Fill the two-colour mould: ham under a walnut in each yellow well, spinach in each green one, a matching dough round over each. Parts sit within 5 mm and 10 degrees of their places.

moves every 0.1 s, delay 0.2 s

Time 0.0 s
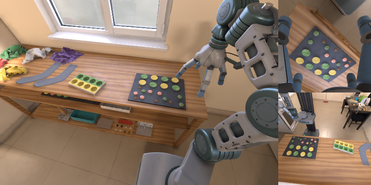C550 R572586347500600500403500524160t500407658i593500658m500593658r407500658e575544279

hold
B498500504
B493500513
B486500526
B479499539
R499499499 B473499550
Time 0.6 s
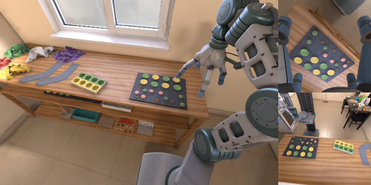C550 R572586347500600500403500524160t500407658i593500658m500593658r407500658e576544279

B468498558
R499500500 B464498564
B461498569
B459497572
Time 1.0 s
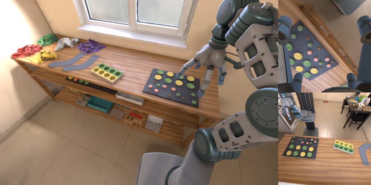C550 R572586347500600500403500524160t500407658i593500658m500593658r407500658e577544280

B458497575
B459497573
B461497569
B464498563
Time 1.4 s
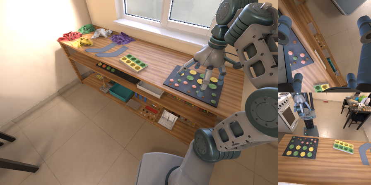C550 R572586347500600500403500524160t500407658i593500658m500593658r407500658e577544281

B468498555
R501500500 B473499546
B479499536
R501500500 B486499524
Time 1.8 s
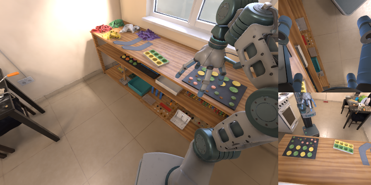C550 R572586347500600500403500524160t500407658i593500658m500593658r407500658e577544280

B494499513
R502501501 B501500507
R502501501 B509500513
B518500527
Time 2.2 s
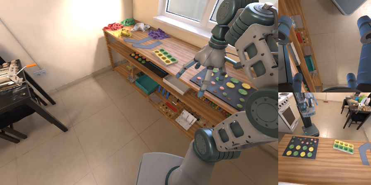C550 R572586347500600500403500524160t500407658i593500658m500593658r407500658e576544279

R498500501 B527501542
B534501555
B540502562
R500500501 B545503568
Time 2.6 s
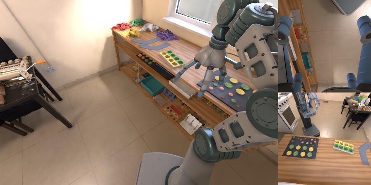C550 R572586347500600500403500524160t500407658i593500658m500593658r407500658e576544276

B548503573
B550503574
R499500500 B550503574
B547503572
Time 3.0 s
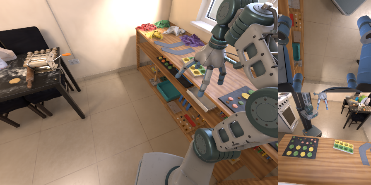C550 R572586347500600500403500524160t500407658i593500658m500593658r407500658e576544275

B543503566
B539503558
B533502547
B525502535
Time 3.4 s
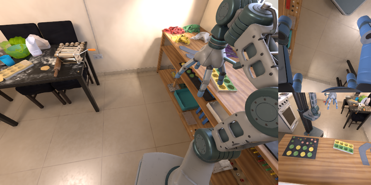C550 R571586347500600500403500524160t500407658i593500658m500593658r407500658e576544276

R501499498 B516501522
B507501509
B502501498
B503501490
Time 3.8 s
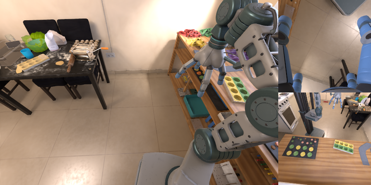C550 R572586347500600500403500524160t500407658i593500658m500593658r407500658e575544278

R501500500 B508501481
B512501473
B515500465
B517500457
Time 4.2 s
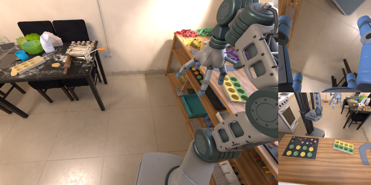C550 R572586347500600500403500524160t500407658i593500658m500593658r407500658e575544278

R501500500 B520500451
B524500445
B527499437
B528499430
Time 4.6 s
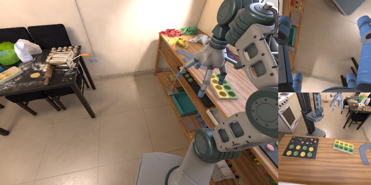C550 R572586347500600500403500524160t500407658i593500658m500593658r407500658e574544278

R501500500 B530498426
B532498422
B534497419
R501500500 B535497417
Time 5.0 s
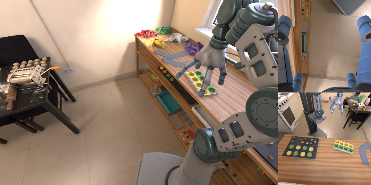C550 R572586347500600500403500524160t500407658i593500658m500593658r407500658e574544278

B536497416
B536497416
B536497416
B536496417
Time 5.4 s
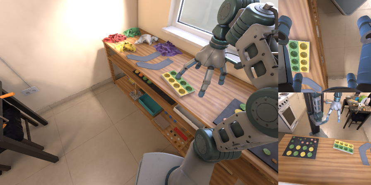C550 R572586347500600500403500524160t500407658i593500658m500593658r407500658e574544278

B536496419
B534497423
B533497428
B531497430
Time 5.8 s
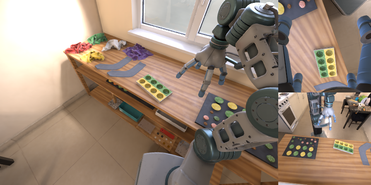C550 R572586347500600500403500524160t500407658i593500658m500593658r407500658e574544278

B529497435
B527497442
B525498448
B522498455
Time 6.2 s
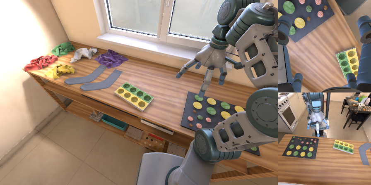C550 R572586347500600500403500524160t500407658i593500658m500593658r407500658e574544278

R499500500 B518498460
B515498466
B512498473
B509499480
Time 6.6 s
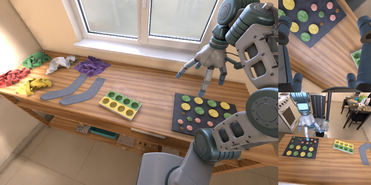C550 R572586347500600500403500524160t500407658i593500658m500593658r407500658e575544278

B506499488
R499500499
hold
hold
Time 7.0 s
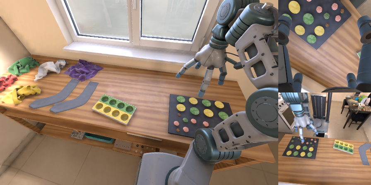C550 R572586347500600500403500524160t500407658i593500658m500593658r407500658e575544279

hold
hold
R501505499500503500500t500512500i488500500m500488500r512500500 B500500500
R503510498500506500500
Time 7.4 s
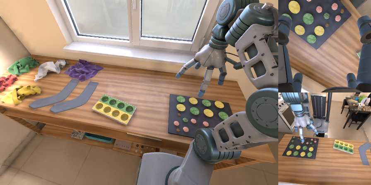C550 R572586347500600500403500524160t500407658i593500658m500593658r407500658e575544279

R505515496500508500500t500511500i489500500m500489500r511500500
R506520495500508500500t500510499i490500499m500490499r510500499
R507525494500508500500t500511500i490500500m500490500r510500500
R508529494500508500500t500511500i489500500m500489500r511500500
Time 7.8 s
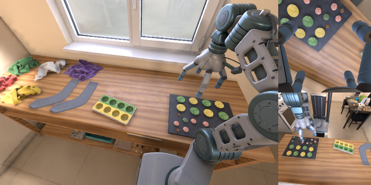C550 R573591346500600500405500532143t500419658i581500658m500581658r419500658e576544277

R508531494500507500500t500512500i489500500m500489500r511500500
R508531493500507500500t500511500i489500500m500489500r511500500
R509530493500508500500t500511500i489500500m500489500r511500500
R509530493500508500500t500512500i489500500m500489500r511500500
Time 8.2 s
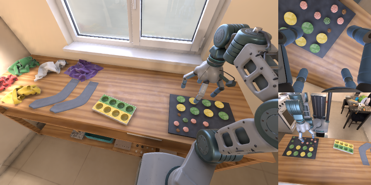C550 R577604343500600500409500542116t500434658i569500658m500569658r431500658e577544272

R508531493500507500500t500512500i489500500m500489500r511500500
R508531493501507500500t500512500i489500500m500489500r511500500
R509530493501508500500t500512500i488500500m500488500r512500500
R509530493500508500500t500512500i488500500m500488500r512500500
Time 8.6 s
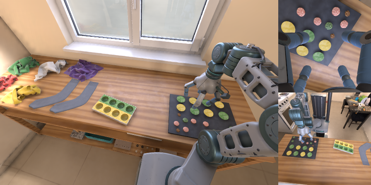C550 R580617340500600499415500552090t500448658i556500658m500556658r444500658e578544269

R509531493500508500500t500513500i487500500m500487500r513500500
R508531494500507499500t500513500i487500500m500487500r513500500
R508531493500507499500t500506500i487500500m500487500r513500500
R508531493500508500500i498500499m500498499r502500499
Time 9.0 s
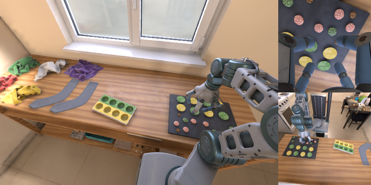C550 R584630337500600500422500562061t500463658i543500658m500543658r457500658e578544269

R509530493500508500500t500507498i490500497m500490497r510500497
R509530493500508500500t500502500i496500500m500496500r504500500
R508528494501507500500t500507498i488500497m500488497r512500497e507499510
R507525495501507500500t500512495i480500492m500480492r520500492e510499510
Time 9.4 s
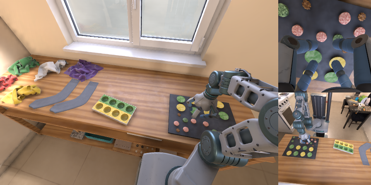C550 R587644335500600499429500571044t500470657i533500657m500533657r467500657e578544272

R506521495500508500500t500498501i501500501m500501501r499500501e510499510
R504516496500507500500t500494502e508500508
R502509498500504500500t500491503e505500504
hold
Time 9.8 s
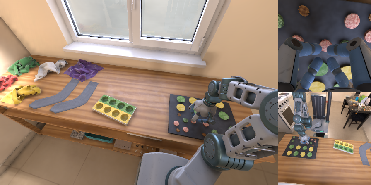C550 R590654332500600499438500578027t500476656i522500654m500522654r478500654e582543277

hold
hold
hold
R499507500
R497514500e505501510
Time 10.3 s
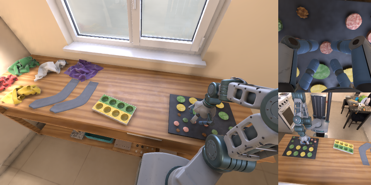C550 R591655332500600500439500579042t500469657i530500658m500530658r470500658e583544278

R497516501e506501512
R499514500501500499500e504502510
R499511500e503501508
R499507500e503501505
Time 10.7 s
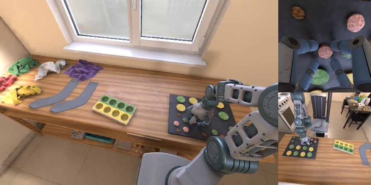C550 R590661332500600500439500579042t500469657i530500658m500530658r470500658e585544282

R500507500
hold
hold
R500504500t500504500i496500500m500496500r505500500
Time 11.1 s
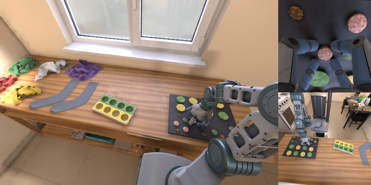C550 R590662333500600500439500579042t500469657i530500657m500530657r470500657e586544283

R500502500
R500501500t500504500
Rt500504500i496500500m500495500r505500500
Rt500504500i496500500r505500500
Rt500504500m500496500r505500500
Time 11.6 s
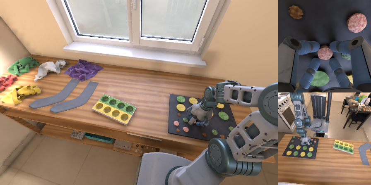C550 R590662333500600500439500579035t500473657i527500657m500527657r473500657e586544283

Rt500504500i496500500m500495500r505500500
Rt500501499i498500499m500498499r503500499
Rt500504498i494500497m500494497r507500497
Ri493500497m500493497r507500496
Rm500494497
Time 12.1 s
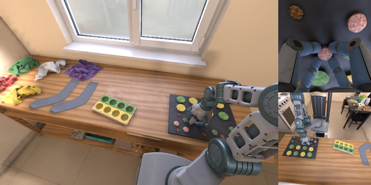C550 R590662333501600500439500579029t500476657i525500657m500524658r477500658e586544283

Ri495500498
R500498499i495500498
R500494499m500495498r505500498e504500493
R500489500e505500489
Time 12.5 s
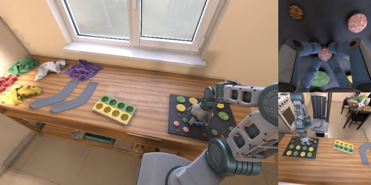C550 R590662332501600500439500579027t500477657i523500657m500523657r478500657e586544283

R500486500
R499485501
R499485500
R500490499
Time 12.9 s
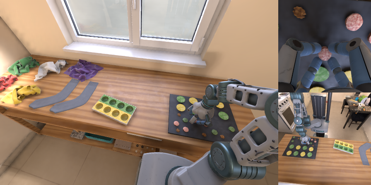C550 R590657332501600500439500579026t500477657i523500657m500523657r478500657e587544279

hold
hold
hold
R489500502
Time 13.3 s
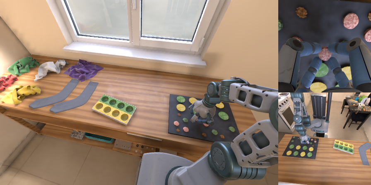C550 R590654332501600500439500579026t500477657i523500657m500523657r478500657e587544275

R477500505
R465499507e496501507
R458499508e495501510
R452499508500500501500
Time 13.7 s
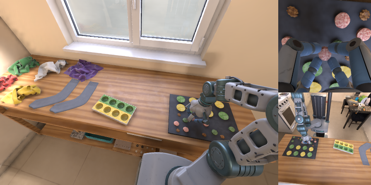C550 R585654333501600500439500579026t500477657i523500657m500523657r478500657e585544276

R447499510
R445499510
R445498510
R445498510
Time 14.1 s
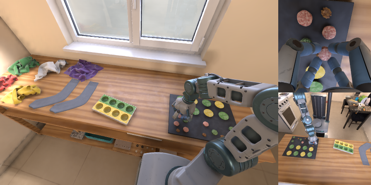C550 R562653337500600500439500580026t500477657i523500657m500523657r478500657e581544282

R445499510
R446499510
R446499510
R446499510
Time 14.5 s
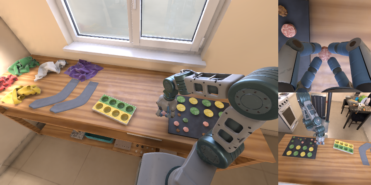C550 R539652341501600500439500580026t500477657i523500657m500523656r478500657e572545291

R445499510
R446498510
R446498510
R446499510
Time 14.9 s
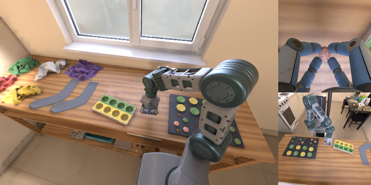C550 R516652346501600500439501579026t500477657i523500657m500523656r478500657e558546301

R446499510
R446499510
R445499510
R445499510
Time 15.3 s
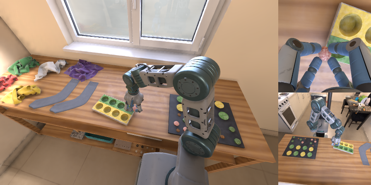C550 R493651350501600500439501579026t500477657i523500657m500523656r478500657e542550308

R446499510
R446499509
R446499509
R446500510
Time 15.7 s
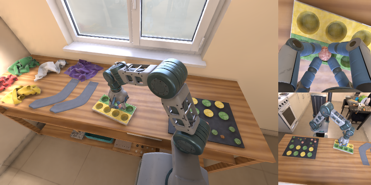C550 R469651354501600500439501579026t500477657i523500657m500522656r478500657e524556315

R447501510
R451502509
R457503508
R465503506
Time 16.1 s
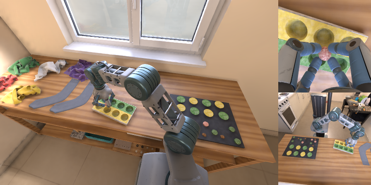C550 R447651358501600499439501579026t500477657i523500657m500522656r478500657e506564319

R473503505
R484501503
hold
hold
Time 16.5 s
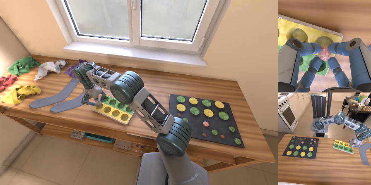C550 R433652361501600500439501579026t500477657i523500657m500522656r478500657e492573321

hold
hold
R502502498
R504505497
R505507497
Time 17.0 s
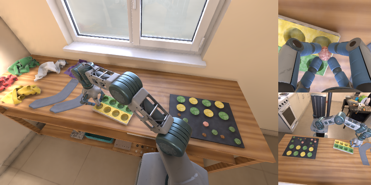C550 R432652361500600500439500579026t500477657i523500657m500522656r478500657e491574321

R504509497
R502508498i494499498m501496499r504499499
R501507499e502506502
R500505500e503505501
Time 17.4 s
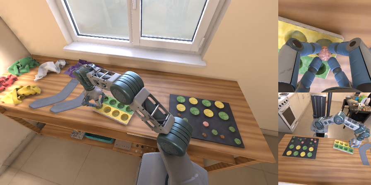C550 R434655360500600500439500579026t500477657i523500657m500522656r478500657e492573321

R500504500
hold
hold
hold
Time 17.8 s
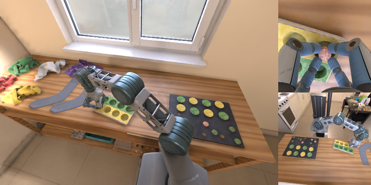C550 R434657359500600500439500579026t500477657i523500657m500523657r478500657e493575321

Ri496499498m501497498r503499498
Rt500501500i499500500m500499500r501500500
R501500500t500499500i501500500m500501500r499500500
Rt500497500i503500500m500503500r497500500
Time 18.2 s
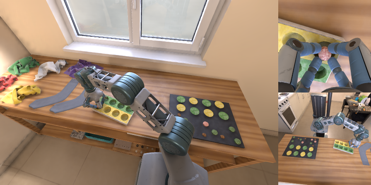C550 R434658359500600500439500579026t500477657i523500657m500523657r478500657e493575321

Rt500495500i505500500m500505500r495500500
Rt500493500i507500500m500506500r492500500
Rt500495500i505500500r494500500
hold
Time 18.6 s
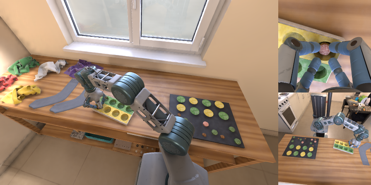C550 R434658359500600500439500579033t500474657i526500657m500526657r475500657e493575321

R500498500
R501492500m500501500
R505485499500501500500
R517484497500503500500
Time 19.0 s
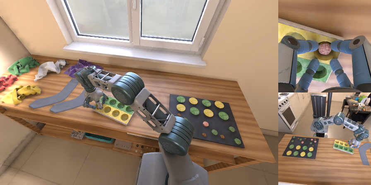C550 R434657359500600500439500579041t500470657i530500657m500530657r470500657e493575321

R531487494500504500500
R544491492500505500500
R551495490499506500500
R554498490499506500500
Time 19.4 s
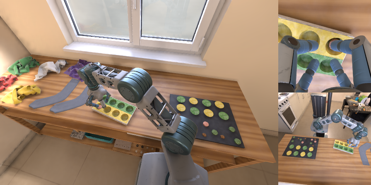C550 R443651358500600501443499582042t500470657i530500657m500530657r470500657e500569320

R555499490499506500500
R555499489500506500500
R554499489500506499500
R554500490499505499500
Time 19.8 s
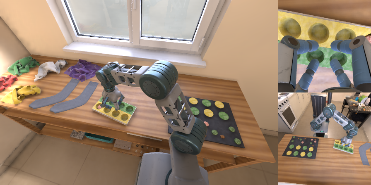C550 R466650353499600500450499587042t500470657i530500657m500530657r470500657e518558316

R554500490499505499500
R555500490499506500500
R555500490499506500500
R554500490499506499500
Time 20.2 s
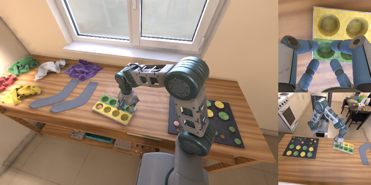C550 R486650349500600500457499590042t500470657i530500657m500530657r470500657e536551310

R554500490500506499500
R554500490500506499500
R555499490499506500500
R554499490499505500500
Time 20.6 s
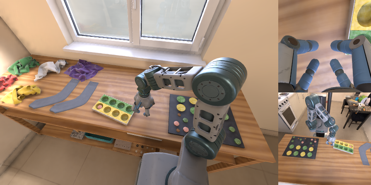C550 R512651345500600501466499594042t500470657i530500657m500530657r470500657e553546302

R554500490500505499500
R554500489500506499500
R554500490500506499500
R555500490499506500500
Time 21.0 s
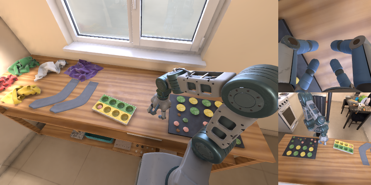C550 R535650340499600500473499596042t500470657i530500657m500530657r470500657e568544293

R554500490499506500500
R554500490500506499500
R554500490500506499500e520500480
R554500490500506499500e520500482
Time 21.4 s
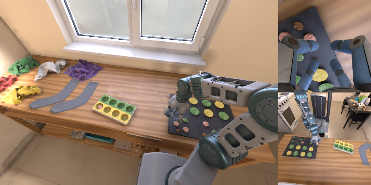C550 R558650336499600500482500598042t500470657i530500657m500530657r470500657e578544282

R555501489500506499500
R554502490500505500500
R553503491500505500500
R550504491500506499500
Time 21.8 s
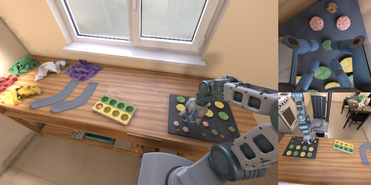C550 R582651332500600500491500600042t500470657i530500657m500530657r470500657e586544274

R544505491500506499500
R536505493500506499500
R529504494500506499500
R517502497
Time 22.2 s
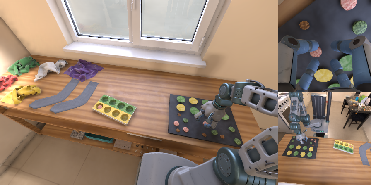C550 R602653328499600500499500600042t500470657i530500657m500530657r470500657e591544271

R506501499
hold
hold
hold
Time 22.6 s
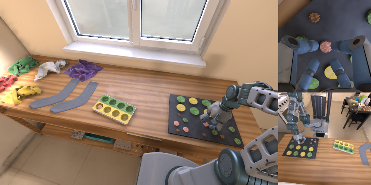C550 R608654327500600500503500600042t500470657i530500657m500530657r470500657e592544272

hold
hold
R499500501
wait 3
R499507500
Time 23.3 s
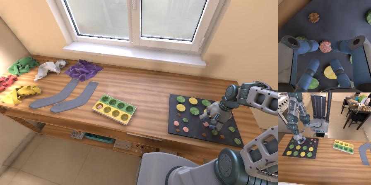C550 R608654327500600500503500600042t500470657i530500657m500530657r470500657e592544272

R498514500
R498517501
R498515500
R499512500
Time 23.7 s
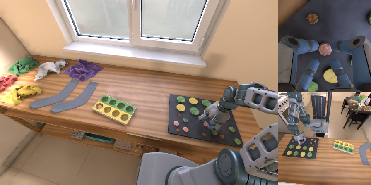C550 R607658327500600500503500600042t500470657i530500657m500530657r470500657e593545274

R500508500
hold
Rt500500501i500500501
Rt500501500i498500500m500497499r503500499
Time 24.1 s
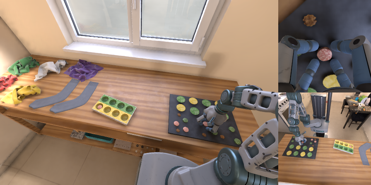C550 R607662327500600500503500600041t500470657i530500657m500530657r470500657e594545278

Rt500504499i493500498m500492498r508500498
Rt500506497i490500496m500489496r511500496
Rt500505499i493500498m500493498r507500498
R500501500500501500500r504500499
Rt500500501i499500500m500499500r501500500
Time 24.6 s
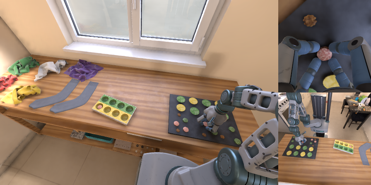C550 R607662327500600500503500600030t500474655i524500655m500523655r477500655e594545278

hold
hold
Rt500501499i497500499m500497499r503500499
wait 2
Rt500501500
Rm500498500
R500498500
R500495500
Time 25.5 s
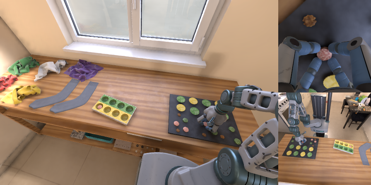C550 R607662327500600500504500600029t500475655i524500655m500523655r477500655e594545278

R500491500500499500500
R500487500m500497499r502500500
R500485500
R500485500
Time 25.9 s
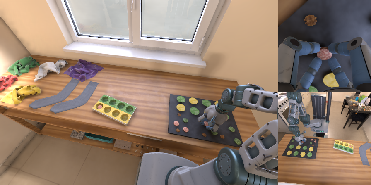C550 R607659327500600500503500600029t500475656i524500655m500523656r478500655e593545277

R500488500
R500494500
Rt500502500
Rt500501500i499500500m500499500
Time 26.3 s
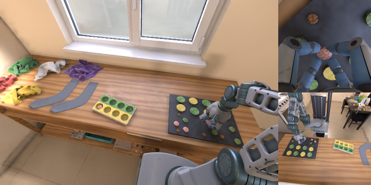C550 R607654327500600500503500600027t500475656i523500655m500522655r478500656e592544272

Rt500501500i499500500r502500499
Rt500501502i501500503m500500503r500500502
Rr500500502
Rt500502501i500500502m500499502r500500502
Rt500504500i497500501m500496500r503500501
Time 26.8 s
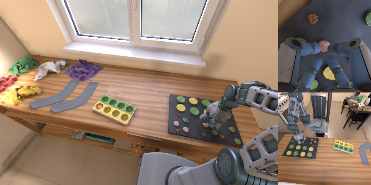C550 R607654327500600500503500600024t500477657i522500656m500520656r480500656e592544272

Rt500494500i506500500m500508500r493500500
Rt500491500i509500500m500511500r490500500
hold
hold
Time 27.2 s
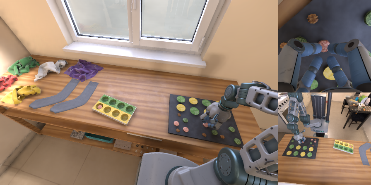C550 R607654327500600500503500600026t500476657i523500658m500522658r478500657e592544272

hold
hold
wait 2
R499507499
R499514498
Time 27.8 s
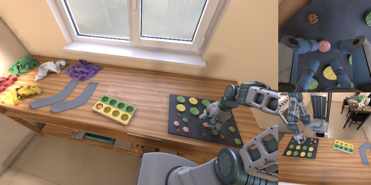C550 R607654327500600500503500600042t500470657i531500657m500530658r470500657e592544272

R499517499
R500515499
R500511500
R500507499
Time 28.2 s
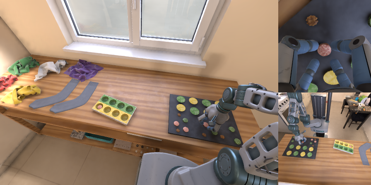C550 R606659326500600500503500600042t500470657i531500657m500530658r470500657e593545275

R500504500
hold
hold
R500502500499501500500t500504500i496500500m500495500r505500500
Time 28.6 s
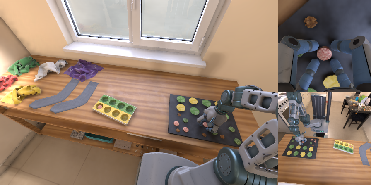C550 R607662327500600500503500600041t500470657i530500657m500530657r470500657e593545278

hold
R500502499500501500500t500504500i496500500
Rt500504500i496500500m500495500r505500500
Rt500504500i496500500m500495500r505500500
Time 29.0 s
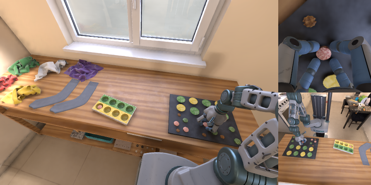C550 R607662327500600500504500600037t500472657i528500657m500528658r473500657e593545278

Rt500504500i496500500m500495500
Rt500504500i499500500m500495500r499500500
Rt500501500i497500499m500497499r503500499
Rt500504498i493500497m500492497r508500497
R500502499
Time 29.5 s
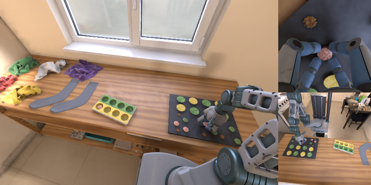C550 R607662327500600501504499600028t500476658i525500658m500524658r476500658e593545277

R500498499m500493497
R500494499499499500500r506500497
R500489500
R500486501
R500485500
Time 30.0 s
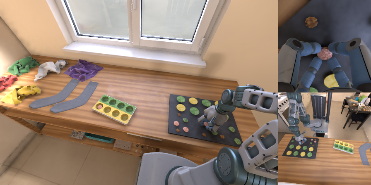C550 R607660326500600500503500600026t500477657i524500657m500523657r478500657e593545277

R500485500
R500490500
hold
hold
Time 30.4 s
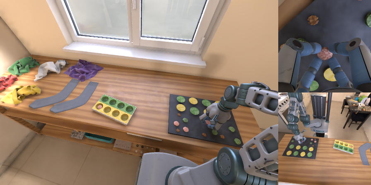C550 R607654326500600500503500600026t500477657i523500657m500522657r478500657e592544272

hold
R489500502
R476499504
R464499506
R456499507e494500502
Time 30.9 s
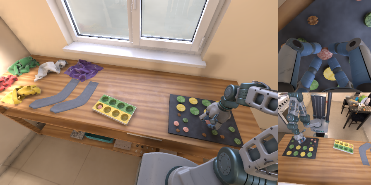C550 R605654327500600500503500600026t500477657i523500657m500522657r478500657e591544272

R449499509e495501504
R446498509
R444498510
R443498510
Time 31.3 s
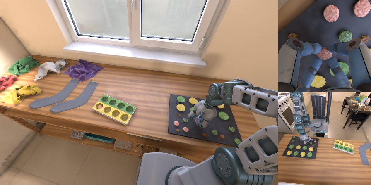C550 R587653330501600500503500600026t500477657i523500657m500522657r478500657e588544273

R443498509
R444499509
R444499510
R444499509
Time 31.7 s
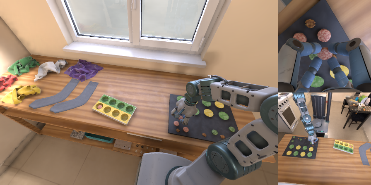C550 R563652334501600500503500600025t500478657i523500657m500522657r478500657e582544279

R444498509
R444498509
R444498510
R444498510
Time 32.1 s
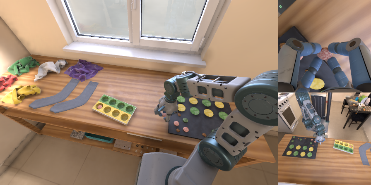C550 R540651337501600499503501600025t500478657i523500657m500522657r479500657e572544290

R444498510
R444499509501500501500
R444499509i495499498r504499499
R444498509
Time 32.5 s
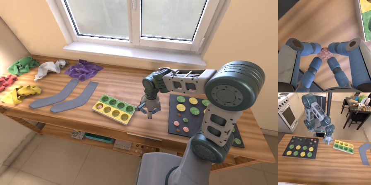C550 R516651342501600499503501600025t500478657i523500657m500522657r479500657e558546299

R444498509
R444499510
R444499510i495499498r505499498
R444498509
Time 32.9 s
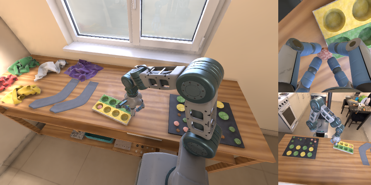C550 R492650345500600500503500600025t500478657i523500657m500522657r478500657e541550307

R445499509
R447500509
R452504508
R461508506
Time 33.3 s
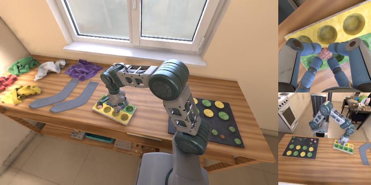C550 R468649350501600500503500600025t500478657i523500657m500522657r478500657e523556313

R474513504
R485516503e488514505
R494514501
R499510500
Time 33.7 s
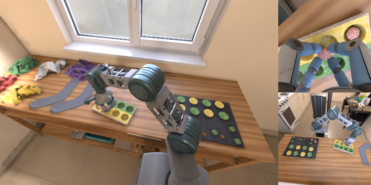C550 R451653352501600500503500600025t500478657i523500657m500522657r478500657e509563317

R501505500
hold
hold
hold
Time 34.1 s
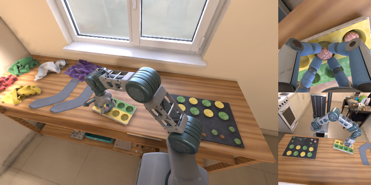C550 R449657353500600500503500600025t500478657i523500657m500522657r478500657e507566318

hold
R500500500
Rt500502499i496499498m500496498r504499498
Rt500501500i499500500m500499500r501500500
Rt500499500i501500500m500501500r499500500
Rt500497500i503500500m500503500r497500500
Rt500495500i505500500m500505500r495500500
Rt500493500i507500500m500507500r492500500
Rt500495500i505500500r494500500
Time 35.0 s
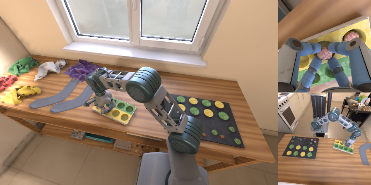C550 R449657353500600500503500600028t500476657i524500657m500524657r477500657e507566318

hold
R500499500
R501492499
R505485498500499500500
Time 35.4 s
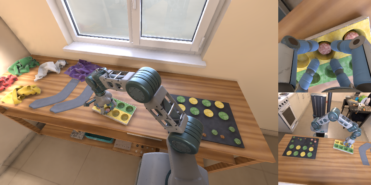C550 R449657353500600500503500600041t500470657i530500657m500530657r470500657e507566318

R517484495500497500500
R530487492500494500500
R542491489500492500500
R549495487499492500500
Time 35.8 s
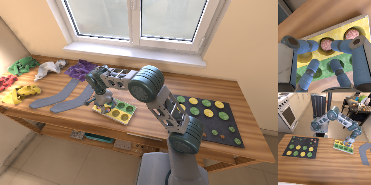C550 R453653352500600500501500600042t500470657i531500657m500530657r470500657e511563316

R553498486499493500500
R553499486499493500500
R553499485500492499500
R553500485500492499500
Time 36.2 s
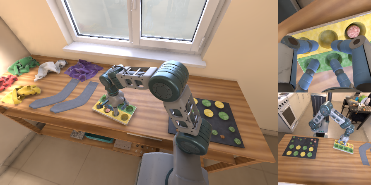C550 R472650346499600500490500600042t500470657i531500657m500531657r470500657e527555311

R553500486499492499500
R553500486499493499500
R552500486499493499500
R552500486500492500500
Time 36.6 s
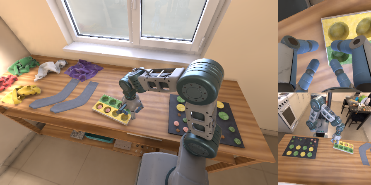C550 R494650340499600500479500598042t500470657i531500657m500531657r470500657e545549304

R553500486500492500500
R553500486500493499500
R553500486499493499500
R552500486499492499500
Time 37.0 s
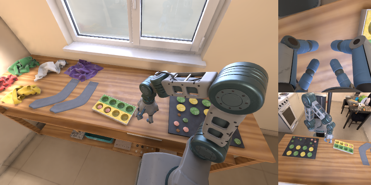C550 R514650335499600501469499595042t500470657i531500657m500531657r470500657e562545294

R552500485499492499500
R552500485500493499500
R553501486500493500500
R552503486500493500500
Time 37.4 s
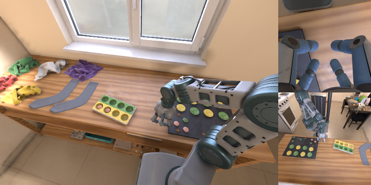C550 R539651328499600500457500590042t500470657i531500657m500531657r470500657e577544283

R548504487499493499500
R543505488499492499500
R536505491500492499500
R528505492500493499500
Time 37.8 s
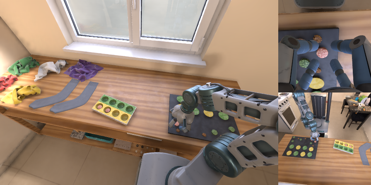C550 R561652322499600500448499585042t500470657i531500657m500531657r470500657e586544270

R516503496500496499500
hold
hold
R499500500500500500500
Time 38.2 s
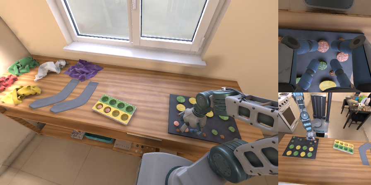C550 R573654319499600500440500580042t500470657i531500657m500531657r470500657e588544264

hold
hold
R501507499
R501514499
R501517499
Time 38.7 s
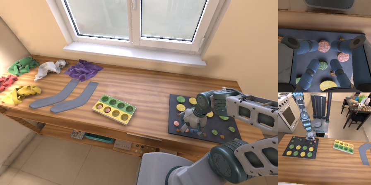C550 R573654319500600500440500580042t500470657i531500657m500531657r470500657e588544264

R501515499
R501512499
R500508500
hold
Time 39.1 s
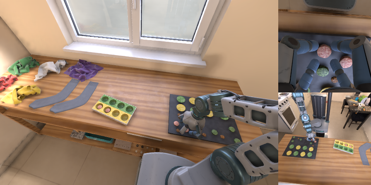C550 R573660318500600500440500580042t500470657i531500657m500531657r470500657e587543269

hold
R500501500t500504501i496500501m500496501r504500501
R500501500500501500500
Rm500495500r504500500
Rt500505500i495500500m500494500r506500500
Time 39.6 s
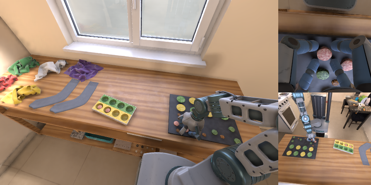C550 R573662318500600500440500580040t500470657i530500657m500530657r470500657e587544271

Rt500506500i494500500m500494500r506500500
Rm500494500
Rt500501499i499500499m500498499r501500499
Rt500504498i494500497m500494497r506500497
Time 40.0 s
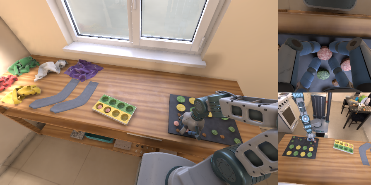C550 R573662318500600500440500580030t500475658i525500658m500524658r476500658e587544271

Rt500505497i492500496m500492496r508500496
hold
R500498500500499500500
R500494500
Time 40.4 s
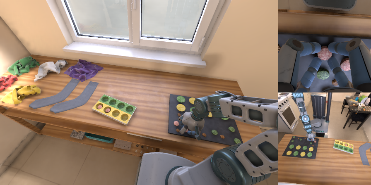C550 R573662318500600500440500580027t500477657i524500657m500522657r477500657e587544271

R500489500
R500486500
R500485500
R500485500
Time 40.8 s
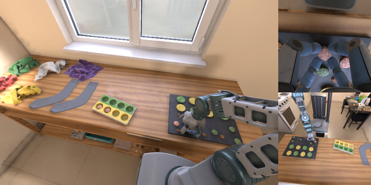C550 R573659318500600500440500580025t500477657i523500657m500522657r478500657e587544269

R500490500
hold
hold
hold
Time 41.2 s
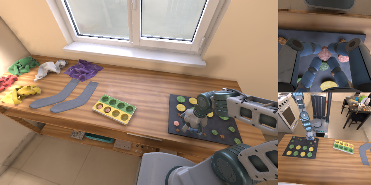C550 R573654318500600500440500580025t500477657i523500657m500522657r478500657e589543264

R489500503
R476499506
R464499509
R456498511
R450498512e482502526
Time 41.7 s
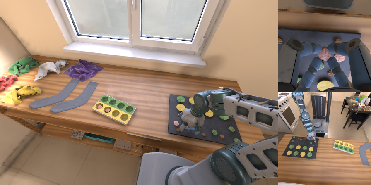C550 R569653320500600500440500580025t500478657i523500657m500522657r478500657e588543266

R445498513e479501531
R443498514
R445498512
R443498514
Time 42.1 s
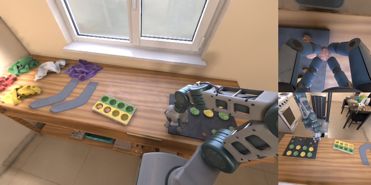C550 R548652324500600500440500580025t500478657i523500657m500522657r478500657e582543277

R443498515
R444497514
R444498514
R444498514
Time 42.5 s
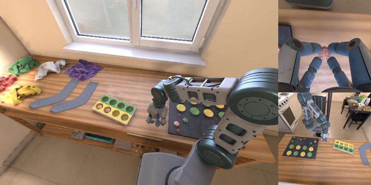C550 R524652330500600500440500580025t500478657i523500657m500522657r478500657e567545291

R444498513
R444498513e466521518
R444498514e465524517
R447498513e462521517
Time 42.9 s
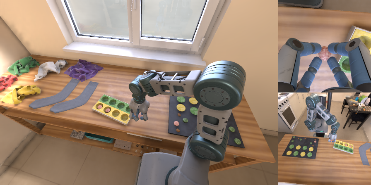C550 R500651336500600500440501580025t500478657i523500657m500522657r478500657e550548301

R446500513
R452504512
R461507510
R474513507
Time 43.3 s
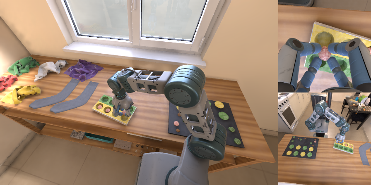C550 R477650342501600500440501580025t500478657i523500657m500522657r478500657e534557308

R485517504
R495514502
R499510500
hold
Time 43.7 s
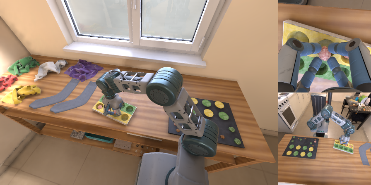C550 R465655345500600500440500580025t500478657i523500657m500522657r478500657e523563313

hold
hold
hold
hold
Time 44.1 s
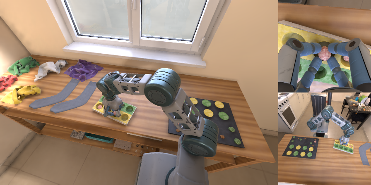C550 R464658345500600500440500580025t500478657i523500657m500522657r478500657e522564313

R501500499
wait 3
Rt500501500i497500499m500497499r503500499
Rt500499500i499500500m500499500r499500500
Rt500498500i502500500m500502500r498500500
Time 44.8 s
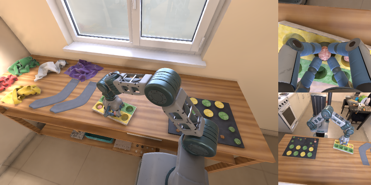C550 R465658345500600500440500580025t500478657i523500657m500522657r478500657e522563313

Rt500496500i504500500m500504500r496500500
Rt500494500i507500500m500508500r493500500
hold
hold
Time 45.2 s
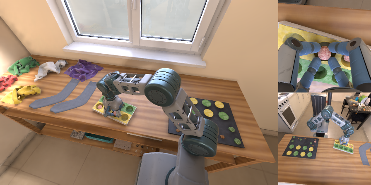C550 R465658345500600500440500580031t500474657i525500657m500524657r475500657e522563313

hold
R501496500
R503488500t500499500
R511483498500499500500
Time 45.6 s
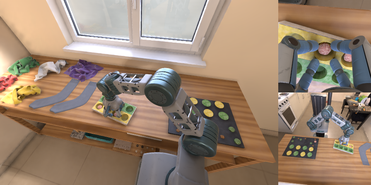C550 R465658345500600500440500580041t500470657i530500657m500530658r470500657e522563313

R525484496
R539489493500498500500
R550494491500497500500
R555497490
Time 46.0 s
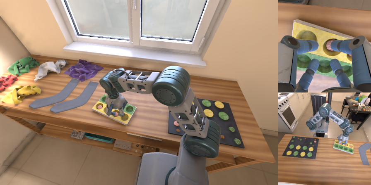C550 R472652344500600500439500579042t500469657i530500657m500530658r470500657e528560311

R556499490499498500500
R556500490499497500500
R557500490
R557499490500498499500
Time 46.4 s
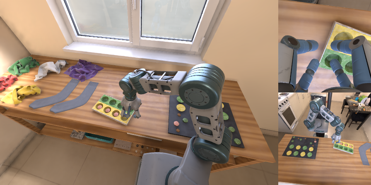C550 R495651340499600500436499577042t500469657i530500657m500530658r470500657e545553304

R556500490500498499500
R556500490499498499500
R557500490499497499500
R557501490
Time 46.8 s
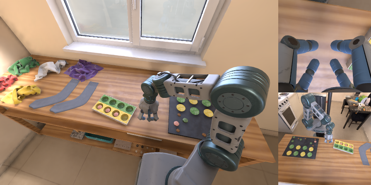C550 R519651335499600501433499574042t500469657i530500657m500530658r470500657e562548295

R556502490500498499500
R554503490500498499500
R549504491500498500500
R542505493499498500500
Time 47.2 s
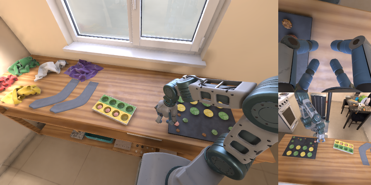C550 R543651331499600500430499572042t500469657i530500657m500530658r470500657e576545284

R535505494499498499500
R524504496500498499500
R511502498
hold
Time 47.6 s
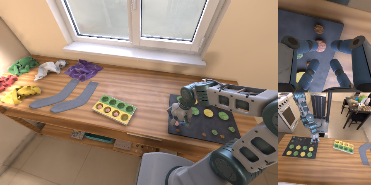C550 R560653328499600500428500570042t500469657i530500657m500530658r470500657e583544277

hold
hold
R500507500
R501515500
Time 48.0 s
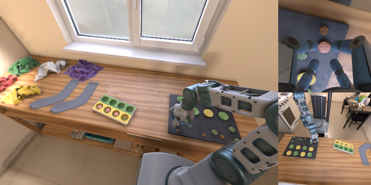C550 R561654328500600500428500569042t500469657i530500657m500530658r470500657e584544276

R501518500
R500515500
R500511500e498504506
R500508500e498503504
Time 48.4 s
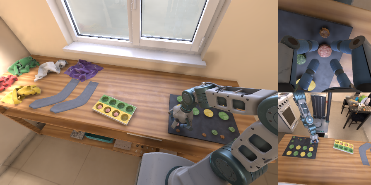C550 R561660328500600500428500569042t500469657i530500657m500530658r470500657e583545279

Re499501502
hold
hold
Rt500504500i496500500m500495500r504500500
R500502500500501500500
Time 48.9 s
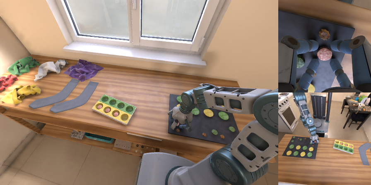C550 R561661328500600500428500569042t500469657i530500657m500530657r470500657e582545281

Rr504500500
Rt500504500i496500500m500495500r504500500
Ri496500500m500495500r504500500
Rt500504500i496500500m500495500r504500500
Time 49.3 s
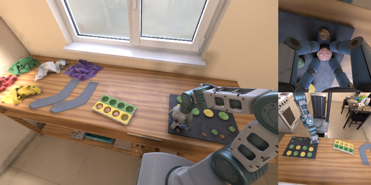C550 R561661328499600500428499570034t500473657i527500657m500526657r473500657e582545281

Rt500504500i496500500m500495500r504500500
Rt500501500i499500500m500498499r501500500
Rt500503498i495500497m500494497r506500497
R501502499t500503498i493500497m500492496r507500497
R500498499m500493497
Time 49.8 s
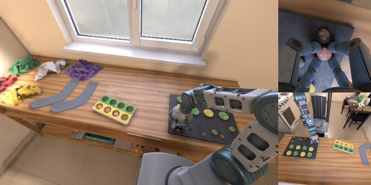C550 R561661328499600501428499570028t500476657i524500658m500523658r476500658e582545281

R500494499499499500500i494500498
R500489500i495500498r505500498
R500486500
R500485500
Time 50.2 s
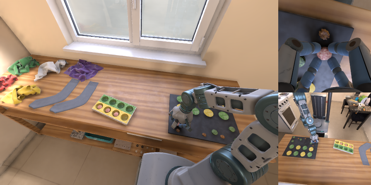C550 R561660328499600500428500569027t500476657i523500657m500522657r477500657e582545280

R500485500
R500490501m500495498
hold
R500500500
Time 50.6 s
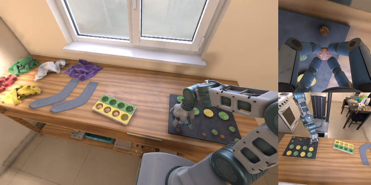C550 R561654328499600500428500569026t500476656i523500657m500522657r477500657e584544276

hold
hold
R489500501
R477499503
R465498505
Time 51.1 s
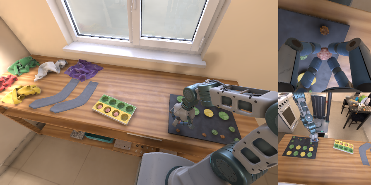C550 R561653328499600500428500569026t500477656i523500657m500522657r478500657e584544276

R458498506
R452498506
R447497507
R445497506
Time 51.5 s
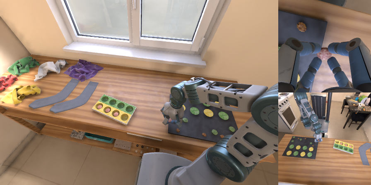C550 R546653330500600500428500569026t500477656i523500657m500522657r478500657e579544281

R446497507e471506521
R446497507e470509519
R447497507
R446497507
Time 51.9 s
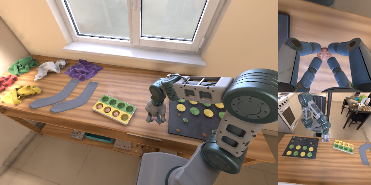C550 R523652333500600499428501569026t500477656i523500657m500522657r478500657e568546291

R446497507
R447498506
R449500507
R454503506
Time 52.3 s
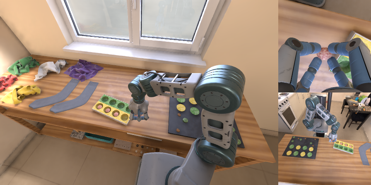C550 R500650336500600499428501569026t500477656i523500657m500522657r478500657e554550299

R462507505i495499498r505499498
R475513503i495499498r505499498
R487516502i495499498r505499498
R495514501i495499498r505499498
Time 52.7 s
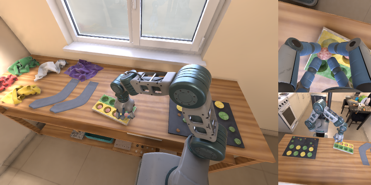C550 R482652338500600499428501569026t500477656i523500657m500522657r478500657e539554305

R499509500i496499498r505499498
R500505500i496499498r505499498
Ri496499498r505499498
Ri496499498r505499498
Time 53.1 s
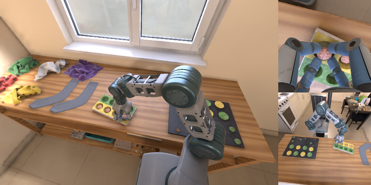C550 R479657338500600500428500569026t500477656i523500656m500522657r478500657e534557307

Ri496499498r505499498
Ri496499498r505499498
Rt500501500i498500500m500497499r502500499
Rt500499500i500500501m500501500r499500500
Rt500498500i502500500m500502500r498500500
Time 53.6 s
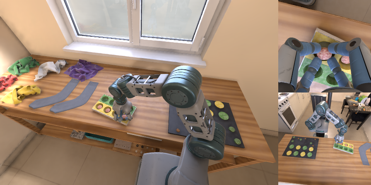C550 R479658338500600500428500569026t500477656i523500656m500522657r478500657e534557307

Rt500496500i504500500m500504500r496500500
Rt500496500i504500499m500504500r496500500
Ri504500500m500506500r495500500
Rt500497500i503500500
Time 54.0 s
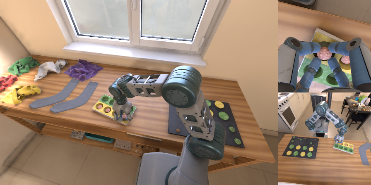C550 R479658338500600500428500569030t500475657i525500657m500524657r476500657e534557307

Rt500498501i503500501r497500501
R500497500
R500493500
R500487500m500501500r499500500
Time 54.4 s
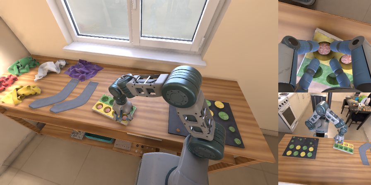C550 R479658338500600500428500569039t500471657i529500657m500529657r471500657e534557307

R500481500
R500483500
R501491500
R500498500
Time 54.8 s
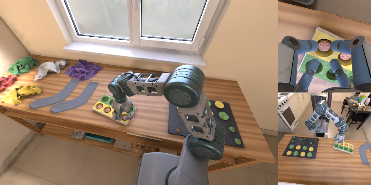C550 R479652338499600500428500569041t500470658i530500657m500530657r470500658e536555306

hold
hold
Rt500499500i501500500r499500500
Rt500490503i513500504m500509503r487500503
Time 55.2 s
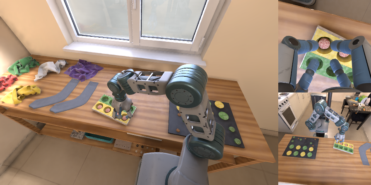C550 R479650338500600500428500569041t500470658i530500657m500530657r470500658e536555306

Rt500470506i544500505m500530506r457500505
Rt500455504i572500495m500548504r429500494
Rt500449497i578500480m500550499r422500480
Rt500463494i558500476m500540495r442500476
Rr470500483
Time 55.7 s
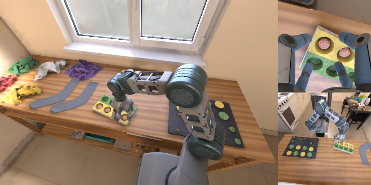C550 R479650338500600500428500569091t500443663i565500663m500554663r435500663e536555306

Ri514500489r487500491
Rr494500495
R501500499t500505500m500495499
R505500498500502500500t500512500m500489499
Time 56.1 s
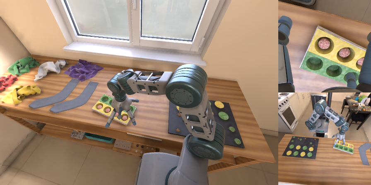C550 R479650338500600500428500569160t500407658i622500640m500592658r379500641e536555306

R511500497501503499500
R518500496501504499500t500511499m500490499
R523500495500504500500t500511500m500489500
R528500493500504500500t500511500m500488500
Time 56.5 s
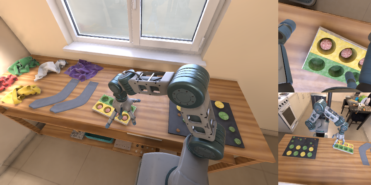C550 R482650338500600500429500571148t500417658i624500638m500584658r376500638e538554305

R532501492500504499500t500512500m500488500
R534501491500504499500t500511500m500488500
R535501491500504499500t500511500m500488500
R535501491500504499500t500512500m500488500
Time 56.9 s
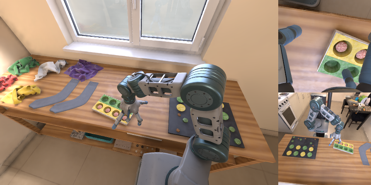C550 R493651335501600501434500575123t500430658i624500638m500572658r376500638e546551301

R534501491500504500500t500512500m500488500
R534501491500504500500t500512500m500488500
R534500491500504499500t500512495m500488500
R534500492500504499500t500512486m500488493
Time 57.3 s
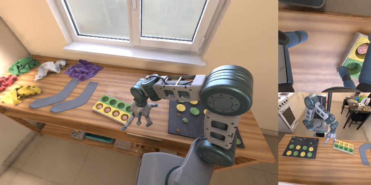C550 R508651331501600501438500579095t500444658i624500638m500558658r376500638e557548295

R534501492500504499500t500511480m500488484
R535501491500505499500t500512475m500488476
R534501491500505499500t500511482m500488475
R534502491500504499500t500511490m500489483
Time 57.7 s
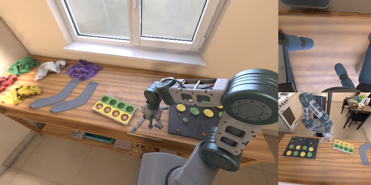C550 R522652327502600502443500582064t500460645i624500638m500543652r376500638e567546289

R534502492500504499500t500503497m500490491
R534503492500504499500t500504499m500498497
R534505491500504499500t500501499m500498498
R534506491500504499500t500503498i499500501m500497497r501500501
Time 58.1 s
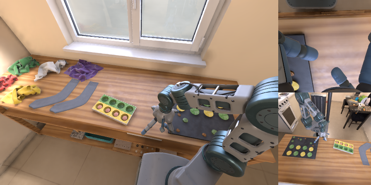C550 R537652324503600502449500586038t500472628i624500638m500530629r376500638e576544282

R533507492500504499500t500501500i500500499m500499500r501500500e511501482
R530508492500504499500t500502499i499500501m500497498r501500501e507502483
R527508492500504500500t500504498i495500504m500494497r505500504e505501486
R522507495500504500500t500501500i501500500m500499500r499500500e504501490
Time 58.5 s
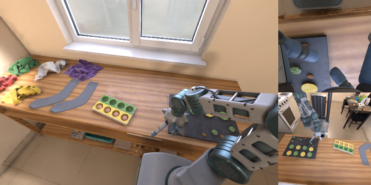C550 R551655320504600502454500589034t500474627i623500639m500527626r376500639e583544274

R518506496500504499500t500498501m500500502
R510503497
Rt500498501
hold
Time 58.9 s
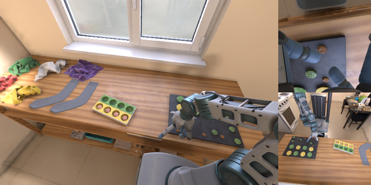C550 R561658318504600502459500591030t500476626i623500639m500525626r377500639e584544270

R500500500
hold
R500504500
R500509500
R500514500
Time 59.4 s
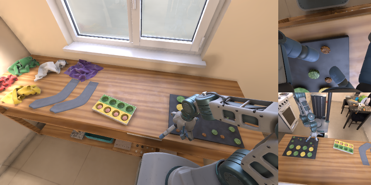C550 R562658317505600502460500591033t500474627i624500638m500526628r376500638e584544270

R500517500e492505508
R501517500
R501514500
R500510501
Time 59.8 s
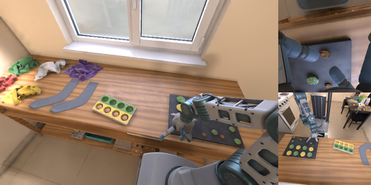C550 R562664317505600501460501591033t500474627i624500638m500526628r376500638e582546273

R499507500
R500504499
R500502500r499500499
R500501500r499500499
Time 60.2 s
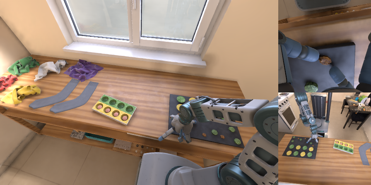C550 R562669317505600501460501591033t500474627i624500638m500526628r376500638e580547276

Rr499500499
Rr499500499
Rt500505500m500495500r501500501
hold
Rt500505500m500495500
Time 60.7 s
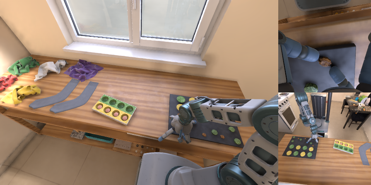C550 R562669317505600502460500591033t500474627i624500638m500525628r374500636e580547277

Rt500505500m500495500
Rt500505500m500495500
Rt500505500m500495500
Rt500505500m500495500
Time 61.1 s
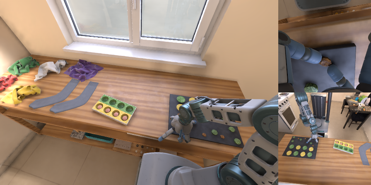C550 R562669317505600502460500591020t500481627i624500638m500519628r375500637e580547277

Rt500500499m500499499
Rt500500499i497500502m500498498r504500503
R500499500i496500504r505500505
R500495500t500502500i495500505m500498499r506500506
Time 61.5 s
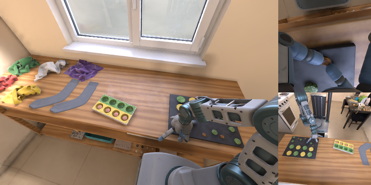C550 R562669317505600502460500591013t500484627i624500638m500516628r375500637e580547277

R500492500i493500505r507500506
R500491500i495500504
R500490500
R500490500i495500503r503500503
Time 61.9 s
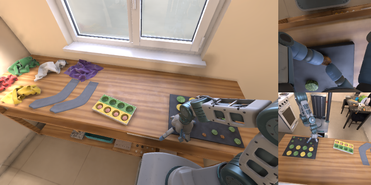C550 R562667317505600502459500591013t500484628i618500644m500516627r382500643e581547275

R500488500t500501498r504500503
R500488500
R500493500r501500500
R500498500t500501499i500500501r501500500
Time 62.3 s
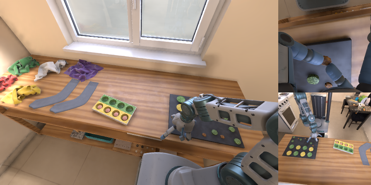C550 R562662317504600502460500591013t500484627i612500647m500516628r386500646e583546272

Rr502500501
hold
hold
R497490501501499500500i503500498
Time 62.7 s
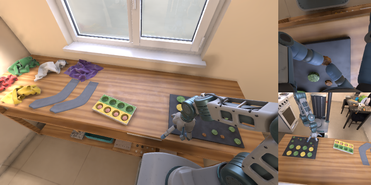C550 R562661317505600502460500591013t500484627i612500648m500516628r388500647e583545271

R493480503501497500500
R480479507500496499500i504500497
R466486511500496499500
R454492515500495499500
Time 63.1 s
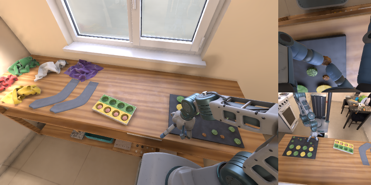C550 R560655318505600503457499590013t500484627i614500647m500516628r389500648e584545268

R449496515500495500500
R447499516500496500500
R447501517501496499500
R448501517501496499500
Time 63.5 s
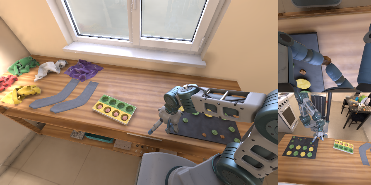C550 R540652324506600503451500587013t500484627i616500645m500516628r389500648e578545277

R448500516501496500500
R448499516501496500500e466513521
R448500516501495500500
R448500516501495500500
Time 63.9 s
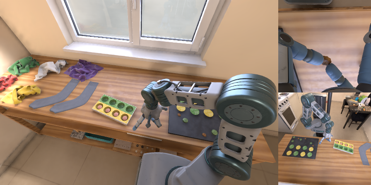C550 R518652331507600504446500584013t500484627i616500645m500516628r389500648e564549289

R447500517501496500500
R447500516501496500500
R448500516501496500500
R448501516501495500500
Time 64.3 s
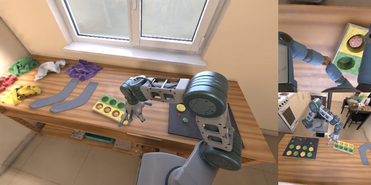C550 R496652338508600505441500581013t500484627i616500645m500516628r389500648e547555298

R448502517501495500500
R448504516501496500500
R449507516501496500500
R454509514501496500500e458524513
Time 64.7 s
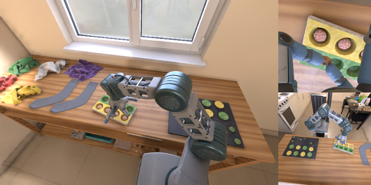C550 R474652345508599506436501577013t500484627i616500645m500516628r389500648e529562307

R460510512501496500500e463522510
R468510510502496500500e470519506
R475509508502496500500e478513503
R487505505501497500500
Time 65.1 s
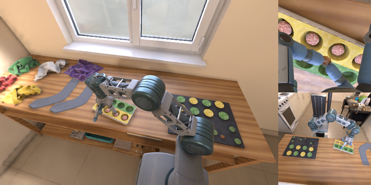C550 R455656351509599507432501573013t500484627i616500645m500516628r389500648e511571313

R496501502
hold
hold
R500505500
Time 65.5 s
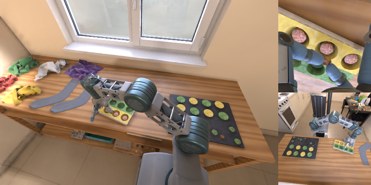C550 R450658353509599508429501571013t500484627i616500645m500516628r389500648e505576314

R500510500501500500500t500501500i501500499m500497497
R501511500
R501509500
R500507500501500500500
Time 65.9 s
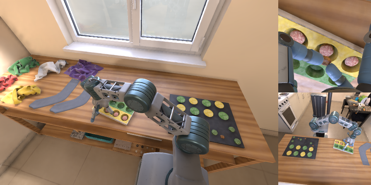C550 R450661353509599509429500571013t500484627i616500645m500516627r389500648e504576314

R500506500
hold
hold
hold
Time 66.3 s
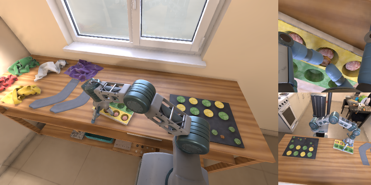C550 R450664353509599510429499570013t500483628i617500644m500516627r389500648e504577314

R500500500500500499500m500498499
R500500500
hold
hold
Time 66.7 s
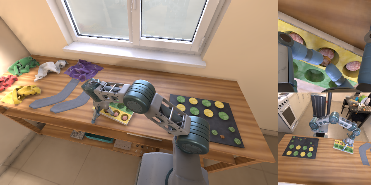C550 R450664353510599510429500570013t500484628i617500644m500516627r389500648e504577314

Rt500501499m500499499
Rt500499500m500500499
Rt500498500m500502500
Rt500495500m500505500
Rt500491500i502500498m500510501r496500498
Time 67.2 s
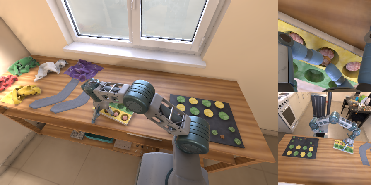C550 R450664353510599510429500571013t500483628i617500644m500516627r389500648e503578314

Ri504500496r492500494
Ri505500495r490500493
Ri505500496r492500493
R500495500i504500497
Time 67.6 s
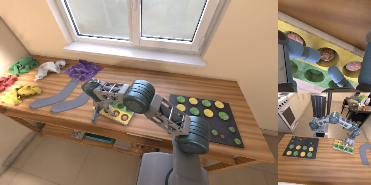C550 R450664353510599510429500571029t500476628i618500643m500523627r385500646e503578314

R500487500r497500497
R506479498500499500500i501500499r498500498
R516475495499497501500
R531478491499496501500
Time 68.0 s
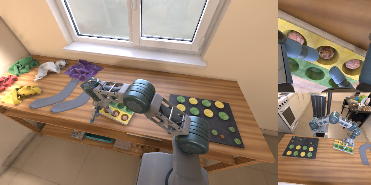C550 R450662353510599510429500571033t500474628i624500639m500526628r378500640e504576314

R545485488499496500500r499500499
R552492485499496500500
R555497484499496500500
R556499484499496500500
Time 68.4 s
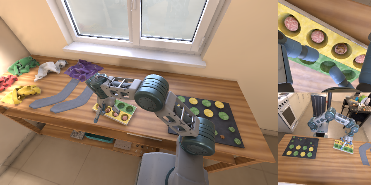C550 R462653349508599510426500567033t500474628i624500638m500526628r377500639e516567310

R555500485498496500500e546485483
R555500485498496500500
R556500484499496500500
R555500484499496500500
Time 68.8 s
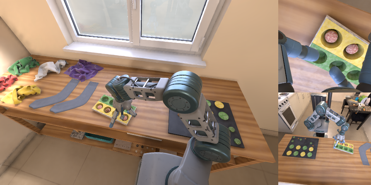C550 R485652343507599509422500562033t500474628i624500638m500526628r376500638e537559303

R555500485498496500500
R555499485498496500500
R555499485499496500500
R555500485499496500500
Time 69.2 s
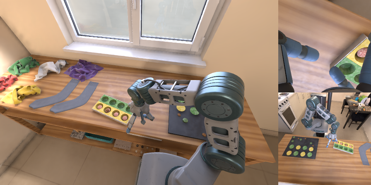C550 R509652336506599509418500557033t500474628i624500638m500526628r376500638e555552294

R555500484499496500500
R555500484499496499500
R555500485499496499500
R555500485498496500500
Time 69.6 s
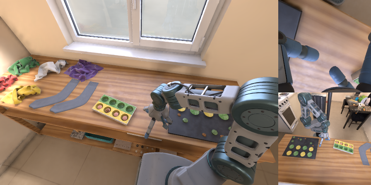C550 R532652329504600508414499552033t500474628i624500638m500526628r376500638e572546283

R556500485498496500500
R555500485499496500500
R555500485499496500500
R555502484499496499500e510501469
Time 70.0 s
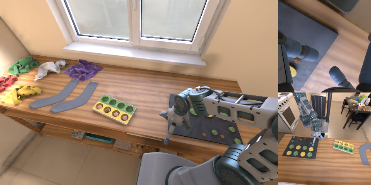C550 R555652323503600507411500546033t500474628i624500638m500526628r376500638e584544270

R555505484499496499500e504502473
R552507485499496500500e503502481
R547509487499496500500
R541510489499496500500
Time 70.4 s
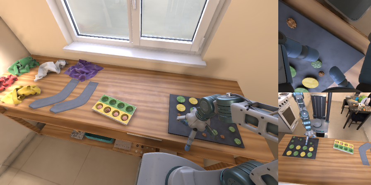C550 R579653316502600506408500540033t500474628i624500638m500526628r376500638e589544257

R533510491500496500500
R522508493500497499500
R510504497
hold
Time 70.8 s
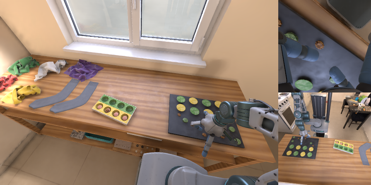C550 R596657311501600505406499534033t500474628i624500638m500526628r376500638e592544254

hold
hold
hold
hold
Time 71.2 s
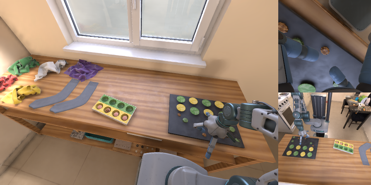C550 R599658310502600505406500533033t500474628i624500638m500526628r376500638e592544255

R500500501
hold
hold
hold
R499505501
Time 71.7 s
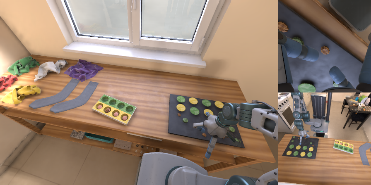C550 R599658311502600505406500533033t500474628i624500638m500526628r376500638e592544255

R499512501500499500500
R500516501
R500517501500499500500e500507512
R500515500e501505512
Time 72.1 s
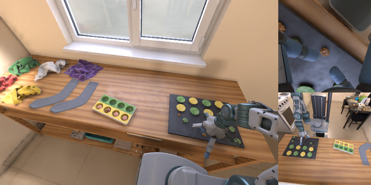C550 R599662311502600505405500533033t500474628i624500638m500526628r376500638e592545257

R500512499500499500500e501504510
R500509501
R500506500500499500500
R500503500
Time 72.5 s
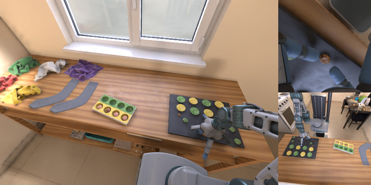C550 R599668311502600504405500531033t500474628i624500638m500526628r376500638e592547262

Rr499500499
Rr499500499
hold
hold
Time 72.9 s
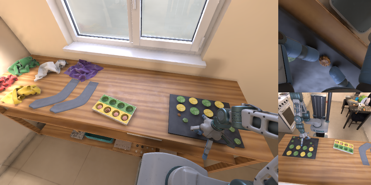C550 R599669311502600505405500531033t500474628i624500638m500526628r375500637e593547263

Rt500505500m500495500r501500501
hold
Rt500505500m500495500
Rt500505500m500495500
Rt500505500m500495500
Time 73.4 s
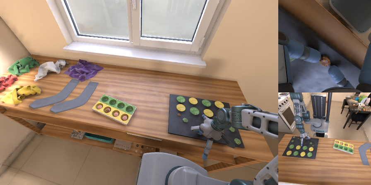C550 R599669311502600505405500531025t500478628i624500638m500522628r375500637e593547263

Rt500505500m500495500r501500501
Rt500505500m500495500
Rt500501499m500499499
Ri498500502m500499499r503500503
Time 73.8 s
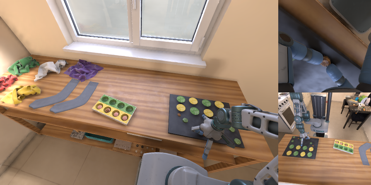C550 R599669311502600505405500531015t500483628i624500638m500517628r375500637e593547263

Rt500500498i496500504m500499498r505500504
R500499500t500502499i495500504m500498498r506500505
R500496500i495500504m500498499r506500505
R500494500r507500506
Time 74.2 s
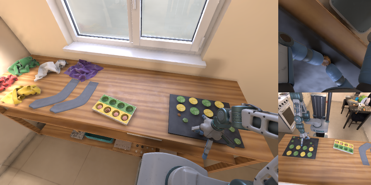C550 R599669311502600505405500531014t500484627i622500640m500517627r376500638e593547263

R500492500i494500504r507500505
R500490500i494500505r507500505
R500489500t500501499m500497498r506500504
R500489500
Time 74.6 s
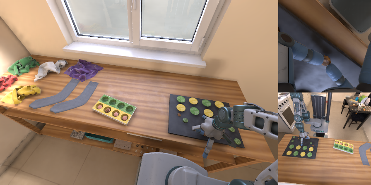C550 R599666311502600504405500531013t500485627i616500645m500517628r384500645e592547261

R500488500i501500499
R500491500i504500497
R500495500
R500499500i500500499
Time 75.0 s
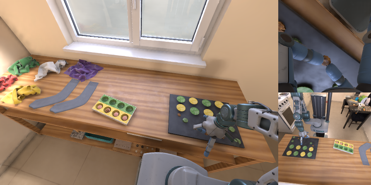C550 R599661311502600505405500531013t500484628i613500647m500517628r388500648e592546257

Ri500500499
hold
R499499500i497500502
R497490501500499500500
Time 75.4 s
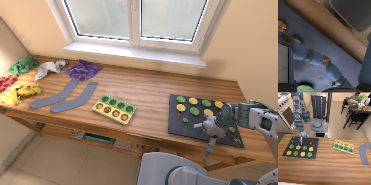C550 R599660311502600504405500531013t500484628i615500645m500517628r388500648e592545256

R493482502501498500500
R480481505
R465485509501498500500
R455492513
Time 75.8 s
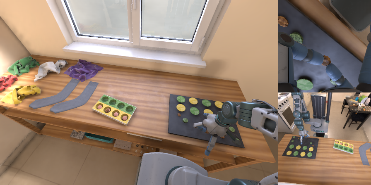C550 R597655312502600505404500529013t500484628i612500647m500517628r389500648e591545254

R450497513500498500500
R448499514501498500500
R447499514501498501500e489503520
R447500513501498501500
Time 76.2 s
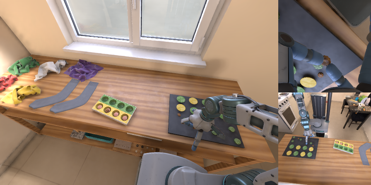C550 R577652317502600506404500527013t500484628i612500648m500517628r389500648e589544255

R448500513501497500500
R448500514
R448500514501498501500
R448500513501498501500
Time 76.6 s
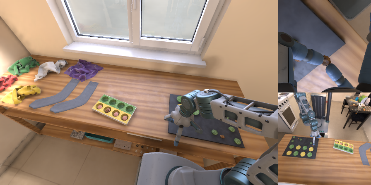C550 R555652322502600508403501524013t500484628i612500648m500517628r389500648e584545265

R448500513501498501500
R448500514501497500500
R448500513
R448500513501498501500
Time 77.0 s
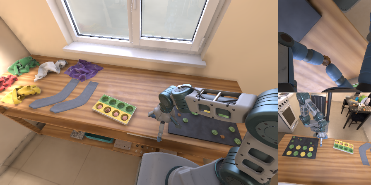C550 R533652328502600509402500521013t500484628i612500648m500517628r389500648e574547277

R448500514501498501500
R448500514501498500500
R448500513501498500500
R448501513501498501500
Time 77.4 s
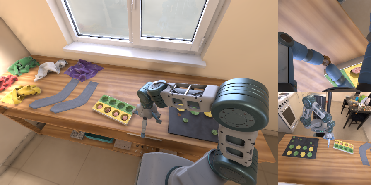C550 R511652334502600509402500518013t500484628i612500648m500517628r389500648e561551288

R448502513502498501500
R448504514502497500500
R449506513
R455509512501498500500e465521514
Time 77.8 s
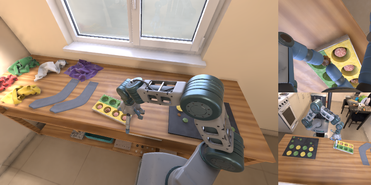C550 R488653340502599511401500515013t500484628i612500648m500517628r389500648e545557298

R461510510501498501500
R468509508502498501500
R475508506502498501500
R486505503
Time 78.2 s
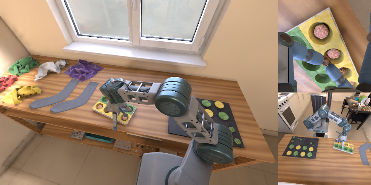C550 R470656344502599512401500512013t500484628i612500648m500517628r389500648e529566305

hold
R500500501500500500500
hold
hold
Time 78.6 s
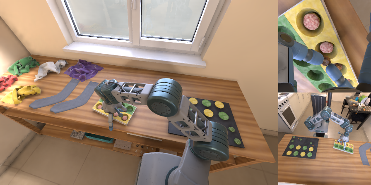C550 R465658346501599513401500511013t500484628i612500648m500517628r389500648e524569306

R501504500
R501509500
R500511500
R500510500
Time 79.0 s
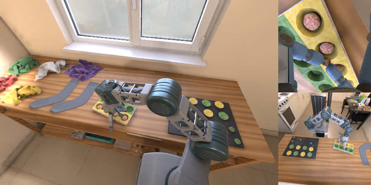C550 R465659346501599513401500511013t500484628i612500648m500517628r389500648e523569307

R500507500
R501505500499499500500
R500503500
R500501500
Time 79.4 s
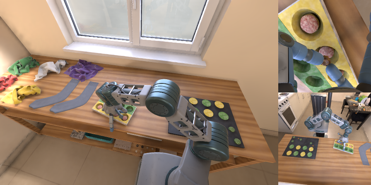C550 R465663346501599513401500511013t500484628i612500648m500517628r389500648e523570307

hold
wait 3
Rt500501500m500498498
Rm500499499
Rt500499500m500501500
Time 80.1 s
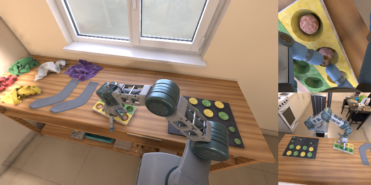C550 R465664346501599512401500510013t500484628i612500648m500517628r389500648e523571308

Rt500496499m500504500
Rt500494499m500506500
Rt500491500i506500496m500509500r494500496
Ri509500493r491500494
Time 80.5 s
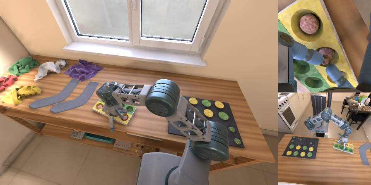C550 R465664346501599512401500510015t500483628i612500648m500517627r389500648e523571308

Ri510500493r491500493
Ri507500494r493500494
Rr495500496
R500498500i502500498
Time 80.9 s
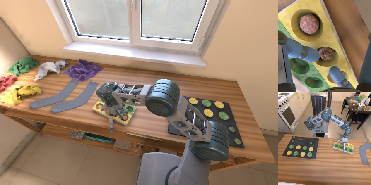C550 R465664346501599512401500510032t500475628i619500642m500526627r381500643e523571308

R500491500
R503483500i501500499
R512478500499499500500
R524477500499498500500
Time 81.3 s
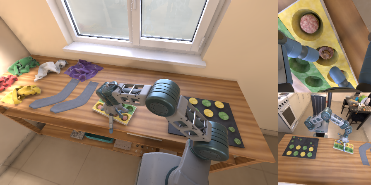C550 R465662346501599512401500510033t500474628i623500639m500526627r377500639e523570307

R539482499499497500500
R551489499498496500500
R556495499498496500500
R557499499498497499500e540488487
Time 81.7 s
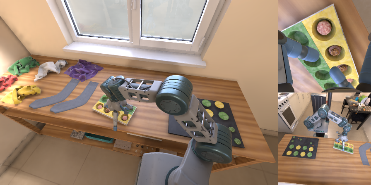C550 R474653346501599511400500507033t500474628i624500638m500526627r376500639e532563305

R556500499498497499500e538490486
R556500499497496500500
R556500499498496500500
R557500499498497499500
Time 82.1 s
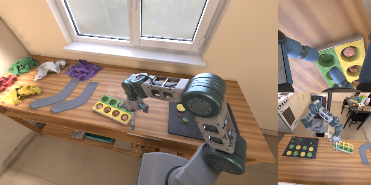C550 R498652345500600509400500502033t500474628i624500638m500526627r376500639e550557299

R557500500498497499500
R557500500498497499500
R556500499498497500500
R556501499498497500500
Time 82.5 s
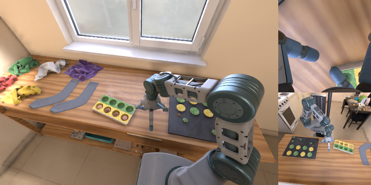C550 R522652345500600506400500496033t500474628i624500638m500526627r376500639e564553294

R556504499498496499500
R555507500498496499500e520502490
R551509500498497499500
R546511499498497499500
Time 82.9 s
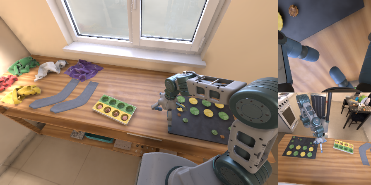C550 R546653344499600504400500491033t500474628i624500638m500526627r376500639e575550288

R537512500498497500500
R529511499499497500500
R516507499
R505502500
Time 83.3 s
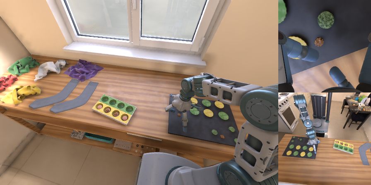C550 R566658344499600500401499486033t500474628i624500638m500526627r376500639e582551287

hold
hold
hold
R500506500
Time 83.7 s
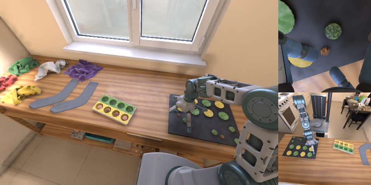C550 R570659344499600500401499484033t500474628i624500638m500526627r376500639e584552287

R499512500
R499516500
R500517500
R500516500
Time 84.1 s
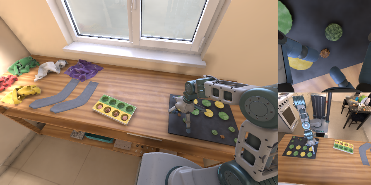C550 R569663344499600500401500484033t500474628i624500638m500526627r376500639e583552288

R500513499
R500509499i501500499
R500509499
hold
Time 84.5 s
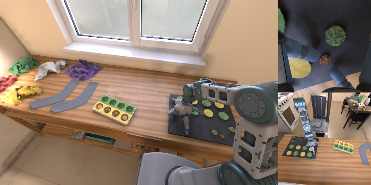C550 R569668344500600500401500485033t500474628i626500636m500526627r375500637e582554292

hold
Ri495500505
Rr504500504
Ri493500506r505500504
Rt500505500i494500506m500495500r504500503
Ri495500505r503500503
Rt500505500m500495500
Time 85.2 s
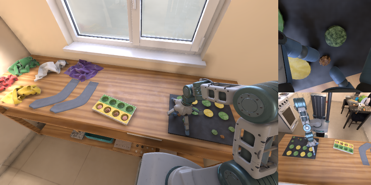C550 R569669344499600501401500485033t500474628i629500633m500526627r373500635e582555293

Rt500505500m500495500
Rt500505500m500495500
Rt500505500m500495500
Rt500505500m500495500
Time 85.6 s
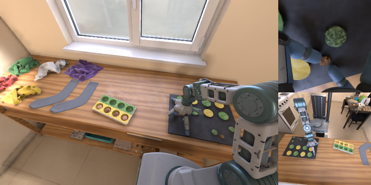C550 R569669344499600500401500485023t500479628i630500632m500522627r371500633e582555293

Rt500505500m500495500
Rt500505500m500495500
Rt500500499m500499499r505500505
Rt500501498i493500507m500498497r507500507
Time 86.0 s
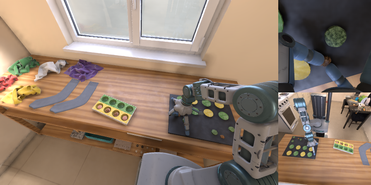C550 R569669344500600500401500484010t500486628i630500632m500515628r371500633e582555293

hold
R501502499t500501499m500498498
R501497499i493500507r507500507
R501493499
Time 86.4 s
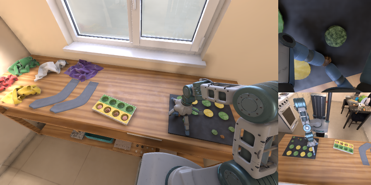C550 R569669344499600501401500484010t500486627i630500632m500515627r372500634e582555293

R500491499i494500506r507500507
R500490500i494500506r506500506
R500489500i493500506
R500488501
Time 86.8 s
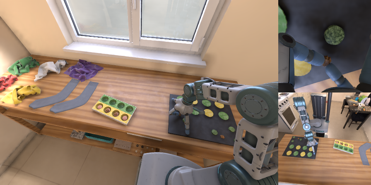C550 R569666344499600500401500485010t500486627i623500639m500515627r379500641e583553291

R500488500
R500491500i496500503
R500495500
Ri496500503
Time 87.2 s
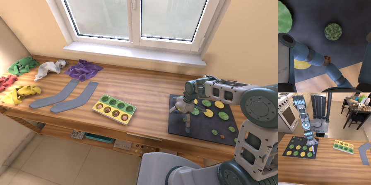C550 R569661344499600501401500485010t500486627i617500644m500515627r382500644e583552288

hold
hold
R499492500500508499500
R495484500500515499500
R484483502500518499500
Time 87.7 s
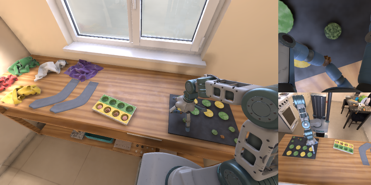C550 R569660344499600500401500485010t500486627i613500647m500515627r383500644e583551288

R473487503500519499500
R464491505500519499500
R459495504501518499500
R458498505501518499500e482506509
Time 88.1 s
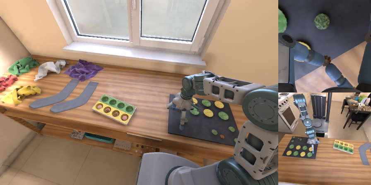C550 R563654345501600501400501509010t500486627i613500647m500515627r383500644e581550286

R457500505501519499500
R457500504500519499500
R457500505500518499500
R458501505501518499500
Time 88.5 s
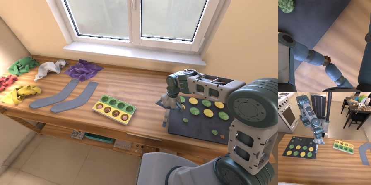C550 R546652347503600501407503536010t500486627i613500647m500515627r383500644e573552291

R458500504501519500500
R457500504501519500500
R458500505501519499500
R458501505501518499500
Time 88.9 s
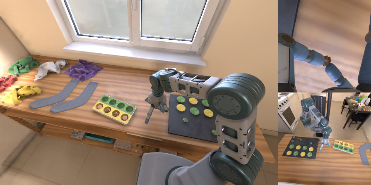C550 R528652348505600501420504560010t500486627i613500647m500515627r383500644e564554297

R458500505500518500500
R457500505501519500500
R458500505501519499500e472514513
R458500505501518499500e470518513
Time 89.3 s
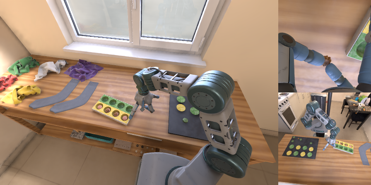C550 R510652350507600500440504580010t500486627i613500647m500515627r383500644e552558304

R458500505501518499500e470515513
R457501504501519500500e469514514
R457501505501519500500
R458500505501518499500
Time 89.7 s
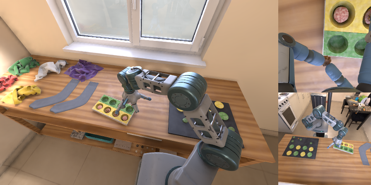C550 R492652353509600499464504593010t500486627i613500647m500515627r383500644e539565310

R458500504501518499500
R457501505501519499500
R458501505501519500500
R458502505501518500500
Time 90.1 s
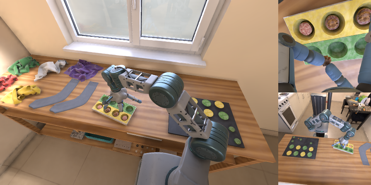C550 R473652354510599497491504600010t500486627i613500647m500515627r383500644e525571316

R458504505501518499500
R458506504501519499500
R459508504501519500500e466524509
R464509504501518500500e469521508
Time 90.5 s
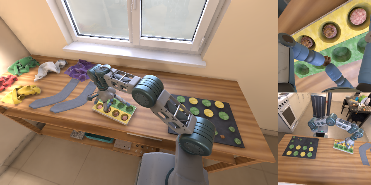C550 R455653357510599495519503598010t500486627i613500647m500515627r383500644e509579321

R469510504501518499500e470513505
R474510503501518499500e475507503
R480508502501517500500
R489503502501511500500
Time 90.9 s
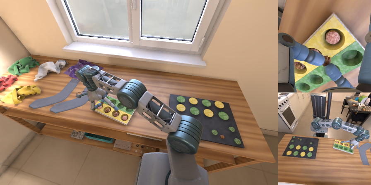C550 R440657358511599493545501589010t500486627i613500647m500515627r383500644e494587324

R496501501
hold
R501500500500500501500
hold
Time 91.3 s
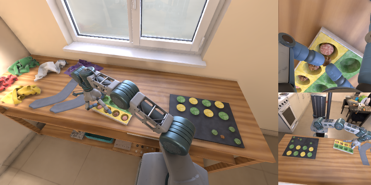C550 R434659359510599493559500581010t500486627i613500647m500515627r383500644e488589325

hold
hold
R500504500
R501508500
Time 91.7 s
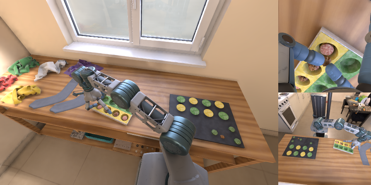C550 R434659359510599493559500581010t500486627i613500647m500515627r383500644e489588325

R501510500501500501500
R500509500
R500507500
R500505500
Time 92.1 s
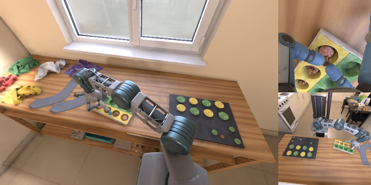C550 R434662359509599493559500580010t500486627i613500647m500515627r383500644e489589325

hold
hold
hold
Rm500499499
Rt500500499
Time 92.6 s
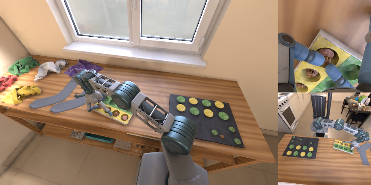C550 R434664359509599494559500580010t500486627i613500647m500515627r383500644e490590325

Rt500499500m500501500
Rt500496500m500503500
Rt500494500m500506500
Rt500489500i505500496m500510500r497500497
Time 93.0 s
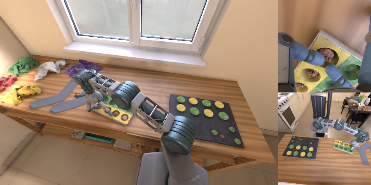C550 R434664359509599494559500580011t500486627i613500647m500516627r383500644e490590325

Ri508500494r495500496
Ri509500493r495500495
Ri507500494r496500496
hold
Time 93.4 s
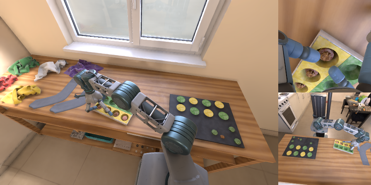C550 R434664359509599494559500580030t500475627i618500644m500525627r380500642e490590325

R500499500i503500497
R500492500r499500499
R502483499
R510477497500498501500
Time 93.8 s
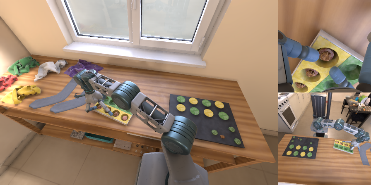C550 R434664359509599493559500580033t500474627i623500639m500526627r377500639e490590325

R522475494500496501500
R537480491500496501500e539478494
R547488487500496501500
R553495486500495501500
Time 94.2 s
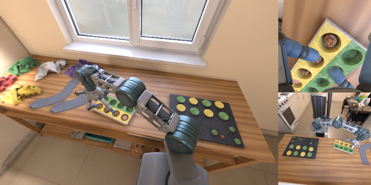C550 R440654357507600494556500583033t500474627i624500638m500526627r376500638e495583324

R554498485500495501500
R554499485500495501500
R554499486500495501500
R554499486500496500500
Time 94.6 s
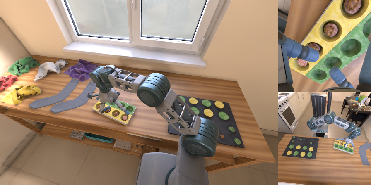C550 R462652351506600496551501586033t500474627i624500638m500526627r376500638e516573318

R554500485500496500500
R553500485499495500500e542485479
R554500486499495501500
R554500486500496501500
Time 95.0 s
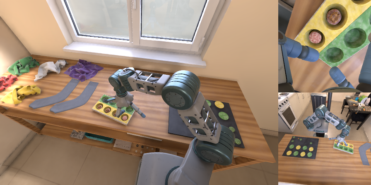C550 R485652345505600497544500590033t500474627i624500638m500526627r376500638e536563310

R553499486500496500500
R553499486500495500500
R553500486500495501500
R554500485500496501500
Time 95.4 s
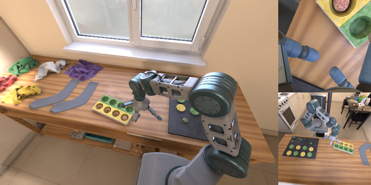C550 R508652339503600498538501592033t500474627i624500638m500526627r376500638e553556300

R554499485500496500500
R553499486500495500500
R553500486500495500500
R554500486499496500500
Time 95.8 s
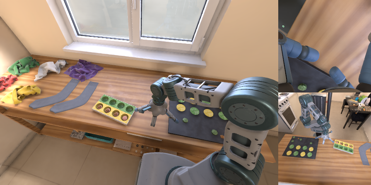C550 R531652333502600499531501595033t500474627i624500638m500526627r376500638e568550288

R554500486500496501500
R554500486500496501500
R554500485500496500500
R553500485500495500500
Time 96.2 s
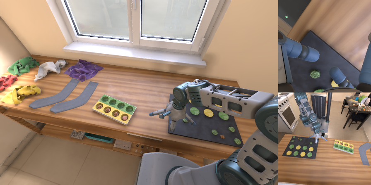C550 R554652327500600499525501597033t500474627i624500638m500526627r376500638e580546277

R553500486500495500500
R554500486500496500500
R553500486500496501500
R553500485500495501500
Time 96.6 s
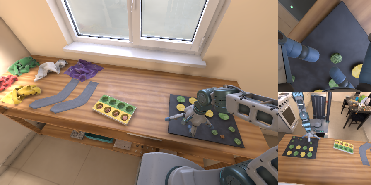C550 R573652321499600500519501598033t500474627i624500638m500526627r376500638e588545265

R554501485500495500500
R553503486500495500500
R552506487500496500500
R548509487500496500500e512506499
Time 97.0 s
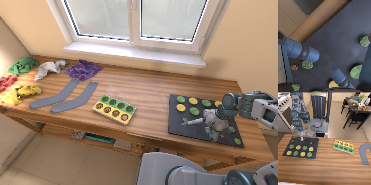C550 R599653314497600500511501599033t500474627i624500638m500526627r376500638e592544258

R543510488500495500500
R536510490501495500500
R528509493501496500500
R516505496500498500500
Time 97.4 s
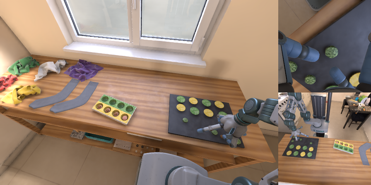C550 R619656309495600500504500600033t500474627i624500638m500526627r376500638e598546258

hold
hold
hold
hold
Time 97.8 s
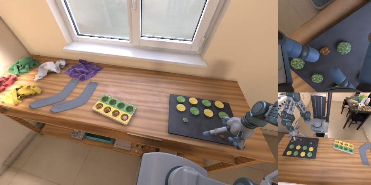C550 R624658307495600500501500600033t500474627i624500638m500526627r376500638e601547258

R499507501
R499513501
R500516500
R500517500
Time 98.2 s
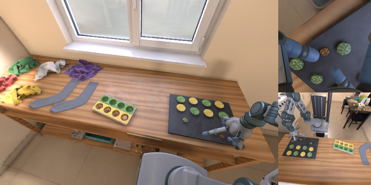C550 R624660308495600500501500600033t500474627i624500638m500526627r376500638e601548259

R500516500
R500513500
R500509500
R499506500
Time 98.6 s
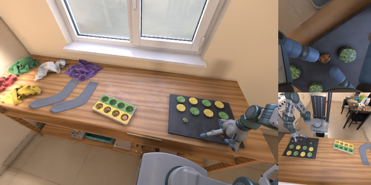C550 R624667308495600500501500600033t500474627i624500638m500526627r376500638e603549263

R499503500r499500499
Rr499500499
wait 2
R500501500t500505500m500495500r502500502
hold
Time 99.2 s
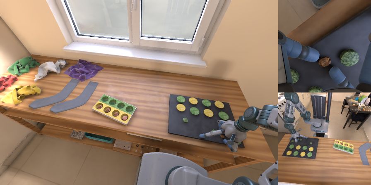C550 R624669308495600500501500600033t500474627i625500637m500526627r374500636e604550265

Rt500505500
Rt500505500m500495500
Rt500505500m500495500
Rt500505500m500495500
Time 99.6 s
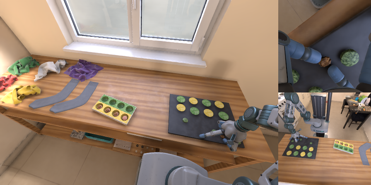C550 R624669308495600500501500600023t500479627i625500637m500521627r374500636e604550265

Rt500505500m500495500
Rt500505500m500495500
Rt500505500m500495500
Rt500500499i499500501m500499499r502500502
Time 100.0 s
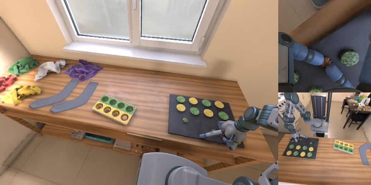C550 R624669308495600500501500600011t500485627i625500637m500516627r374500636e604550265

Rt500500498i496500503r505500504
Ri495500505m500498497r506500506
R499499500t500501499i494500506
R499496500m500498499r506500506
R499494500i494500506
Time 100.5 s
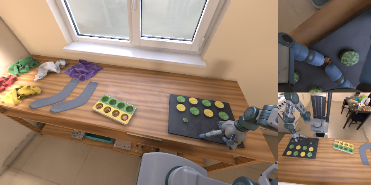C550 R624669308495600500501500600010t500486627i624500638m500515627r375500637e604550265

R499492500r506500505
R499490500
R500490500
R500489500r505500504
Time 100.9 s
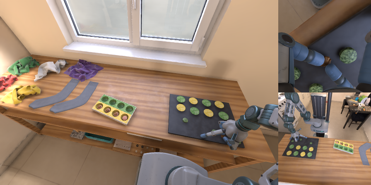C550 R624666308495600500501500600010t500486627i618500643m500515627r379500641e603549263

R501488500r506500504
R500490500
R500495501
hold
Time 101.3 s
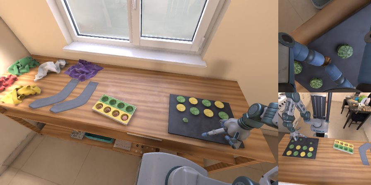C550 R624662308495600500501500600010t500486627i617500644m500515627r383500644e602548261

hold
hold
hold
R497490500
R491480501500501500500
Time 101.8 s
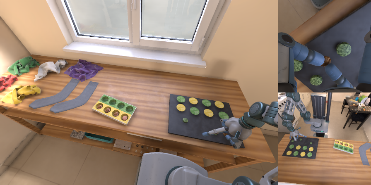C550 R624660308495600500501500600010t500486627i617500644m500515627r388500647e601548260

R477479505500502500500
R462486509500503501500
R451493511
R446497511500502501500
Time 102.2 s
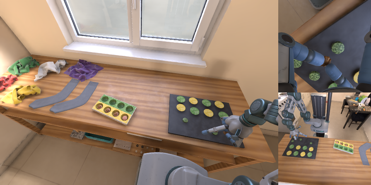C550 R619654309495600500503500600010t500486627i617500644m500515627r388500647e598546257

R444499512500502501500
R444500512500502501500
R444500512500502502500
R443500512
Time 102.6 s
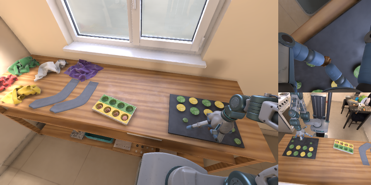C550 R598652313495600500506500600010t500486627i617500644m500515627r388500647e593544256

R443500512500501501500e490502515
R444500512500502501500
R444500511501502502500
R443500513501502502500
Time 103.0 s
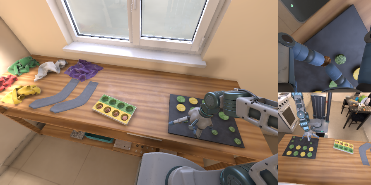C550 R574652318494600500509500600010t500486627i617500644m500515627r388500647e589544261

R443500512500502501500
R444500511500502501500
R444500512500502502500
R444500512500502502500
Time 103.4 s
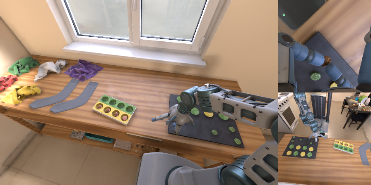C550 R550652323493600501512500599010t500486627i617500644m500515627r388500647e583546271

R444500511501502501500
R444500511501502501500
R444500512
R444502512500502501500e467514523
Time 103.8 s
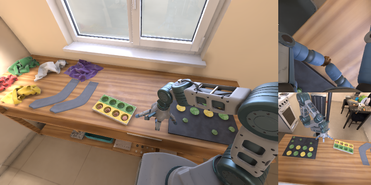C550 R526652328492600501515500599010t500486627i617500644m500515627r388500647e572548283

R444504512e465516522
R446506511501502502500t500501500m500498498r501500501e464516522
R451509511501502502500e466515520
R457511509501502501500e468515517
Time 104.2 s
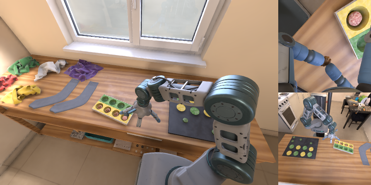C550 R505653332492600501518500598010t500486627i617500644m500515627r388500647e558554294

R465510507501502501500e474513513
R473509506500502502500e482512510
R486506503
R496502501
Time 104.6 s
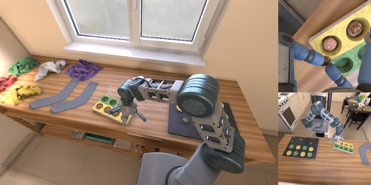C550 R483657337491600502521500598010t500486628i617500644m500515627r389500648e544560302

hold
hold
hold
hold
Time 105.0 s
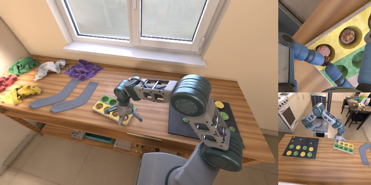C550 R479658338490599502522500598010t500486628i617500644m500515627r389500648e541562303

hold
R501500500
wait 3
R500505500
R500509500
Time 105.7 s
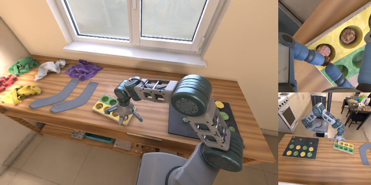C550 R479658338489599502522500598010t500486628i617500644m500515627r389500648e541562303

R500511500
R500510500
R500508500
R501506500501500501500
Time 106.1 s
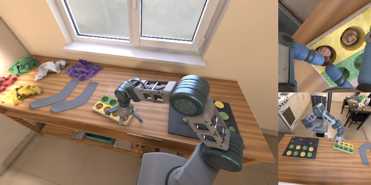C550 R479661338490599502522500598010t500486628i617500644m500515627r389500648e541563303

hold
hold
hold
hold
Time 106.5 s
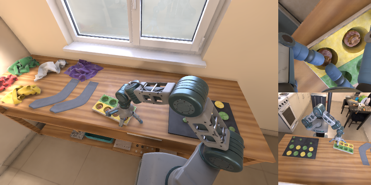C550 R479664338489599503522500598010t500486628i617500644m500515627r389500648e540564304

Rm500499499
Rt500500499m500501500
Rt500498500m500502500
Rt500495500m500505500
Rt500489500i502500498m500510500r496500498
Rt500490500i504500496r492500494
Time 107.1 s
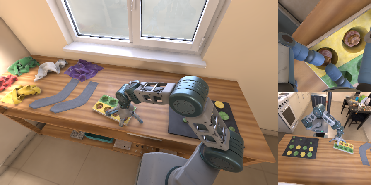C550 R479664338489599503522500598011t500486627i617500644m500515627r389500648e540563304

Ri505500495r490500493
Ri505500496r492500493
Rr494500495
Ri502500498
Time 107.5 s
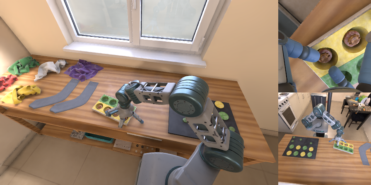C550 R479664338489599503522500598031t500475628i620500641m500524627r382500644e540564304

R500498500r498500498
R500493500
R500487500r499500499
R500480500
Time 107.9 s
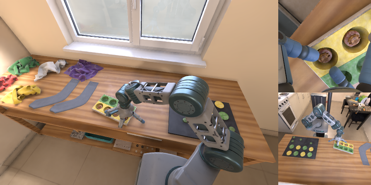C550 R479664338489599503522500598032t500474628i624500638m500525627r377500639e540563303

R500477500
R500477500
R500484500
hold
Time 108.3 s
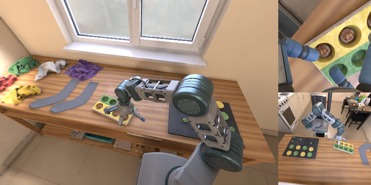C550 R479656338488599503522500598032t500474628i624500638m500525627r376500639e543560302

R499499500
hold
hold
Rm500501501
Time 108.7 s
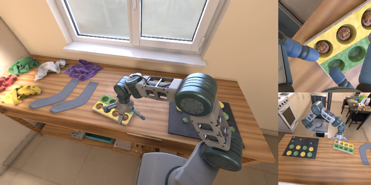C550 R479652338489599503522500598032t500474628i624500638m500525627r376500638e544559302

Rt500493510i496500503m500507511r504500503
Rt500475525i486500510m500527527r513500510
Rt500454530i476500516m500552531r523500516
Rt500441519i474500515m500560520r526500515
Rt500457506i481500511r520500511
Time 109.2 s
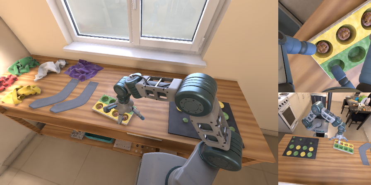C550 R479652338489599503522500598060t500460645i617500644m500539644r383500644e543559302

Rm500525498
Rt500493498
Ri498500501
R501499500t500505500i493500500m500494500r507500500
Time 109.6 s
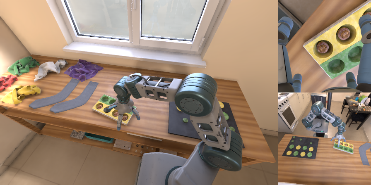C550 R479652338489599503522500598160t500409658i595500657m500591658r405500657e543559302

R507499500500496499500t500513500i487500500m500488500r512500500
R514500499500492498500t500513500m500488500r512500500
R522500499500491499500t500511500i489500500m500489500r511500500
R529499499500491499500t500512500i489500500m500489500r511500500
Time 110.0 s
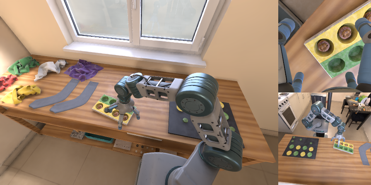C550 R481652338489599503518499598150t500416658i586500658m500585658r414500658e544559302

R537499498500491498500t500512500i489500500m500489500r511500500
R542499498500491498500t500512500i489500500m500489500r511500500
R544499498500491499500t500512500i489500500m500489500r511500500
R545498498500490499500t500512500i489500500m500489500r511500500
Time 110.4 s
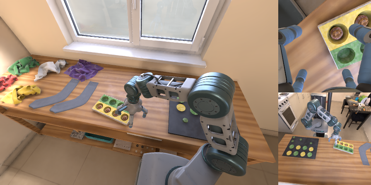C550 R494652337491600502505499600123t500431657i573500658m500573658r427500658e551556299

R544498498500490498500t500512500i489500500m500489500r511500500
R544499499500491498500t500512500i489500500m500489500r511500500
R544499499500491498500t500512500i488500500m500489500r511500500
R544499498500491498500t500512500i488500500m500488500r512500500
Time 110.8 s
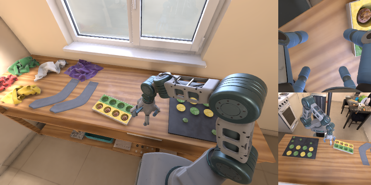C550 R513651336492600501490498599096t500445658i561500658m500560658r439500658e563552293

R544499498500491498500t500512500i488500500m500488500r512500500
R544499498500491498500t500512500i488500500m500488500r512500500
R544499498500491498500t500512500i487500500m500487500r513500500e517498484
R544499498500491498500t500505500i487500500m500487500r513500500e516499484
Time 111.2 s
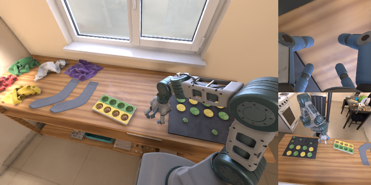C550 R532651336494600500477498597068t500460658i548500658m500547658r452500658e572549287

R544500498500491498500i494500499m500495499r506500499
R544501499500491498500t500507498i491500497m500491497r509500497
R544502498500490498500t500502500i495500500m500495500r505500500
R543502498500490498500t500506498i490500497m500489497r511500497
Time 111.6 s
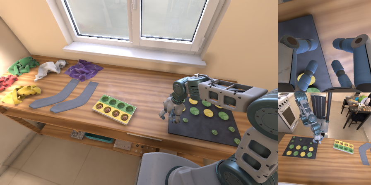C550 R551651335496600500464499593049t500467658i535500658m500535658r464500658e580548280

R540503498500491498500t500511495i480500492m500480492r520500492
R536504499500491498500t500501500i498500500m500498500r502500500
R530504499500491498500t500495502i505500503m500506503r495500503
R524504499500491498500m500511505
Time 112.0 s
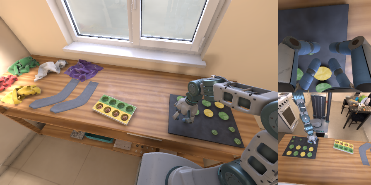C550 R569652334498600500451499587025t500477654i522500653m500521653r479500653e585547276

R513503499
R504501499
R500500500
Rr499500500
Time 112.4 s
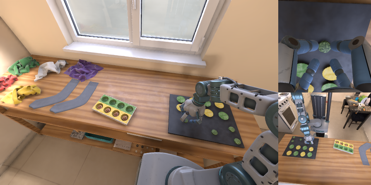C550 R577653334500600500442500582041t500470657i530500657m500530657r471500657e587547276

hold
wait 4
R499505500
R500510500
R500513501
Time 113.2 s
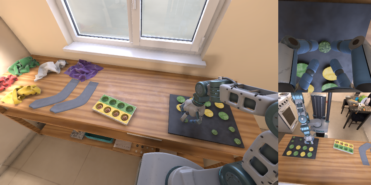C550 R577654334500600500443500582042t500469657i530500658m500530657r470500658e587547276

R500514501
R500513500
R500510499
R500507500
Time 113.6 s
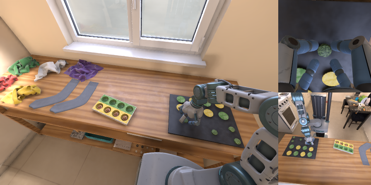C550 R577659334500600500443501582042t500469657i530500658m500530657r470500658e587548279

R500505500
R500503500
hold
hold
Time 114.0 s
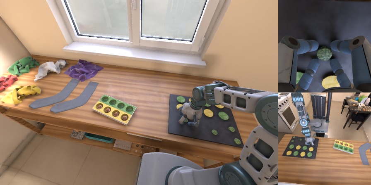C550 R577662334500600500443500582042t500469657i530500657m500530657r470500657e586549281

Rt500505500i495500500m500496500r505500500
hold
R500502500500501500500m500495500
Rt500505500i495500500m500495500r505500500
Rt500505500i495500500m500495500r505500500
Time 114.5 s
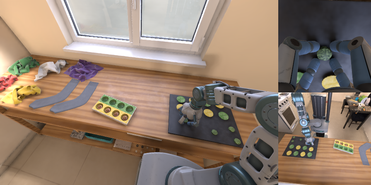C550 R577662334500600500443500582035t500473657i527500657m500527657r473500657e586549281

Rt500505500i495500500m500495500r505500500
Rt500499500i498500500m500501500r502500500
Rt500503499i495500498m500495498r505500498
Rt500505497i493500496m500493496r507500496
R500502500i493500497r507500497
R500498500500499500500t500504498m500493497
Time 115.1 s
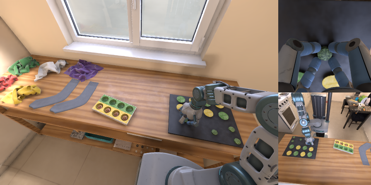C550 R577662334500600500443500582029t500476658i524500658m500524658r476500658e586549281

R500493500m500494498
R500489500
R500487500
R500485500
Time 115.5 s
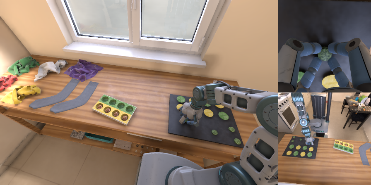C550 R577661334500600500443500582026t500478657i523500657m500523657r477500657e586549280

R500485500
R500490500
hold
hold
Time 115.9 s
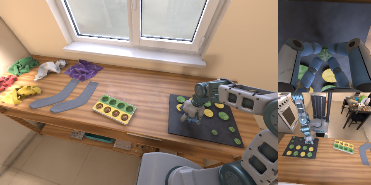C550 R577655334500600500443500582026t500478657i522500657m500523657r478500657e587547276

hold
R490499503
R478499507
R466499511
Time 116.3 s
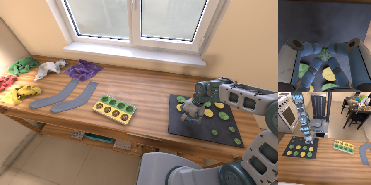C550 R576654334500600500443500582025t500478657i522500657m500522657r478500657e587547276

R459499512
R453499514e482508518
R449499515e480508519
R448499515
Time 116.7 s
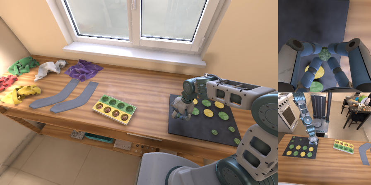C550 R561653338500600500443500582025t500478657i522500657m500522657r478500657e583547281

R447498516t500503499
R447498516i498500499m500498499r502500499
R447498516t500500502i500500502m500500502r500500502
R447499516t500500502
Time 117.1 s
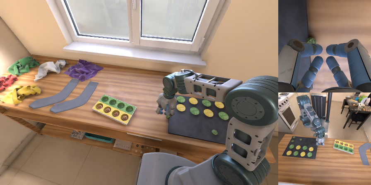C550 R539652345501600500443501582018t500481655i518500655m500518655r482500655e573551291

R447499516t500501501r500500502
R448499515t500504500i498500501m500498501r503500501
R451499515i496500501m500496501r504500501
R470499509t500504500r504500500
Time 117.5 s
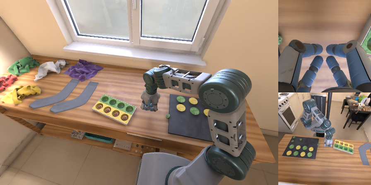C550 R517652352501600499443501582017t500482657i518500657m500518657r482500657e561555302

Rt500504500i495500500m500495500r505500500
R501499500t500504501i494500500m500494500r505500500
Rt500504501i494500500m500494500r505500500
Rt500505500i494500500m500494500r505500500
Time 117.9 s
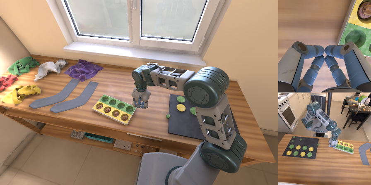C550 R506651355500600500443501582008t500487657i513500658m500514658r487500657e552558308

Rt500502500i500500501m500497500r500500501
Rt500485505i521500507m500515505r477500507
Rt500462508i566500504m500537507r434500505
Rt500433502i597500487m500568502r403500488
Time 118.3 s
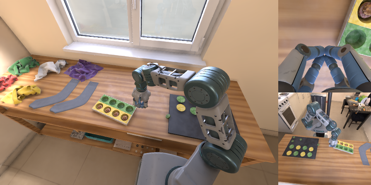C550 R506651355500600500443500582005t500488659i512500660m500512660r488500659e552558308

Rt500440497i586500479m500568495r415500479
Rt500460494m500551492r447500477
Rt500477493i522500488m500527492r476500485
Ri516500488r487500490
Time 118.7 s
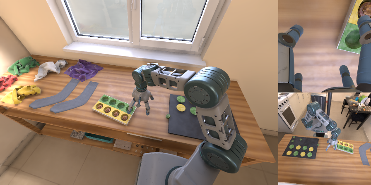C550 R506651355500600500443500582134t500422663i603500653m500576663r397500654e552558307

Rr490500492
R501500500500502500500t500507499m500492499
R504500499500506499500t500511500i503500497m500489500
R508499497500509499500t500511500m500489500
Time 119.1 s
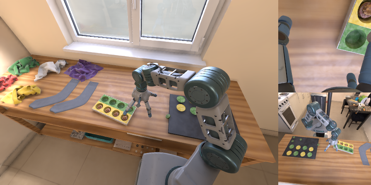C550 R506651355500600500443500582160t500407658i622500640m500593658r378500640e552558307

R512499496500510499500t500511500m500489500
R515499495500510499500t500511500m500489500
R519500494500510499500t500511500m500489500
R520499494500510499500t500511500m500489500
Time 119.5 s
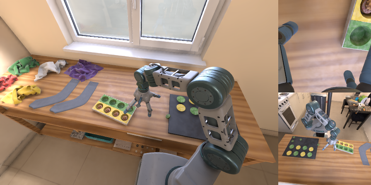C550 R510651354502600500454501589138t500422658i624500638m500579658r376500638e554557306

R522499493500510499500t500511500m500489500
R522500493500510499500t500511500m500489500
R522500493500510499500t500511500m500489500
R521500494500510499500t500511500m500489500
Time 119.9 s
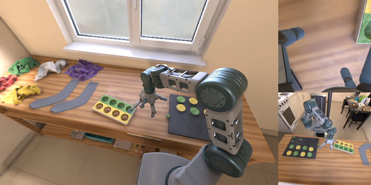C550 R519651351503600500468501595111t500436658i624500638m500566658r376500638e559554302

R521500494500510499500t500511500m500489500
R521500493500510499500t500512500m500488500
R521500493500510499500t500512500m500488500
R522501493500510499500t500513499m500488499
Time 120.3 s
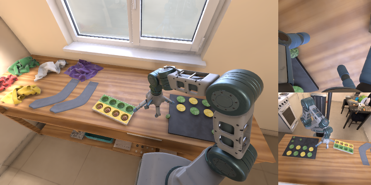C550 R528651348504600500482501598086t500449658i624500638m500554658r376500638e564552298

R522502493500510499500t500513499m500487499
R522502493500510499500t500508500m500487500
R521502494500510499500t500505500m500489500
R520502494500510499500t500504500m500495500
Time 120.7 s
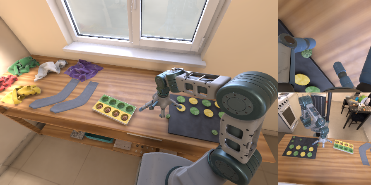C550 R537652345505600499497501600056t500465657i624500638m500540657r376500638e569551295

R519502494500510499500t500502499m500498499
R517502495500510499500t500508498i497500503m500490497r501500501
R514503496500510499500t500502499i500500501m500496499r500500499
R510502497500508499500t500506498i496500503m500489496r502500502
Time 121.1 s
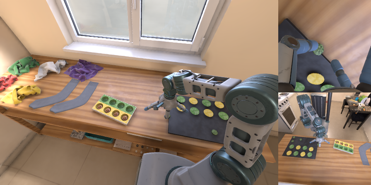C550 R546652343506600499512501599044t500469657i624500638m500532657r376500638e573550291

Rt500497501i501500499m500503501r499500499
R501500499m500504502
Rt500496502
hold
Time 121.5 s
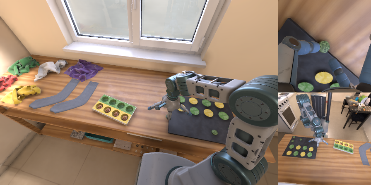C550 R549653341507600498521500598034t500472656i622500640m500526655r377500639e574549290

Ri501500499
R501504500500500498500
R501510500500500497500
R501515500499500496500
R501517500499500495500
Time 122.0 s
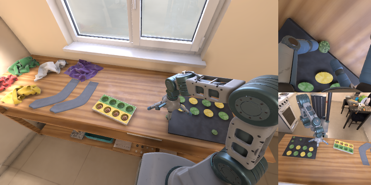C550 R549653341507600498521500598042t500469658i624500638m500530658r376500638e574549290

R500515500e492508506
R499513500
R501509499
R500507500
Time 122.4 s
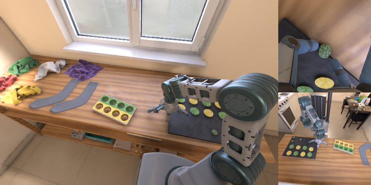C550 R550660341514599497521500598042t500469658i624500638m500530658r376500638e570552294

hold
R500501500
hold
hold
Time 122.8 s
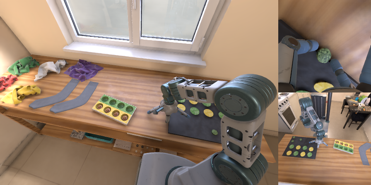C550 R550663341514599497521500598042t500469658i624500638m500530658r376500638e569553295

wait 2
R500500500500501500500t500505500m500495500
hold
Rt500505500m500495500
Rt500505500m500495500
Rt500505500m500495500
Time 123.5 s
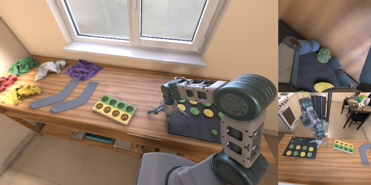C550 R550663341513599497522500598036t500473658i624500638m500528658r376500638e569553295

Rt500503500m500495500
Rt500502499i499500501m500495498r501500501
Rt500504497i494500505m500492496r504500504
R500500500i493500506r507500506
Rt500507498i493500506m500492497r507500506
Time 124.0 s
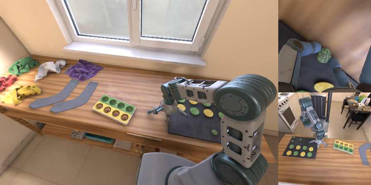C550 R550663341513599497522500598029t500476658i624500638m500524658r376500638e569553295

R500497500i493500505r507500505
R500495500500499500500i493500505r507500505
R500493500t500505498i493500505m500492497r507500505
R500492500i493500505r507500505
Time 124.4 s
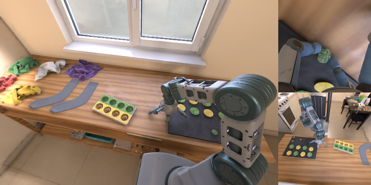C550 R550663341513599497522500598026t500478657i617500644m500523658r383500644e569553295

R500491500i493500504r507500505
R500492500
hold
Ri498500501m500492497r501500500
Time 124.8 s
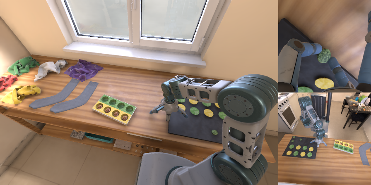C550 R550660341513599497521500598024t500479657i608500650m500523658r391500650e570552293

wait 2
Rr502500501
R501500500
R504500499500500501500
R507500498
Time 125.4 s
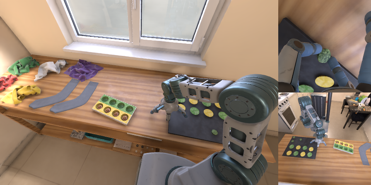C550 R550659341513599497521500598024t500479657i605500652m500522657r394500651e570552293

R510501497500500501500
R512502498
R512504498
R511504498
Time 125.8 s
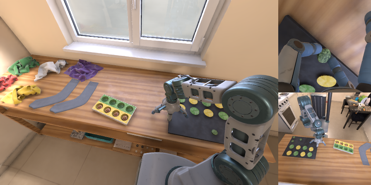C550 R552659341512599497521500598023t500479657i604500652m500522657r396500652e572551292

R508504498
R507504498
R507504498
R506503499
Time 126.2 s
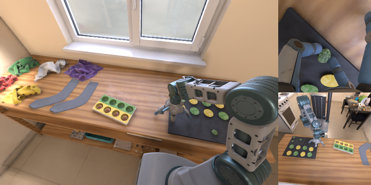C550 R557660340512599497521500598023t500479657i604500652m500522657r396500652e574551291

R503502500
R502501500
hold
hold
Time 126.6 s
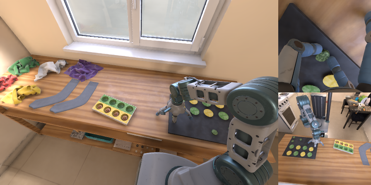C550 R559662339512599497521500598021t500480657i604500652m500520657r396500652e575551291

R501498500501500502500
R501495499501500504500
R501490499501500506500
R501487500501500506500
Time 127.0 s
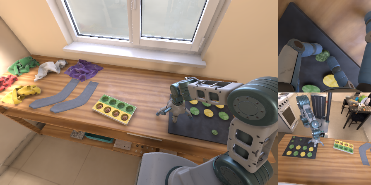C550 R559661339511599498521500598021t500480657i604500652m500520657r396500652e575551290

R501486500501500506500t500501500
R501486500501500505500t500501500
R500491500t500501502i520500486m500501503r480500486
R500497500500500501500
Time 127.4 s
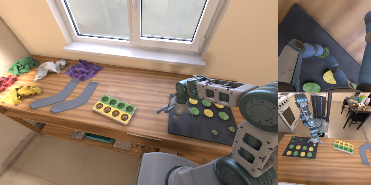C550 R559656339503600499521500598013t500483655i604500652m500515655r396500652e580549285

Rt500502501m500500502
Rt500504501m500497501
Rt500505500m500495500
Rt500505500m500495500
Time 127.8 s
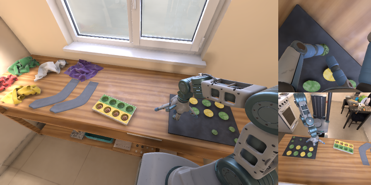C550 R559654339500600500521500598013t500484657i622500640m500516657r378500640e581548284

Rt500506500m500495500
Rm500495500
Rt500495503i497500502m500505503r503500502
Rt500474508i489500509m500532508r511500509
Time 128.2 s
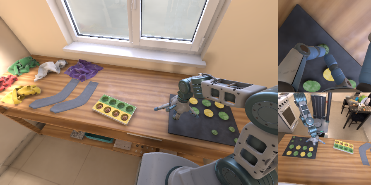C550 R559654339500600500521500598002t500490658i624500638m500511658r376500638e581548284

Rt500440506i478500515m500554507r522500515
Rt500432500i474500516m500569500r526500516
Rt500448495i478500512r522500512
Rt500473494m500534493
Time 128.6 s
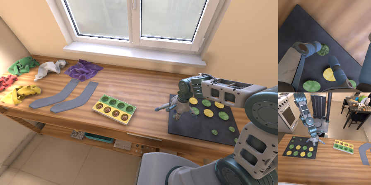C550 R559654339500600500521500598048t500466665i615500645m500533665r385500646e581548284

Rt500484495m500521494
Rt500490496m500512496r502500501
Rt500497497i495500500m500503497r504500500
Rt500509499i487500500m500491498r512500500
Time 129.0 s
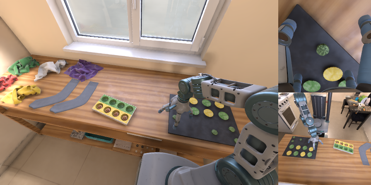C550 R559654339500600500521500598154t500413660i594500657m500586660r406500657e581548284

Rt500512500i487500500m500490499r512500500
Rt500512500i488500500m500489500r512500500
Rt500511500i488500500m500489500r511500500
Rt500511500i488500500m500488500r511500500
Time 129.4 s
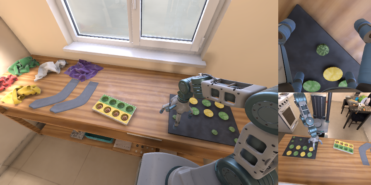C550 R559654339500600500521500598149t500416658i584500658m500584658r415500658e581548284

Rt500511500i488500500m500489500r511500500
Rt500511500i488500500m500489500r511500500
Rt500511500i488500500m500489500r511500500
Rt500511500i488500500m500489500r511500500
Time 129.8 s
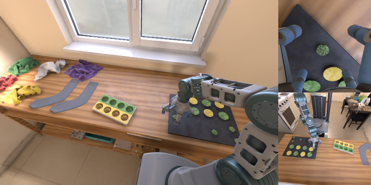C550 R559654339500600500521500598123t500430658i570500657m500572658r428500658e581548284

Rt500511500i488500500m500489500r511500500
Rt500512500i488500500m500488500r512500500
Rt500512500i488500500m500488500r512500500
Rt500512500i488500500m500488500r512500500
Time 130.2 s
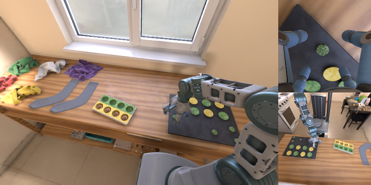C550 R559654339500600500521500598097t500443658i557500658m500560658r440500658e581548284

Rt500513500i488500500m500488500r512500500
Rt500513500i488500500m500487500r513500500
Rt500511500i488500500m500487500r513500500
Rt500506500i495500500m500488500r512500500
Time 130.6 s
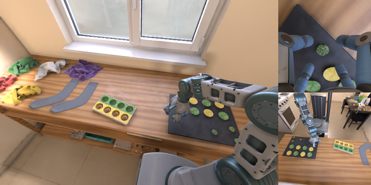C550 R559654339500600500521500598069t500458658i543500658m500546658r454500658e581548284

Rt500504500i494500500m500494500r506500500
Rt500502499i498500499m500498499r502500499
Rt500501500i497500500m500498500r502500500
Ri498500500
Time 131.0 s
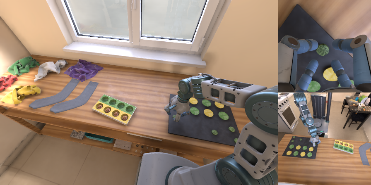C550 R559654339500600500521500598045t500468658i534500658m500533658r467500658e581548284

R501500500m500498500r502500500
hold
R502499500
hold
hold
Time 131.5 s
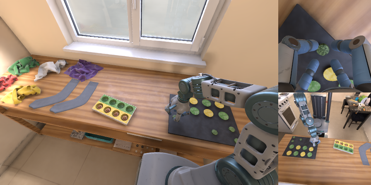C550 R560654339500600500521500598043t500469658i531500657m500531658r469500658e581548284

R501500500
hold
R501499500
R501499500
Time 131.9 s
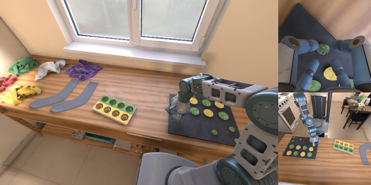C550 R560654339500600500521500598042t500469658i531500657m500531658r469500658e581548283

hold
R502500500
hold
hold
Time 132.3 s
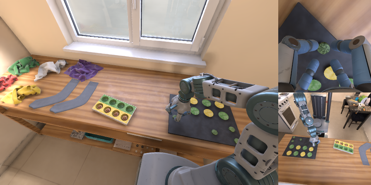C550 R561654339500600500521500598042t500469658i531500657m500531658r469500658e581548283

R501499500
hold
R501500500
R501500500
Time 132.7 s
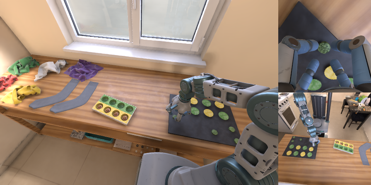C550 R561653339500600500521500598042t500469658i531500657m500531658r469500658e582548283

hold
R501499500
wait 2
R500505500
R500510500
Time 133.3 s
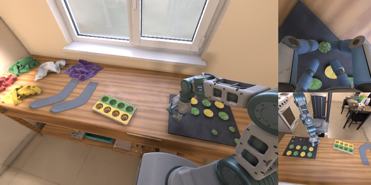C550 R562653339500600500521500598042t500469658i531500657m500531658r469500658e582548283

R500514499
R500514499
R500513500
R500510500
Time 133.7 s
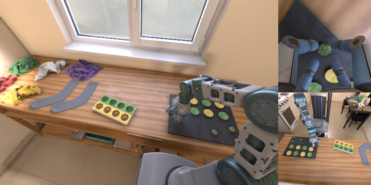C550 R562658339500600500521500598042t500469658i531500657m500531658r469500658e581549285

R500508500
R500505500
hold
hold
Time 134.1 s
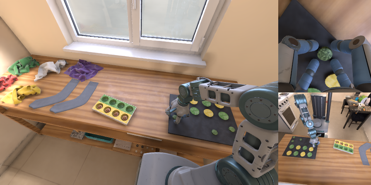C550 R562662339500600500521500598042t500470658i531500657m500531658r469500658e580550287

Rt500505500i495500500m500495500r505500500
R500503500500501500500
Rt500506500i495500500m500495500r505500500
Rt500506500i495500500m500495500r505500500
Rt500506500i495500500m500495500r505500500
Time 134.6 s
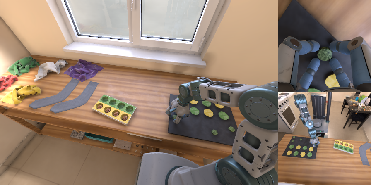C550 R562662339500600500521500598035t500473658i527500658m500528658r473500658e580550288

Rt500506500i495500500m500495500r505500500
Rt500502499i499500499m500498499r501500499
Rt500504498i494500497m500494497r506500497
Rt500505497i493500496m500492496r508500496
R501502500r507500497
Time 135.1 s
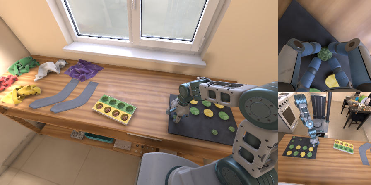C550 R561661339500600500522501598029t500477658i524500658m500525658r476500658e580550288

R501498500
R501494500501499500500i494500498m500494498
R500489500
R500486500
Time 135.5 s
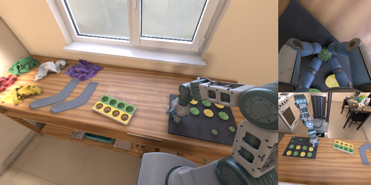C550 R562661339500600500522500598027t500478657i522500657m500524657r477500657e580550287

R500484501
R500485500
R500491500
hold
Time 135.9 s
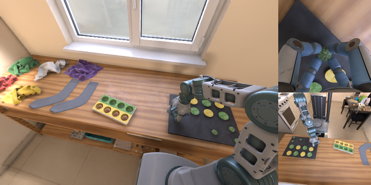C550 R562657339500600501521500598026t500478657i522500657m500523657r477500657e582548284

R500500500
hold
hold
hold
R489499503
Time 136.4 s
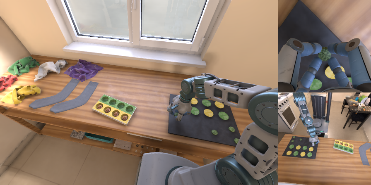C550 R562654339500600500521500598026t500478657i522500657m500523657r478500657e582548283

R478499506
R467499510
R461499512
R454498514
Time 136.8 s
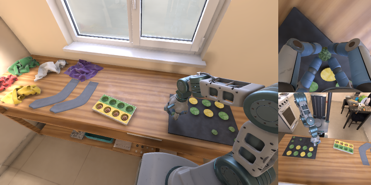C550 R556653341500600500521500598026t500478657i522500657m500523657r478500657e580548285

R450499514
R449498515
R449498515e473511521
R449498515
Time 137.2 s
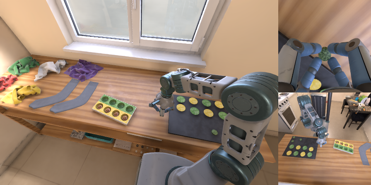C550 R536653346500600500521500598026t500478657i522500657m500523657r478500657e571550293

R449498514
R449499515
R449499515
R449498515500500500500
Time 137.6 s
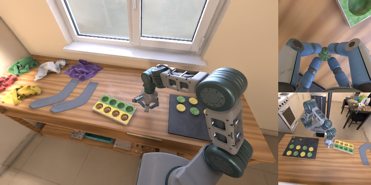C550 R514652353500600500521500598026t500478657i522500657m500523657r478500657e559555303

R449498515
R449499515
R450499514e464520518
R449498515e463520517
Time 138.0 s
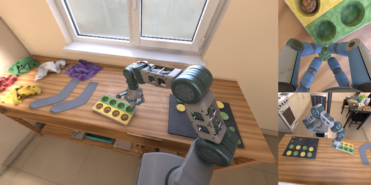C550 R493651359501600500521500598026t500478657i522500657m500523657r478500657e544560313

R449498515
R449498515
R449499514
R450499514
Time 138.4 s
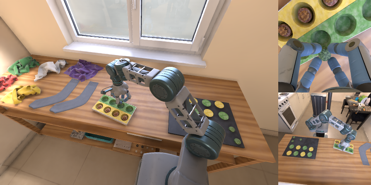C550 R471650366501600499521500598026t500478657i522500657m500523657r478500657e527568321

R451501514
R457505513
R465509510
R477513507
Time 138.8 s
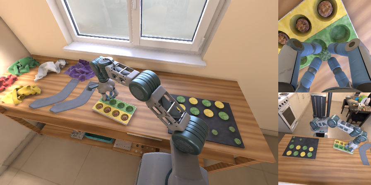C550 R452650371501600499521500598026t500478657i522500657m500523657r478500657e509577327

R488516504
R496514502
R499509500
R500504499
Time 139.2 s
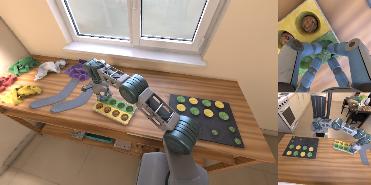C550 R441656374501600500521500598026t500478657i522500657m500523657r478500657e498584330

R500501500
hold
hold
hold
hold
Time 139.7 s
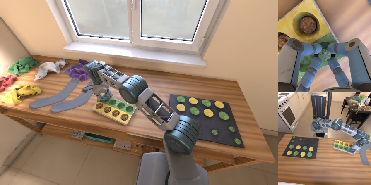C550 R441658374500600500521500598026t500478657i522500657m500523657r478500657e497585330

hold
R501500499
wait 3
Rt500501500i497500499m500497499r503500499
Rt500501500i499500500m500500499r499500500
Rt500498500i502500500m500502500r498500500
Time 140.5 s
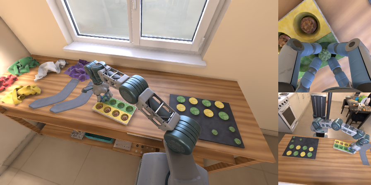C550 R441658374500600500521500598026t500478657i522500657m500523657r478500657e498585330

Rt500496500i504500500m500504500r496500500
Rt500493500i507500500m500507500r493500500
Rt500493500i507500500m500505500r494500500
hold
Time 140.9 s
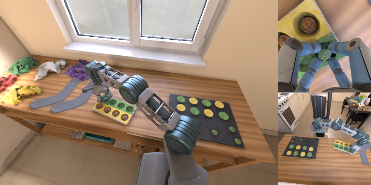C550 R441658374500600500521500598031t500475657i524500657m500526657r475500657e498585330

Rt500498500
R501495500e502502500
R503487499
R511483496500499500500
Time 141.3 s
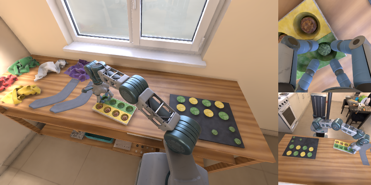C550 R441658374500600500521500598041t500470657i530500657m500530657r470500657e498585330

R524484492500496500500
R538489488499493500500
R548493484499493500500
R553497481499493500500
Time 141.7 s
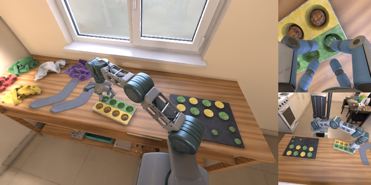C550 R448651372500600500517500599041t500469657i531500657m500530657r470500657e503581328

R555499480500493500500
R555499481500493500500e548480480
R555499482499493500500
R555499482499493499500
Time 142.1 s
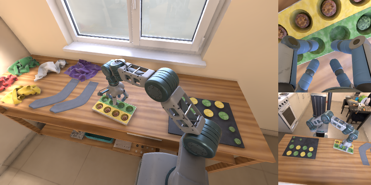C550 R471650364500600501506499600041t500469657i531500657m500530657r470500657e523570321

R554500481499493499500
R554500481499493500500
R555500482499493500500
R555499482499493499500
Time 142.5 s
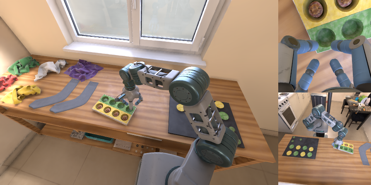C550 R494650356500600500496500600041t500469657i531500657m500530657r470500657e542561312

R554499481499493499500
R554499481500493500500
R554500482500493500500
R554500482499493499500
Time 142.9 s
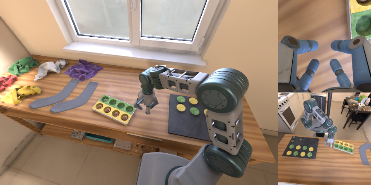C550 R517650348500600500485500599041t500469657i531500657m500530657r470500657e559554301

R554500482499493499500
R554499481499493499500
R554499481500493499500
R554500482500494499500
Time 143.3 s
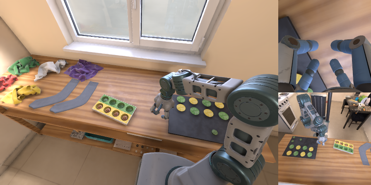C550 R540650340500600500475500597041t500469657i531500657m500530657r470500657e573549290

R555500482499494500500
R555500481499493500500
R554500481500493499500
R554500481500493499500
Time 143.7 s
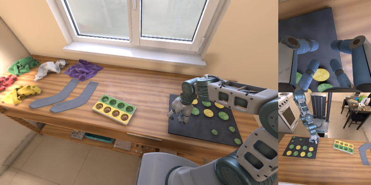C550 R563650332499600500465500594041t500469657i531500657m500530657r470500657e583546277

R554500481499493499500
R554500481499493499500
R554501482500493499500
R552503482500493499500
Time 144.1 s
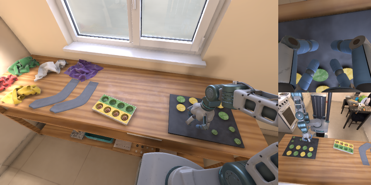C550 R586650324500600500456500590041t500469657i531500657m500530657r470500657e590544266

R548505484500493500500
R541505487500493500500e509504494
R534505489500493499500e508504496
R522504491500494499500e506504498
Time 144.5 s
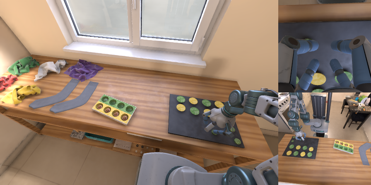C550 R607652317499600500446500584041t500469657i531500657m500530657r470500657e594544260

R510502497
hold
hold
hold
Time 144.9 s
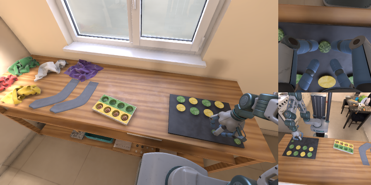C550 R615653314500600500441500581041t500469657i531500657m500530657r470500657e596546259

hold
hold
R500505500
R500510500
R500513500
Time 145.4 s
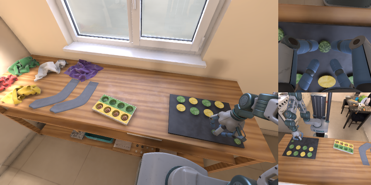C550 R615653314500600500441500581041t500469657i531500657m500530657r470500657e596546259

R500514500
R500513499
R500511500
R500508500
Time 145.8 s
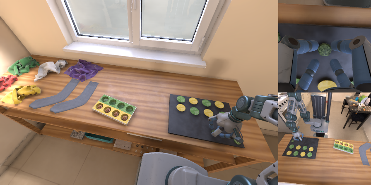C550 R615658314500600500441500581041t500469657i531500657m500530657r470500657e597547262

R500505500
hold
hold
R500501500500501500500t500504500i496500500m500496500r504500500
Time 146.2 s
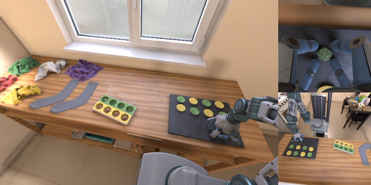C550 R615662314500600500441500581041t500470657i531500657m500530657r470500657e598548264

hold
Rt500504500
Rt500504500i496500500m500496500r504500500
Rt500504500i496500500
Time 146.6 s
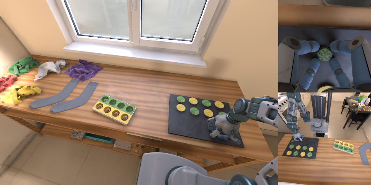C550 R615662314500600500442500581035t500473657i528500657m500527657r473500657e598548264

Rt500504500i496500500m500496500r504500500
Rt500504500i496500500m500496500r504500500
Rt500499500i501500500m500501500r499500500
Rt500503499i496500498m500496498r504500498
R500501500t500504498i493500497m500494497r506500497
R500497500
R500493500500499500500
R500489500
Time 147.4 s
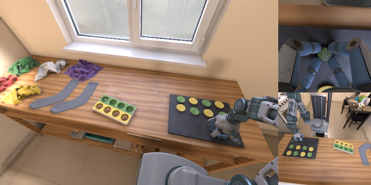C550 R615662314500600500442500581027t500477657i524500657m500523657r476500657e598548264

R500487500
R500485501
R500485500
R500490500
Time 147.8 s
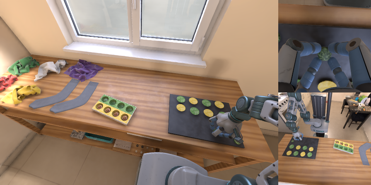C550 R615657314500600500441500581027t500477657i523500657m500523656r477500657e597547261

hold
hold
hold
hold
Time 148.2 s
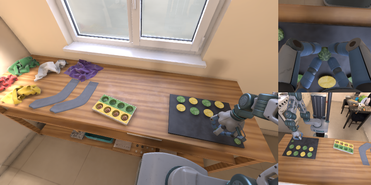C550 R615653314500600500441500581026t500477657i523500657m500523656r477500656e596546259

R489500503
R477500507
R466499512
R459499514
R453499516
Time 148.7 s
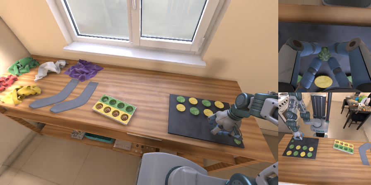C550 R611653316500600500441500581026t500478657i523500657m500523656r477500656e595546260

R449499517
R447498518
R446498518
R447499518
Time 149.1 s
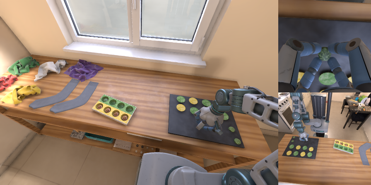C550 R592653322500600500441501581026t500478657i523500657m500522656r477500656e591545264

R447499518
R447499518
R447499518
R447499518e479508524
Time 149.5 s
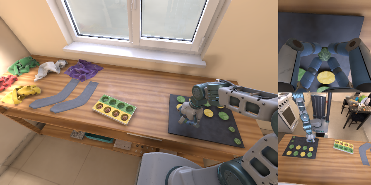C550 R569652330501600499441501581026t500478657i523500657m500522656r477500656e586546274

R447499518
R448499517
R447499518
R447499518
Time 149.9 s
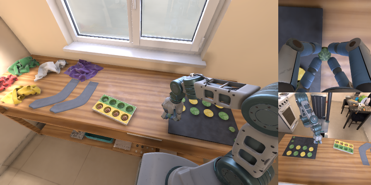C550 R546652337501600499441501581026t500478657i523500657m500522656r477500656e577548285

R448498517
R448498518
R447499518
R447499518
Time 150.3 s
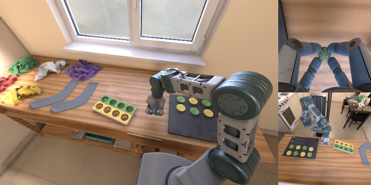C550 R524651345501600499441501581026t500478657i523500657m500522656r477500656e564552297

R447499517
R448499518e465518522
R447499518
R447499518
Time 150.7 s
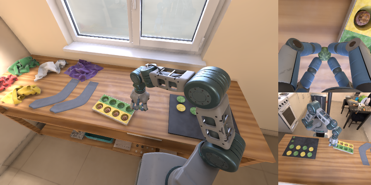C550 R501651352501600499441501581026t500478657i523500657m500522656r477500656e549557307

R447499517
R448500517
R450501517
R456504515
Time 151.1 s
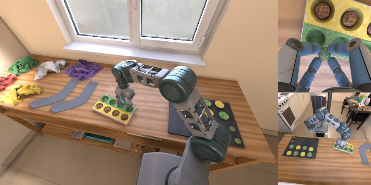C550 R479649360501600499441501581026t500478657i523500657m500522656r477500656e533565317

R464508512
R476513508
R486517505e487515506
R494514502
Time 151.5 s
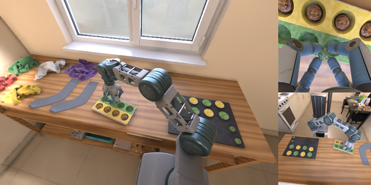C550 R460651366501600499441501581026t500478657i523500657m500522656r477500656e516573324

R499509500
R501505500
hold
hold
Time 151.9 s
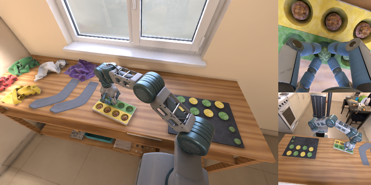C550 R456658367500600499441501581026t500478657i523500657m500522656r477500656e513578326

hold
Ri497500499m499497499r503500499
Rt500501500i499500500m500499500r501500500
Rt500499500i501500500m500501500r499500500
Rt500496500i503500500m500503500r497500500
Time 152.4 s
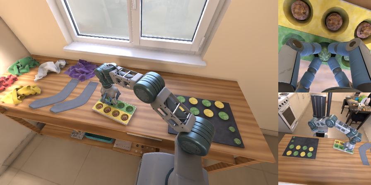C550 R456658367500600500441500581026t500478657i523500657m500523656r477500656e513578326

Rt500494500i505500500m500505500r495500500
hold
hold
Ri502500500
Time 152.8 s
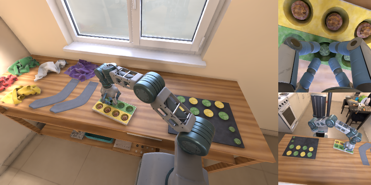C550 R456658367500600500441500581034t500473657i526500657m500526657r474500657e513578326

R500499500t500499500
R501492499
R505485498i501500500m500501500r499500500
R518483495t500499500i501500500m500502500r498500500
R532486492r498500501
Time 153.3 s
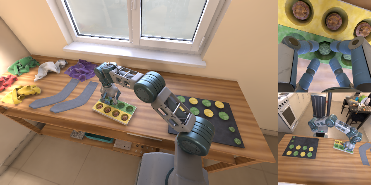C550 R457656367500600500441500581038t500471657i529500657m500528657r472500657e513577325

R544491489i501500501m500502501
R551496487
R555498486
R556499486e544484481
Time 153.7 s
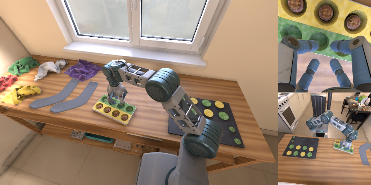C550 R471651364500600500441500581041t500470657i530500657m500530657r470500657e524570321

R555499486
R555500485
R554500486
R555499486
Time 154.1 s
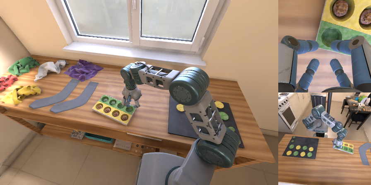C550 R495651358500600500441500581042t500470657i530500658m500531658r470500658e542562313

R555499486
R555500485
R555500486
R554499486
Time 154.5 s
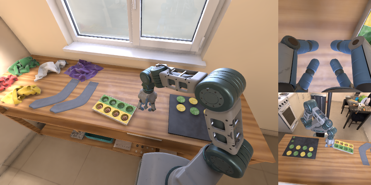C550 R518651352500600500441500581042t500470657i530500658m500531658r470500658e558555303

R554499486
R555500486
R555500486e526496473
R555500486
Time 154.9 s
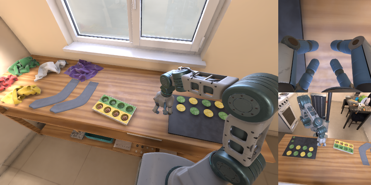C550 R541651345500600500441500581042t500470657i530500658m500531658r470500658e572550293

R555499485
R555499486
R555500486
R555500486
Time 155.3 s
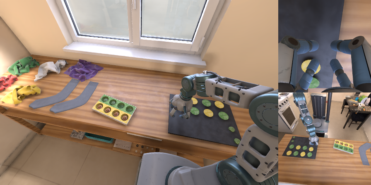C550 R565651339500600500441500581042t500470657i530500658m500531658r470500658e582548282

R554500486
R554500486
R555500485
R555500486
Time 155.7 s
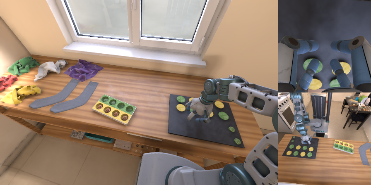C550 R588651333499600500441500581042t500470657i530500658m500531658r470500658e590547273

R555500486
R555500486
R555501485
R554502486
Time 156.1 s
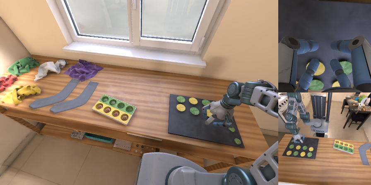C550 R611651327499600500441500581042t500470657i530500658m500531658r470500658e596547269

R549504487e517508498
R544505489e517509499
R537505490
R530505493
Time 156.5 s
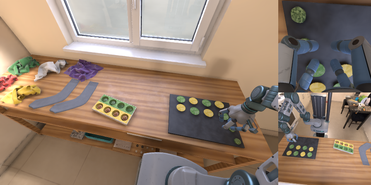C550 R633652321499600500441500581042t500470657i530500658m500531658r470500658e603549267

R517503496
hold
hold
hold
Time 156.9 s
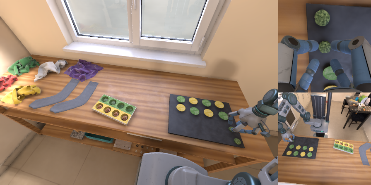C550 R644653319499600500441500581042t500470657i530500658m500531658r470500658e608551268

R500500500
R500504500
R499511500
R499516500
R500517501
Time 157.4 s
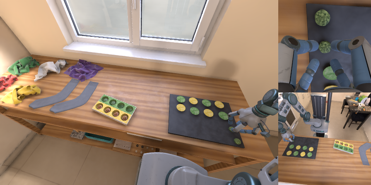C550 R644654319500600500441500581042t500470657i530500658m500531658r470500658e608551268

R500514500
R500510500
R500506500
hold
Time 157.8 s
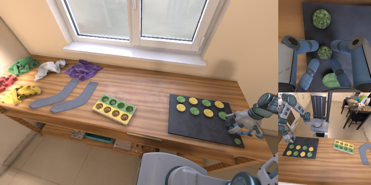C550 R643660319500600500441500581042t500470657i530500658m500531658r470500658e610553271

Ri501500500
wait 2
R500502500500501500500t500504501i495500500m500495500r505500500
hold
Rt500504500i495500500m500495500r505500500
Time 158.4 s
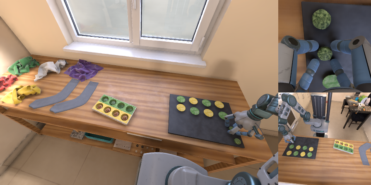C550 R644661319500600500441500581041t500470657i530500657m500530658r470500658e611554271

Rt500506500i495500500m500495500r505500500
Ri495500500m500495500r505500500
Rt500505500i495500500m500495500r505500500
Rt500501499i498500499m500498499r502500499
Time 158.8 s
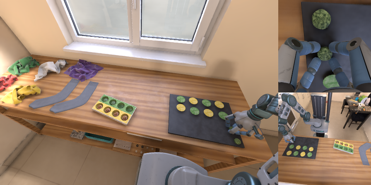C550 R644661319500600500442500581030t500476658i525500658m500525658r475500658e611554271

Rt500504498i493500497m500493497r507500497
Rt500505497i492500496m500492496r508500496
hold
R500498499i493500497m500493497r507500497
R500494499
R500489500t500503499
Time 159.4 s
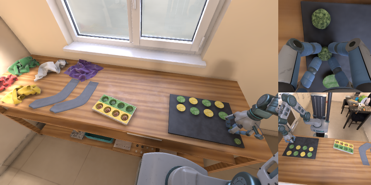C550 R644661319500600500442500581026t500478657i523500657m500523657r477500657e611554271

R500486500500499499500
R500484501
R499485500
R500490501
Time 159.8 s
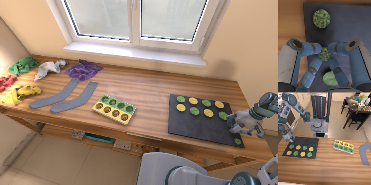C550 R644658319500600500441500581026t500478657i523500657m500523657r478500657e609552269

hold
R500500500
hold
hold
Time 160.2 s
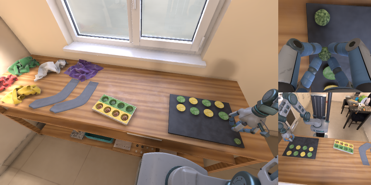C550 R644653319501600500441500581025t500478657i523500657m500523657r478500657e608551268

R489500503
R477499506
R466498509
R459499510
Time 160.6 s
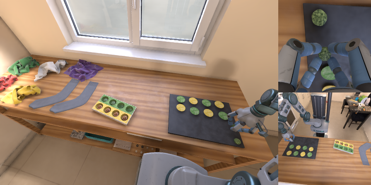C550 R640653320501600500441500581025t500478657i523500657m500523657r478500657e607551268

R452499511
R448499513
R447499513500500501500
R446499513
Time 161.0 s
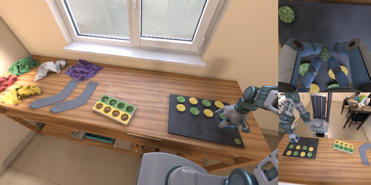C550 R622653324501600500441501581025t500478657i523500657m500523657r478500657e600548268

R446498513
R446498513e488502507
R447499513
R447499512
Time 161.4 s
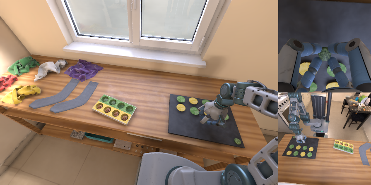C550 R599652330501600500441500581025t500478657i523500657m500523657r478500657e594546270

R446499514
R446499514
R447499513
R447499513
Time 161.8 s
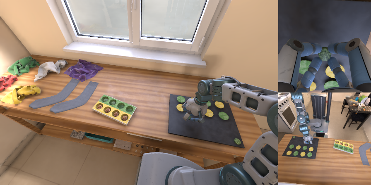C550 R577652335501600500441501581025t500478657i523500657m500523657r478500657e588547275

R447499513
R447499513
R446499513
R446498513
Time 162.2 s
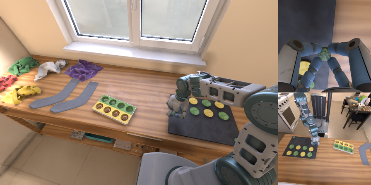C550 R554652341501600500441501581025t500478657i523500657m500523657r478500657e580548284

R447498513
R447499513e473511521
R447499513
R447499513
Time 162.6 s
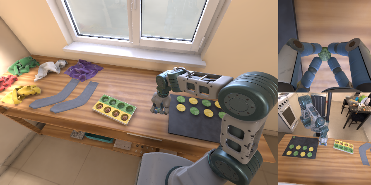C550 R531651346501600500441501581025t500478657i523500657m500523657r478500657e570550294

R447499513
R447499513
R446499513
R446499513
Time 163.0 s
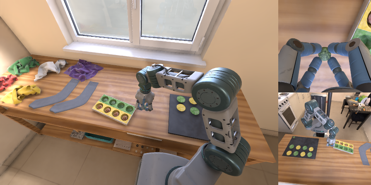C550 R509650351501600499441501581025t500478657i523500657m500523657r478500657e556555303

R448500512e464518519
R450501512
R456504511
R462508509
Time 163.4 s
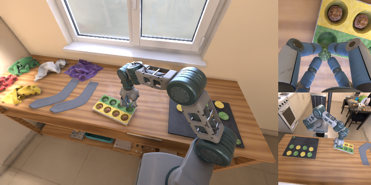C550 R486650357501600499441501581025t500478657i523500657m500523657r478500657e541562313

R475513506
R487516503
R495514502
R499509501
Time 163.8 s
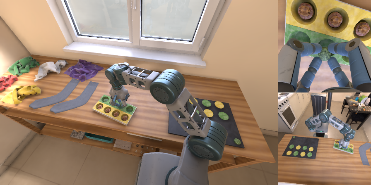C550 R472655360501600499441501581025t500478657i523500657m500523657r478500657e528569319

R500504500
hold
hold
Rt500501500i497500499m500497499r503500499
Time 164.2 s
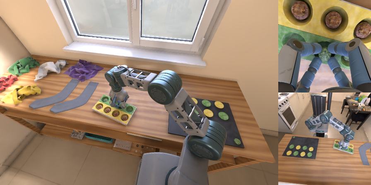C550 R471658361501600500441500581025t500478657i523500657m500523657r478500657e526571319

Rt500501500i499500500m500501500r499500500
Rt500498500i502500500m500502500r498500500
Rt500496500i504500500m500504500r496500500
Rt500492500i507500500m500507500r493500500
Rm500506500
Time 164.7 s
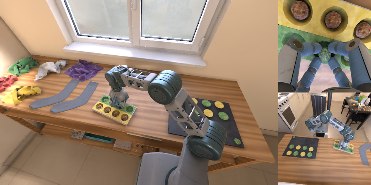C550 R471658361500600500441500581027t500478657i523500657m500524657r477500657e526571319

Rm500504500
hold
R501496499
R503489499
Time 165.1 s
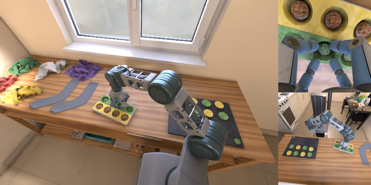C550 R471658361500600500441500581041t500470657i530500657m500530657r470500657e526571319

R511484496
R524485492
R537489487
R547494484
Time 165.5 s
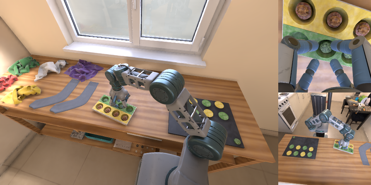C550 R473654360500600500441500581041t500470657i530500657m500530657r470500657e528568318

R552497482e541483477
R553499481e541486475
R553499481
R553499482
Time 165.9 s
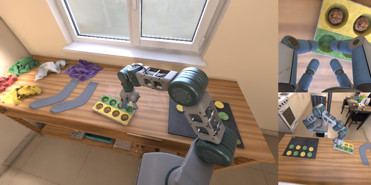C550 R492651354500600501441500581041t500470657i530500657m500530657r470500657e543560310

R553500482
R554500482
R554499481
R553499481
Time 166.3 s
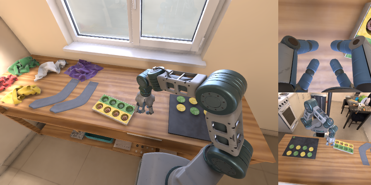C550 R514651346500600500441500581041t500470657i530500657m500530657r470500657e559554299

R553500482
R553500482
R553500482
R553499482
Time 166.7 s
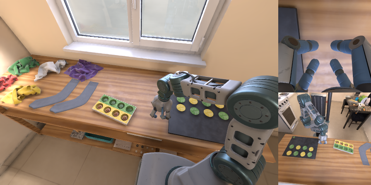C550 R537650338500600500441499581041t500470657i530500657m500530657r470500657e573549287

R553499482
R554500481
R554500481
R553500482
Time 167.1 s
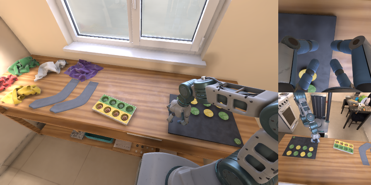C550 R560650330500600500441500581041t500470657i530500657m500530657r470500657e584546275

R553500482
R553500482
R553499481
R553499481
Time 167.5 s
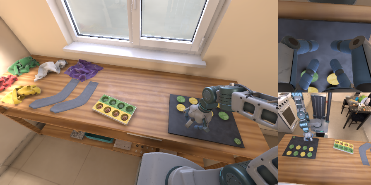C550 R582650322500600500441500581041t500470657i530500657m500530657r470500657e590544263

R553500482
R553500482
R553501482
R553502482e513505496
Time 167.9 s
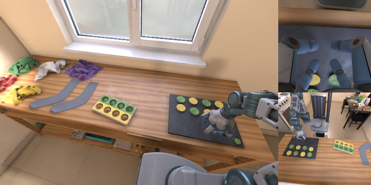C550 R605650314499600500441500581041t500470657i530500657m500530657r470500657e593544256

R551504482
R547504483
R540505487
R533505489
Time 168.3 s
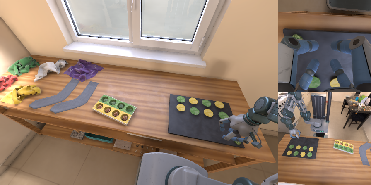C550 R627651306499600500441500581041t500470657i530500657m500530657r470500657e598546255

R522504492
R510502497
R502500500
hold
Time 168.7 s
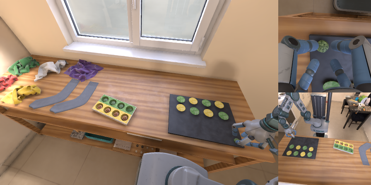C550 R641653302499600500441500581041t500470657i530500657m500530657r470500657e604548255

hold
hold
hold
R500505500
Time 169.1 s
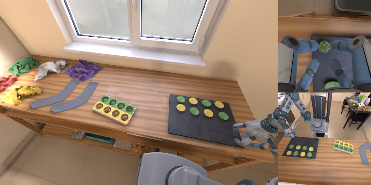C550 R642653301500600500441500581041t500470657i530500657m500530657r470500657e604548255

R500510500
R500513500
R500514500
R500513499
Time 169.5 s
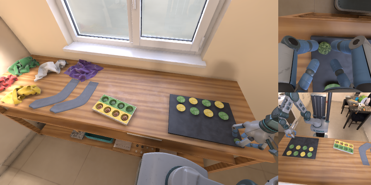C550 R642656301500600500441500581041t500470657i530500657m500530657r470500657e605548256

R500511500
R500507500
R500505500
hold
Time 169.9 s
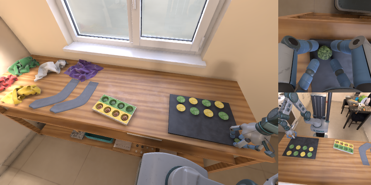C550 R642661301500600500441500581041t500470657i530500657m500530657r470500657e607549259

hold
R500501500500501500500t500504500i496500500m500496500r504500500
hold
Rt500504500r504500500
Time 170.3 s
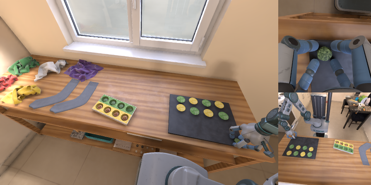C550 R642662301500600500441500581041t500470657i530500657m500530657r470500657e607550259

Rt500504500i496500500m500496500r505500500
Rt500504500i496500500m500496500
Rt500504500i496500500m500496500r504500500
Rt500504500i496500500m500496500r505500500
Rt500501499i499500499m500499499r502500499
Rt500503498i494500497m500494497r506500497
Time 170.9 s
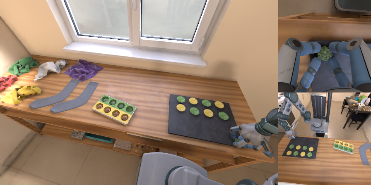C550 R642662301500600500442500581029t500477658i525500658m500524658r476500658e607550259

Rt500504498i493500497m500493497r507500497
R500498500r506500497
R500493500500499500500i494500498m500494498
R500488500
R500486500
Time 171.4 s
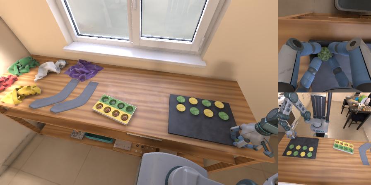C550 R642662301500600500442500581027t500477657i524500657m500523657r477500657e607550259

R500485501
R500486500
R500490500
hold
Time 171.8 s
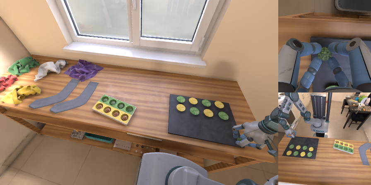C550 R642656301500600500441500581026t500478657i523500657m500523657r477500657e605548257

hold
hold
R489500503
R478500507
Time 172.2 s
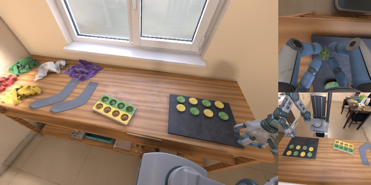C550 R642654301500600500441500581025t500478657i523500657m500523657r477500656e604548255

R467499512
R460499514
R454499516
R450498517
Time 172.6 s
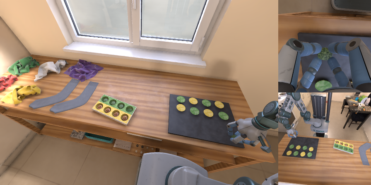C550 R632653305500600500441500581025t500478657i523500657m500522657r477500656e601546255

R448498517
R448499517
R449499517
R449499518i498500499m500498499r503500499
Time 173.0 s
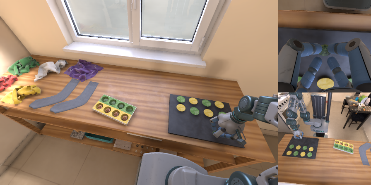C550 R611653312501600500441500581021t500480656i520500656m500520656r480500655e595545256

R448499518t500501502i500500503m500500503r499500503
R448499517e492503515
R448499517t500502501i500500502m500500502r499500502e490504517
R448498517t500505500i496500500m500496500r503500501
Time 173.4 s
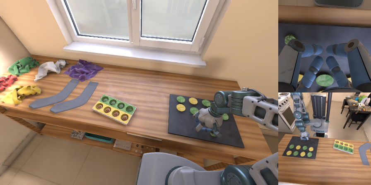C550 R589652319501600500441501581018t500481657i518500656m500518656r482500656e591544261

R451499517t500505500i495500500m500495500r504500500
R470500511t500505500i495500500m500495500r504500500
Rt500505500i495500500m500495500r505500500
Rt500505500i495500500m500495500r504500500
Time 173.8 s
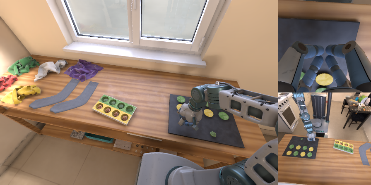C550 R568652326501600500441501581010t500486658i515500657m500515657r484500657e587545269

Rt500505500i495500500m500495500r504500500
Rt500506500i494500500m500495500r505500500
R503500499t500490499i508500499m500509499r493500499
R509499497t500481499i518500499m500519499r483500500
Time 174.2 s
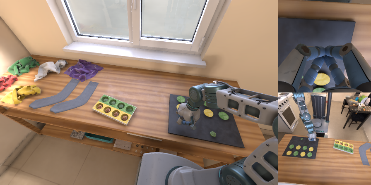C550 R567652326500600500441500581003t500490658i512500659m500511658r487500658e586546270

R517499494r483500499
R526499491t500487500
R534499488
R541498486
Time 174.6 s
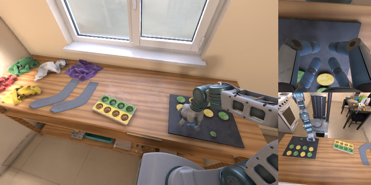C550 R572652325500600500441500581035t500473658i527500658m500527658r473500658e587545268

R546499484
R548500484
R546502484
R542504485
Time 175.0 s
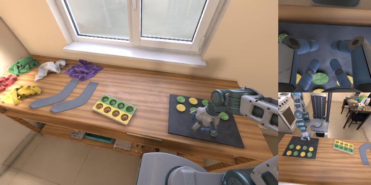C550 R590651319500600500441500581042t500469658i530500658m500530658r470500657e591544261

R537505487
R530504489
R522503492
R511502497
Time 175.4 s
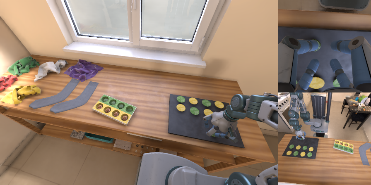C550 R607653313500600500441500581042t500469658i530500658m500530658r470500657e593545256

hold
hold
hold
R501507500
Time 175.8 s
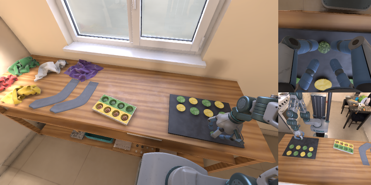C550 R612654311500600500441500581042t500469658i530500658m500530658r470500657e595545256

R501515500
R501518500
R501515501
R500511500
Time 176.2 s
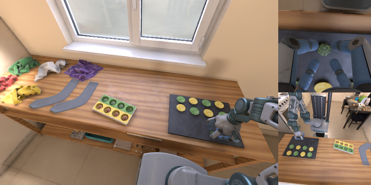C550 R612658311500600500441500581042t500469658i530500658m500530658r470500657e595545258

R500508500
R500504500
hold
hold
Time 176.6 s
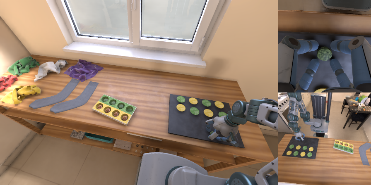C550 R612662311500600500441500581042t500469658i530500658m500530658r470500657e596546262

R500502500500501500500t500506500i495500500m500495500r505500500
hold
Ri494500500m500495500
Rt500506500i494500500m500495500r505500500
Rt500506500i494500500m500495500r505500500
Rt500506500i494500500m500495500r505500500
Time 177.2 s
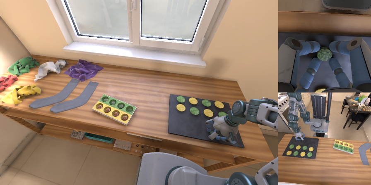C550 R612662311500600500442500581033t500474658i526500658m500526658r474500657e597546262

Rt500502499i497500499m500497499r502500499
Rt500505497i493500496m500492496r507500496
Ri492500496
Rr507500497
R500498500i493500497
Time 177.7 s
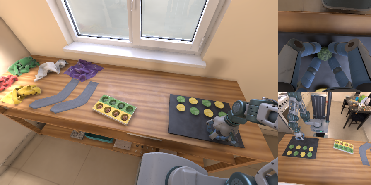C550 R612662311500600500442500581028t500477658i523500658m500524658r476500658e596546262

R500494500500499500500
R500489500
R500486500
R500484500
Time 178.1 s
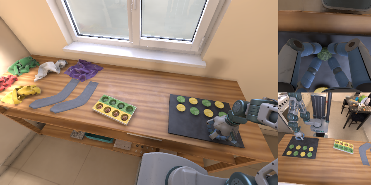C550 R612660311500600500441500581026t500478657i522500657m500523657r477500657e596546261

R500485500
R500491500
hold
R500499501
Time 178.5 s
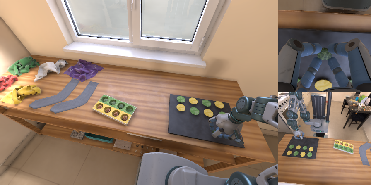C550 R612654311500600500441500581026t500478657i522500657m500523657r477500657e595545257

hold
R500500500
R495500502
R485500505
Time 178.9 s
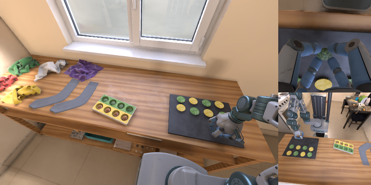C550 R612653311500600500441500581026t500478657i522500657m500523657r478500657e595545257

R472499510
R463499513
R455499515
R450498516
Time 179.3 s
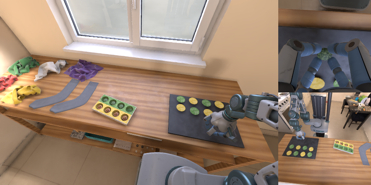C550 R604653314500600500441500581025t500478657i522500657m500523657r478500657e593545258

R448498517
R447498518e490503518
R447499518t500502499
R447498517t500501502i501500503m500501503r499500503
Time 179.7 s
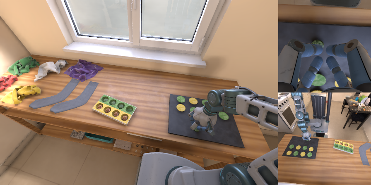C550 R583653321501600500441501581017t500481656i517500655m500518655r482500655e590544263

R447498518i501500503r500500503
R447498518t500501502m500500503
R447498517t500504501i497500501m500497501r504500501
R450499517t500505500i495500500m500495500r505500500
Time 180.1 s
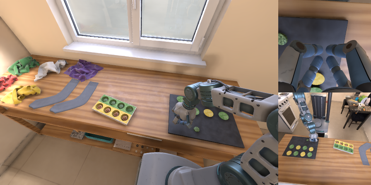C550 R560652329501600499441501581017t500482657i517500657m500518657r482500657e584546273

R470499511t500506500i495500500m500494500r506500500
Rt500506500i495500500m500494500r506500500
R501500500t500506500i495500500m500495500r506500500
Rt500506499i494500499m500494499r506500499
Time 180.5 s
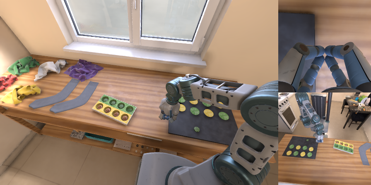C550 R544651334501600499441501581007t500488658i513500658m500514658r487500658e577547283

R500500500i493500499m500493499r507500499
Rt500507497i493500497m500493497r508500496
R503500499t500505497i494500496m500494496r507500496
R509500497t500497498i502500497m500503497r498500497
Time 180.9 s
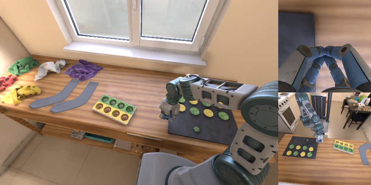C550 R544651334500600500441500581003t500490659i511500659m500511659r489500660e577547283

R518500494t500482501i514500499m500514499r486500499
R527499491t500484499i518500499m500519499r481500498
R535499488t500484499i516500500
R542499485r490500500
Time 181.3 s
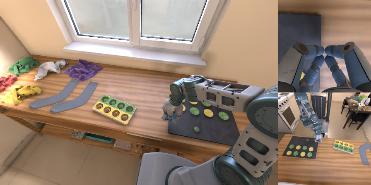C550 R549651332500600500441500581017t500481659i517500658m500517657r483500658e579547281

R547500484m500504500r496500500
R549501483i502500500
R548502483
R543503485
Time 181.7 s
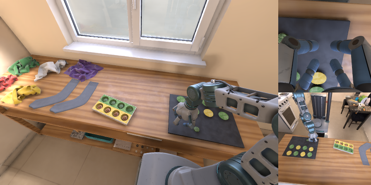C550 R567651326500600500441500581041t500470657i530500657m500530657r470500657e586545272

R538505487
R531505489
R523504492
R511502496
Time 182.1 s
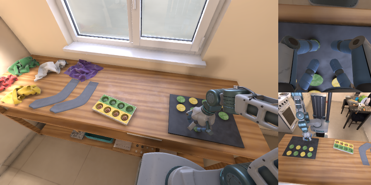C550 R585653320499600500441500581041t500470657i530500658m500530657r470500657e590544263

R503500499
hold
hold
hold
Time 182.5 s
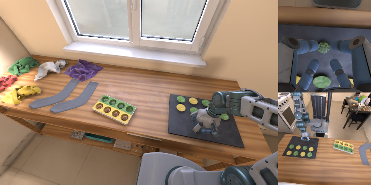C550 R589653318500600500441500581041t500470657i531500658m500530657r470500657e591544261

hold
R501505500
R502510501
R502514501
R501514501
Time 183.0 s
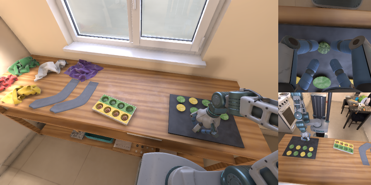C550 R590655319500600500441500581041t500470657i531500658m500530657r470500657e591544262

R501512500501500500500
R500510500
R500508500
R500506500
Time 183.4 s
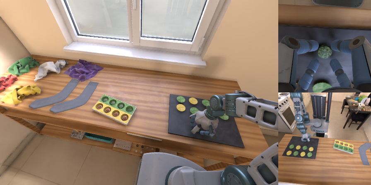C550 R590660319500600500441500581041t500470657i531500658m500530657r470500657e591545266

hold
hold
Rt500504500i496500500m500496500r504500500
R500502500500501500500
Rm500496500r504500500
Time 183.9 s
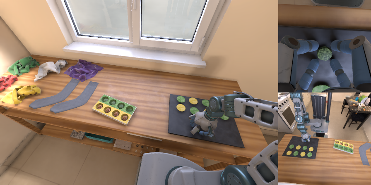C550 R590662319500600500441500581041t500470657i530500657m500530657r470500657e591545268

Rt500504500i496500500m500496500r505500500
Rt500504500i496500500m500496500
Rt500504500i496500500m500496500r505500500
Rt500504500i496500500m500496500r505500500
Rt500499500i495500500m500501500r502500500
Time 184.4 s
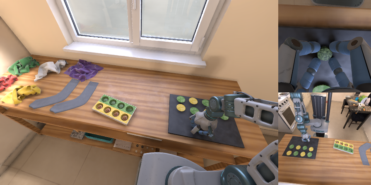C550 R590662319500600500442500581031t500475657i526500657m500525657r475500657e591546268

Rt500502499i497500498m500496498r503500498
R500502499t500504498i493500497m500493497r507500497
R500499500i494500497
R500494500500499500500
R500489500
R500486500
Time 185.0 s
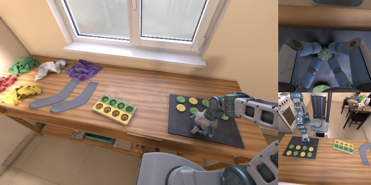C550 R590661319500600500442500581027t500477657i524500657m500523657r477500657e591545268

R500485500
R500485500
R500490500
hold
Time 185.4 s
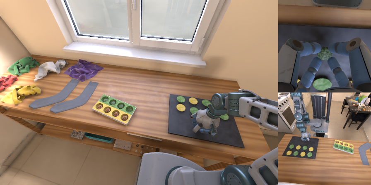C550 R590655319500600501441499581026t500477657i523500657m500523657r477500657e591545263

hold
hold
hold
R497500502
R493500504
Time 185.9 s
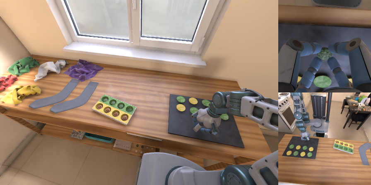C550 R590654319500600500441500581026t500478657i523500657m500522657r478500657e591544262

R488499507
R485499509
R481499512
R476498515
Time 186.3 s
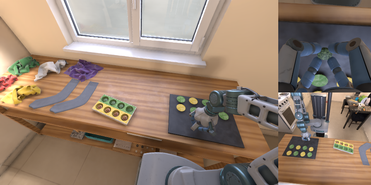C550 R586653321500600500441500581025t500478657i523500657m500522657r478500657e591544263

R471498517
R468498519
R463498521
R458498521e486505523
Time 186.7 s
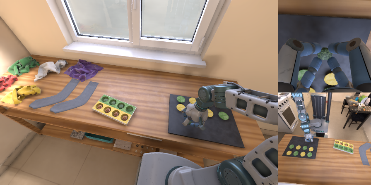C550 R576653327500600500441500581025t500478657i523500657m500522657r478500657e588545269

R452498521e482508525
R449497520
R446498518
R445498515
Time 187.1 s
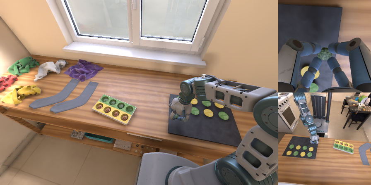C550 R557652336500600500441500581025t500478657i523500657m500522657r478500657e582547280

R445498514
R445498514
R445499513
R446498512
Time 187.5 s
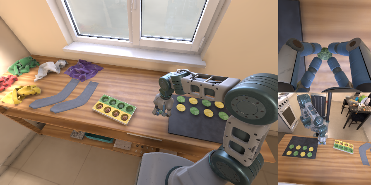C550 R534651343500600500441500581025t500478657i523500657m500522657r478500657e572549291

R449498511
R453499511
R458499510
R461500509
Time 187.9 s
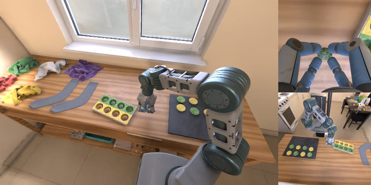C550 R512650348500600500441500581025t500478657i523500657m500522657r478500657e558553301

R465501508
R469503507e479512512
R474506506e481512510
R479509505e483511509
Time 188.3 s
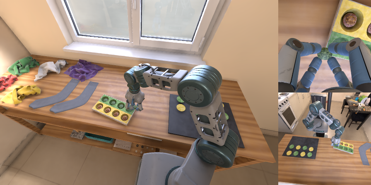C550 R495650352500600500441500581025t500478657i523500657m500522657r478500657e547557308

R486511504
R493513502
R497511500
R499509500
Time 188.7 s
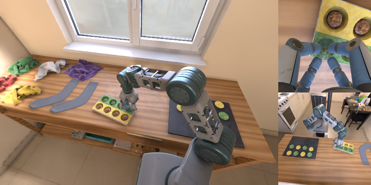C550 R488654354500600500441500581025t500478657i523500657m500522657r478500657e540561312

hold
hold
hold
R500500500t500502499i497499499m500497499r504499498
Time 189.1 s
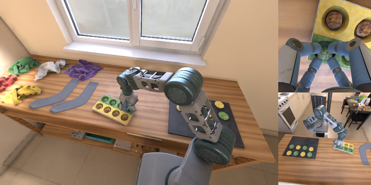C550 R487657354500600500441500581025t500478657i523500657m500522657r478500657e538562313

Rt500501500i499500500m500499500r501500500
Rt500499500i501500500m500501500r499500500
Rt500496500i503500500m500503500r497500500
Rt500495500i505500500m500505500r495500500
Rt500483500i517500500m500517500r482500500
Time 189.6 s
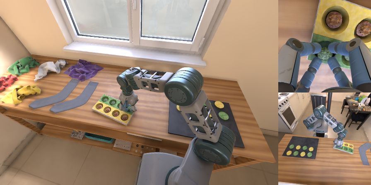C550 R487657354500600500441500581027t500477657i524500657m500523657r477500657e538562313

Rt500481500i518500500m500519500r480500500
Rt500485500i515500500m500516500r484500500
hold
hold
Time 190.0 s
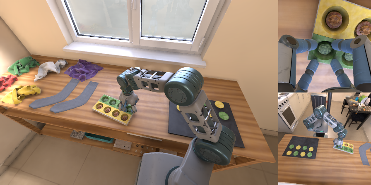C550 R487657354500600500441500581054t500463657i536500657m500536657r464500658e538562313

R500499500
R502493500
R505486500
R516484500
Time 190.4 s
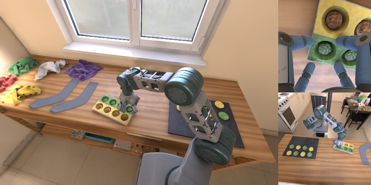C550 R487657354500600500441500581069t500456657i544500657m500544657r456500657e538562313

R529487501500501500500
R541491502
R549495502
R552498502499501499500
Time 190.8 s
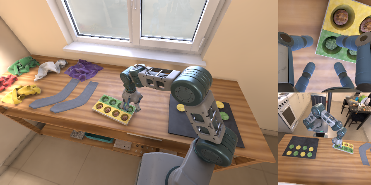C550 R494652354500600501441500581069t500456657i544500657m500544657r456500657e544559310

R552500502
R551500502
R552500502500501500500
R552499502
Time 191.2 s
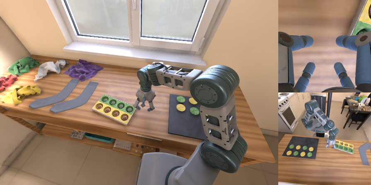C550 R515651355500600500442500582069t500456657i544500657m500544657r456500657e557554305

R552500502
R552500502500501499500e525499488
R552500502
R552501502500501500500
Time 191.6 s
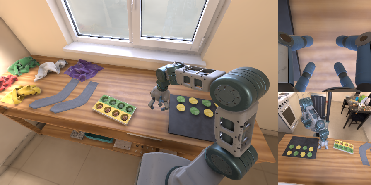C550 R537650356500600500443500582069t500456657i544500657m500544657r456500657e569552300

R550503502
R547504502500501499500
R543504501500501499500
R535504502
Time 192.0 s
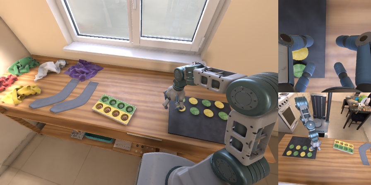C550 R559651356499600500444500583069t500456657i544500657m500544657r456500657e579552296

R528503501500501500500
R516501501
R505500500
hold
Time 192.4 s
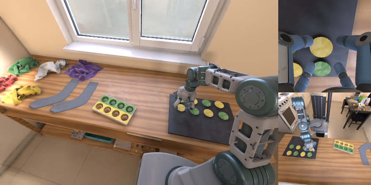C550 R574653357500600500445500583069t500456657i544500657m500544657r456500657e584552295

hold
R500500500
R500502500
R499508500
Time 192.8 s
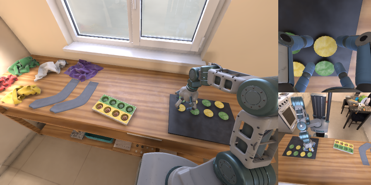C550 R576653357500600500445500584069t500456657i544500657m500544657r456500657e585552295

R499514500
R499517500
R499516500
R500512500
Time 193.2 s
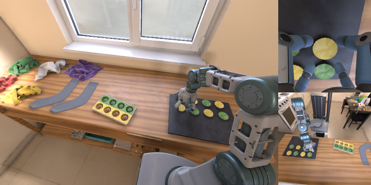C550 R575657357500600500445500584069t500456657i544500657m500544657r456500657e584553296

R500508500
hold
R500501500
hold
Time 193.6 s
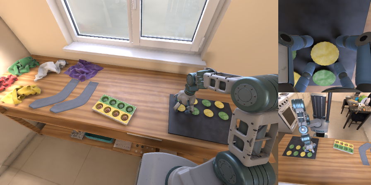C550 R575662357500600500445500584069t500456657i544500657m500544657r456500657e584554299

hold
Rt500504500i496500500m500495500r505500500
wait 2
Rt500504500i496500500m500495500r505500500
Rt500504500i496500500m500495500r505500500
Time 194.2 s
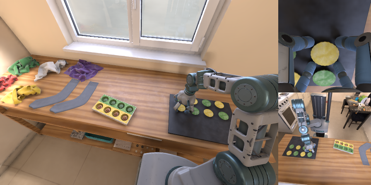C550 R575662357500600500445500584062t500459657i541500657m500540657r459500657e584554299

Ri496500500r505500500
Rt500499500i501500500m500501500r501500500
Rt500501500i498500499m500497499r503500499
R500499500
R500496500
R500492500
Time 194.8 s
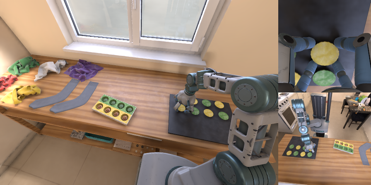C550 R575662357500600500445500584057t500462657i539500657m500538657r463500657e584554299

R500488500
R500486500
R500484500i498500500
R500487501
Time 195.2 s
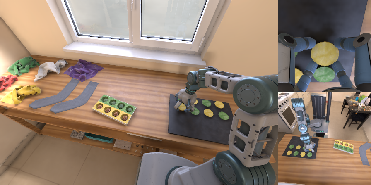C550 R575658357500600500445500584057t500462657i539500657m500538657r463500657e584553298

R500494500
hold
hold
hold
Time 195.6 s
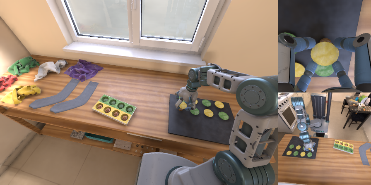C550 R575654357500600500445500584057t500462657i539500657m500538657r463500657e584552296

R489500500500501500500
R477499501500502500500
R465499501500502500500e487503505
R457499501500502500500e484504505
R451498500500503500500
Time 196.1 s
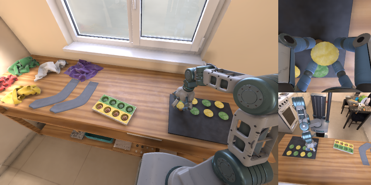C550 R569653357500600500447500585057t500462657i539500657m500538657r463500657e583552296

R447498501
R445498501500502500500
R445499501500502500500
R445499501500502501500
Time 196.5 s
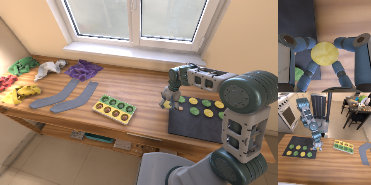C550 R548653358500600500450500586057t500462657i539500657m500538657r463500657e575553299

R445499501500502501500
R446498501500502500500
R446498501500502500500
R445498501500503501500
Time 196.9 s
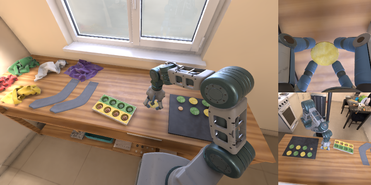C550 R525652358500600500453500588057t500462657i539500657m500538657r463500657e563554305

R446499500e469512513
R446499501500502500500e467512512
R446498501500502500500e466513512
R445498501501502501500
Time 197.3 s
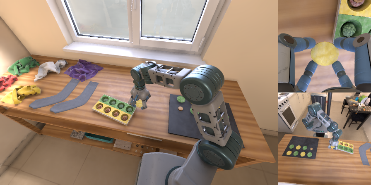C550 R501652358500600500456501590057t500462657i539500657m500538657r463500657e550558311

R446498501501502501500
R445499501500502500500
R445499501500503500500
R445499501
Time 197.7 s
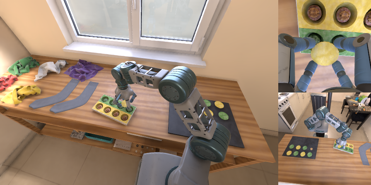C550 R478651359500600500459500591057t500462657i539500657m500538657r463500657e534564316

R446498501501502501500
R446499501501502501500
R448500501500503500500
R454504500e460523505
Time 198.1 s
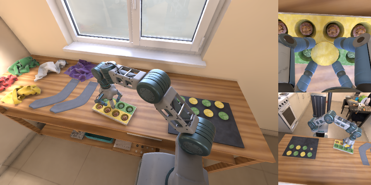C550 R455650359500600500462500592057t500462657i539500657m500538657r463500657e516570320

R462508500501502501500
R475513501
R486515501
R494514501
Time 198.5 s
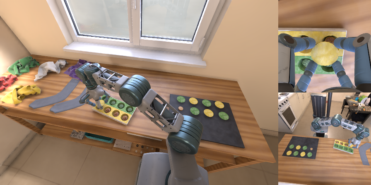C550 R437652359500600500465500594057t500462657i539500657m500538657r463500657e499579322

R499509500
R501504499
hold
R500500500
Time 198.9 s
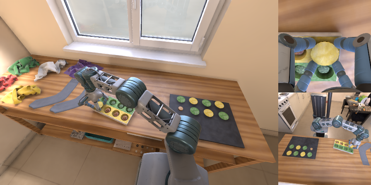C550 R434657360500600500465500594057t500462657i539500657m500538657r463500657e495582323

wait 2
Ri499500500m500499500r501500500
Rt500499500i501500500m500499500r499500500
Rt500498500i502500500m500502500r498500500
Rt500495500i504500500m500504500r496500500
Rt500494500i505500500m500507500r494500500
Rt500496500r494500500
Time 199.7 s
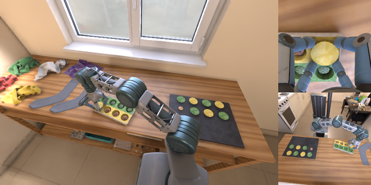C550 R434658359500600500465500594059t500460657i540500657m500538657r462500657e496582323

hold
Rm500501500
R501496500
R503488500
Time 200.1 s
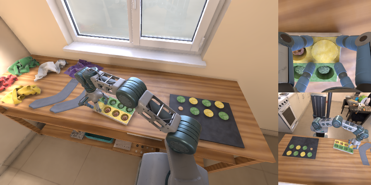C550 R434658359500600500465500594070t500456657i544500657m500545658r456500657e496582323

R512484501
R525485502500499500500
R539489503500498499500
R549494503499497499500
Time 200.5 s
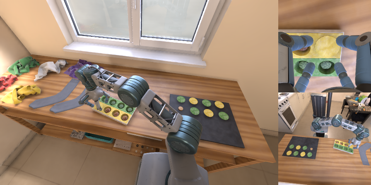C550 R438653360500600500465499594070t500456657i544500657m500545658r456500657e498580322

R554497504499497500500
R557499504e547484496
R557499504500498500500e545487494
R556499504500498499500
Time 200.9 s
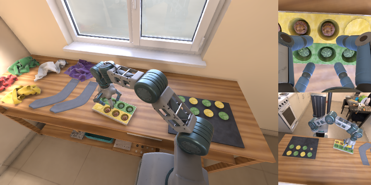C550 R458651361500600500461500592070t500456657i544500657m500545658r455500657e514571321

R555499504500498499500
R555500503499497500500
R556500504499497500500
R556500504
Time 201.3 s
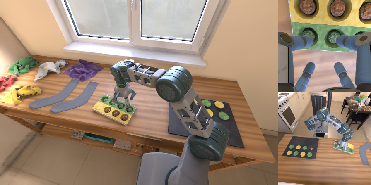C550 R482651363500600501458499591070t500456657i544500657m500545658r455500657e532565318

R556499504500498499500
R556499504500497499500
R556499504
R556500504499498500500
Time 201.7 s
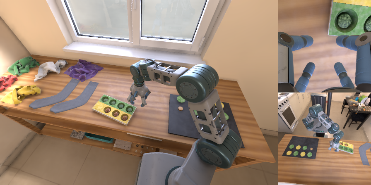C550 R506651365500600501455499589070t500456657i544500657m500545658r455500657e548560314

R556500504499498500500e531497491
R556500504500498499500e529499489
R555500504500498499500e526496491
R555500504500498500500e526495492
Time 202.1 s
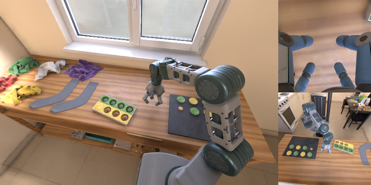C550 R530651366500600500452500588070t500456657i544500657m500545658r455500657e562557310

R556500504500498500500e526498492
R557499504500498499500
R556499504500497499500
R555500504
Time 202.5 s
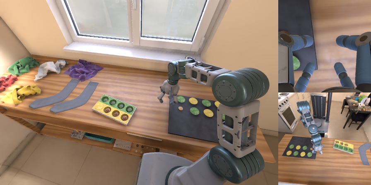C550 R553651368500600500449500586070t500456657i544500657m500545658r455500657e573556306

R555501504500498500500
R555502504500498500500
R553503504500498499500
R549503503500498499500
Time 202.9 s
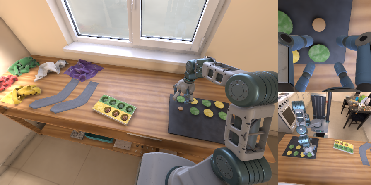C550 R577651370500600500446500584070t500456657i544500657m500545658r455500657e583556304

R542504503500498500500
R535505503500498500500
R524503502500498499500
R511501500
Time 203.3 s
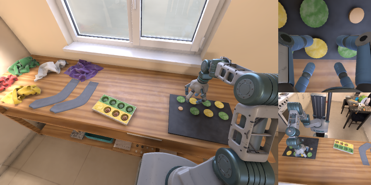C550 R597652371499600500443500582070t500456657i544500657m500545658r455500657e591558305

hold
hold
hold
hold
R499500500
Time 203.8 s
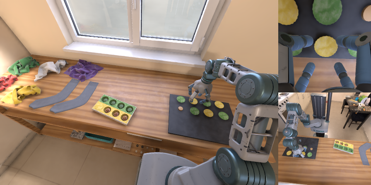C550 R601653371500600500442500581070t500456657i544500657m500545658r455500657e594559306

hold
R499500501
hold
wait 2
R499508499
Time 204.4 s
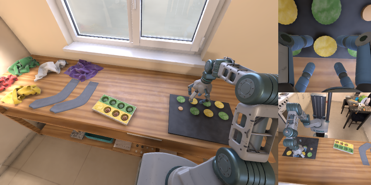C550 R601653371500600500442501581070t500456657i544500657m500545658r455500657e593559306

R499515499
R499517499e502509502
R500516499e502508502
R500512500
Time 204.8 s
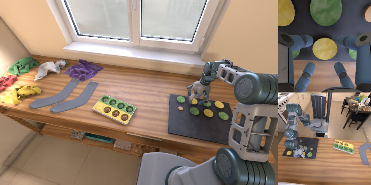C550 R601657371500600500442501581070t500456657i544500657m500545658r455500657e593560307

R499508501
R500504500
hold
hold
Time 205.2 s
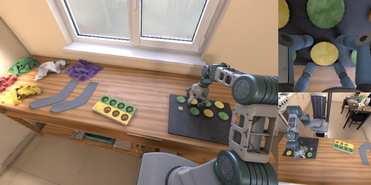C550 R601662371500600500442501581070t500456657i544500657m500545658r455500657e594562308

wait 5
Rt500505500i495500500m500495500r505500500
hold
Rt500505500i495500500m500495500r505500500
R500501500t500505500i495500500m500495500r505500500
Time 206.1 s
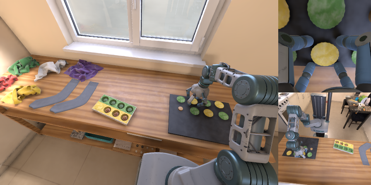C550 R601662371500600500442500581066t500458657i543500657m500543658r457500657e594562308

Rt500505500i495500500m500495500r505500500
Rt500505500i495500500m500495500r505500500
R501501500500500500500t500501500i499500500m500498500r501500500
Rt500502499i497500499m500496499r503500499
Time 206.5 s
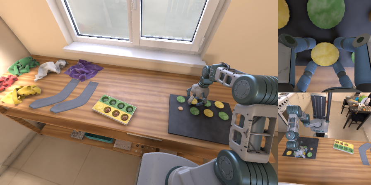C550 R601662371500600500442500581057t500463658i538500658m500539658r462500658e594562308

R501499500
R500496500
R500492500
R500488500
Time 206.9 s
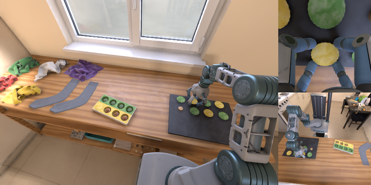C550 R601661371500600500442500581056t500464657i538500658m500539658r462500658e594562308

R500486500
R500484500
R500487500
hold
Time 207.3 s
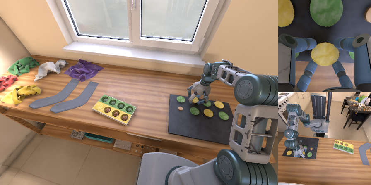C550 R601656371500600500442500581056t500464657i538500658m500539658r462500658e594560307

hold
hold
R489499499500501500500
R477499497500502500500
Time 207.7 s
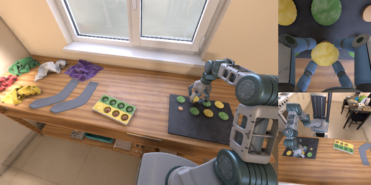C550 R601654371500600500442500581056t500464657i538500657m500539658r463500658e594559306

R465499496500502500500
R458499495500502500500
R451499494500502500500
R447498493500502500500
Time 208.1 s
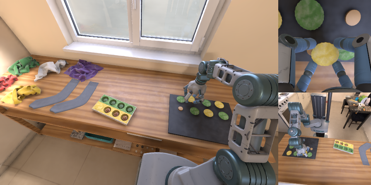C550 R590653370500600500444500583056t500464657i538500657m500538658r463500658e590558305

R446498493500502501500
R446498493500502501500
R446498493500502500500e479502500
R445499493499502500500e478503503
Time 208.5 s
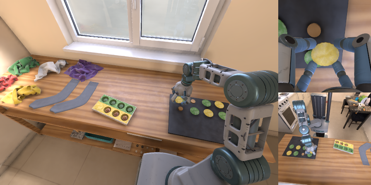C550 R568653367500600500447500585056t500464657i538500657m500538658r463500658e581555304

R446499493499502501500
R446499494500502501500
R446499493
R446498493500502500500
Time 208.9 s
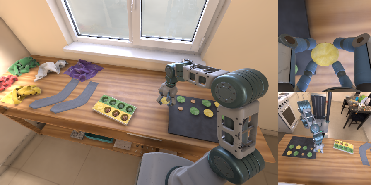C550 R545652364500600500450500586056t500464657i538500657m500538658r463500658e572555305

R446498493500502500500
R446499493500502501500
R446499493500502501500
R446498494500502500500
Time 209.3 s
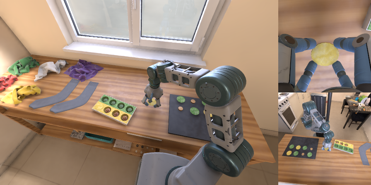C550 R522652361501600500452500588056t500464657i538500657m500538658r463500658e561556307

R446498494500502500500
R446498493500502501500e469510508
R446499493500502501500e469513507
R446499493
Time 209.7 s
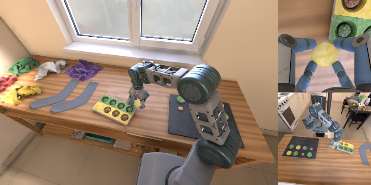C550 R499651358501600500455500589056t500464657i538500657m500538658r463500658e548558311

R446499493500502500500
R446499493500502500500
R447499493501502501500
R449500493501502501500
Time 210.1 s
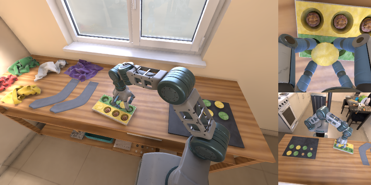C550 R476650355501600499458501591056t500464657i538500657m500538658r463500658e533564315

R455504494500502500500
R462508496500502500500
R475513497
R486516498
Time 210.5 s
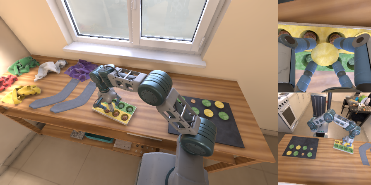C550 R455651353501600500460501592056t500464657i538500657m500538658r463500658e517569317

R495514499
R498510500
hold
R501501500
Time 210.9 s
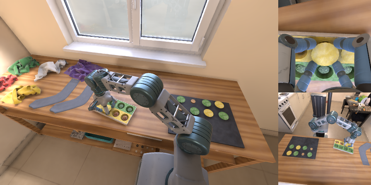C550 R449657352501600500461500592056t500464657i538500657m500538658r463500658e510573318

hold
hold
hold
Rt500501500i498500500m500498500r502500500
Rt500499500i499500500m500501500r499500500
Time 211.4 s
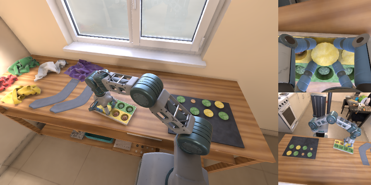C550 R450658352500600500461500592056t500463657i538500658m500539658r462500658e510573318

Rt500498500i502500500m500502500r498500500
Rt500496500i505500500m500504500r496500500
Rt500493500i508500500m500506500r493500500
Ri505500500m500504500r495500500
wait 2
R501496500
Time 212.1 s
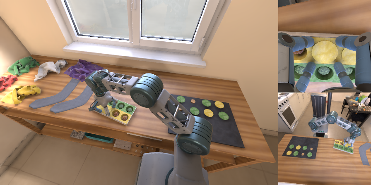C550 R450658352500600500461500592068t500457657i544500658m500544658r456500658e510573318

R503488500e504497499
R512484500e513493497
R525485499500499500500e523488495
R539489499e533484493
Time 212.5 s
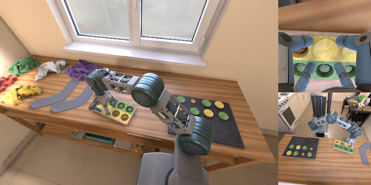C550 R451655352500600500461500592069t500456657i544500658m500544658r456500658e511573318

R550493498500498500500e541481490
R556497498e544483489
R557499498499498500500
R556500498499498500500
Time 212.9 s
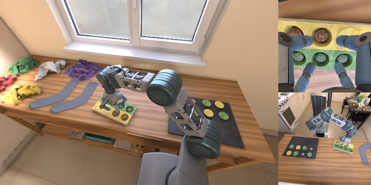C550 R468651351500600501459499591069t500456657i544500658m500544658r456500658e524566314

R556500498500498499500
R557499498500498499500
R557499498
R556500499499498500500
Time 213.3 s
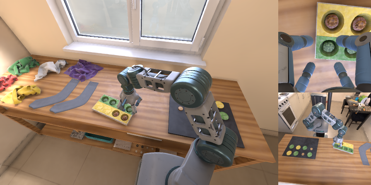C550 R492651351500600501457499590069t500456657i544500658m500544658r456500658e542559309

R556500498
R557500498500498499500
R557500498500498499500
R557500498
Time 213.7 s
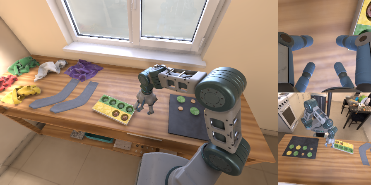C550 R516651350499600500454500589069t500456657i544500658m500544658r456500658e558554302

R556500499500499499500
R556499498500498499500
R556499498499498500500
R557500499499498500500
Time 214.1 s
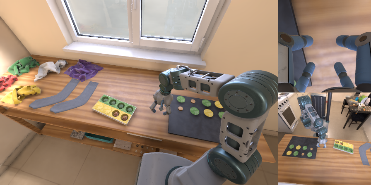C550 R540651349500600501452499588069t500456657i544500658m500544658r456500658e570550295

R557500499500498499500e522500486
R556500498500498499500e521502486
R556500497
R557500498500499500500
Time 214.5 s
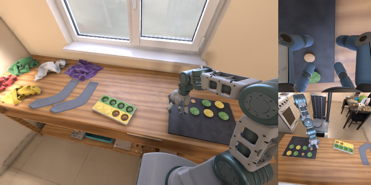C550 R564651348500600500449500586069t500456657i544500658m500544658r456500658e581549289

R556500499500498499500
R556500498500498499500
R556502498500498499500
R554503498
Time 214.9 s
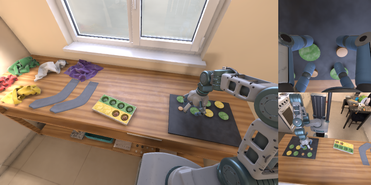C550 R588651348500600500447500585069t500456657i544500658m500544658r456500658e589549285

R550503499500499500500
R542504499500498500500
R535504499
R524503499500499499500
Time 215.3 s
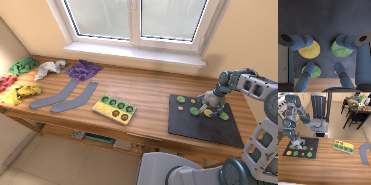C550 R610652347499600500445500583069t500456657i544500658m500544658r456500658e597551285

R511502499500499499500
hold
hold
hold
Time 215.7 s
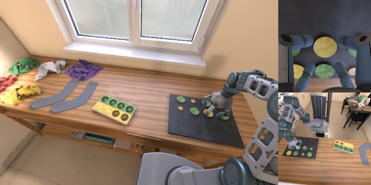C550 R619653346500600500443500582069t500456657i544500658m500544658r456500658e601553286

hold
hold
R499507501
R499515501
R500517501
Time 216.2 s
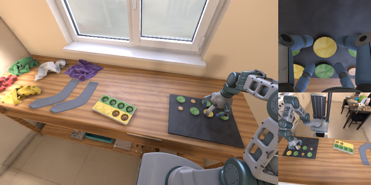C550 R619653346500600500443500582069t500456657i544500658m500544658r456500658e601553286

R500515500
R500512500
R500508500
R500504500
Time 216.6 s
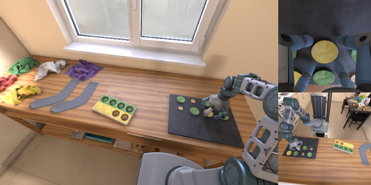C550 R618660347500600500443500582069t500456657i544500658m500544658r456500658e601554289

hold
hold
Rt500505500i494500500m500494500r506500500
hold
Rt500505500
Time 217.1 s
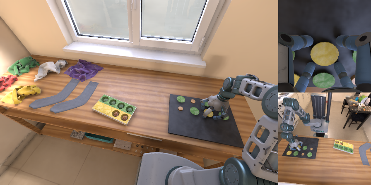C550 R618662347500600500443500582069t500456657i544500658m500544658r456500658e602555290

Rt500505500i494500500m500494500r506500500
Rt500505500i494500500m500494500r506500500
Rt500505500m500494500r506500500
Rt500502499i496500498m500496498r504500498
Ri496500498m500496498r504500498
R500499500
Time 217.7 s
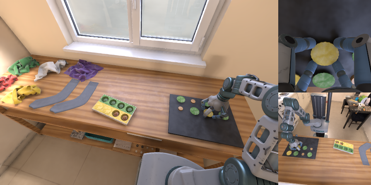C550 R618661347500600500443500582056t500463658i538500658m500538658r463500658e602555290

R500496500
R500492501e499499494
R500488500e499499493
R500485500
R500484500
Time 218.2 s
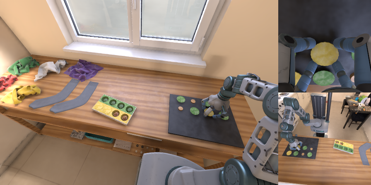C550 R618659347500600500443500582056t500462657i537500657m500538657r463500657e601555289

R500488501
R500494500
hold
hold
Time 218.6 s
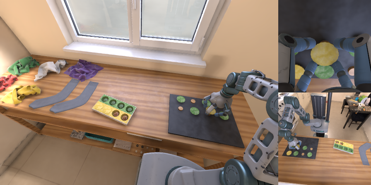C550 R619653347500600500443500582056t500462657i537500657m500537657r463500657e601553287

R489500500500501500500
R476499500500502500500
R464499500500502500500
R458499499500502500500
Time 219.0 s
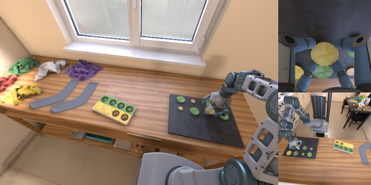C550 R615653347500600500444500583056t500462657i537500657m500537657r463500657e600553286

R451499500500502500500
R446498500500502500500
R444498500500502501500
R445498499500502501500
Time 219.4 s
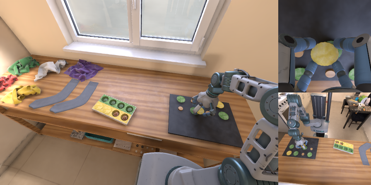C550 R597653347501600500446500584056t500462657i537500657m500537657r463500657e593550285

R445499499500502500500
R445499499500502500500
R445499500500502501500e483502507
R445498500500502501500e481505508
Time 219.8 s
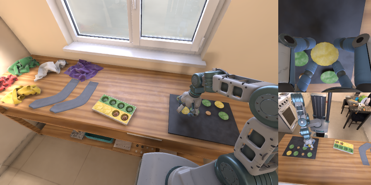C550 R573652346501600500449500586056t500462657i537500657m500537657r463500657e586548286

R445498499500502501500
R445498499500502501500
R445499500
R445499500500502500500
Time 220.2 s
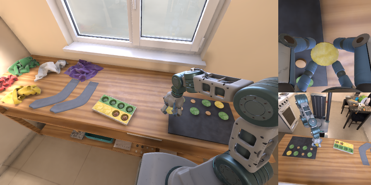C550 R550652346500600500452500588056t500462657i537500657m500537657r463500657e577550290

R445499500500502500500
R444499500500502501500
R445498499500502501500
R445498499500502501500
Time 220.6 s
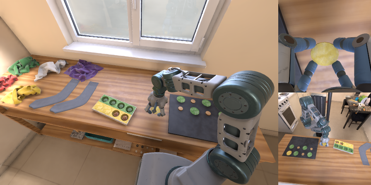C550 R526651346501600500455500589056t500462657i537500657m500537657r463500657e567551296

R445499500500502500500
R445499500500502500500
R445499499500502501500
R445499499500502501500e464515513
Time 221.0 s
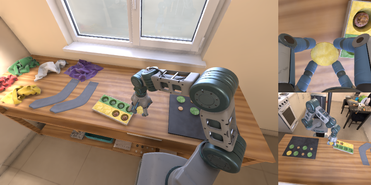C550 R503651346501600500458500591056t500462657i537500657m500537657r463500657e553554302

R446499500500502500500e465516511
R448500499501502500500
R454504500501502501500
R462508500500502501500
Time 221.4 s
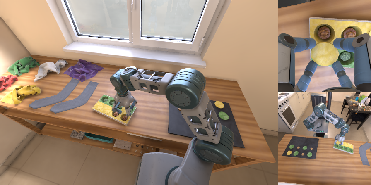C550 R479650345501600500460501592056t500462657i537500657m500537657r463500657e538560308

R475513500
R485516500
R494513500
R498509500
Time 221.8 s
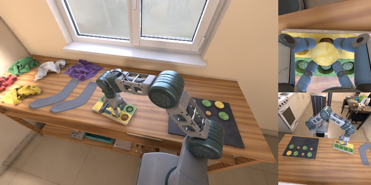C550 R465654345501600500463501593056t500463657i537500657m500537657r463500657e525565312

hold
hold
R501500500
hold
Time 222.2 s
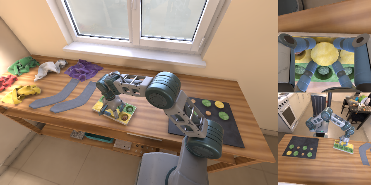C550 R464657345500600500463500593056t500463657i537500657m500537657r463500657e523567313

hold
Rt500501500i499500500m500499500r502500500
Rt500501500i501500500m500501500r499500500
Rt500498500i502500500m500502500r498500500
Rt500495500i504500500m500504500r496500500
Rt500493500i506500500m500506500r493500500
Rr494500500
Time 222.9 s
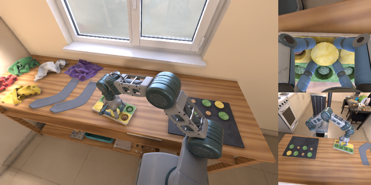C550 R464658345500600500463500593058t500462657i539500657m500539658r462500658e523567313

hold
hold
R501495500
R503488500
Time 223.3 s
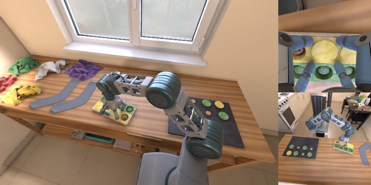C550 R464658345500600500463500593070t500455657i544500658m500544658r456500658e523567313

R512484501
R525485502500499500500
R539490504500498500500
R550494505500498500500
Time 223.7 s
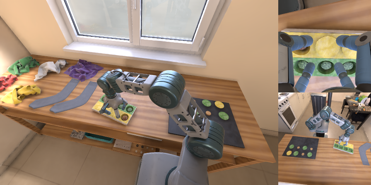C550 R468653346500600500462500593070t500455657i545500658m500545658r455500658e526565312

R555498505
R557499505500498500500
R556499505e537492488
R556499505500498499500
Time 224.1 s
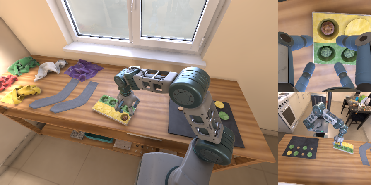C550 R489651348500600500460500592070t500455657i545500658m500545658r455500658e540559308

R557500505
R556500505499498499500
R556500505
R557500505500499500500
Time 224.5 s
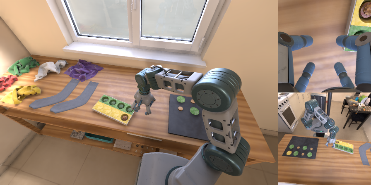C550 R513651350500600501457499591070t500455657i545500658m500545658r455500658e556555303

R556500505500498500500
R556499505
R556500506500499499500
R557500506500498499500
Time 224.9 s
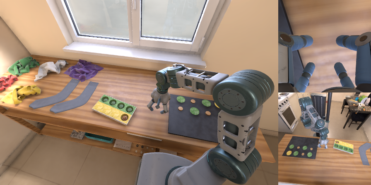C550 R537651352499600500455500589070t500455657i545500658m500545658r455500658e568552298

R557500505
R556500505500499499500
R556500505500499499500e520504495
R556500506500498500500
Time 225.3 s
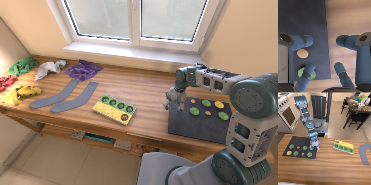C550 R561651354500600500453500588070t500455657i545500658m500545658r455500658e578551294

R556499505500498500500
R556500505
R556500505500499499500
R557500505500498499500
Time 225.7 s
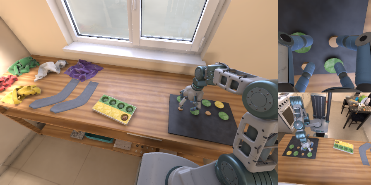C550 R584651357499600500450500587070t500455657i545500658m500545658r455500658e587552293

R556500506
R556500506500498500500
R556501505
R556502505501499499500e523514507
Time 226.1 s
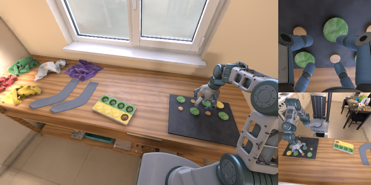C550 R608651359500600500448500586070t500455657i545500658m500545658r455500658e596554294

R553503505501498499500e523515507
R549503504e522515508
R542504504500499499500
R534505504500498499500
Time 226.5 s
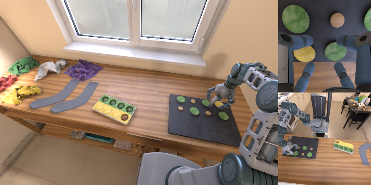C550 R632651361499600500446500584070t500455657i545500658m500545658r455500658e606560298

R523503502
R511501501
hold
hold
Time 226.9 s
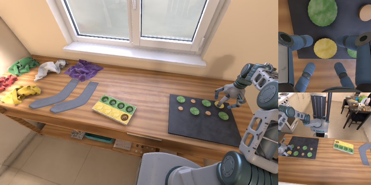C550 R644653362500600500444500583070t500455657i545500658m500545658r455500658e613565301

hold
R499505501
R498510503
R498513503
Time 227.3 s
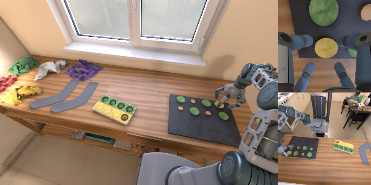C550 R645653362500600500444500583070t500455657i545500658m500545658r455500658e613565302

R499514502
R499513501
R499511501
R500508500
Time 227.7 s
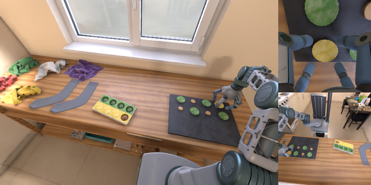C550 R644659363500600500444500583070t500455657i545500658m500545658r455500658e613566303

R500505500
hold
hold
R500501500t500505500i495500500m500495500r505500500
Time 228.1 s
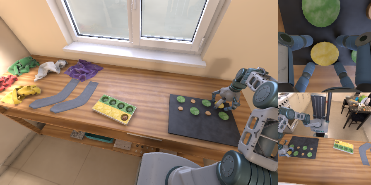C550 R644662363500600500444500583070t500455657i544500657m500545658r455500658e614568304

hold
Rt500505500m500495500r505500500
Rt500505500i495500500m500495500r505500500
Rt500505500i495500500m500495500r505500500
Rt500505500i495500500m500495500r505500500
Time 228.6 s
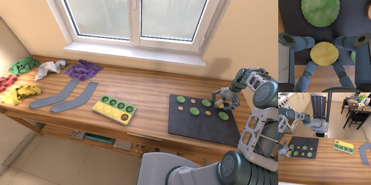C550 R644662363500600500444500583061t500460657i541500657m500541658r460500658e614568304

Rt500499500i495500500m500499500r502500500
Rt500502499i497500499m500496499r504500499
hold
R501498499
R500494499
R500489500
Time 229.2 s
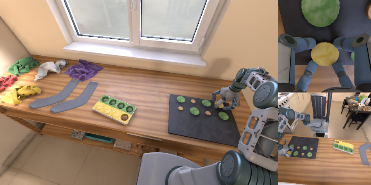C550 R644661363500600500444500583056t500463657i538500657m500538658r463500658e614568304

R500487500
R500485500
R500485500
R500490501
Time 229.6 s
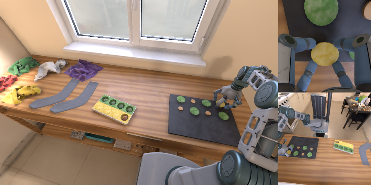C550 R644657363500600500444500583056t500463657i538500657m500538658r463500658e613566303

hold
hold
hold
R489499498500501500500
R477499496
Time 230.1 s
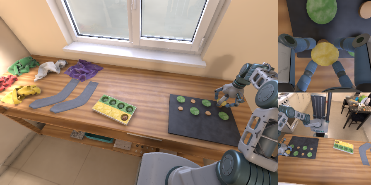C550 R644654363500600500444500583056t500463657i538500657m500538658r463500658e612565303

R465499494500502500500
R458499494500502500500
R451499493500502500500
R447498492500502500500e478488487
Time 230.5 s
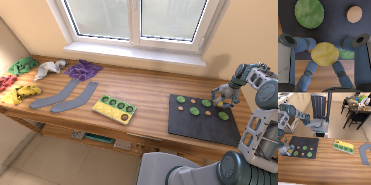C550 R635653362500600500446500584056t500463657i538500657m500538658r463500658e608561300

R445498491500502501500e479490487
R446498491499502501500e480492489
R445499492499502501500e480492492
R445499492
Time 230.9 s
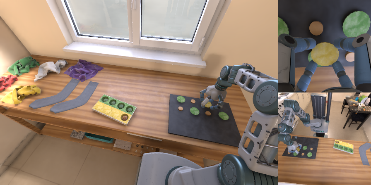C550 R614653359501600501449500586056t500463657i538500657m500538658r463500658e599556295

R445499492500501501500
R446498492500502501500
R446498492500502500500
R446498492500502500500
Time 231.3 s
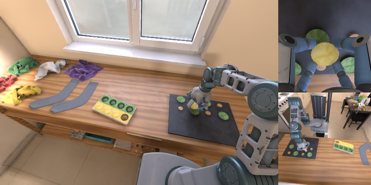C550 R590652355500600500451500587056t500463657i538500657m500538658r463500658e590552292

R445499492500502501500
R445499492499502501500
R445499491499502501500
R445498491
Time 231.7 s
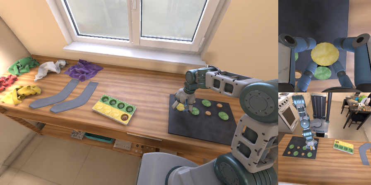C550 R567652352501600501454500589056t500463657i538500657m500538658r463500658e582550291

R446498492500502500500
R446499492500502500500
R445499492500502501500e478505507
R445498492500502501500e476508508
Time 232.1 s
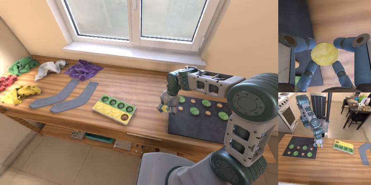C550 R544651348501600500456500590056t500463657i538500657m500538658r463500658e573550293

R446499491
R445499492500501500500
R446499492500502500500
R446499492500502501500
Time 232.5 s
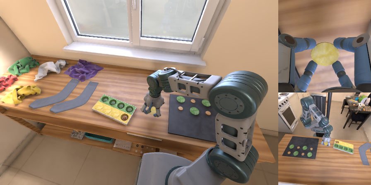C550 R521651344500600500459500591056t500463657i538500657m500538658r463500658e563552297

R447499492500502501500
R448500492500502501500
R454504493500502501500
R462508494500502500500
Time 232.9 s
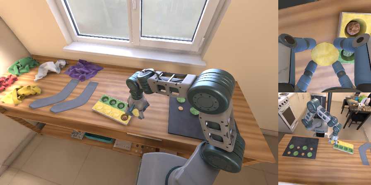C550 R498650341501600500462500592056t500463657i538500657m500538658r463500658e550555301

R475513496
R486516498
R494514499
R499509500
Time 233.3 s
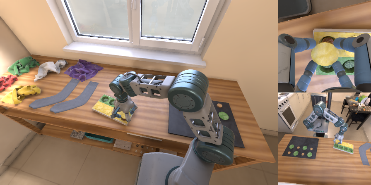C550 R482653338501600500464501593056t500463657i538500657m500538658r463500658e538559305

R500504500
hold
hold
Rt500501500m500497499r503500499
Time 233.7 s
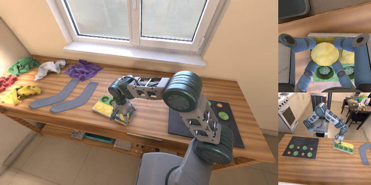C550 R480658338501600500464500593056t500463657i538500657m500538658r463500658e536561306

Ri499500500m500499500r501500500
Rt500499500i501500500m500501500r499500500
Rt500497500i504500500m500504500r496500500
Rt500495500i506500500m500506500r494500500
Rt500494500i506500500m500506500r493500500
Ri504500500m500504500r495500500
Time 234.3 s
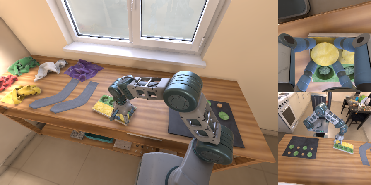C550 R480658338500600500464500593059t500462657i539500658m500540658r461500658e536561306

Rm500501500
R501499500t500499500
R502493501
R505486502
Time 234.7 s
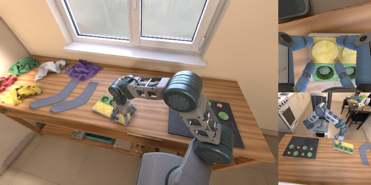C550 R480658338500600500464500593070t500456657i545500658m500545658r455500658e536561306

R516484506500498500500r501500500
R529487511500497500500
R542492515500497500500
R549496518500497500500
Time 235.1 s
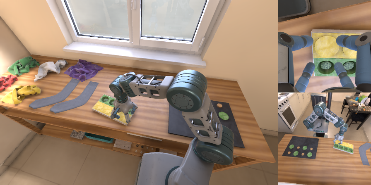C550 R483653339500600500463500593070t500456657i545500658m500545658r455500658e539559305

R552498519500496500500e531495496
R552499519500496500500e529498496
R551500519500497500500
R551500519500497499500
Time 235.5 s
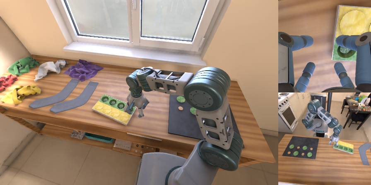C550 R502651346500600500458500591070t500456657i545500658m500545658r456500658e552555303

R552500519500497499500
R552500519500496500500
R552500519500496500500
R551500520500497499500
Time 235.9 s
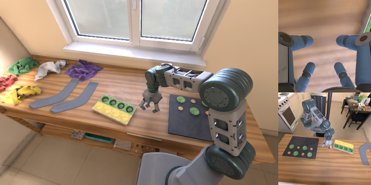C550 R524651354500600500454500589070t500456657i545500658m500545658r456500658e563554302

R551500519500497499500
R552500519501497500500
R552501519501497500500
R551502519500497499500
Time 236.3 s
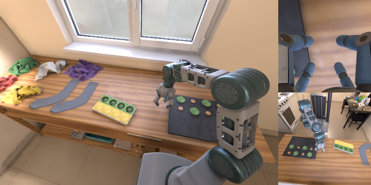C550 R546651363500600500449500586070t500456657i545500658m500545658r456500658e572554303

R547503518500496499500e517510508
R542504515500496499500
R535504512500497500500
R527504511500497500500
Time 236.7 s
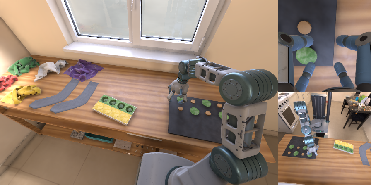C550 R568652371500600500445500583070t500456657i545500658m500545658r456500658e580556306

R516503506
hold
hold
hold
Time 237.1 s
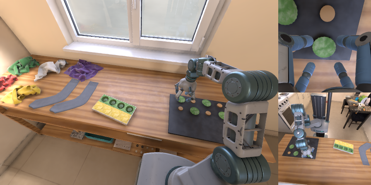C550 R579653375500600499441500581070t500456657i545500658m500545658r456500658e584559309

hold
R500507500
R500515500
R500518501
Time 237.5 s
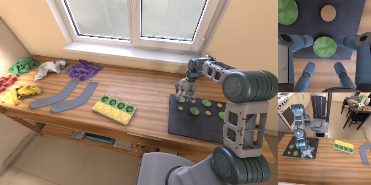C550 R579653375500600500441500581070t500456657i545500658m500545658r456500658e585559309

R500515500
R500511500
R500508500
R500504500
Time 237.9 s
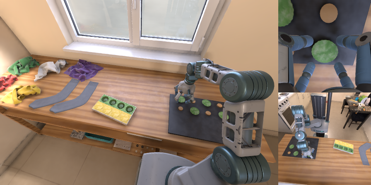C550 R579659375500600500441500581070t500456657i545500658m500545658r456500658e584561311

hold
hold
Rt500505500i495500500m500494500r506500500
hold
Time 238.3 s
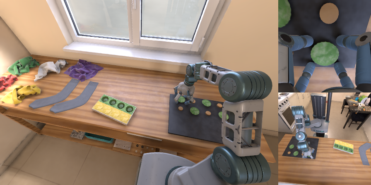C550 R579661375500600500441500581069t500456657i545500658m500544658r456500658e584562312

Rt500505500i495500500
R500501500t500505500i495500500m500494500r506500500
Rt500505500i495500500m500494500r506500500
R500501500500500500500t500505500i495500500m500494500r506500500
Rt500501499i497500499m500496499r503500499
Rt500502499i497500499m500496498r504500498
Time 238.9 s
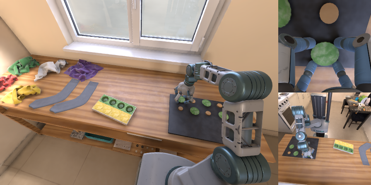C550 R579661375500600500441500581056t500463658i538500658m500538658r463500658e584562312

R500500500
R500496500
R500491500
R500488500
R500486500
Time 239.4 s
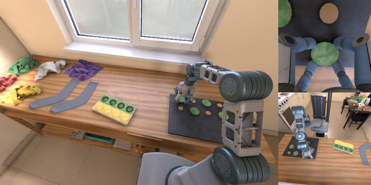C550 R579660375500600500441500581056t500463657i538500658m500538657r463500657e584561312

R500484500
R500487500
R499494500
hold
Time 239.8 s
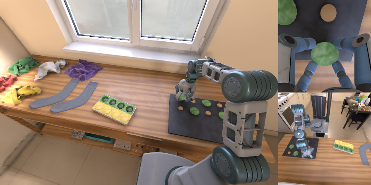C550 R579654375500600500441500581056t500463657i538500658m500538657r463500657e584559310

hold
hold
R489499500500501500500
R476499500500502500500
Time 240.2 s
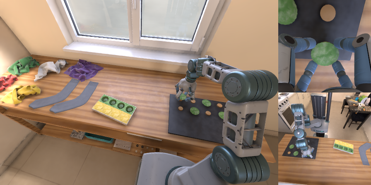C550 R579653375500600500441500581056t500463657i538500658m500538657r463500657e584559309

R463499500500502500500
R455499500500502500500
R448499500500503500500
R443498500500503500500e475504507
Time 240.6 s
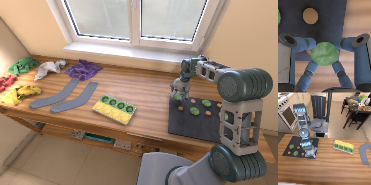C550 R570653375500600500443500582056t500463657i538500658m500538657r463500657e580558310

R441498499500502500500
R442498499500502500500
R442498500500502501500
R442499500500502501500
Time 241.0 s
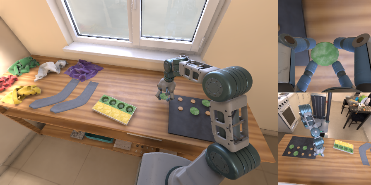C550 R544653375501600500447500585056t500463657i538500658m500538657r463500657e570559313

R442499499500503500500
R442498500500503500500
R442498500500502501500
R442498500500502501500e467513511
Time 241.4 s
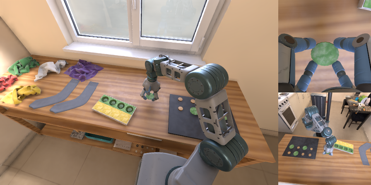C550 R519652375501600500450500587056t500463657i538500658m500538657r463500657e557561317

R442498500500502500500
R442498500501502500500
R442499500501503501500
R442499499500503501500
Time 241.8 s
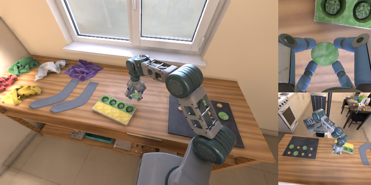C550 R494651375501600500453501588056t500463657i538500658m500538657r463500657e542566322

R442498500500502500500i496500499m501497500r502500500
R442498500500502500500
R443499500501503500500
R446500500e456521504
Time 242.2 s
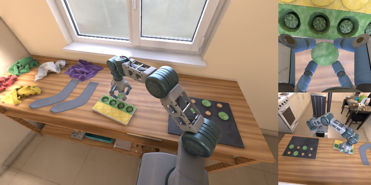C550 R470650375501600499456501590056t500463657i538500658m500538658r463500658e524571326

R451503499501502501500e460522504
R459507500500502501500
R472513500
R484516500
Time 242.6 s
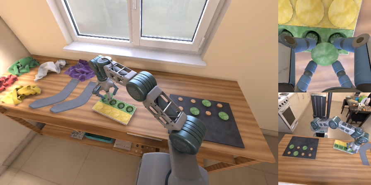C550 R448651374500600500460500591056t500463657i538500658m500538658r463500658e505580329

R494514500
R499510500
R500505500
hold
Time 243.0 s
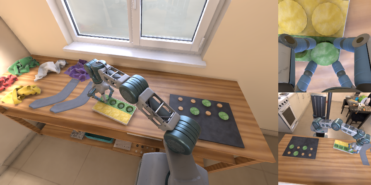C550 R441657374500600500460500592056t500463657i538500658m500538658r463500658e498585330

hold
R500500500500501500500
Ri497500499
Rt500501500i499500500m500499500r501500500
Rt500499500i501500500m500501500r499500500
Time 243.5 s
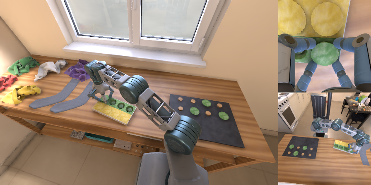C550 R441658375500600500460500592056t500463657i538500658m500538658r463500658e498586330

Rt500496500i504500500m500503500r497500500
Rt500494500i505500500m500506500r494500500
Rt500493500i506500500m500507500r493500500
Rt500496500i504500500m500505500
Rm500502499r498500499
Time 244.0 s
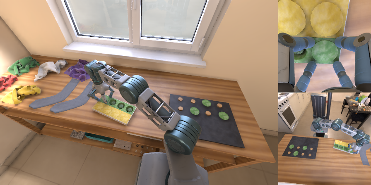C550 R441658375500600500461500592064t500459657i542500658m500542658r459500658e498586330

R501498500
R502492500
R506485499
R518484497500499500500
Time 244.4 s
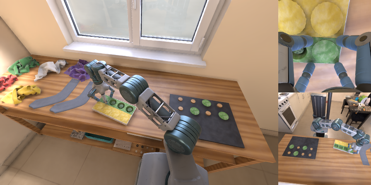C550 R442657374500600500461500592070t500456657i545500658m500545657r456500657e498585330

R532487495500498500500
R546492493500498500500
R553496491500498500500e548480490
R556498491500498500500
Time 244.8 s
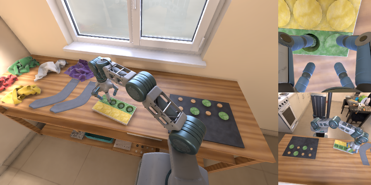C550 R451651373500600500459500591070t500456657i545500658m500545657r456500657e505579328

R556499491499498500500
R556499491499498499500
R556499491499498499500
R556499492499498500500
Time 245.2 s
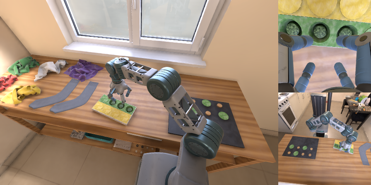C550 R474651369500600501456499590070t500456657i545500658m500545657r456500657e525570323

R556500492499498500500
R556500491500498499500
R556499491500498499500
R556499491499498500500
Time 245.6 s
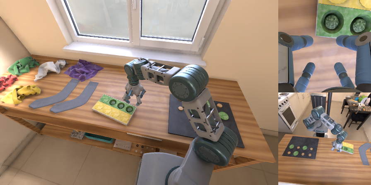C550 R498651366500600500454500589070t500456657i545500658m500545657r456500657e543562317

R556500492499498500500
R556500492500498499500
R555500491500498499500e531493481
R555500491e530495481
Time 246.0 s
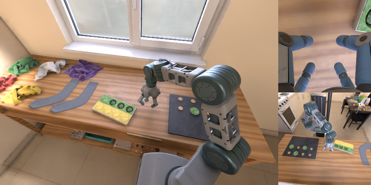C550 R522650362500600500451499587070t500456657i545500658m500545657r456500657e558556309

R556500491499498500500e529495482
R556500491
R556499492500498499500
R556499492500498499500
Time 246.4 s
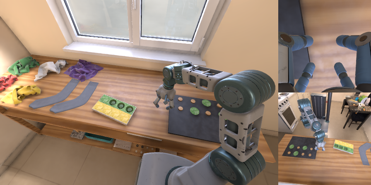C550 R546651358499600500448499586070t500456657i545500658m500545657r456500657e572553300

R556500491
R556501491500498500500
R555502491
R551503492499498499500
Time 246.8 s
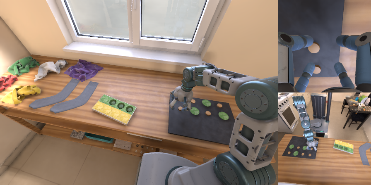C550 R570651354500600500446500584070t500456657i545500658m500545657r456500657e582551293

R545504493499498499500
R538505495500498499500
R531504496
R517502497500499500500
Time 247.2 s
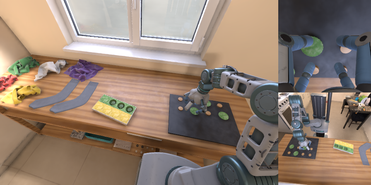C550 R590652351500600500443500582070t500456657i545500658m500545657r456500657e590551289

hold
R500500500
hold
hold
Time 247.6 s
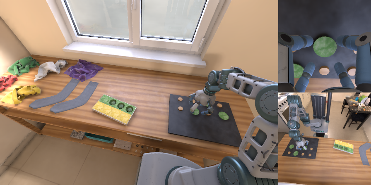C550 R597653350500600500442500582070t500456657i545500658m500545657r456500657e593551288

R499508501
R499515501
R500518500e501507507
R500515500e501506505
R500511499e501505503
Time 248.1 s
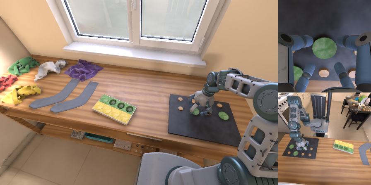C550 R597656350500600500442500582070t500456657i545500658m500545657r456500657e593552290

R500508500
R500504500
hold
hold
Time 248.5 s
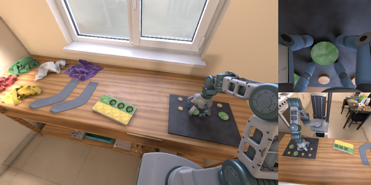C550 R597661350500600500442500582070t500456657i545500658m500545657r456500657e593554292

Rt500505500i494500500m500495500r504500500
hold
Rt500505500r504500500
Rt500505500i494500500m500495500r504500500
Rt500505500i494500500m500496500r504500500
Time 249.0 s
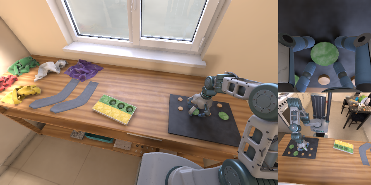C550 R597662350500600500442500582062t500460657i540500658m500541657r459500657e593555292

Rt500505500m500496500r504500500
Rt500501500i499500500m500499500r500500501
Rt500502499i496500498m500496499r503500499
hold
R500498500
R500494500m500497499
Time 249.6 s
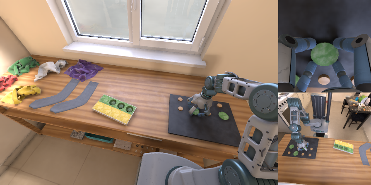C550 R597661350500600500442500582056t500463658i537500658m500539658r461500658e593554292

R500489500
R500486500
R500485500
R500486500
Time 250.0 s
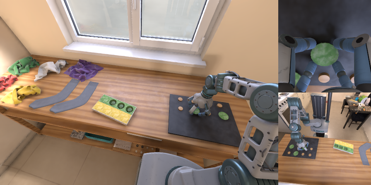C550 R597659350500600500442500582056t500463657i537500657m500538657r461500657e593554291

R500490500
hold
hold
hold
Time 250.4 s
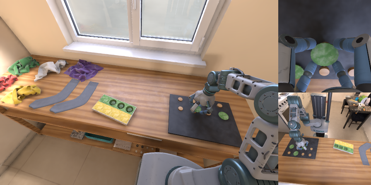C550 R597654350500600500442500582056t500464657i537500657m500538657r461500657e593552288

R489500502500501500500
R476499503500502500500
R464499504500502500500
R458499505500502500500
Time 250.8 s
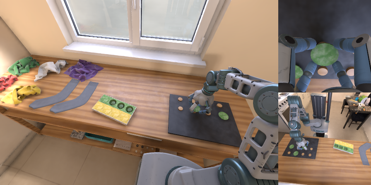C550 R593654351500600500443500582055t500464657i536500657m500538657r462500657e592552289

R452499506500502500500
R448499507500502500500
R446498506500502500500
R445498506500502500500
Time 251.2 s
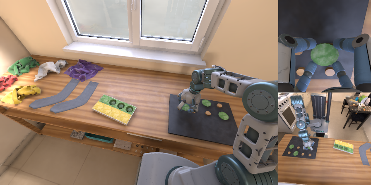C550 R575653353500600500446500584055t500464657i536500657m500538657r462500657e586551291

R445498507500502501500e479506513
R445499507500502501500
R446499506500503500500
R446498507
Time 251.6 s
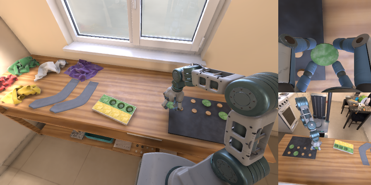C550 R552652356500600500449500586055t500464657i536500657m500538657r462500657e577551296

R446498507500502501500
R446498506500502501500
R446499506500502501500
R446499506500502500500
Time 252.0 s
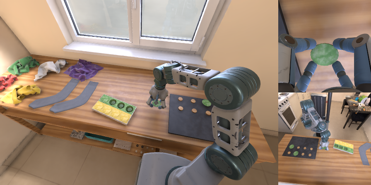C550 R529651359500600500452500588055t500464657i536500657m500538657r462500657e566554303

R446499507501503500500e468514516
R446499507
R446499506500502501500
R445499507500502501500
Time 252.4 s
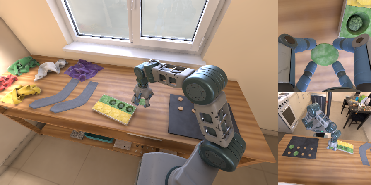C550 R506651361501600500455500589055t500464657i536500657m500538657r462500657e552559311

R445498507500502501500
R446498506501502500500
R447499506501502500500
R448501506500502500500
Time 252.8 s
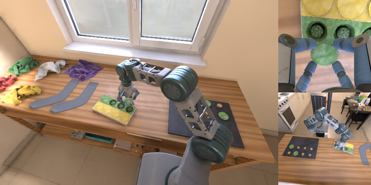C550 R483650364500600499458501591055t500464657i536500657m500538657r462500657e536565318

R455504506500503501500
R463508505e471519509
R475512503501501501500
R486516501
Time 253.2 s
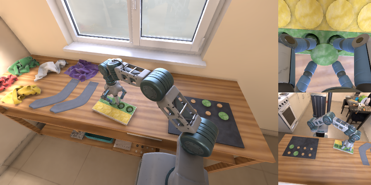C550 R462651367500600499461501592055t500464657i536500657m500538657r462500657e520571323

R494514501
R499509500
R501505500
hold
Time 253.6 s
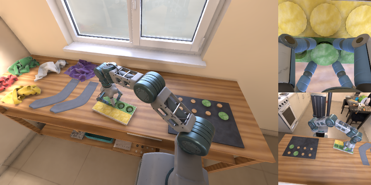C550 R456657367500600500462500592055t500464657i536500657m500538657r462500657e513577325

R500500500
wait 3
Rt500501500i498500500
Ri499500500m500499500r501500500
Rt500499500i501500500m500501500r499500500
Rt500497500i503500500m500504500r496500500
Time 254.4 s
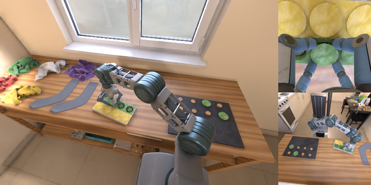C550 R456658367500600500461500592055t500464657i536500657m500538657r462500657e513577325

Rt500494500i505500500m500506500r494500500
Rt500493500i507500500m500506500r494500500
Rm500504500r497500500
hold
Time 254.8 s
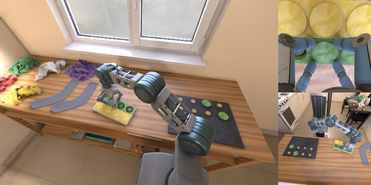C550 R456658367500600500461500592061t500461657i539500657m500541657r459500657e513577325

R501498500
R502492500
R506485500
R517484500
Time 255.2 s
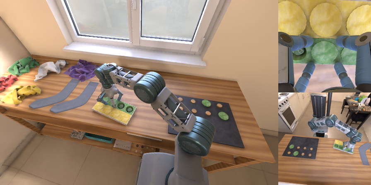C550 R456658367500600500461500592070t500456657i544500657m500545657r456500657e513577325

R531487500500499500500
R545492500500498499500
R553495500
R555498499499498500500
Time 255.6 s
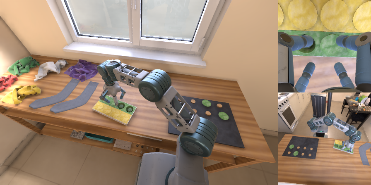C550 R464652367500600500461500592070t500456657i544500657m500545657r456500657e520572323

R556499500499498500500
R556500500500498500500e539490489
R556500500500498500500
R556499500500498500500
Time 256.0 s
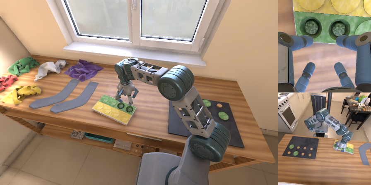C550 R486651367500600500458500591070t500456657i544500657m500545657r456500657e536565319

R555499500499498499500
R555500500499498499500
R556500500
R556500500500499500500
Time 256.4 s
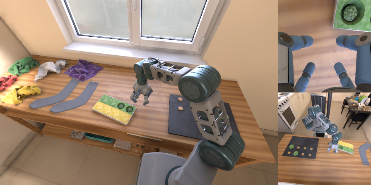C550 R510651367500600500455499590070t500456657i544500657m500545657r456500657e552560314

R555499500500498499500
R555500500500498499500
R556500500500498499500
R556500500500498500500e527498488
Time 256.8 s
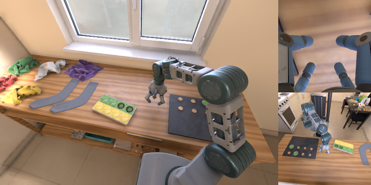C550 R534651367500600500453500588070t500456657i544500657m500545657r456500657e565557309

R555500499e526501489
R556499500500499500500
R556499500500498499500
R556500500500498499500
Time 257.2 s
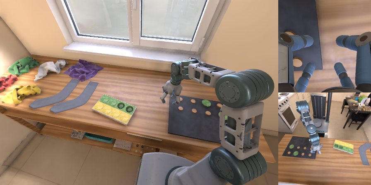C550 R557651367500600500451499587070t500456657i544500657m500545657r456500657e577556304

R555500500
R555500500500498500500
R555500500
R556501500500498499500
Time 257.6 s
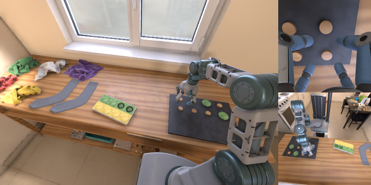C550 R581650367500600500448500586070t500456657i544500657m500545657r456500657e586555301

R555503500500498499500
R551504500e521510502
R545504500500499500500e520511502
R538504500500498500500
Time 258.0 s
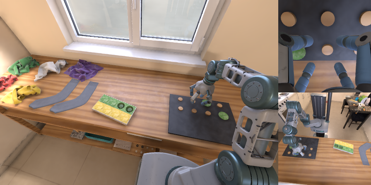C550 R605651367500600500445500584070t500456657i544500657m500545657r456500657e595557301

R529504500500498499500
R517502500
hold
hold
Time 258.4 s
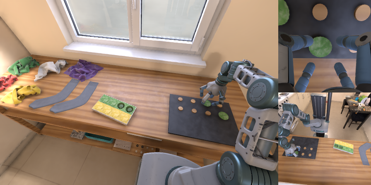C550 R621653367500600500443500582070t500456657i544500657m500545657r456500657e603561302

hold
hold
hold
R499500500
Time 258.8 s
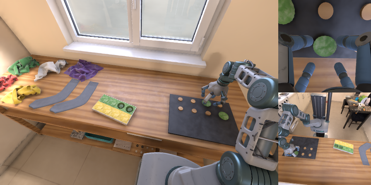C550 R623653367500600500443500582070t500456657i544500657m500545657r456500657e603561303

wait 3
R500507500
R500515500
R500518500
R500516500
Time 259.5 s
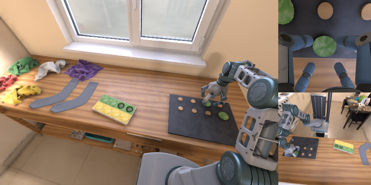C550 R623654367500600500443500582070t500456657i544500657m500545657r456500657e603562303

R500512499
R500508499
R500504500
hold
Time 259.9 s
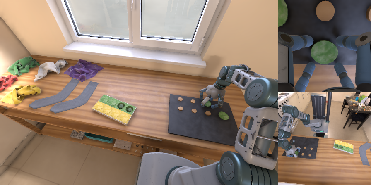C550 R623660367500600500443500582070t500456657i544500657m500545657r456500657e604564305

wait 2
Rt500505500i496500500m500495500r504500500
hold
Rt500505500i496500500r504500500
Rt500505500i496500500m500495500r504500500
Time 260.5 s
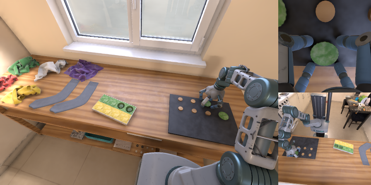C550 R623661367500600500443500582070t500456657i544500657m500545657r456500657e604564305

Rt500505500i496500500m500496500r504500500
Rt500505500i496500500m500496500r504500500
Rt500499500i496500500m500501500r504500500
Rt500501500i499500500m500498500r501500500
Rt500502499i498500499m500496499r502500499
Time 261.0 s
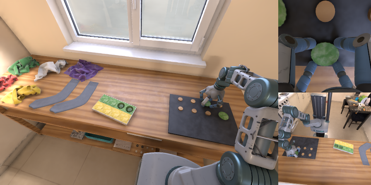C550 R623661367500600500443500582057t500463658i538500657m500539658r462500657e604564305

hold
R500499500t500503499
R500496500
R500491500
R500488500
R500485500
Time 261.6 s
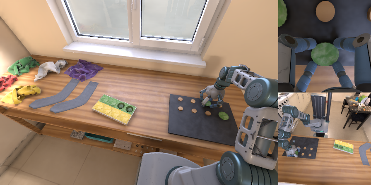C550 R623660367500600500443500583056t500464657i538500657m500539658r462500657e604564305

R500484500
R500488500
R500494500
hold
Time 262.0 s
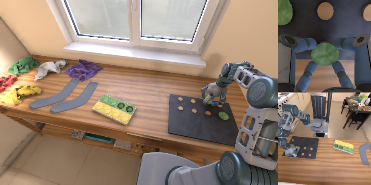C550 R623654367501600500443500583055t500464657i538500657m500538657r462500657e603561303

hold
R489500499500501500500
R477499499
R465499499500502500500
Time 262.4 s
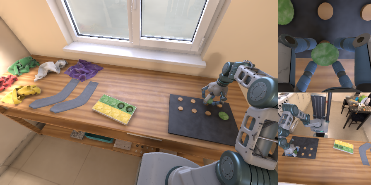C550 R622653367500600500444500583055t500464657i538500657m500538657r462500657e603561303

R458499498
R451499498500502501500e482495496
R447498498500502501500e481496496
R446498497500502500500
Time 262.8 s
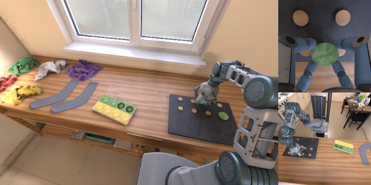C550 R607653366501600500446500584055t500464657i538500657m500538657r462500657e597558301

R446498497500502500500
R446498498499502500500
R446498498499502501500
R446499498500502501500
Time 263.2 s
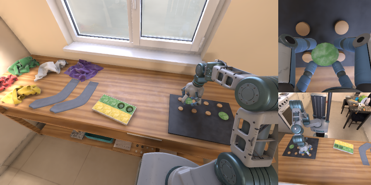C550 R587653365501600500448500586054t500464657i538500657m500538657r462500657e588556300

R446499498500502501500
R446499498500502500500
R446498498500502500500
R446498497500502501500e478503507
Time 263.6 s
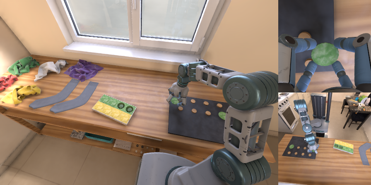C550 R561652364500600500452500587054t500464657i538500657m500538657r462500657e579554302

R446498497500502501500e478507507
R446499498500502500500e475506508
R446499498500502500500
R445499498500502501500
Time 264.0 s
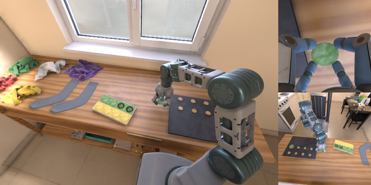C550 R538651363500600500455500589054t500464657i538500657m500538657r462500657e569556305

R446498497500502501500
R447498497
R446499498500502500500
R446499498500502500500
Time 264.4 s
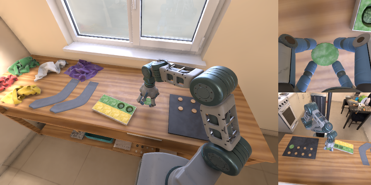C550 R515651362500600500457500590054t500464657i538500657m500538657r462500657e557558309

R446499498500502501500
R447499498500502501500
R449501498501502500500e465515509
R455504498501502500500
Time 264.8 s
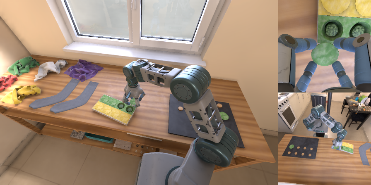C550 R492650361500600499460501592054t500464657i538500657m500538657r462500657e543561314

R463507498500502501500
R475512499
R485516500
R494514500
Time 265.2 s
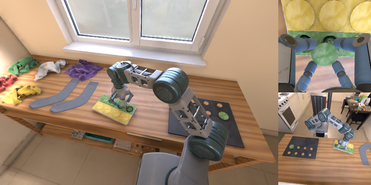C550 R474652360500600500463500593054t500464657i538500657m500538657r462500657e530567318

R499509500
R501504499
R501502499
hold
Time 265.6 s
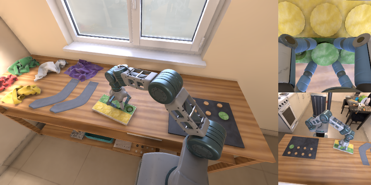C550 R471657360500600500463500593054t500464657i538500657m500538657r462500657e526570319

hold
hold
R500499500
hold
R500499500
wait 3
Rt500501500i499500500m500499500r501500500
Rt500499500i499500500m500499500r499500500
Rt500498500i502500500m500502500r498500500
Rt500495500i505500500m500504500r496500500
Rt500492500i508500500m500507500r494500500
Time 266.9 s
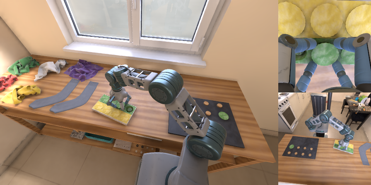C550 R471657360500600500463500593055t500464657i538500657m500538657r462500657e527570319

Ri505500500r496500500
Ri502500500r497500500
Rm500501500
R502495500
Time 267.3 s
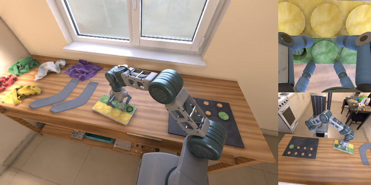C550 R471657360500600500463500593069t500456657i545500657m500544658r456500657e527570319

R503488500
R512484499
R525486497500499499500
R540489496500498499500
R550494494500498500500
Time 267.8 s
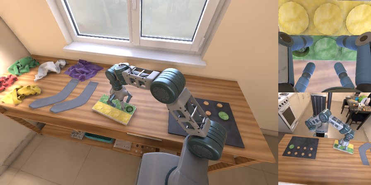C550 R474653360500600500463500593070t500455657i544500657m500545658r456500657e529567318

R555497494500498500500
R557499494500497500500
R557500494
R557500493499498500500e536491482
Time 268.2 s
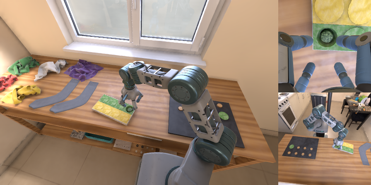C550 R493650358500600500460500592070t500455657i544500657m500545658r456500657e543560312

R556499494499498499500e534492482
R557499494500497499500e532492481
R557500494
R557500493500498500500
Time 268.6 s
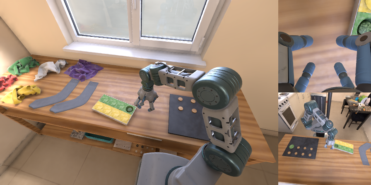C550 R517650355500600500457500590070t500455657i544500657m500545658r456500657e559555304

R556500494499498500500
R556500494499498499500
R557500494500498499500
R557499494500497499500
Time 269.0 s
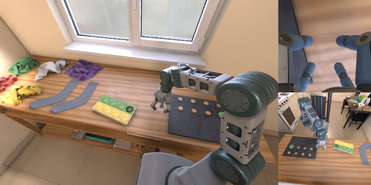C550 R541650353499600500453499588070t500455657i544500657m500545658r456500657e572552296

R557499494
R556500494500498500500
R556500494500498500500
R557500493500498499500
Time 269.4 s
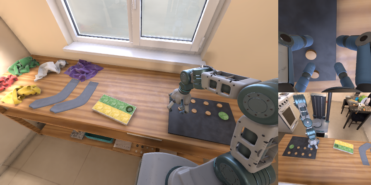C550 R566650350500600500450500587070t500455657i544500657m500545658r456500657e582550289

R557500494500498499500
R556500494500498499500e518504492
R556500494499498500500e519506494
R557500494500498500500
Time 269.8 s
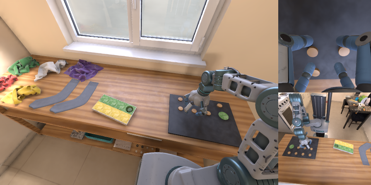C550 R590650347500600501447499585070t500455657i544500657m500545658r456500657e590549284

R557501494500498499500
R556502494500497499500
R553503494
R549503495500498499500
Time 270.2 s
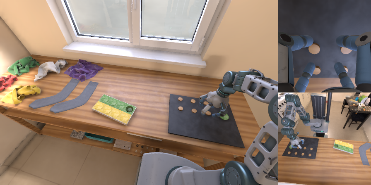C550 R614650345500600500444500583070t500455657i544500657m500545658r456500657e599551283

R543504495500498499500
R536504496500498499500
R524503498
R510501499501499500500
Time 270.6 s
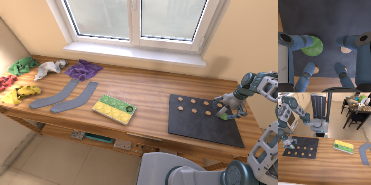C550 R635652342500600500441500581070t500455657i544500657m500545658r456500657e607554284

hold
R500500500
hold
hold
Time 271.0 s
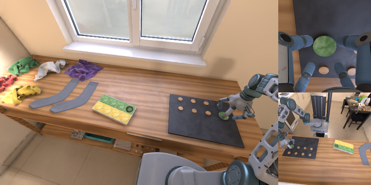C550 R641652342500600500440499580070t500455657i544500657m500545658r456500657e610556285

hold
R500505499
R500510499
R500513500
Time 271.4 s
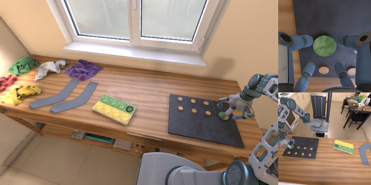C550 R641653342500600501440499580070t500455657i544500657m500545658r456500657e610556285

R500514500
R500513500e504507504
R500511499e503506501
R500507500500500499500
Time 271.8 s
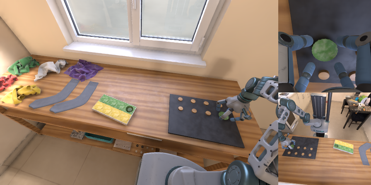C550 R641658341500600500440500580070t500455657i544500657m500545658r456500657e611557286

R499505500
hold
R500501500
hold
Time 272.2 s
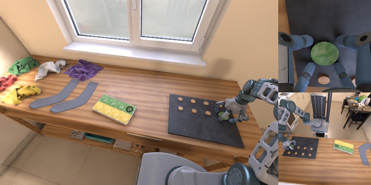C550 R641662341500600500440500580070t500455657i544500657m500545658r456500657e611559287

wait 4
R500501500
hold
hold
Rt500505500i496500500m500495500r504500500
hold
Ri496500500m500495500r504500500
Rt500505500i496500500m500495500r504500500
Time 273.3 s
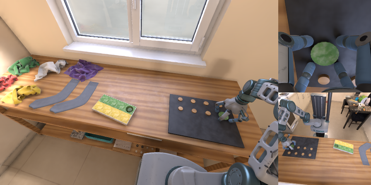C550 R641662342500600500440500580066t500458657i543500657m500543658r457500657e612559287

Ri496500500m500495500r504500500
Rt500505500i496500500m500495500r504500500
Rt500499500i496500500m500499500r504500500
Rt500501500i499500500m500498500r501500500
Rt500502499i497500499m500496499r502500499
Ri498500499
R500500500
R500497499
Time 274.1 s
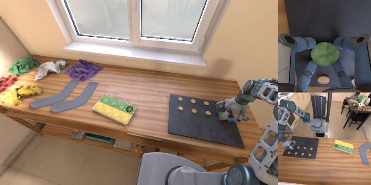C550 R641662342500600500440500580057t500463657i538500657m500539658r462500657e612559287

R500492500
R500488500
R500485500
R500484500
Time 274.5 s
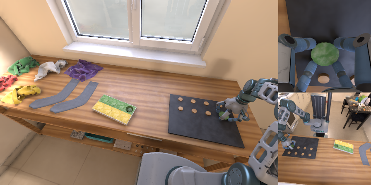C550 R641660341500600500440500580056t500463657i538500657m500538658r462500657e611559286

R500487500
hold
R500499500
hold
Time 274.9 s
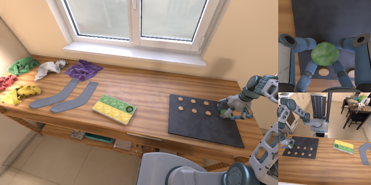C550 R641654341501600500440500580055t500464657i538500657m500538658r462500657e610557285

hold
R489499501500501500500
R477499502500502500500
R464499503500502500500
R457499503500502500500
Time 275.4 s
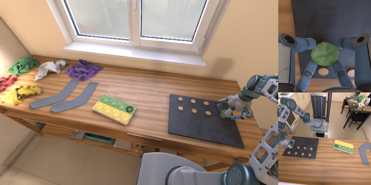C550 R639654341500600500441500580055t500464657i538500657m500538658r462500657e609556284

R451498504500502501500
R446498504500502501500
R445498505500502500500
R445498505500502500500
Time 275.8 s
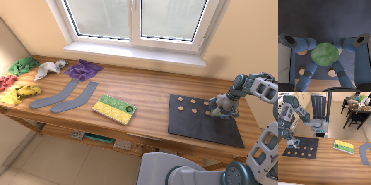C550 R622653343500600500443500582055t500464657i538500657m500538658r462500657e602553283

R445499504499502501500e483499501
R445499504499502501500
R445498504500502501500
R444498505500502501500
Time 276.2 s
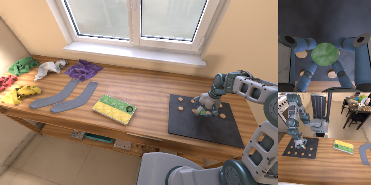C550 R599653345501600500446500584055t500464657i538500657m500538658r462500657e593550283

R445499504
R445498504500502500500
R445498504500502500500
R444499505500502501500
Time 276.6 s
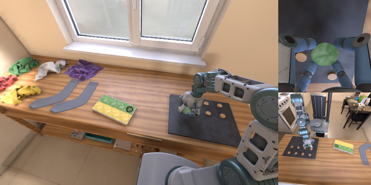C550 R575652347500600500448500586055t500464657i538500657m500538658r462500657e586550286

R445499505500502501500
R445498504500502500500
R445498504500502500500e476508514
R445499504500502501500
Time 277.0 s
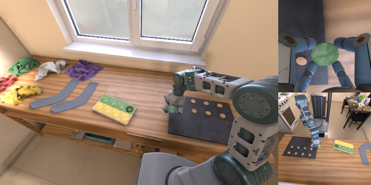C550 R552651348500600500451500587055t500464657i538500657m500538658r462500657e577550291

R445499504500502501500
R444498504
R445498505500502500500
R446499504
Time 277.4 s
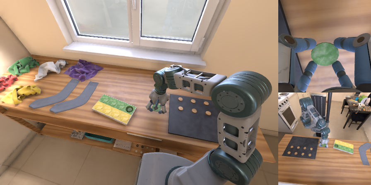C550 R528651350500600500454501589055t500464657i538500657m500538658r462500657e566553298

R446500505501502501500
R447500504501502501500
R454503504500502501500
R462508503500502501500
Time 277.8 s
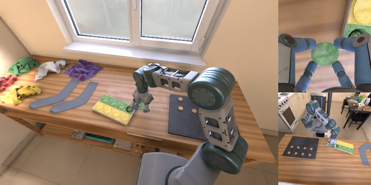C550 R508650352501600499456501590055t500464657i538500657m500538658r462500657e552557306

R474513502
R486516501
R495514501
R499510500
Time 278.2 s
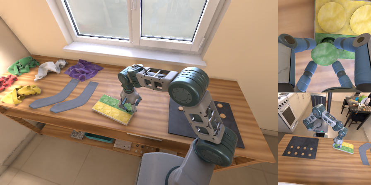C550 R488653353500600500459500591055t500464657i538500657m500538658r462500657e540561311

hold
R500501500
hold
hold
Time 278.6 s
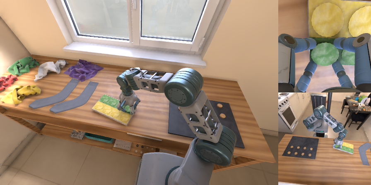C550 R487658353500600500459500591055t500464657i538500657m500538658r462500657e538563312

Rt500501500i497499500r502499500
Ri498500500m500499500r501500500
Rt500501500i500500499m500499500r500500499
Rt500498500i503500500m500502500r498500500
Rt500495500i505500500m500504500r496500500
Rt500492500i506500500m500507500r494500500
Rt500494500i504500500
Rr497500500
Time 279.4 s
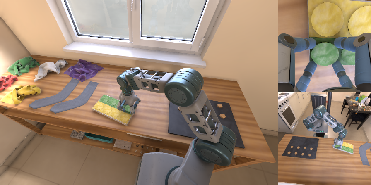C550 R487658353500600500459500591059t500462657i540500657m500539658r461500657e539563312

hold
R500496500m500500499
R500490500
R500483500
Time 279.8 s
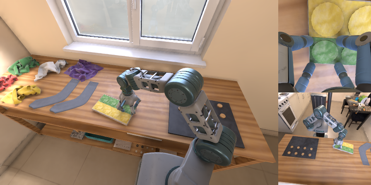C550 R487658353500600500459500591070t500456657i544500657m500545658r456500657e539563312

R500479499e505496496
R500481500e504497497
Re502500499
R500498500
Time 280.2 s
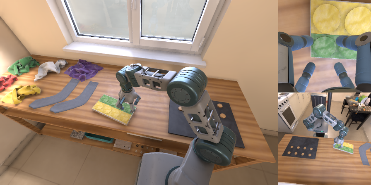C550 R487650353499600500459500591070t500456657i544500657m500545657r456500657e540561311

hold
hold
R493493497t500493500i507500500m500506500r493500500
R485486493t500481500i519500500m500518500r481500500
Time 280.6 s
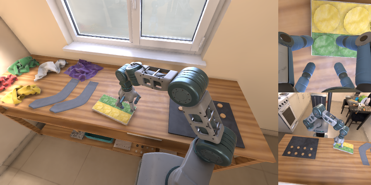C550 R487648353500600500459500591070t500456657i544500657m500545657r456500657e541561311

R477479489t500471500i530500500m500529500r470500500
R473475488t500466500i537500500m500537500r463500500
R469471486t500468500i534500500m500535500r465500500
R467470484
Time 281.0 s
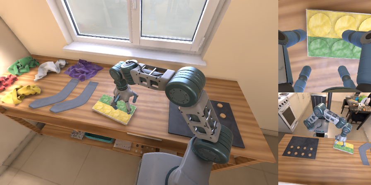C550 R480642350500600500459500591111t500434658i565500658m500564658r436500658e538560310

R466469484i512500499
R467469485
R469471486t500499500
R472475487
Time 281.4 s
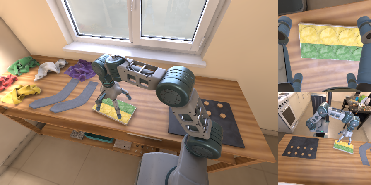C550 R466629344500600500459500591160t500407658i593500657m500593657r407500657e530559309

R477479489
R483484491
R490491495
hold
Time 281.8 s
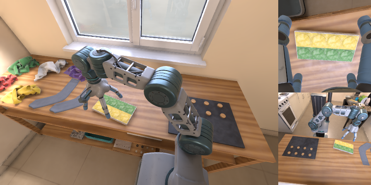C550 R455619338500600500459500591160t500406658i594500657m500594657r406500657e521559309

hold
R501500500
hold
hold
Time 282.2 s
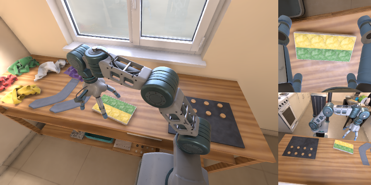C550 R453617338500600500459500591160t500406658i594500657m500594657r406500657e519559308

hold
hold
hold
hold
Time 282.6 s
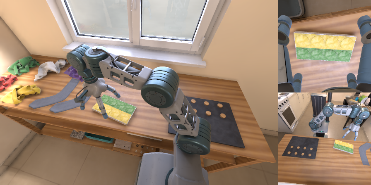C550 R453617338500600500459500591160t500406658i594500657m500594657r406500657e519559308

hold
hold
hold
hold
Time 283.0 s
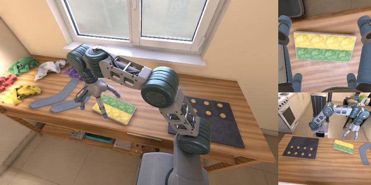C550 R453617338500600500459500591160t500406658i594500657m500594657r406500657e519559308

done
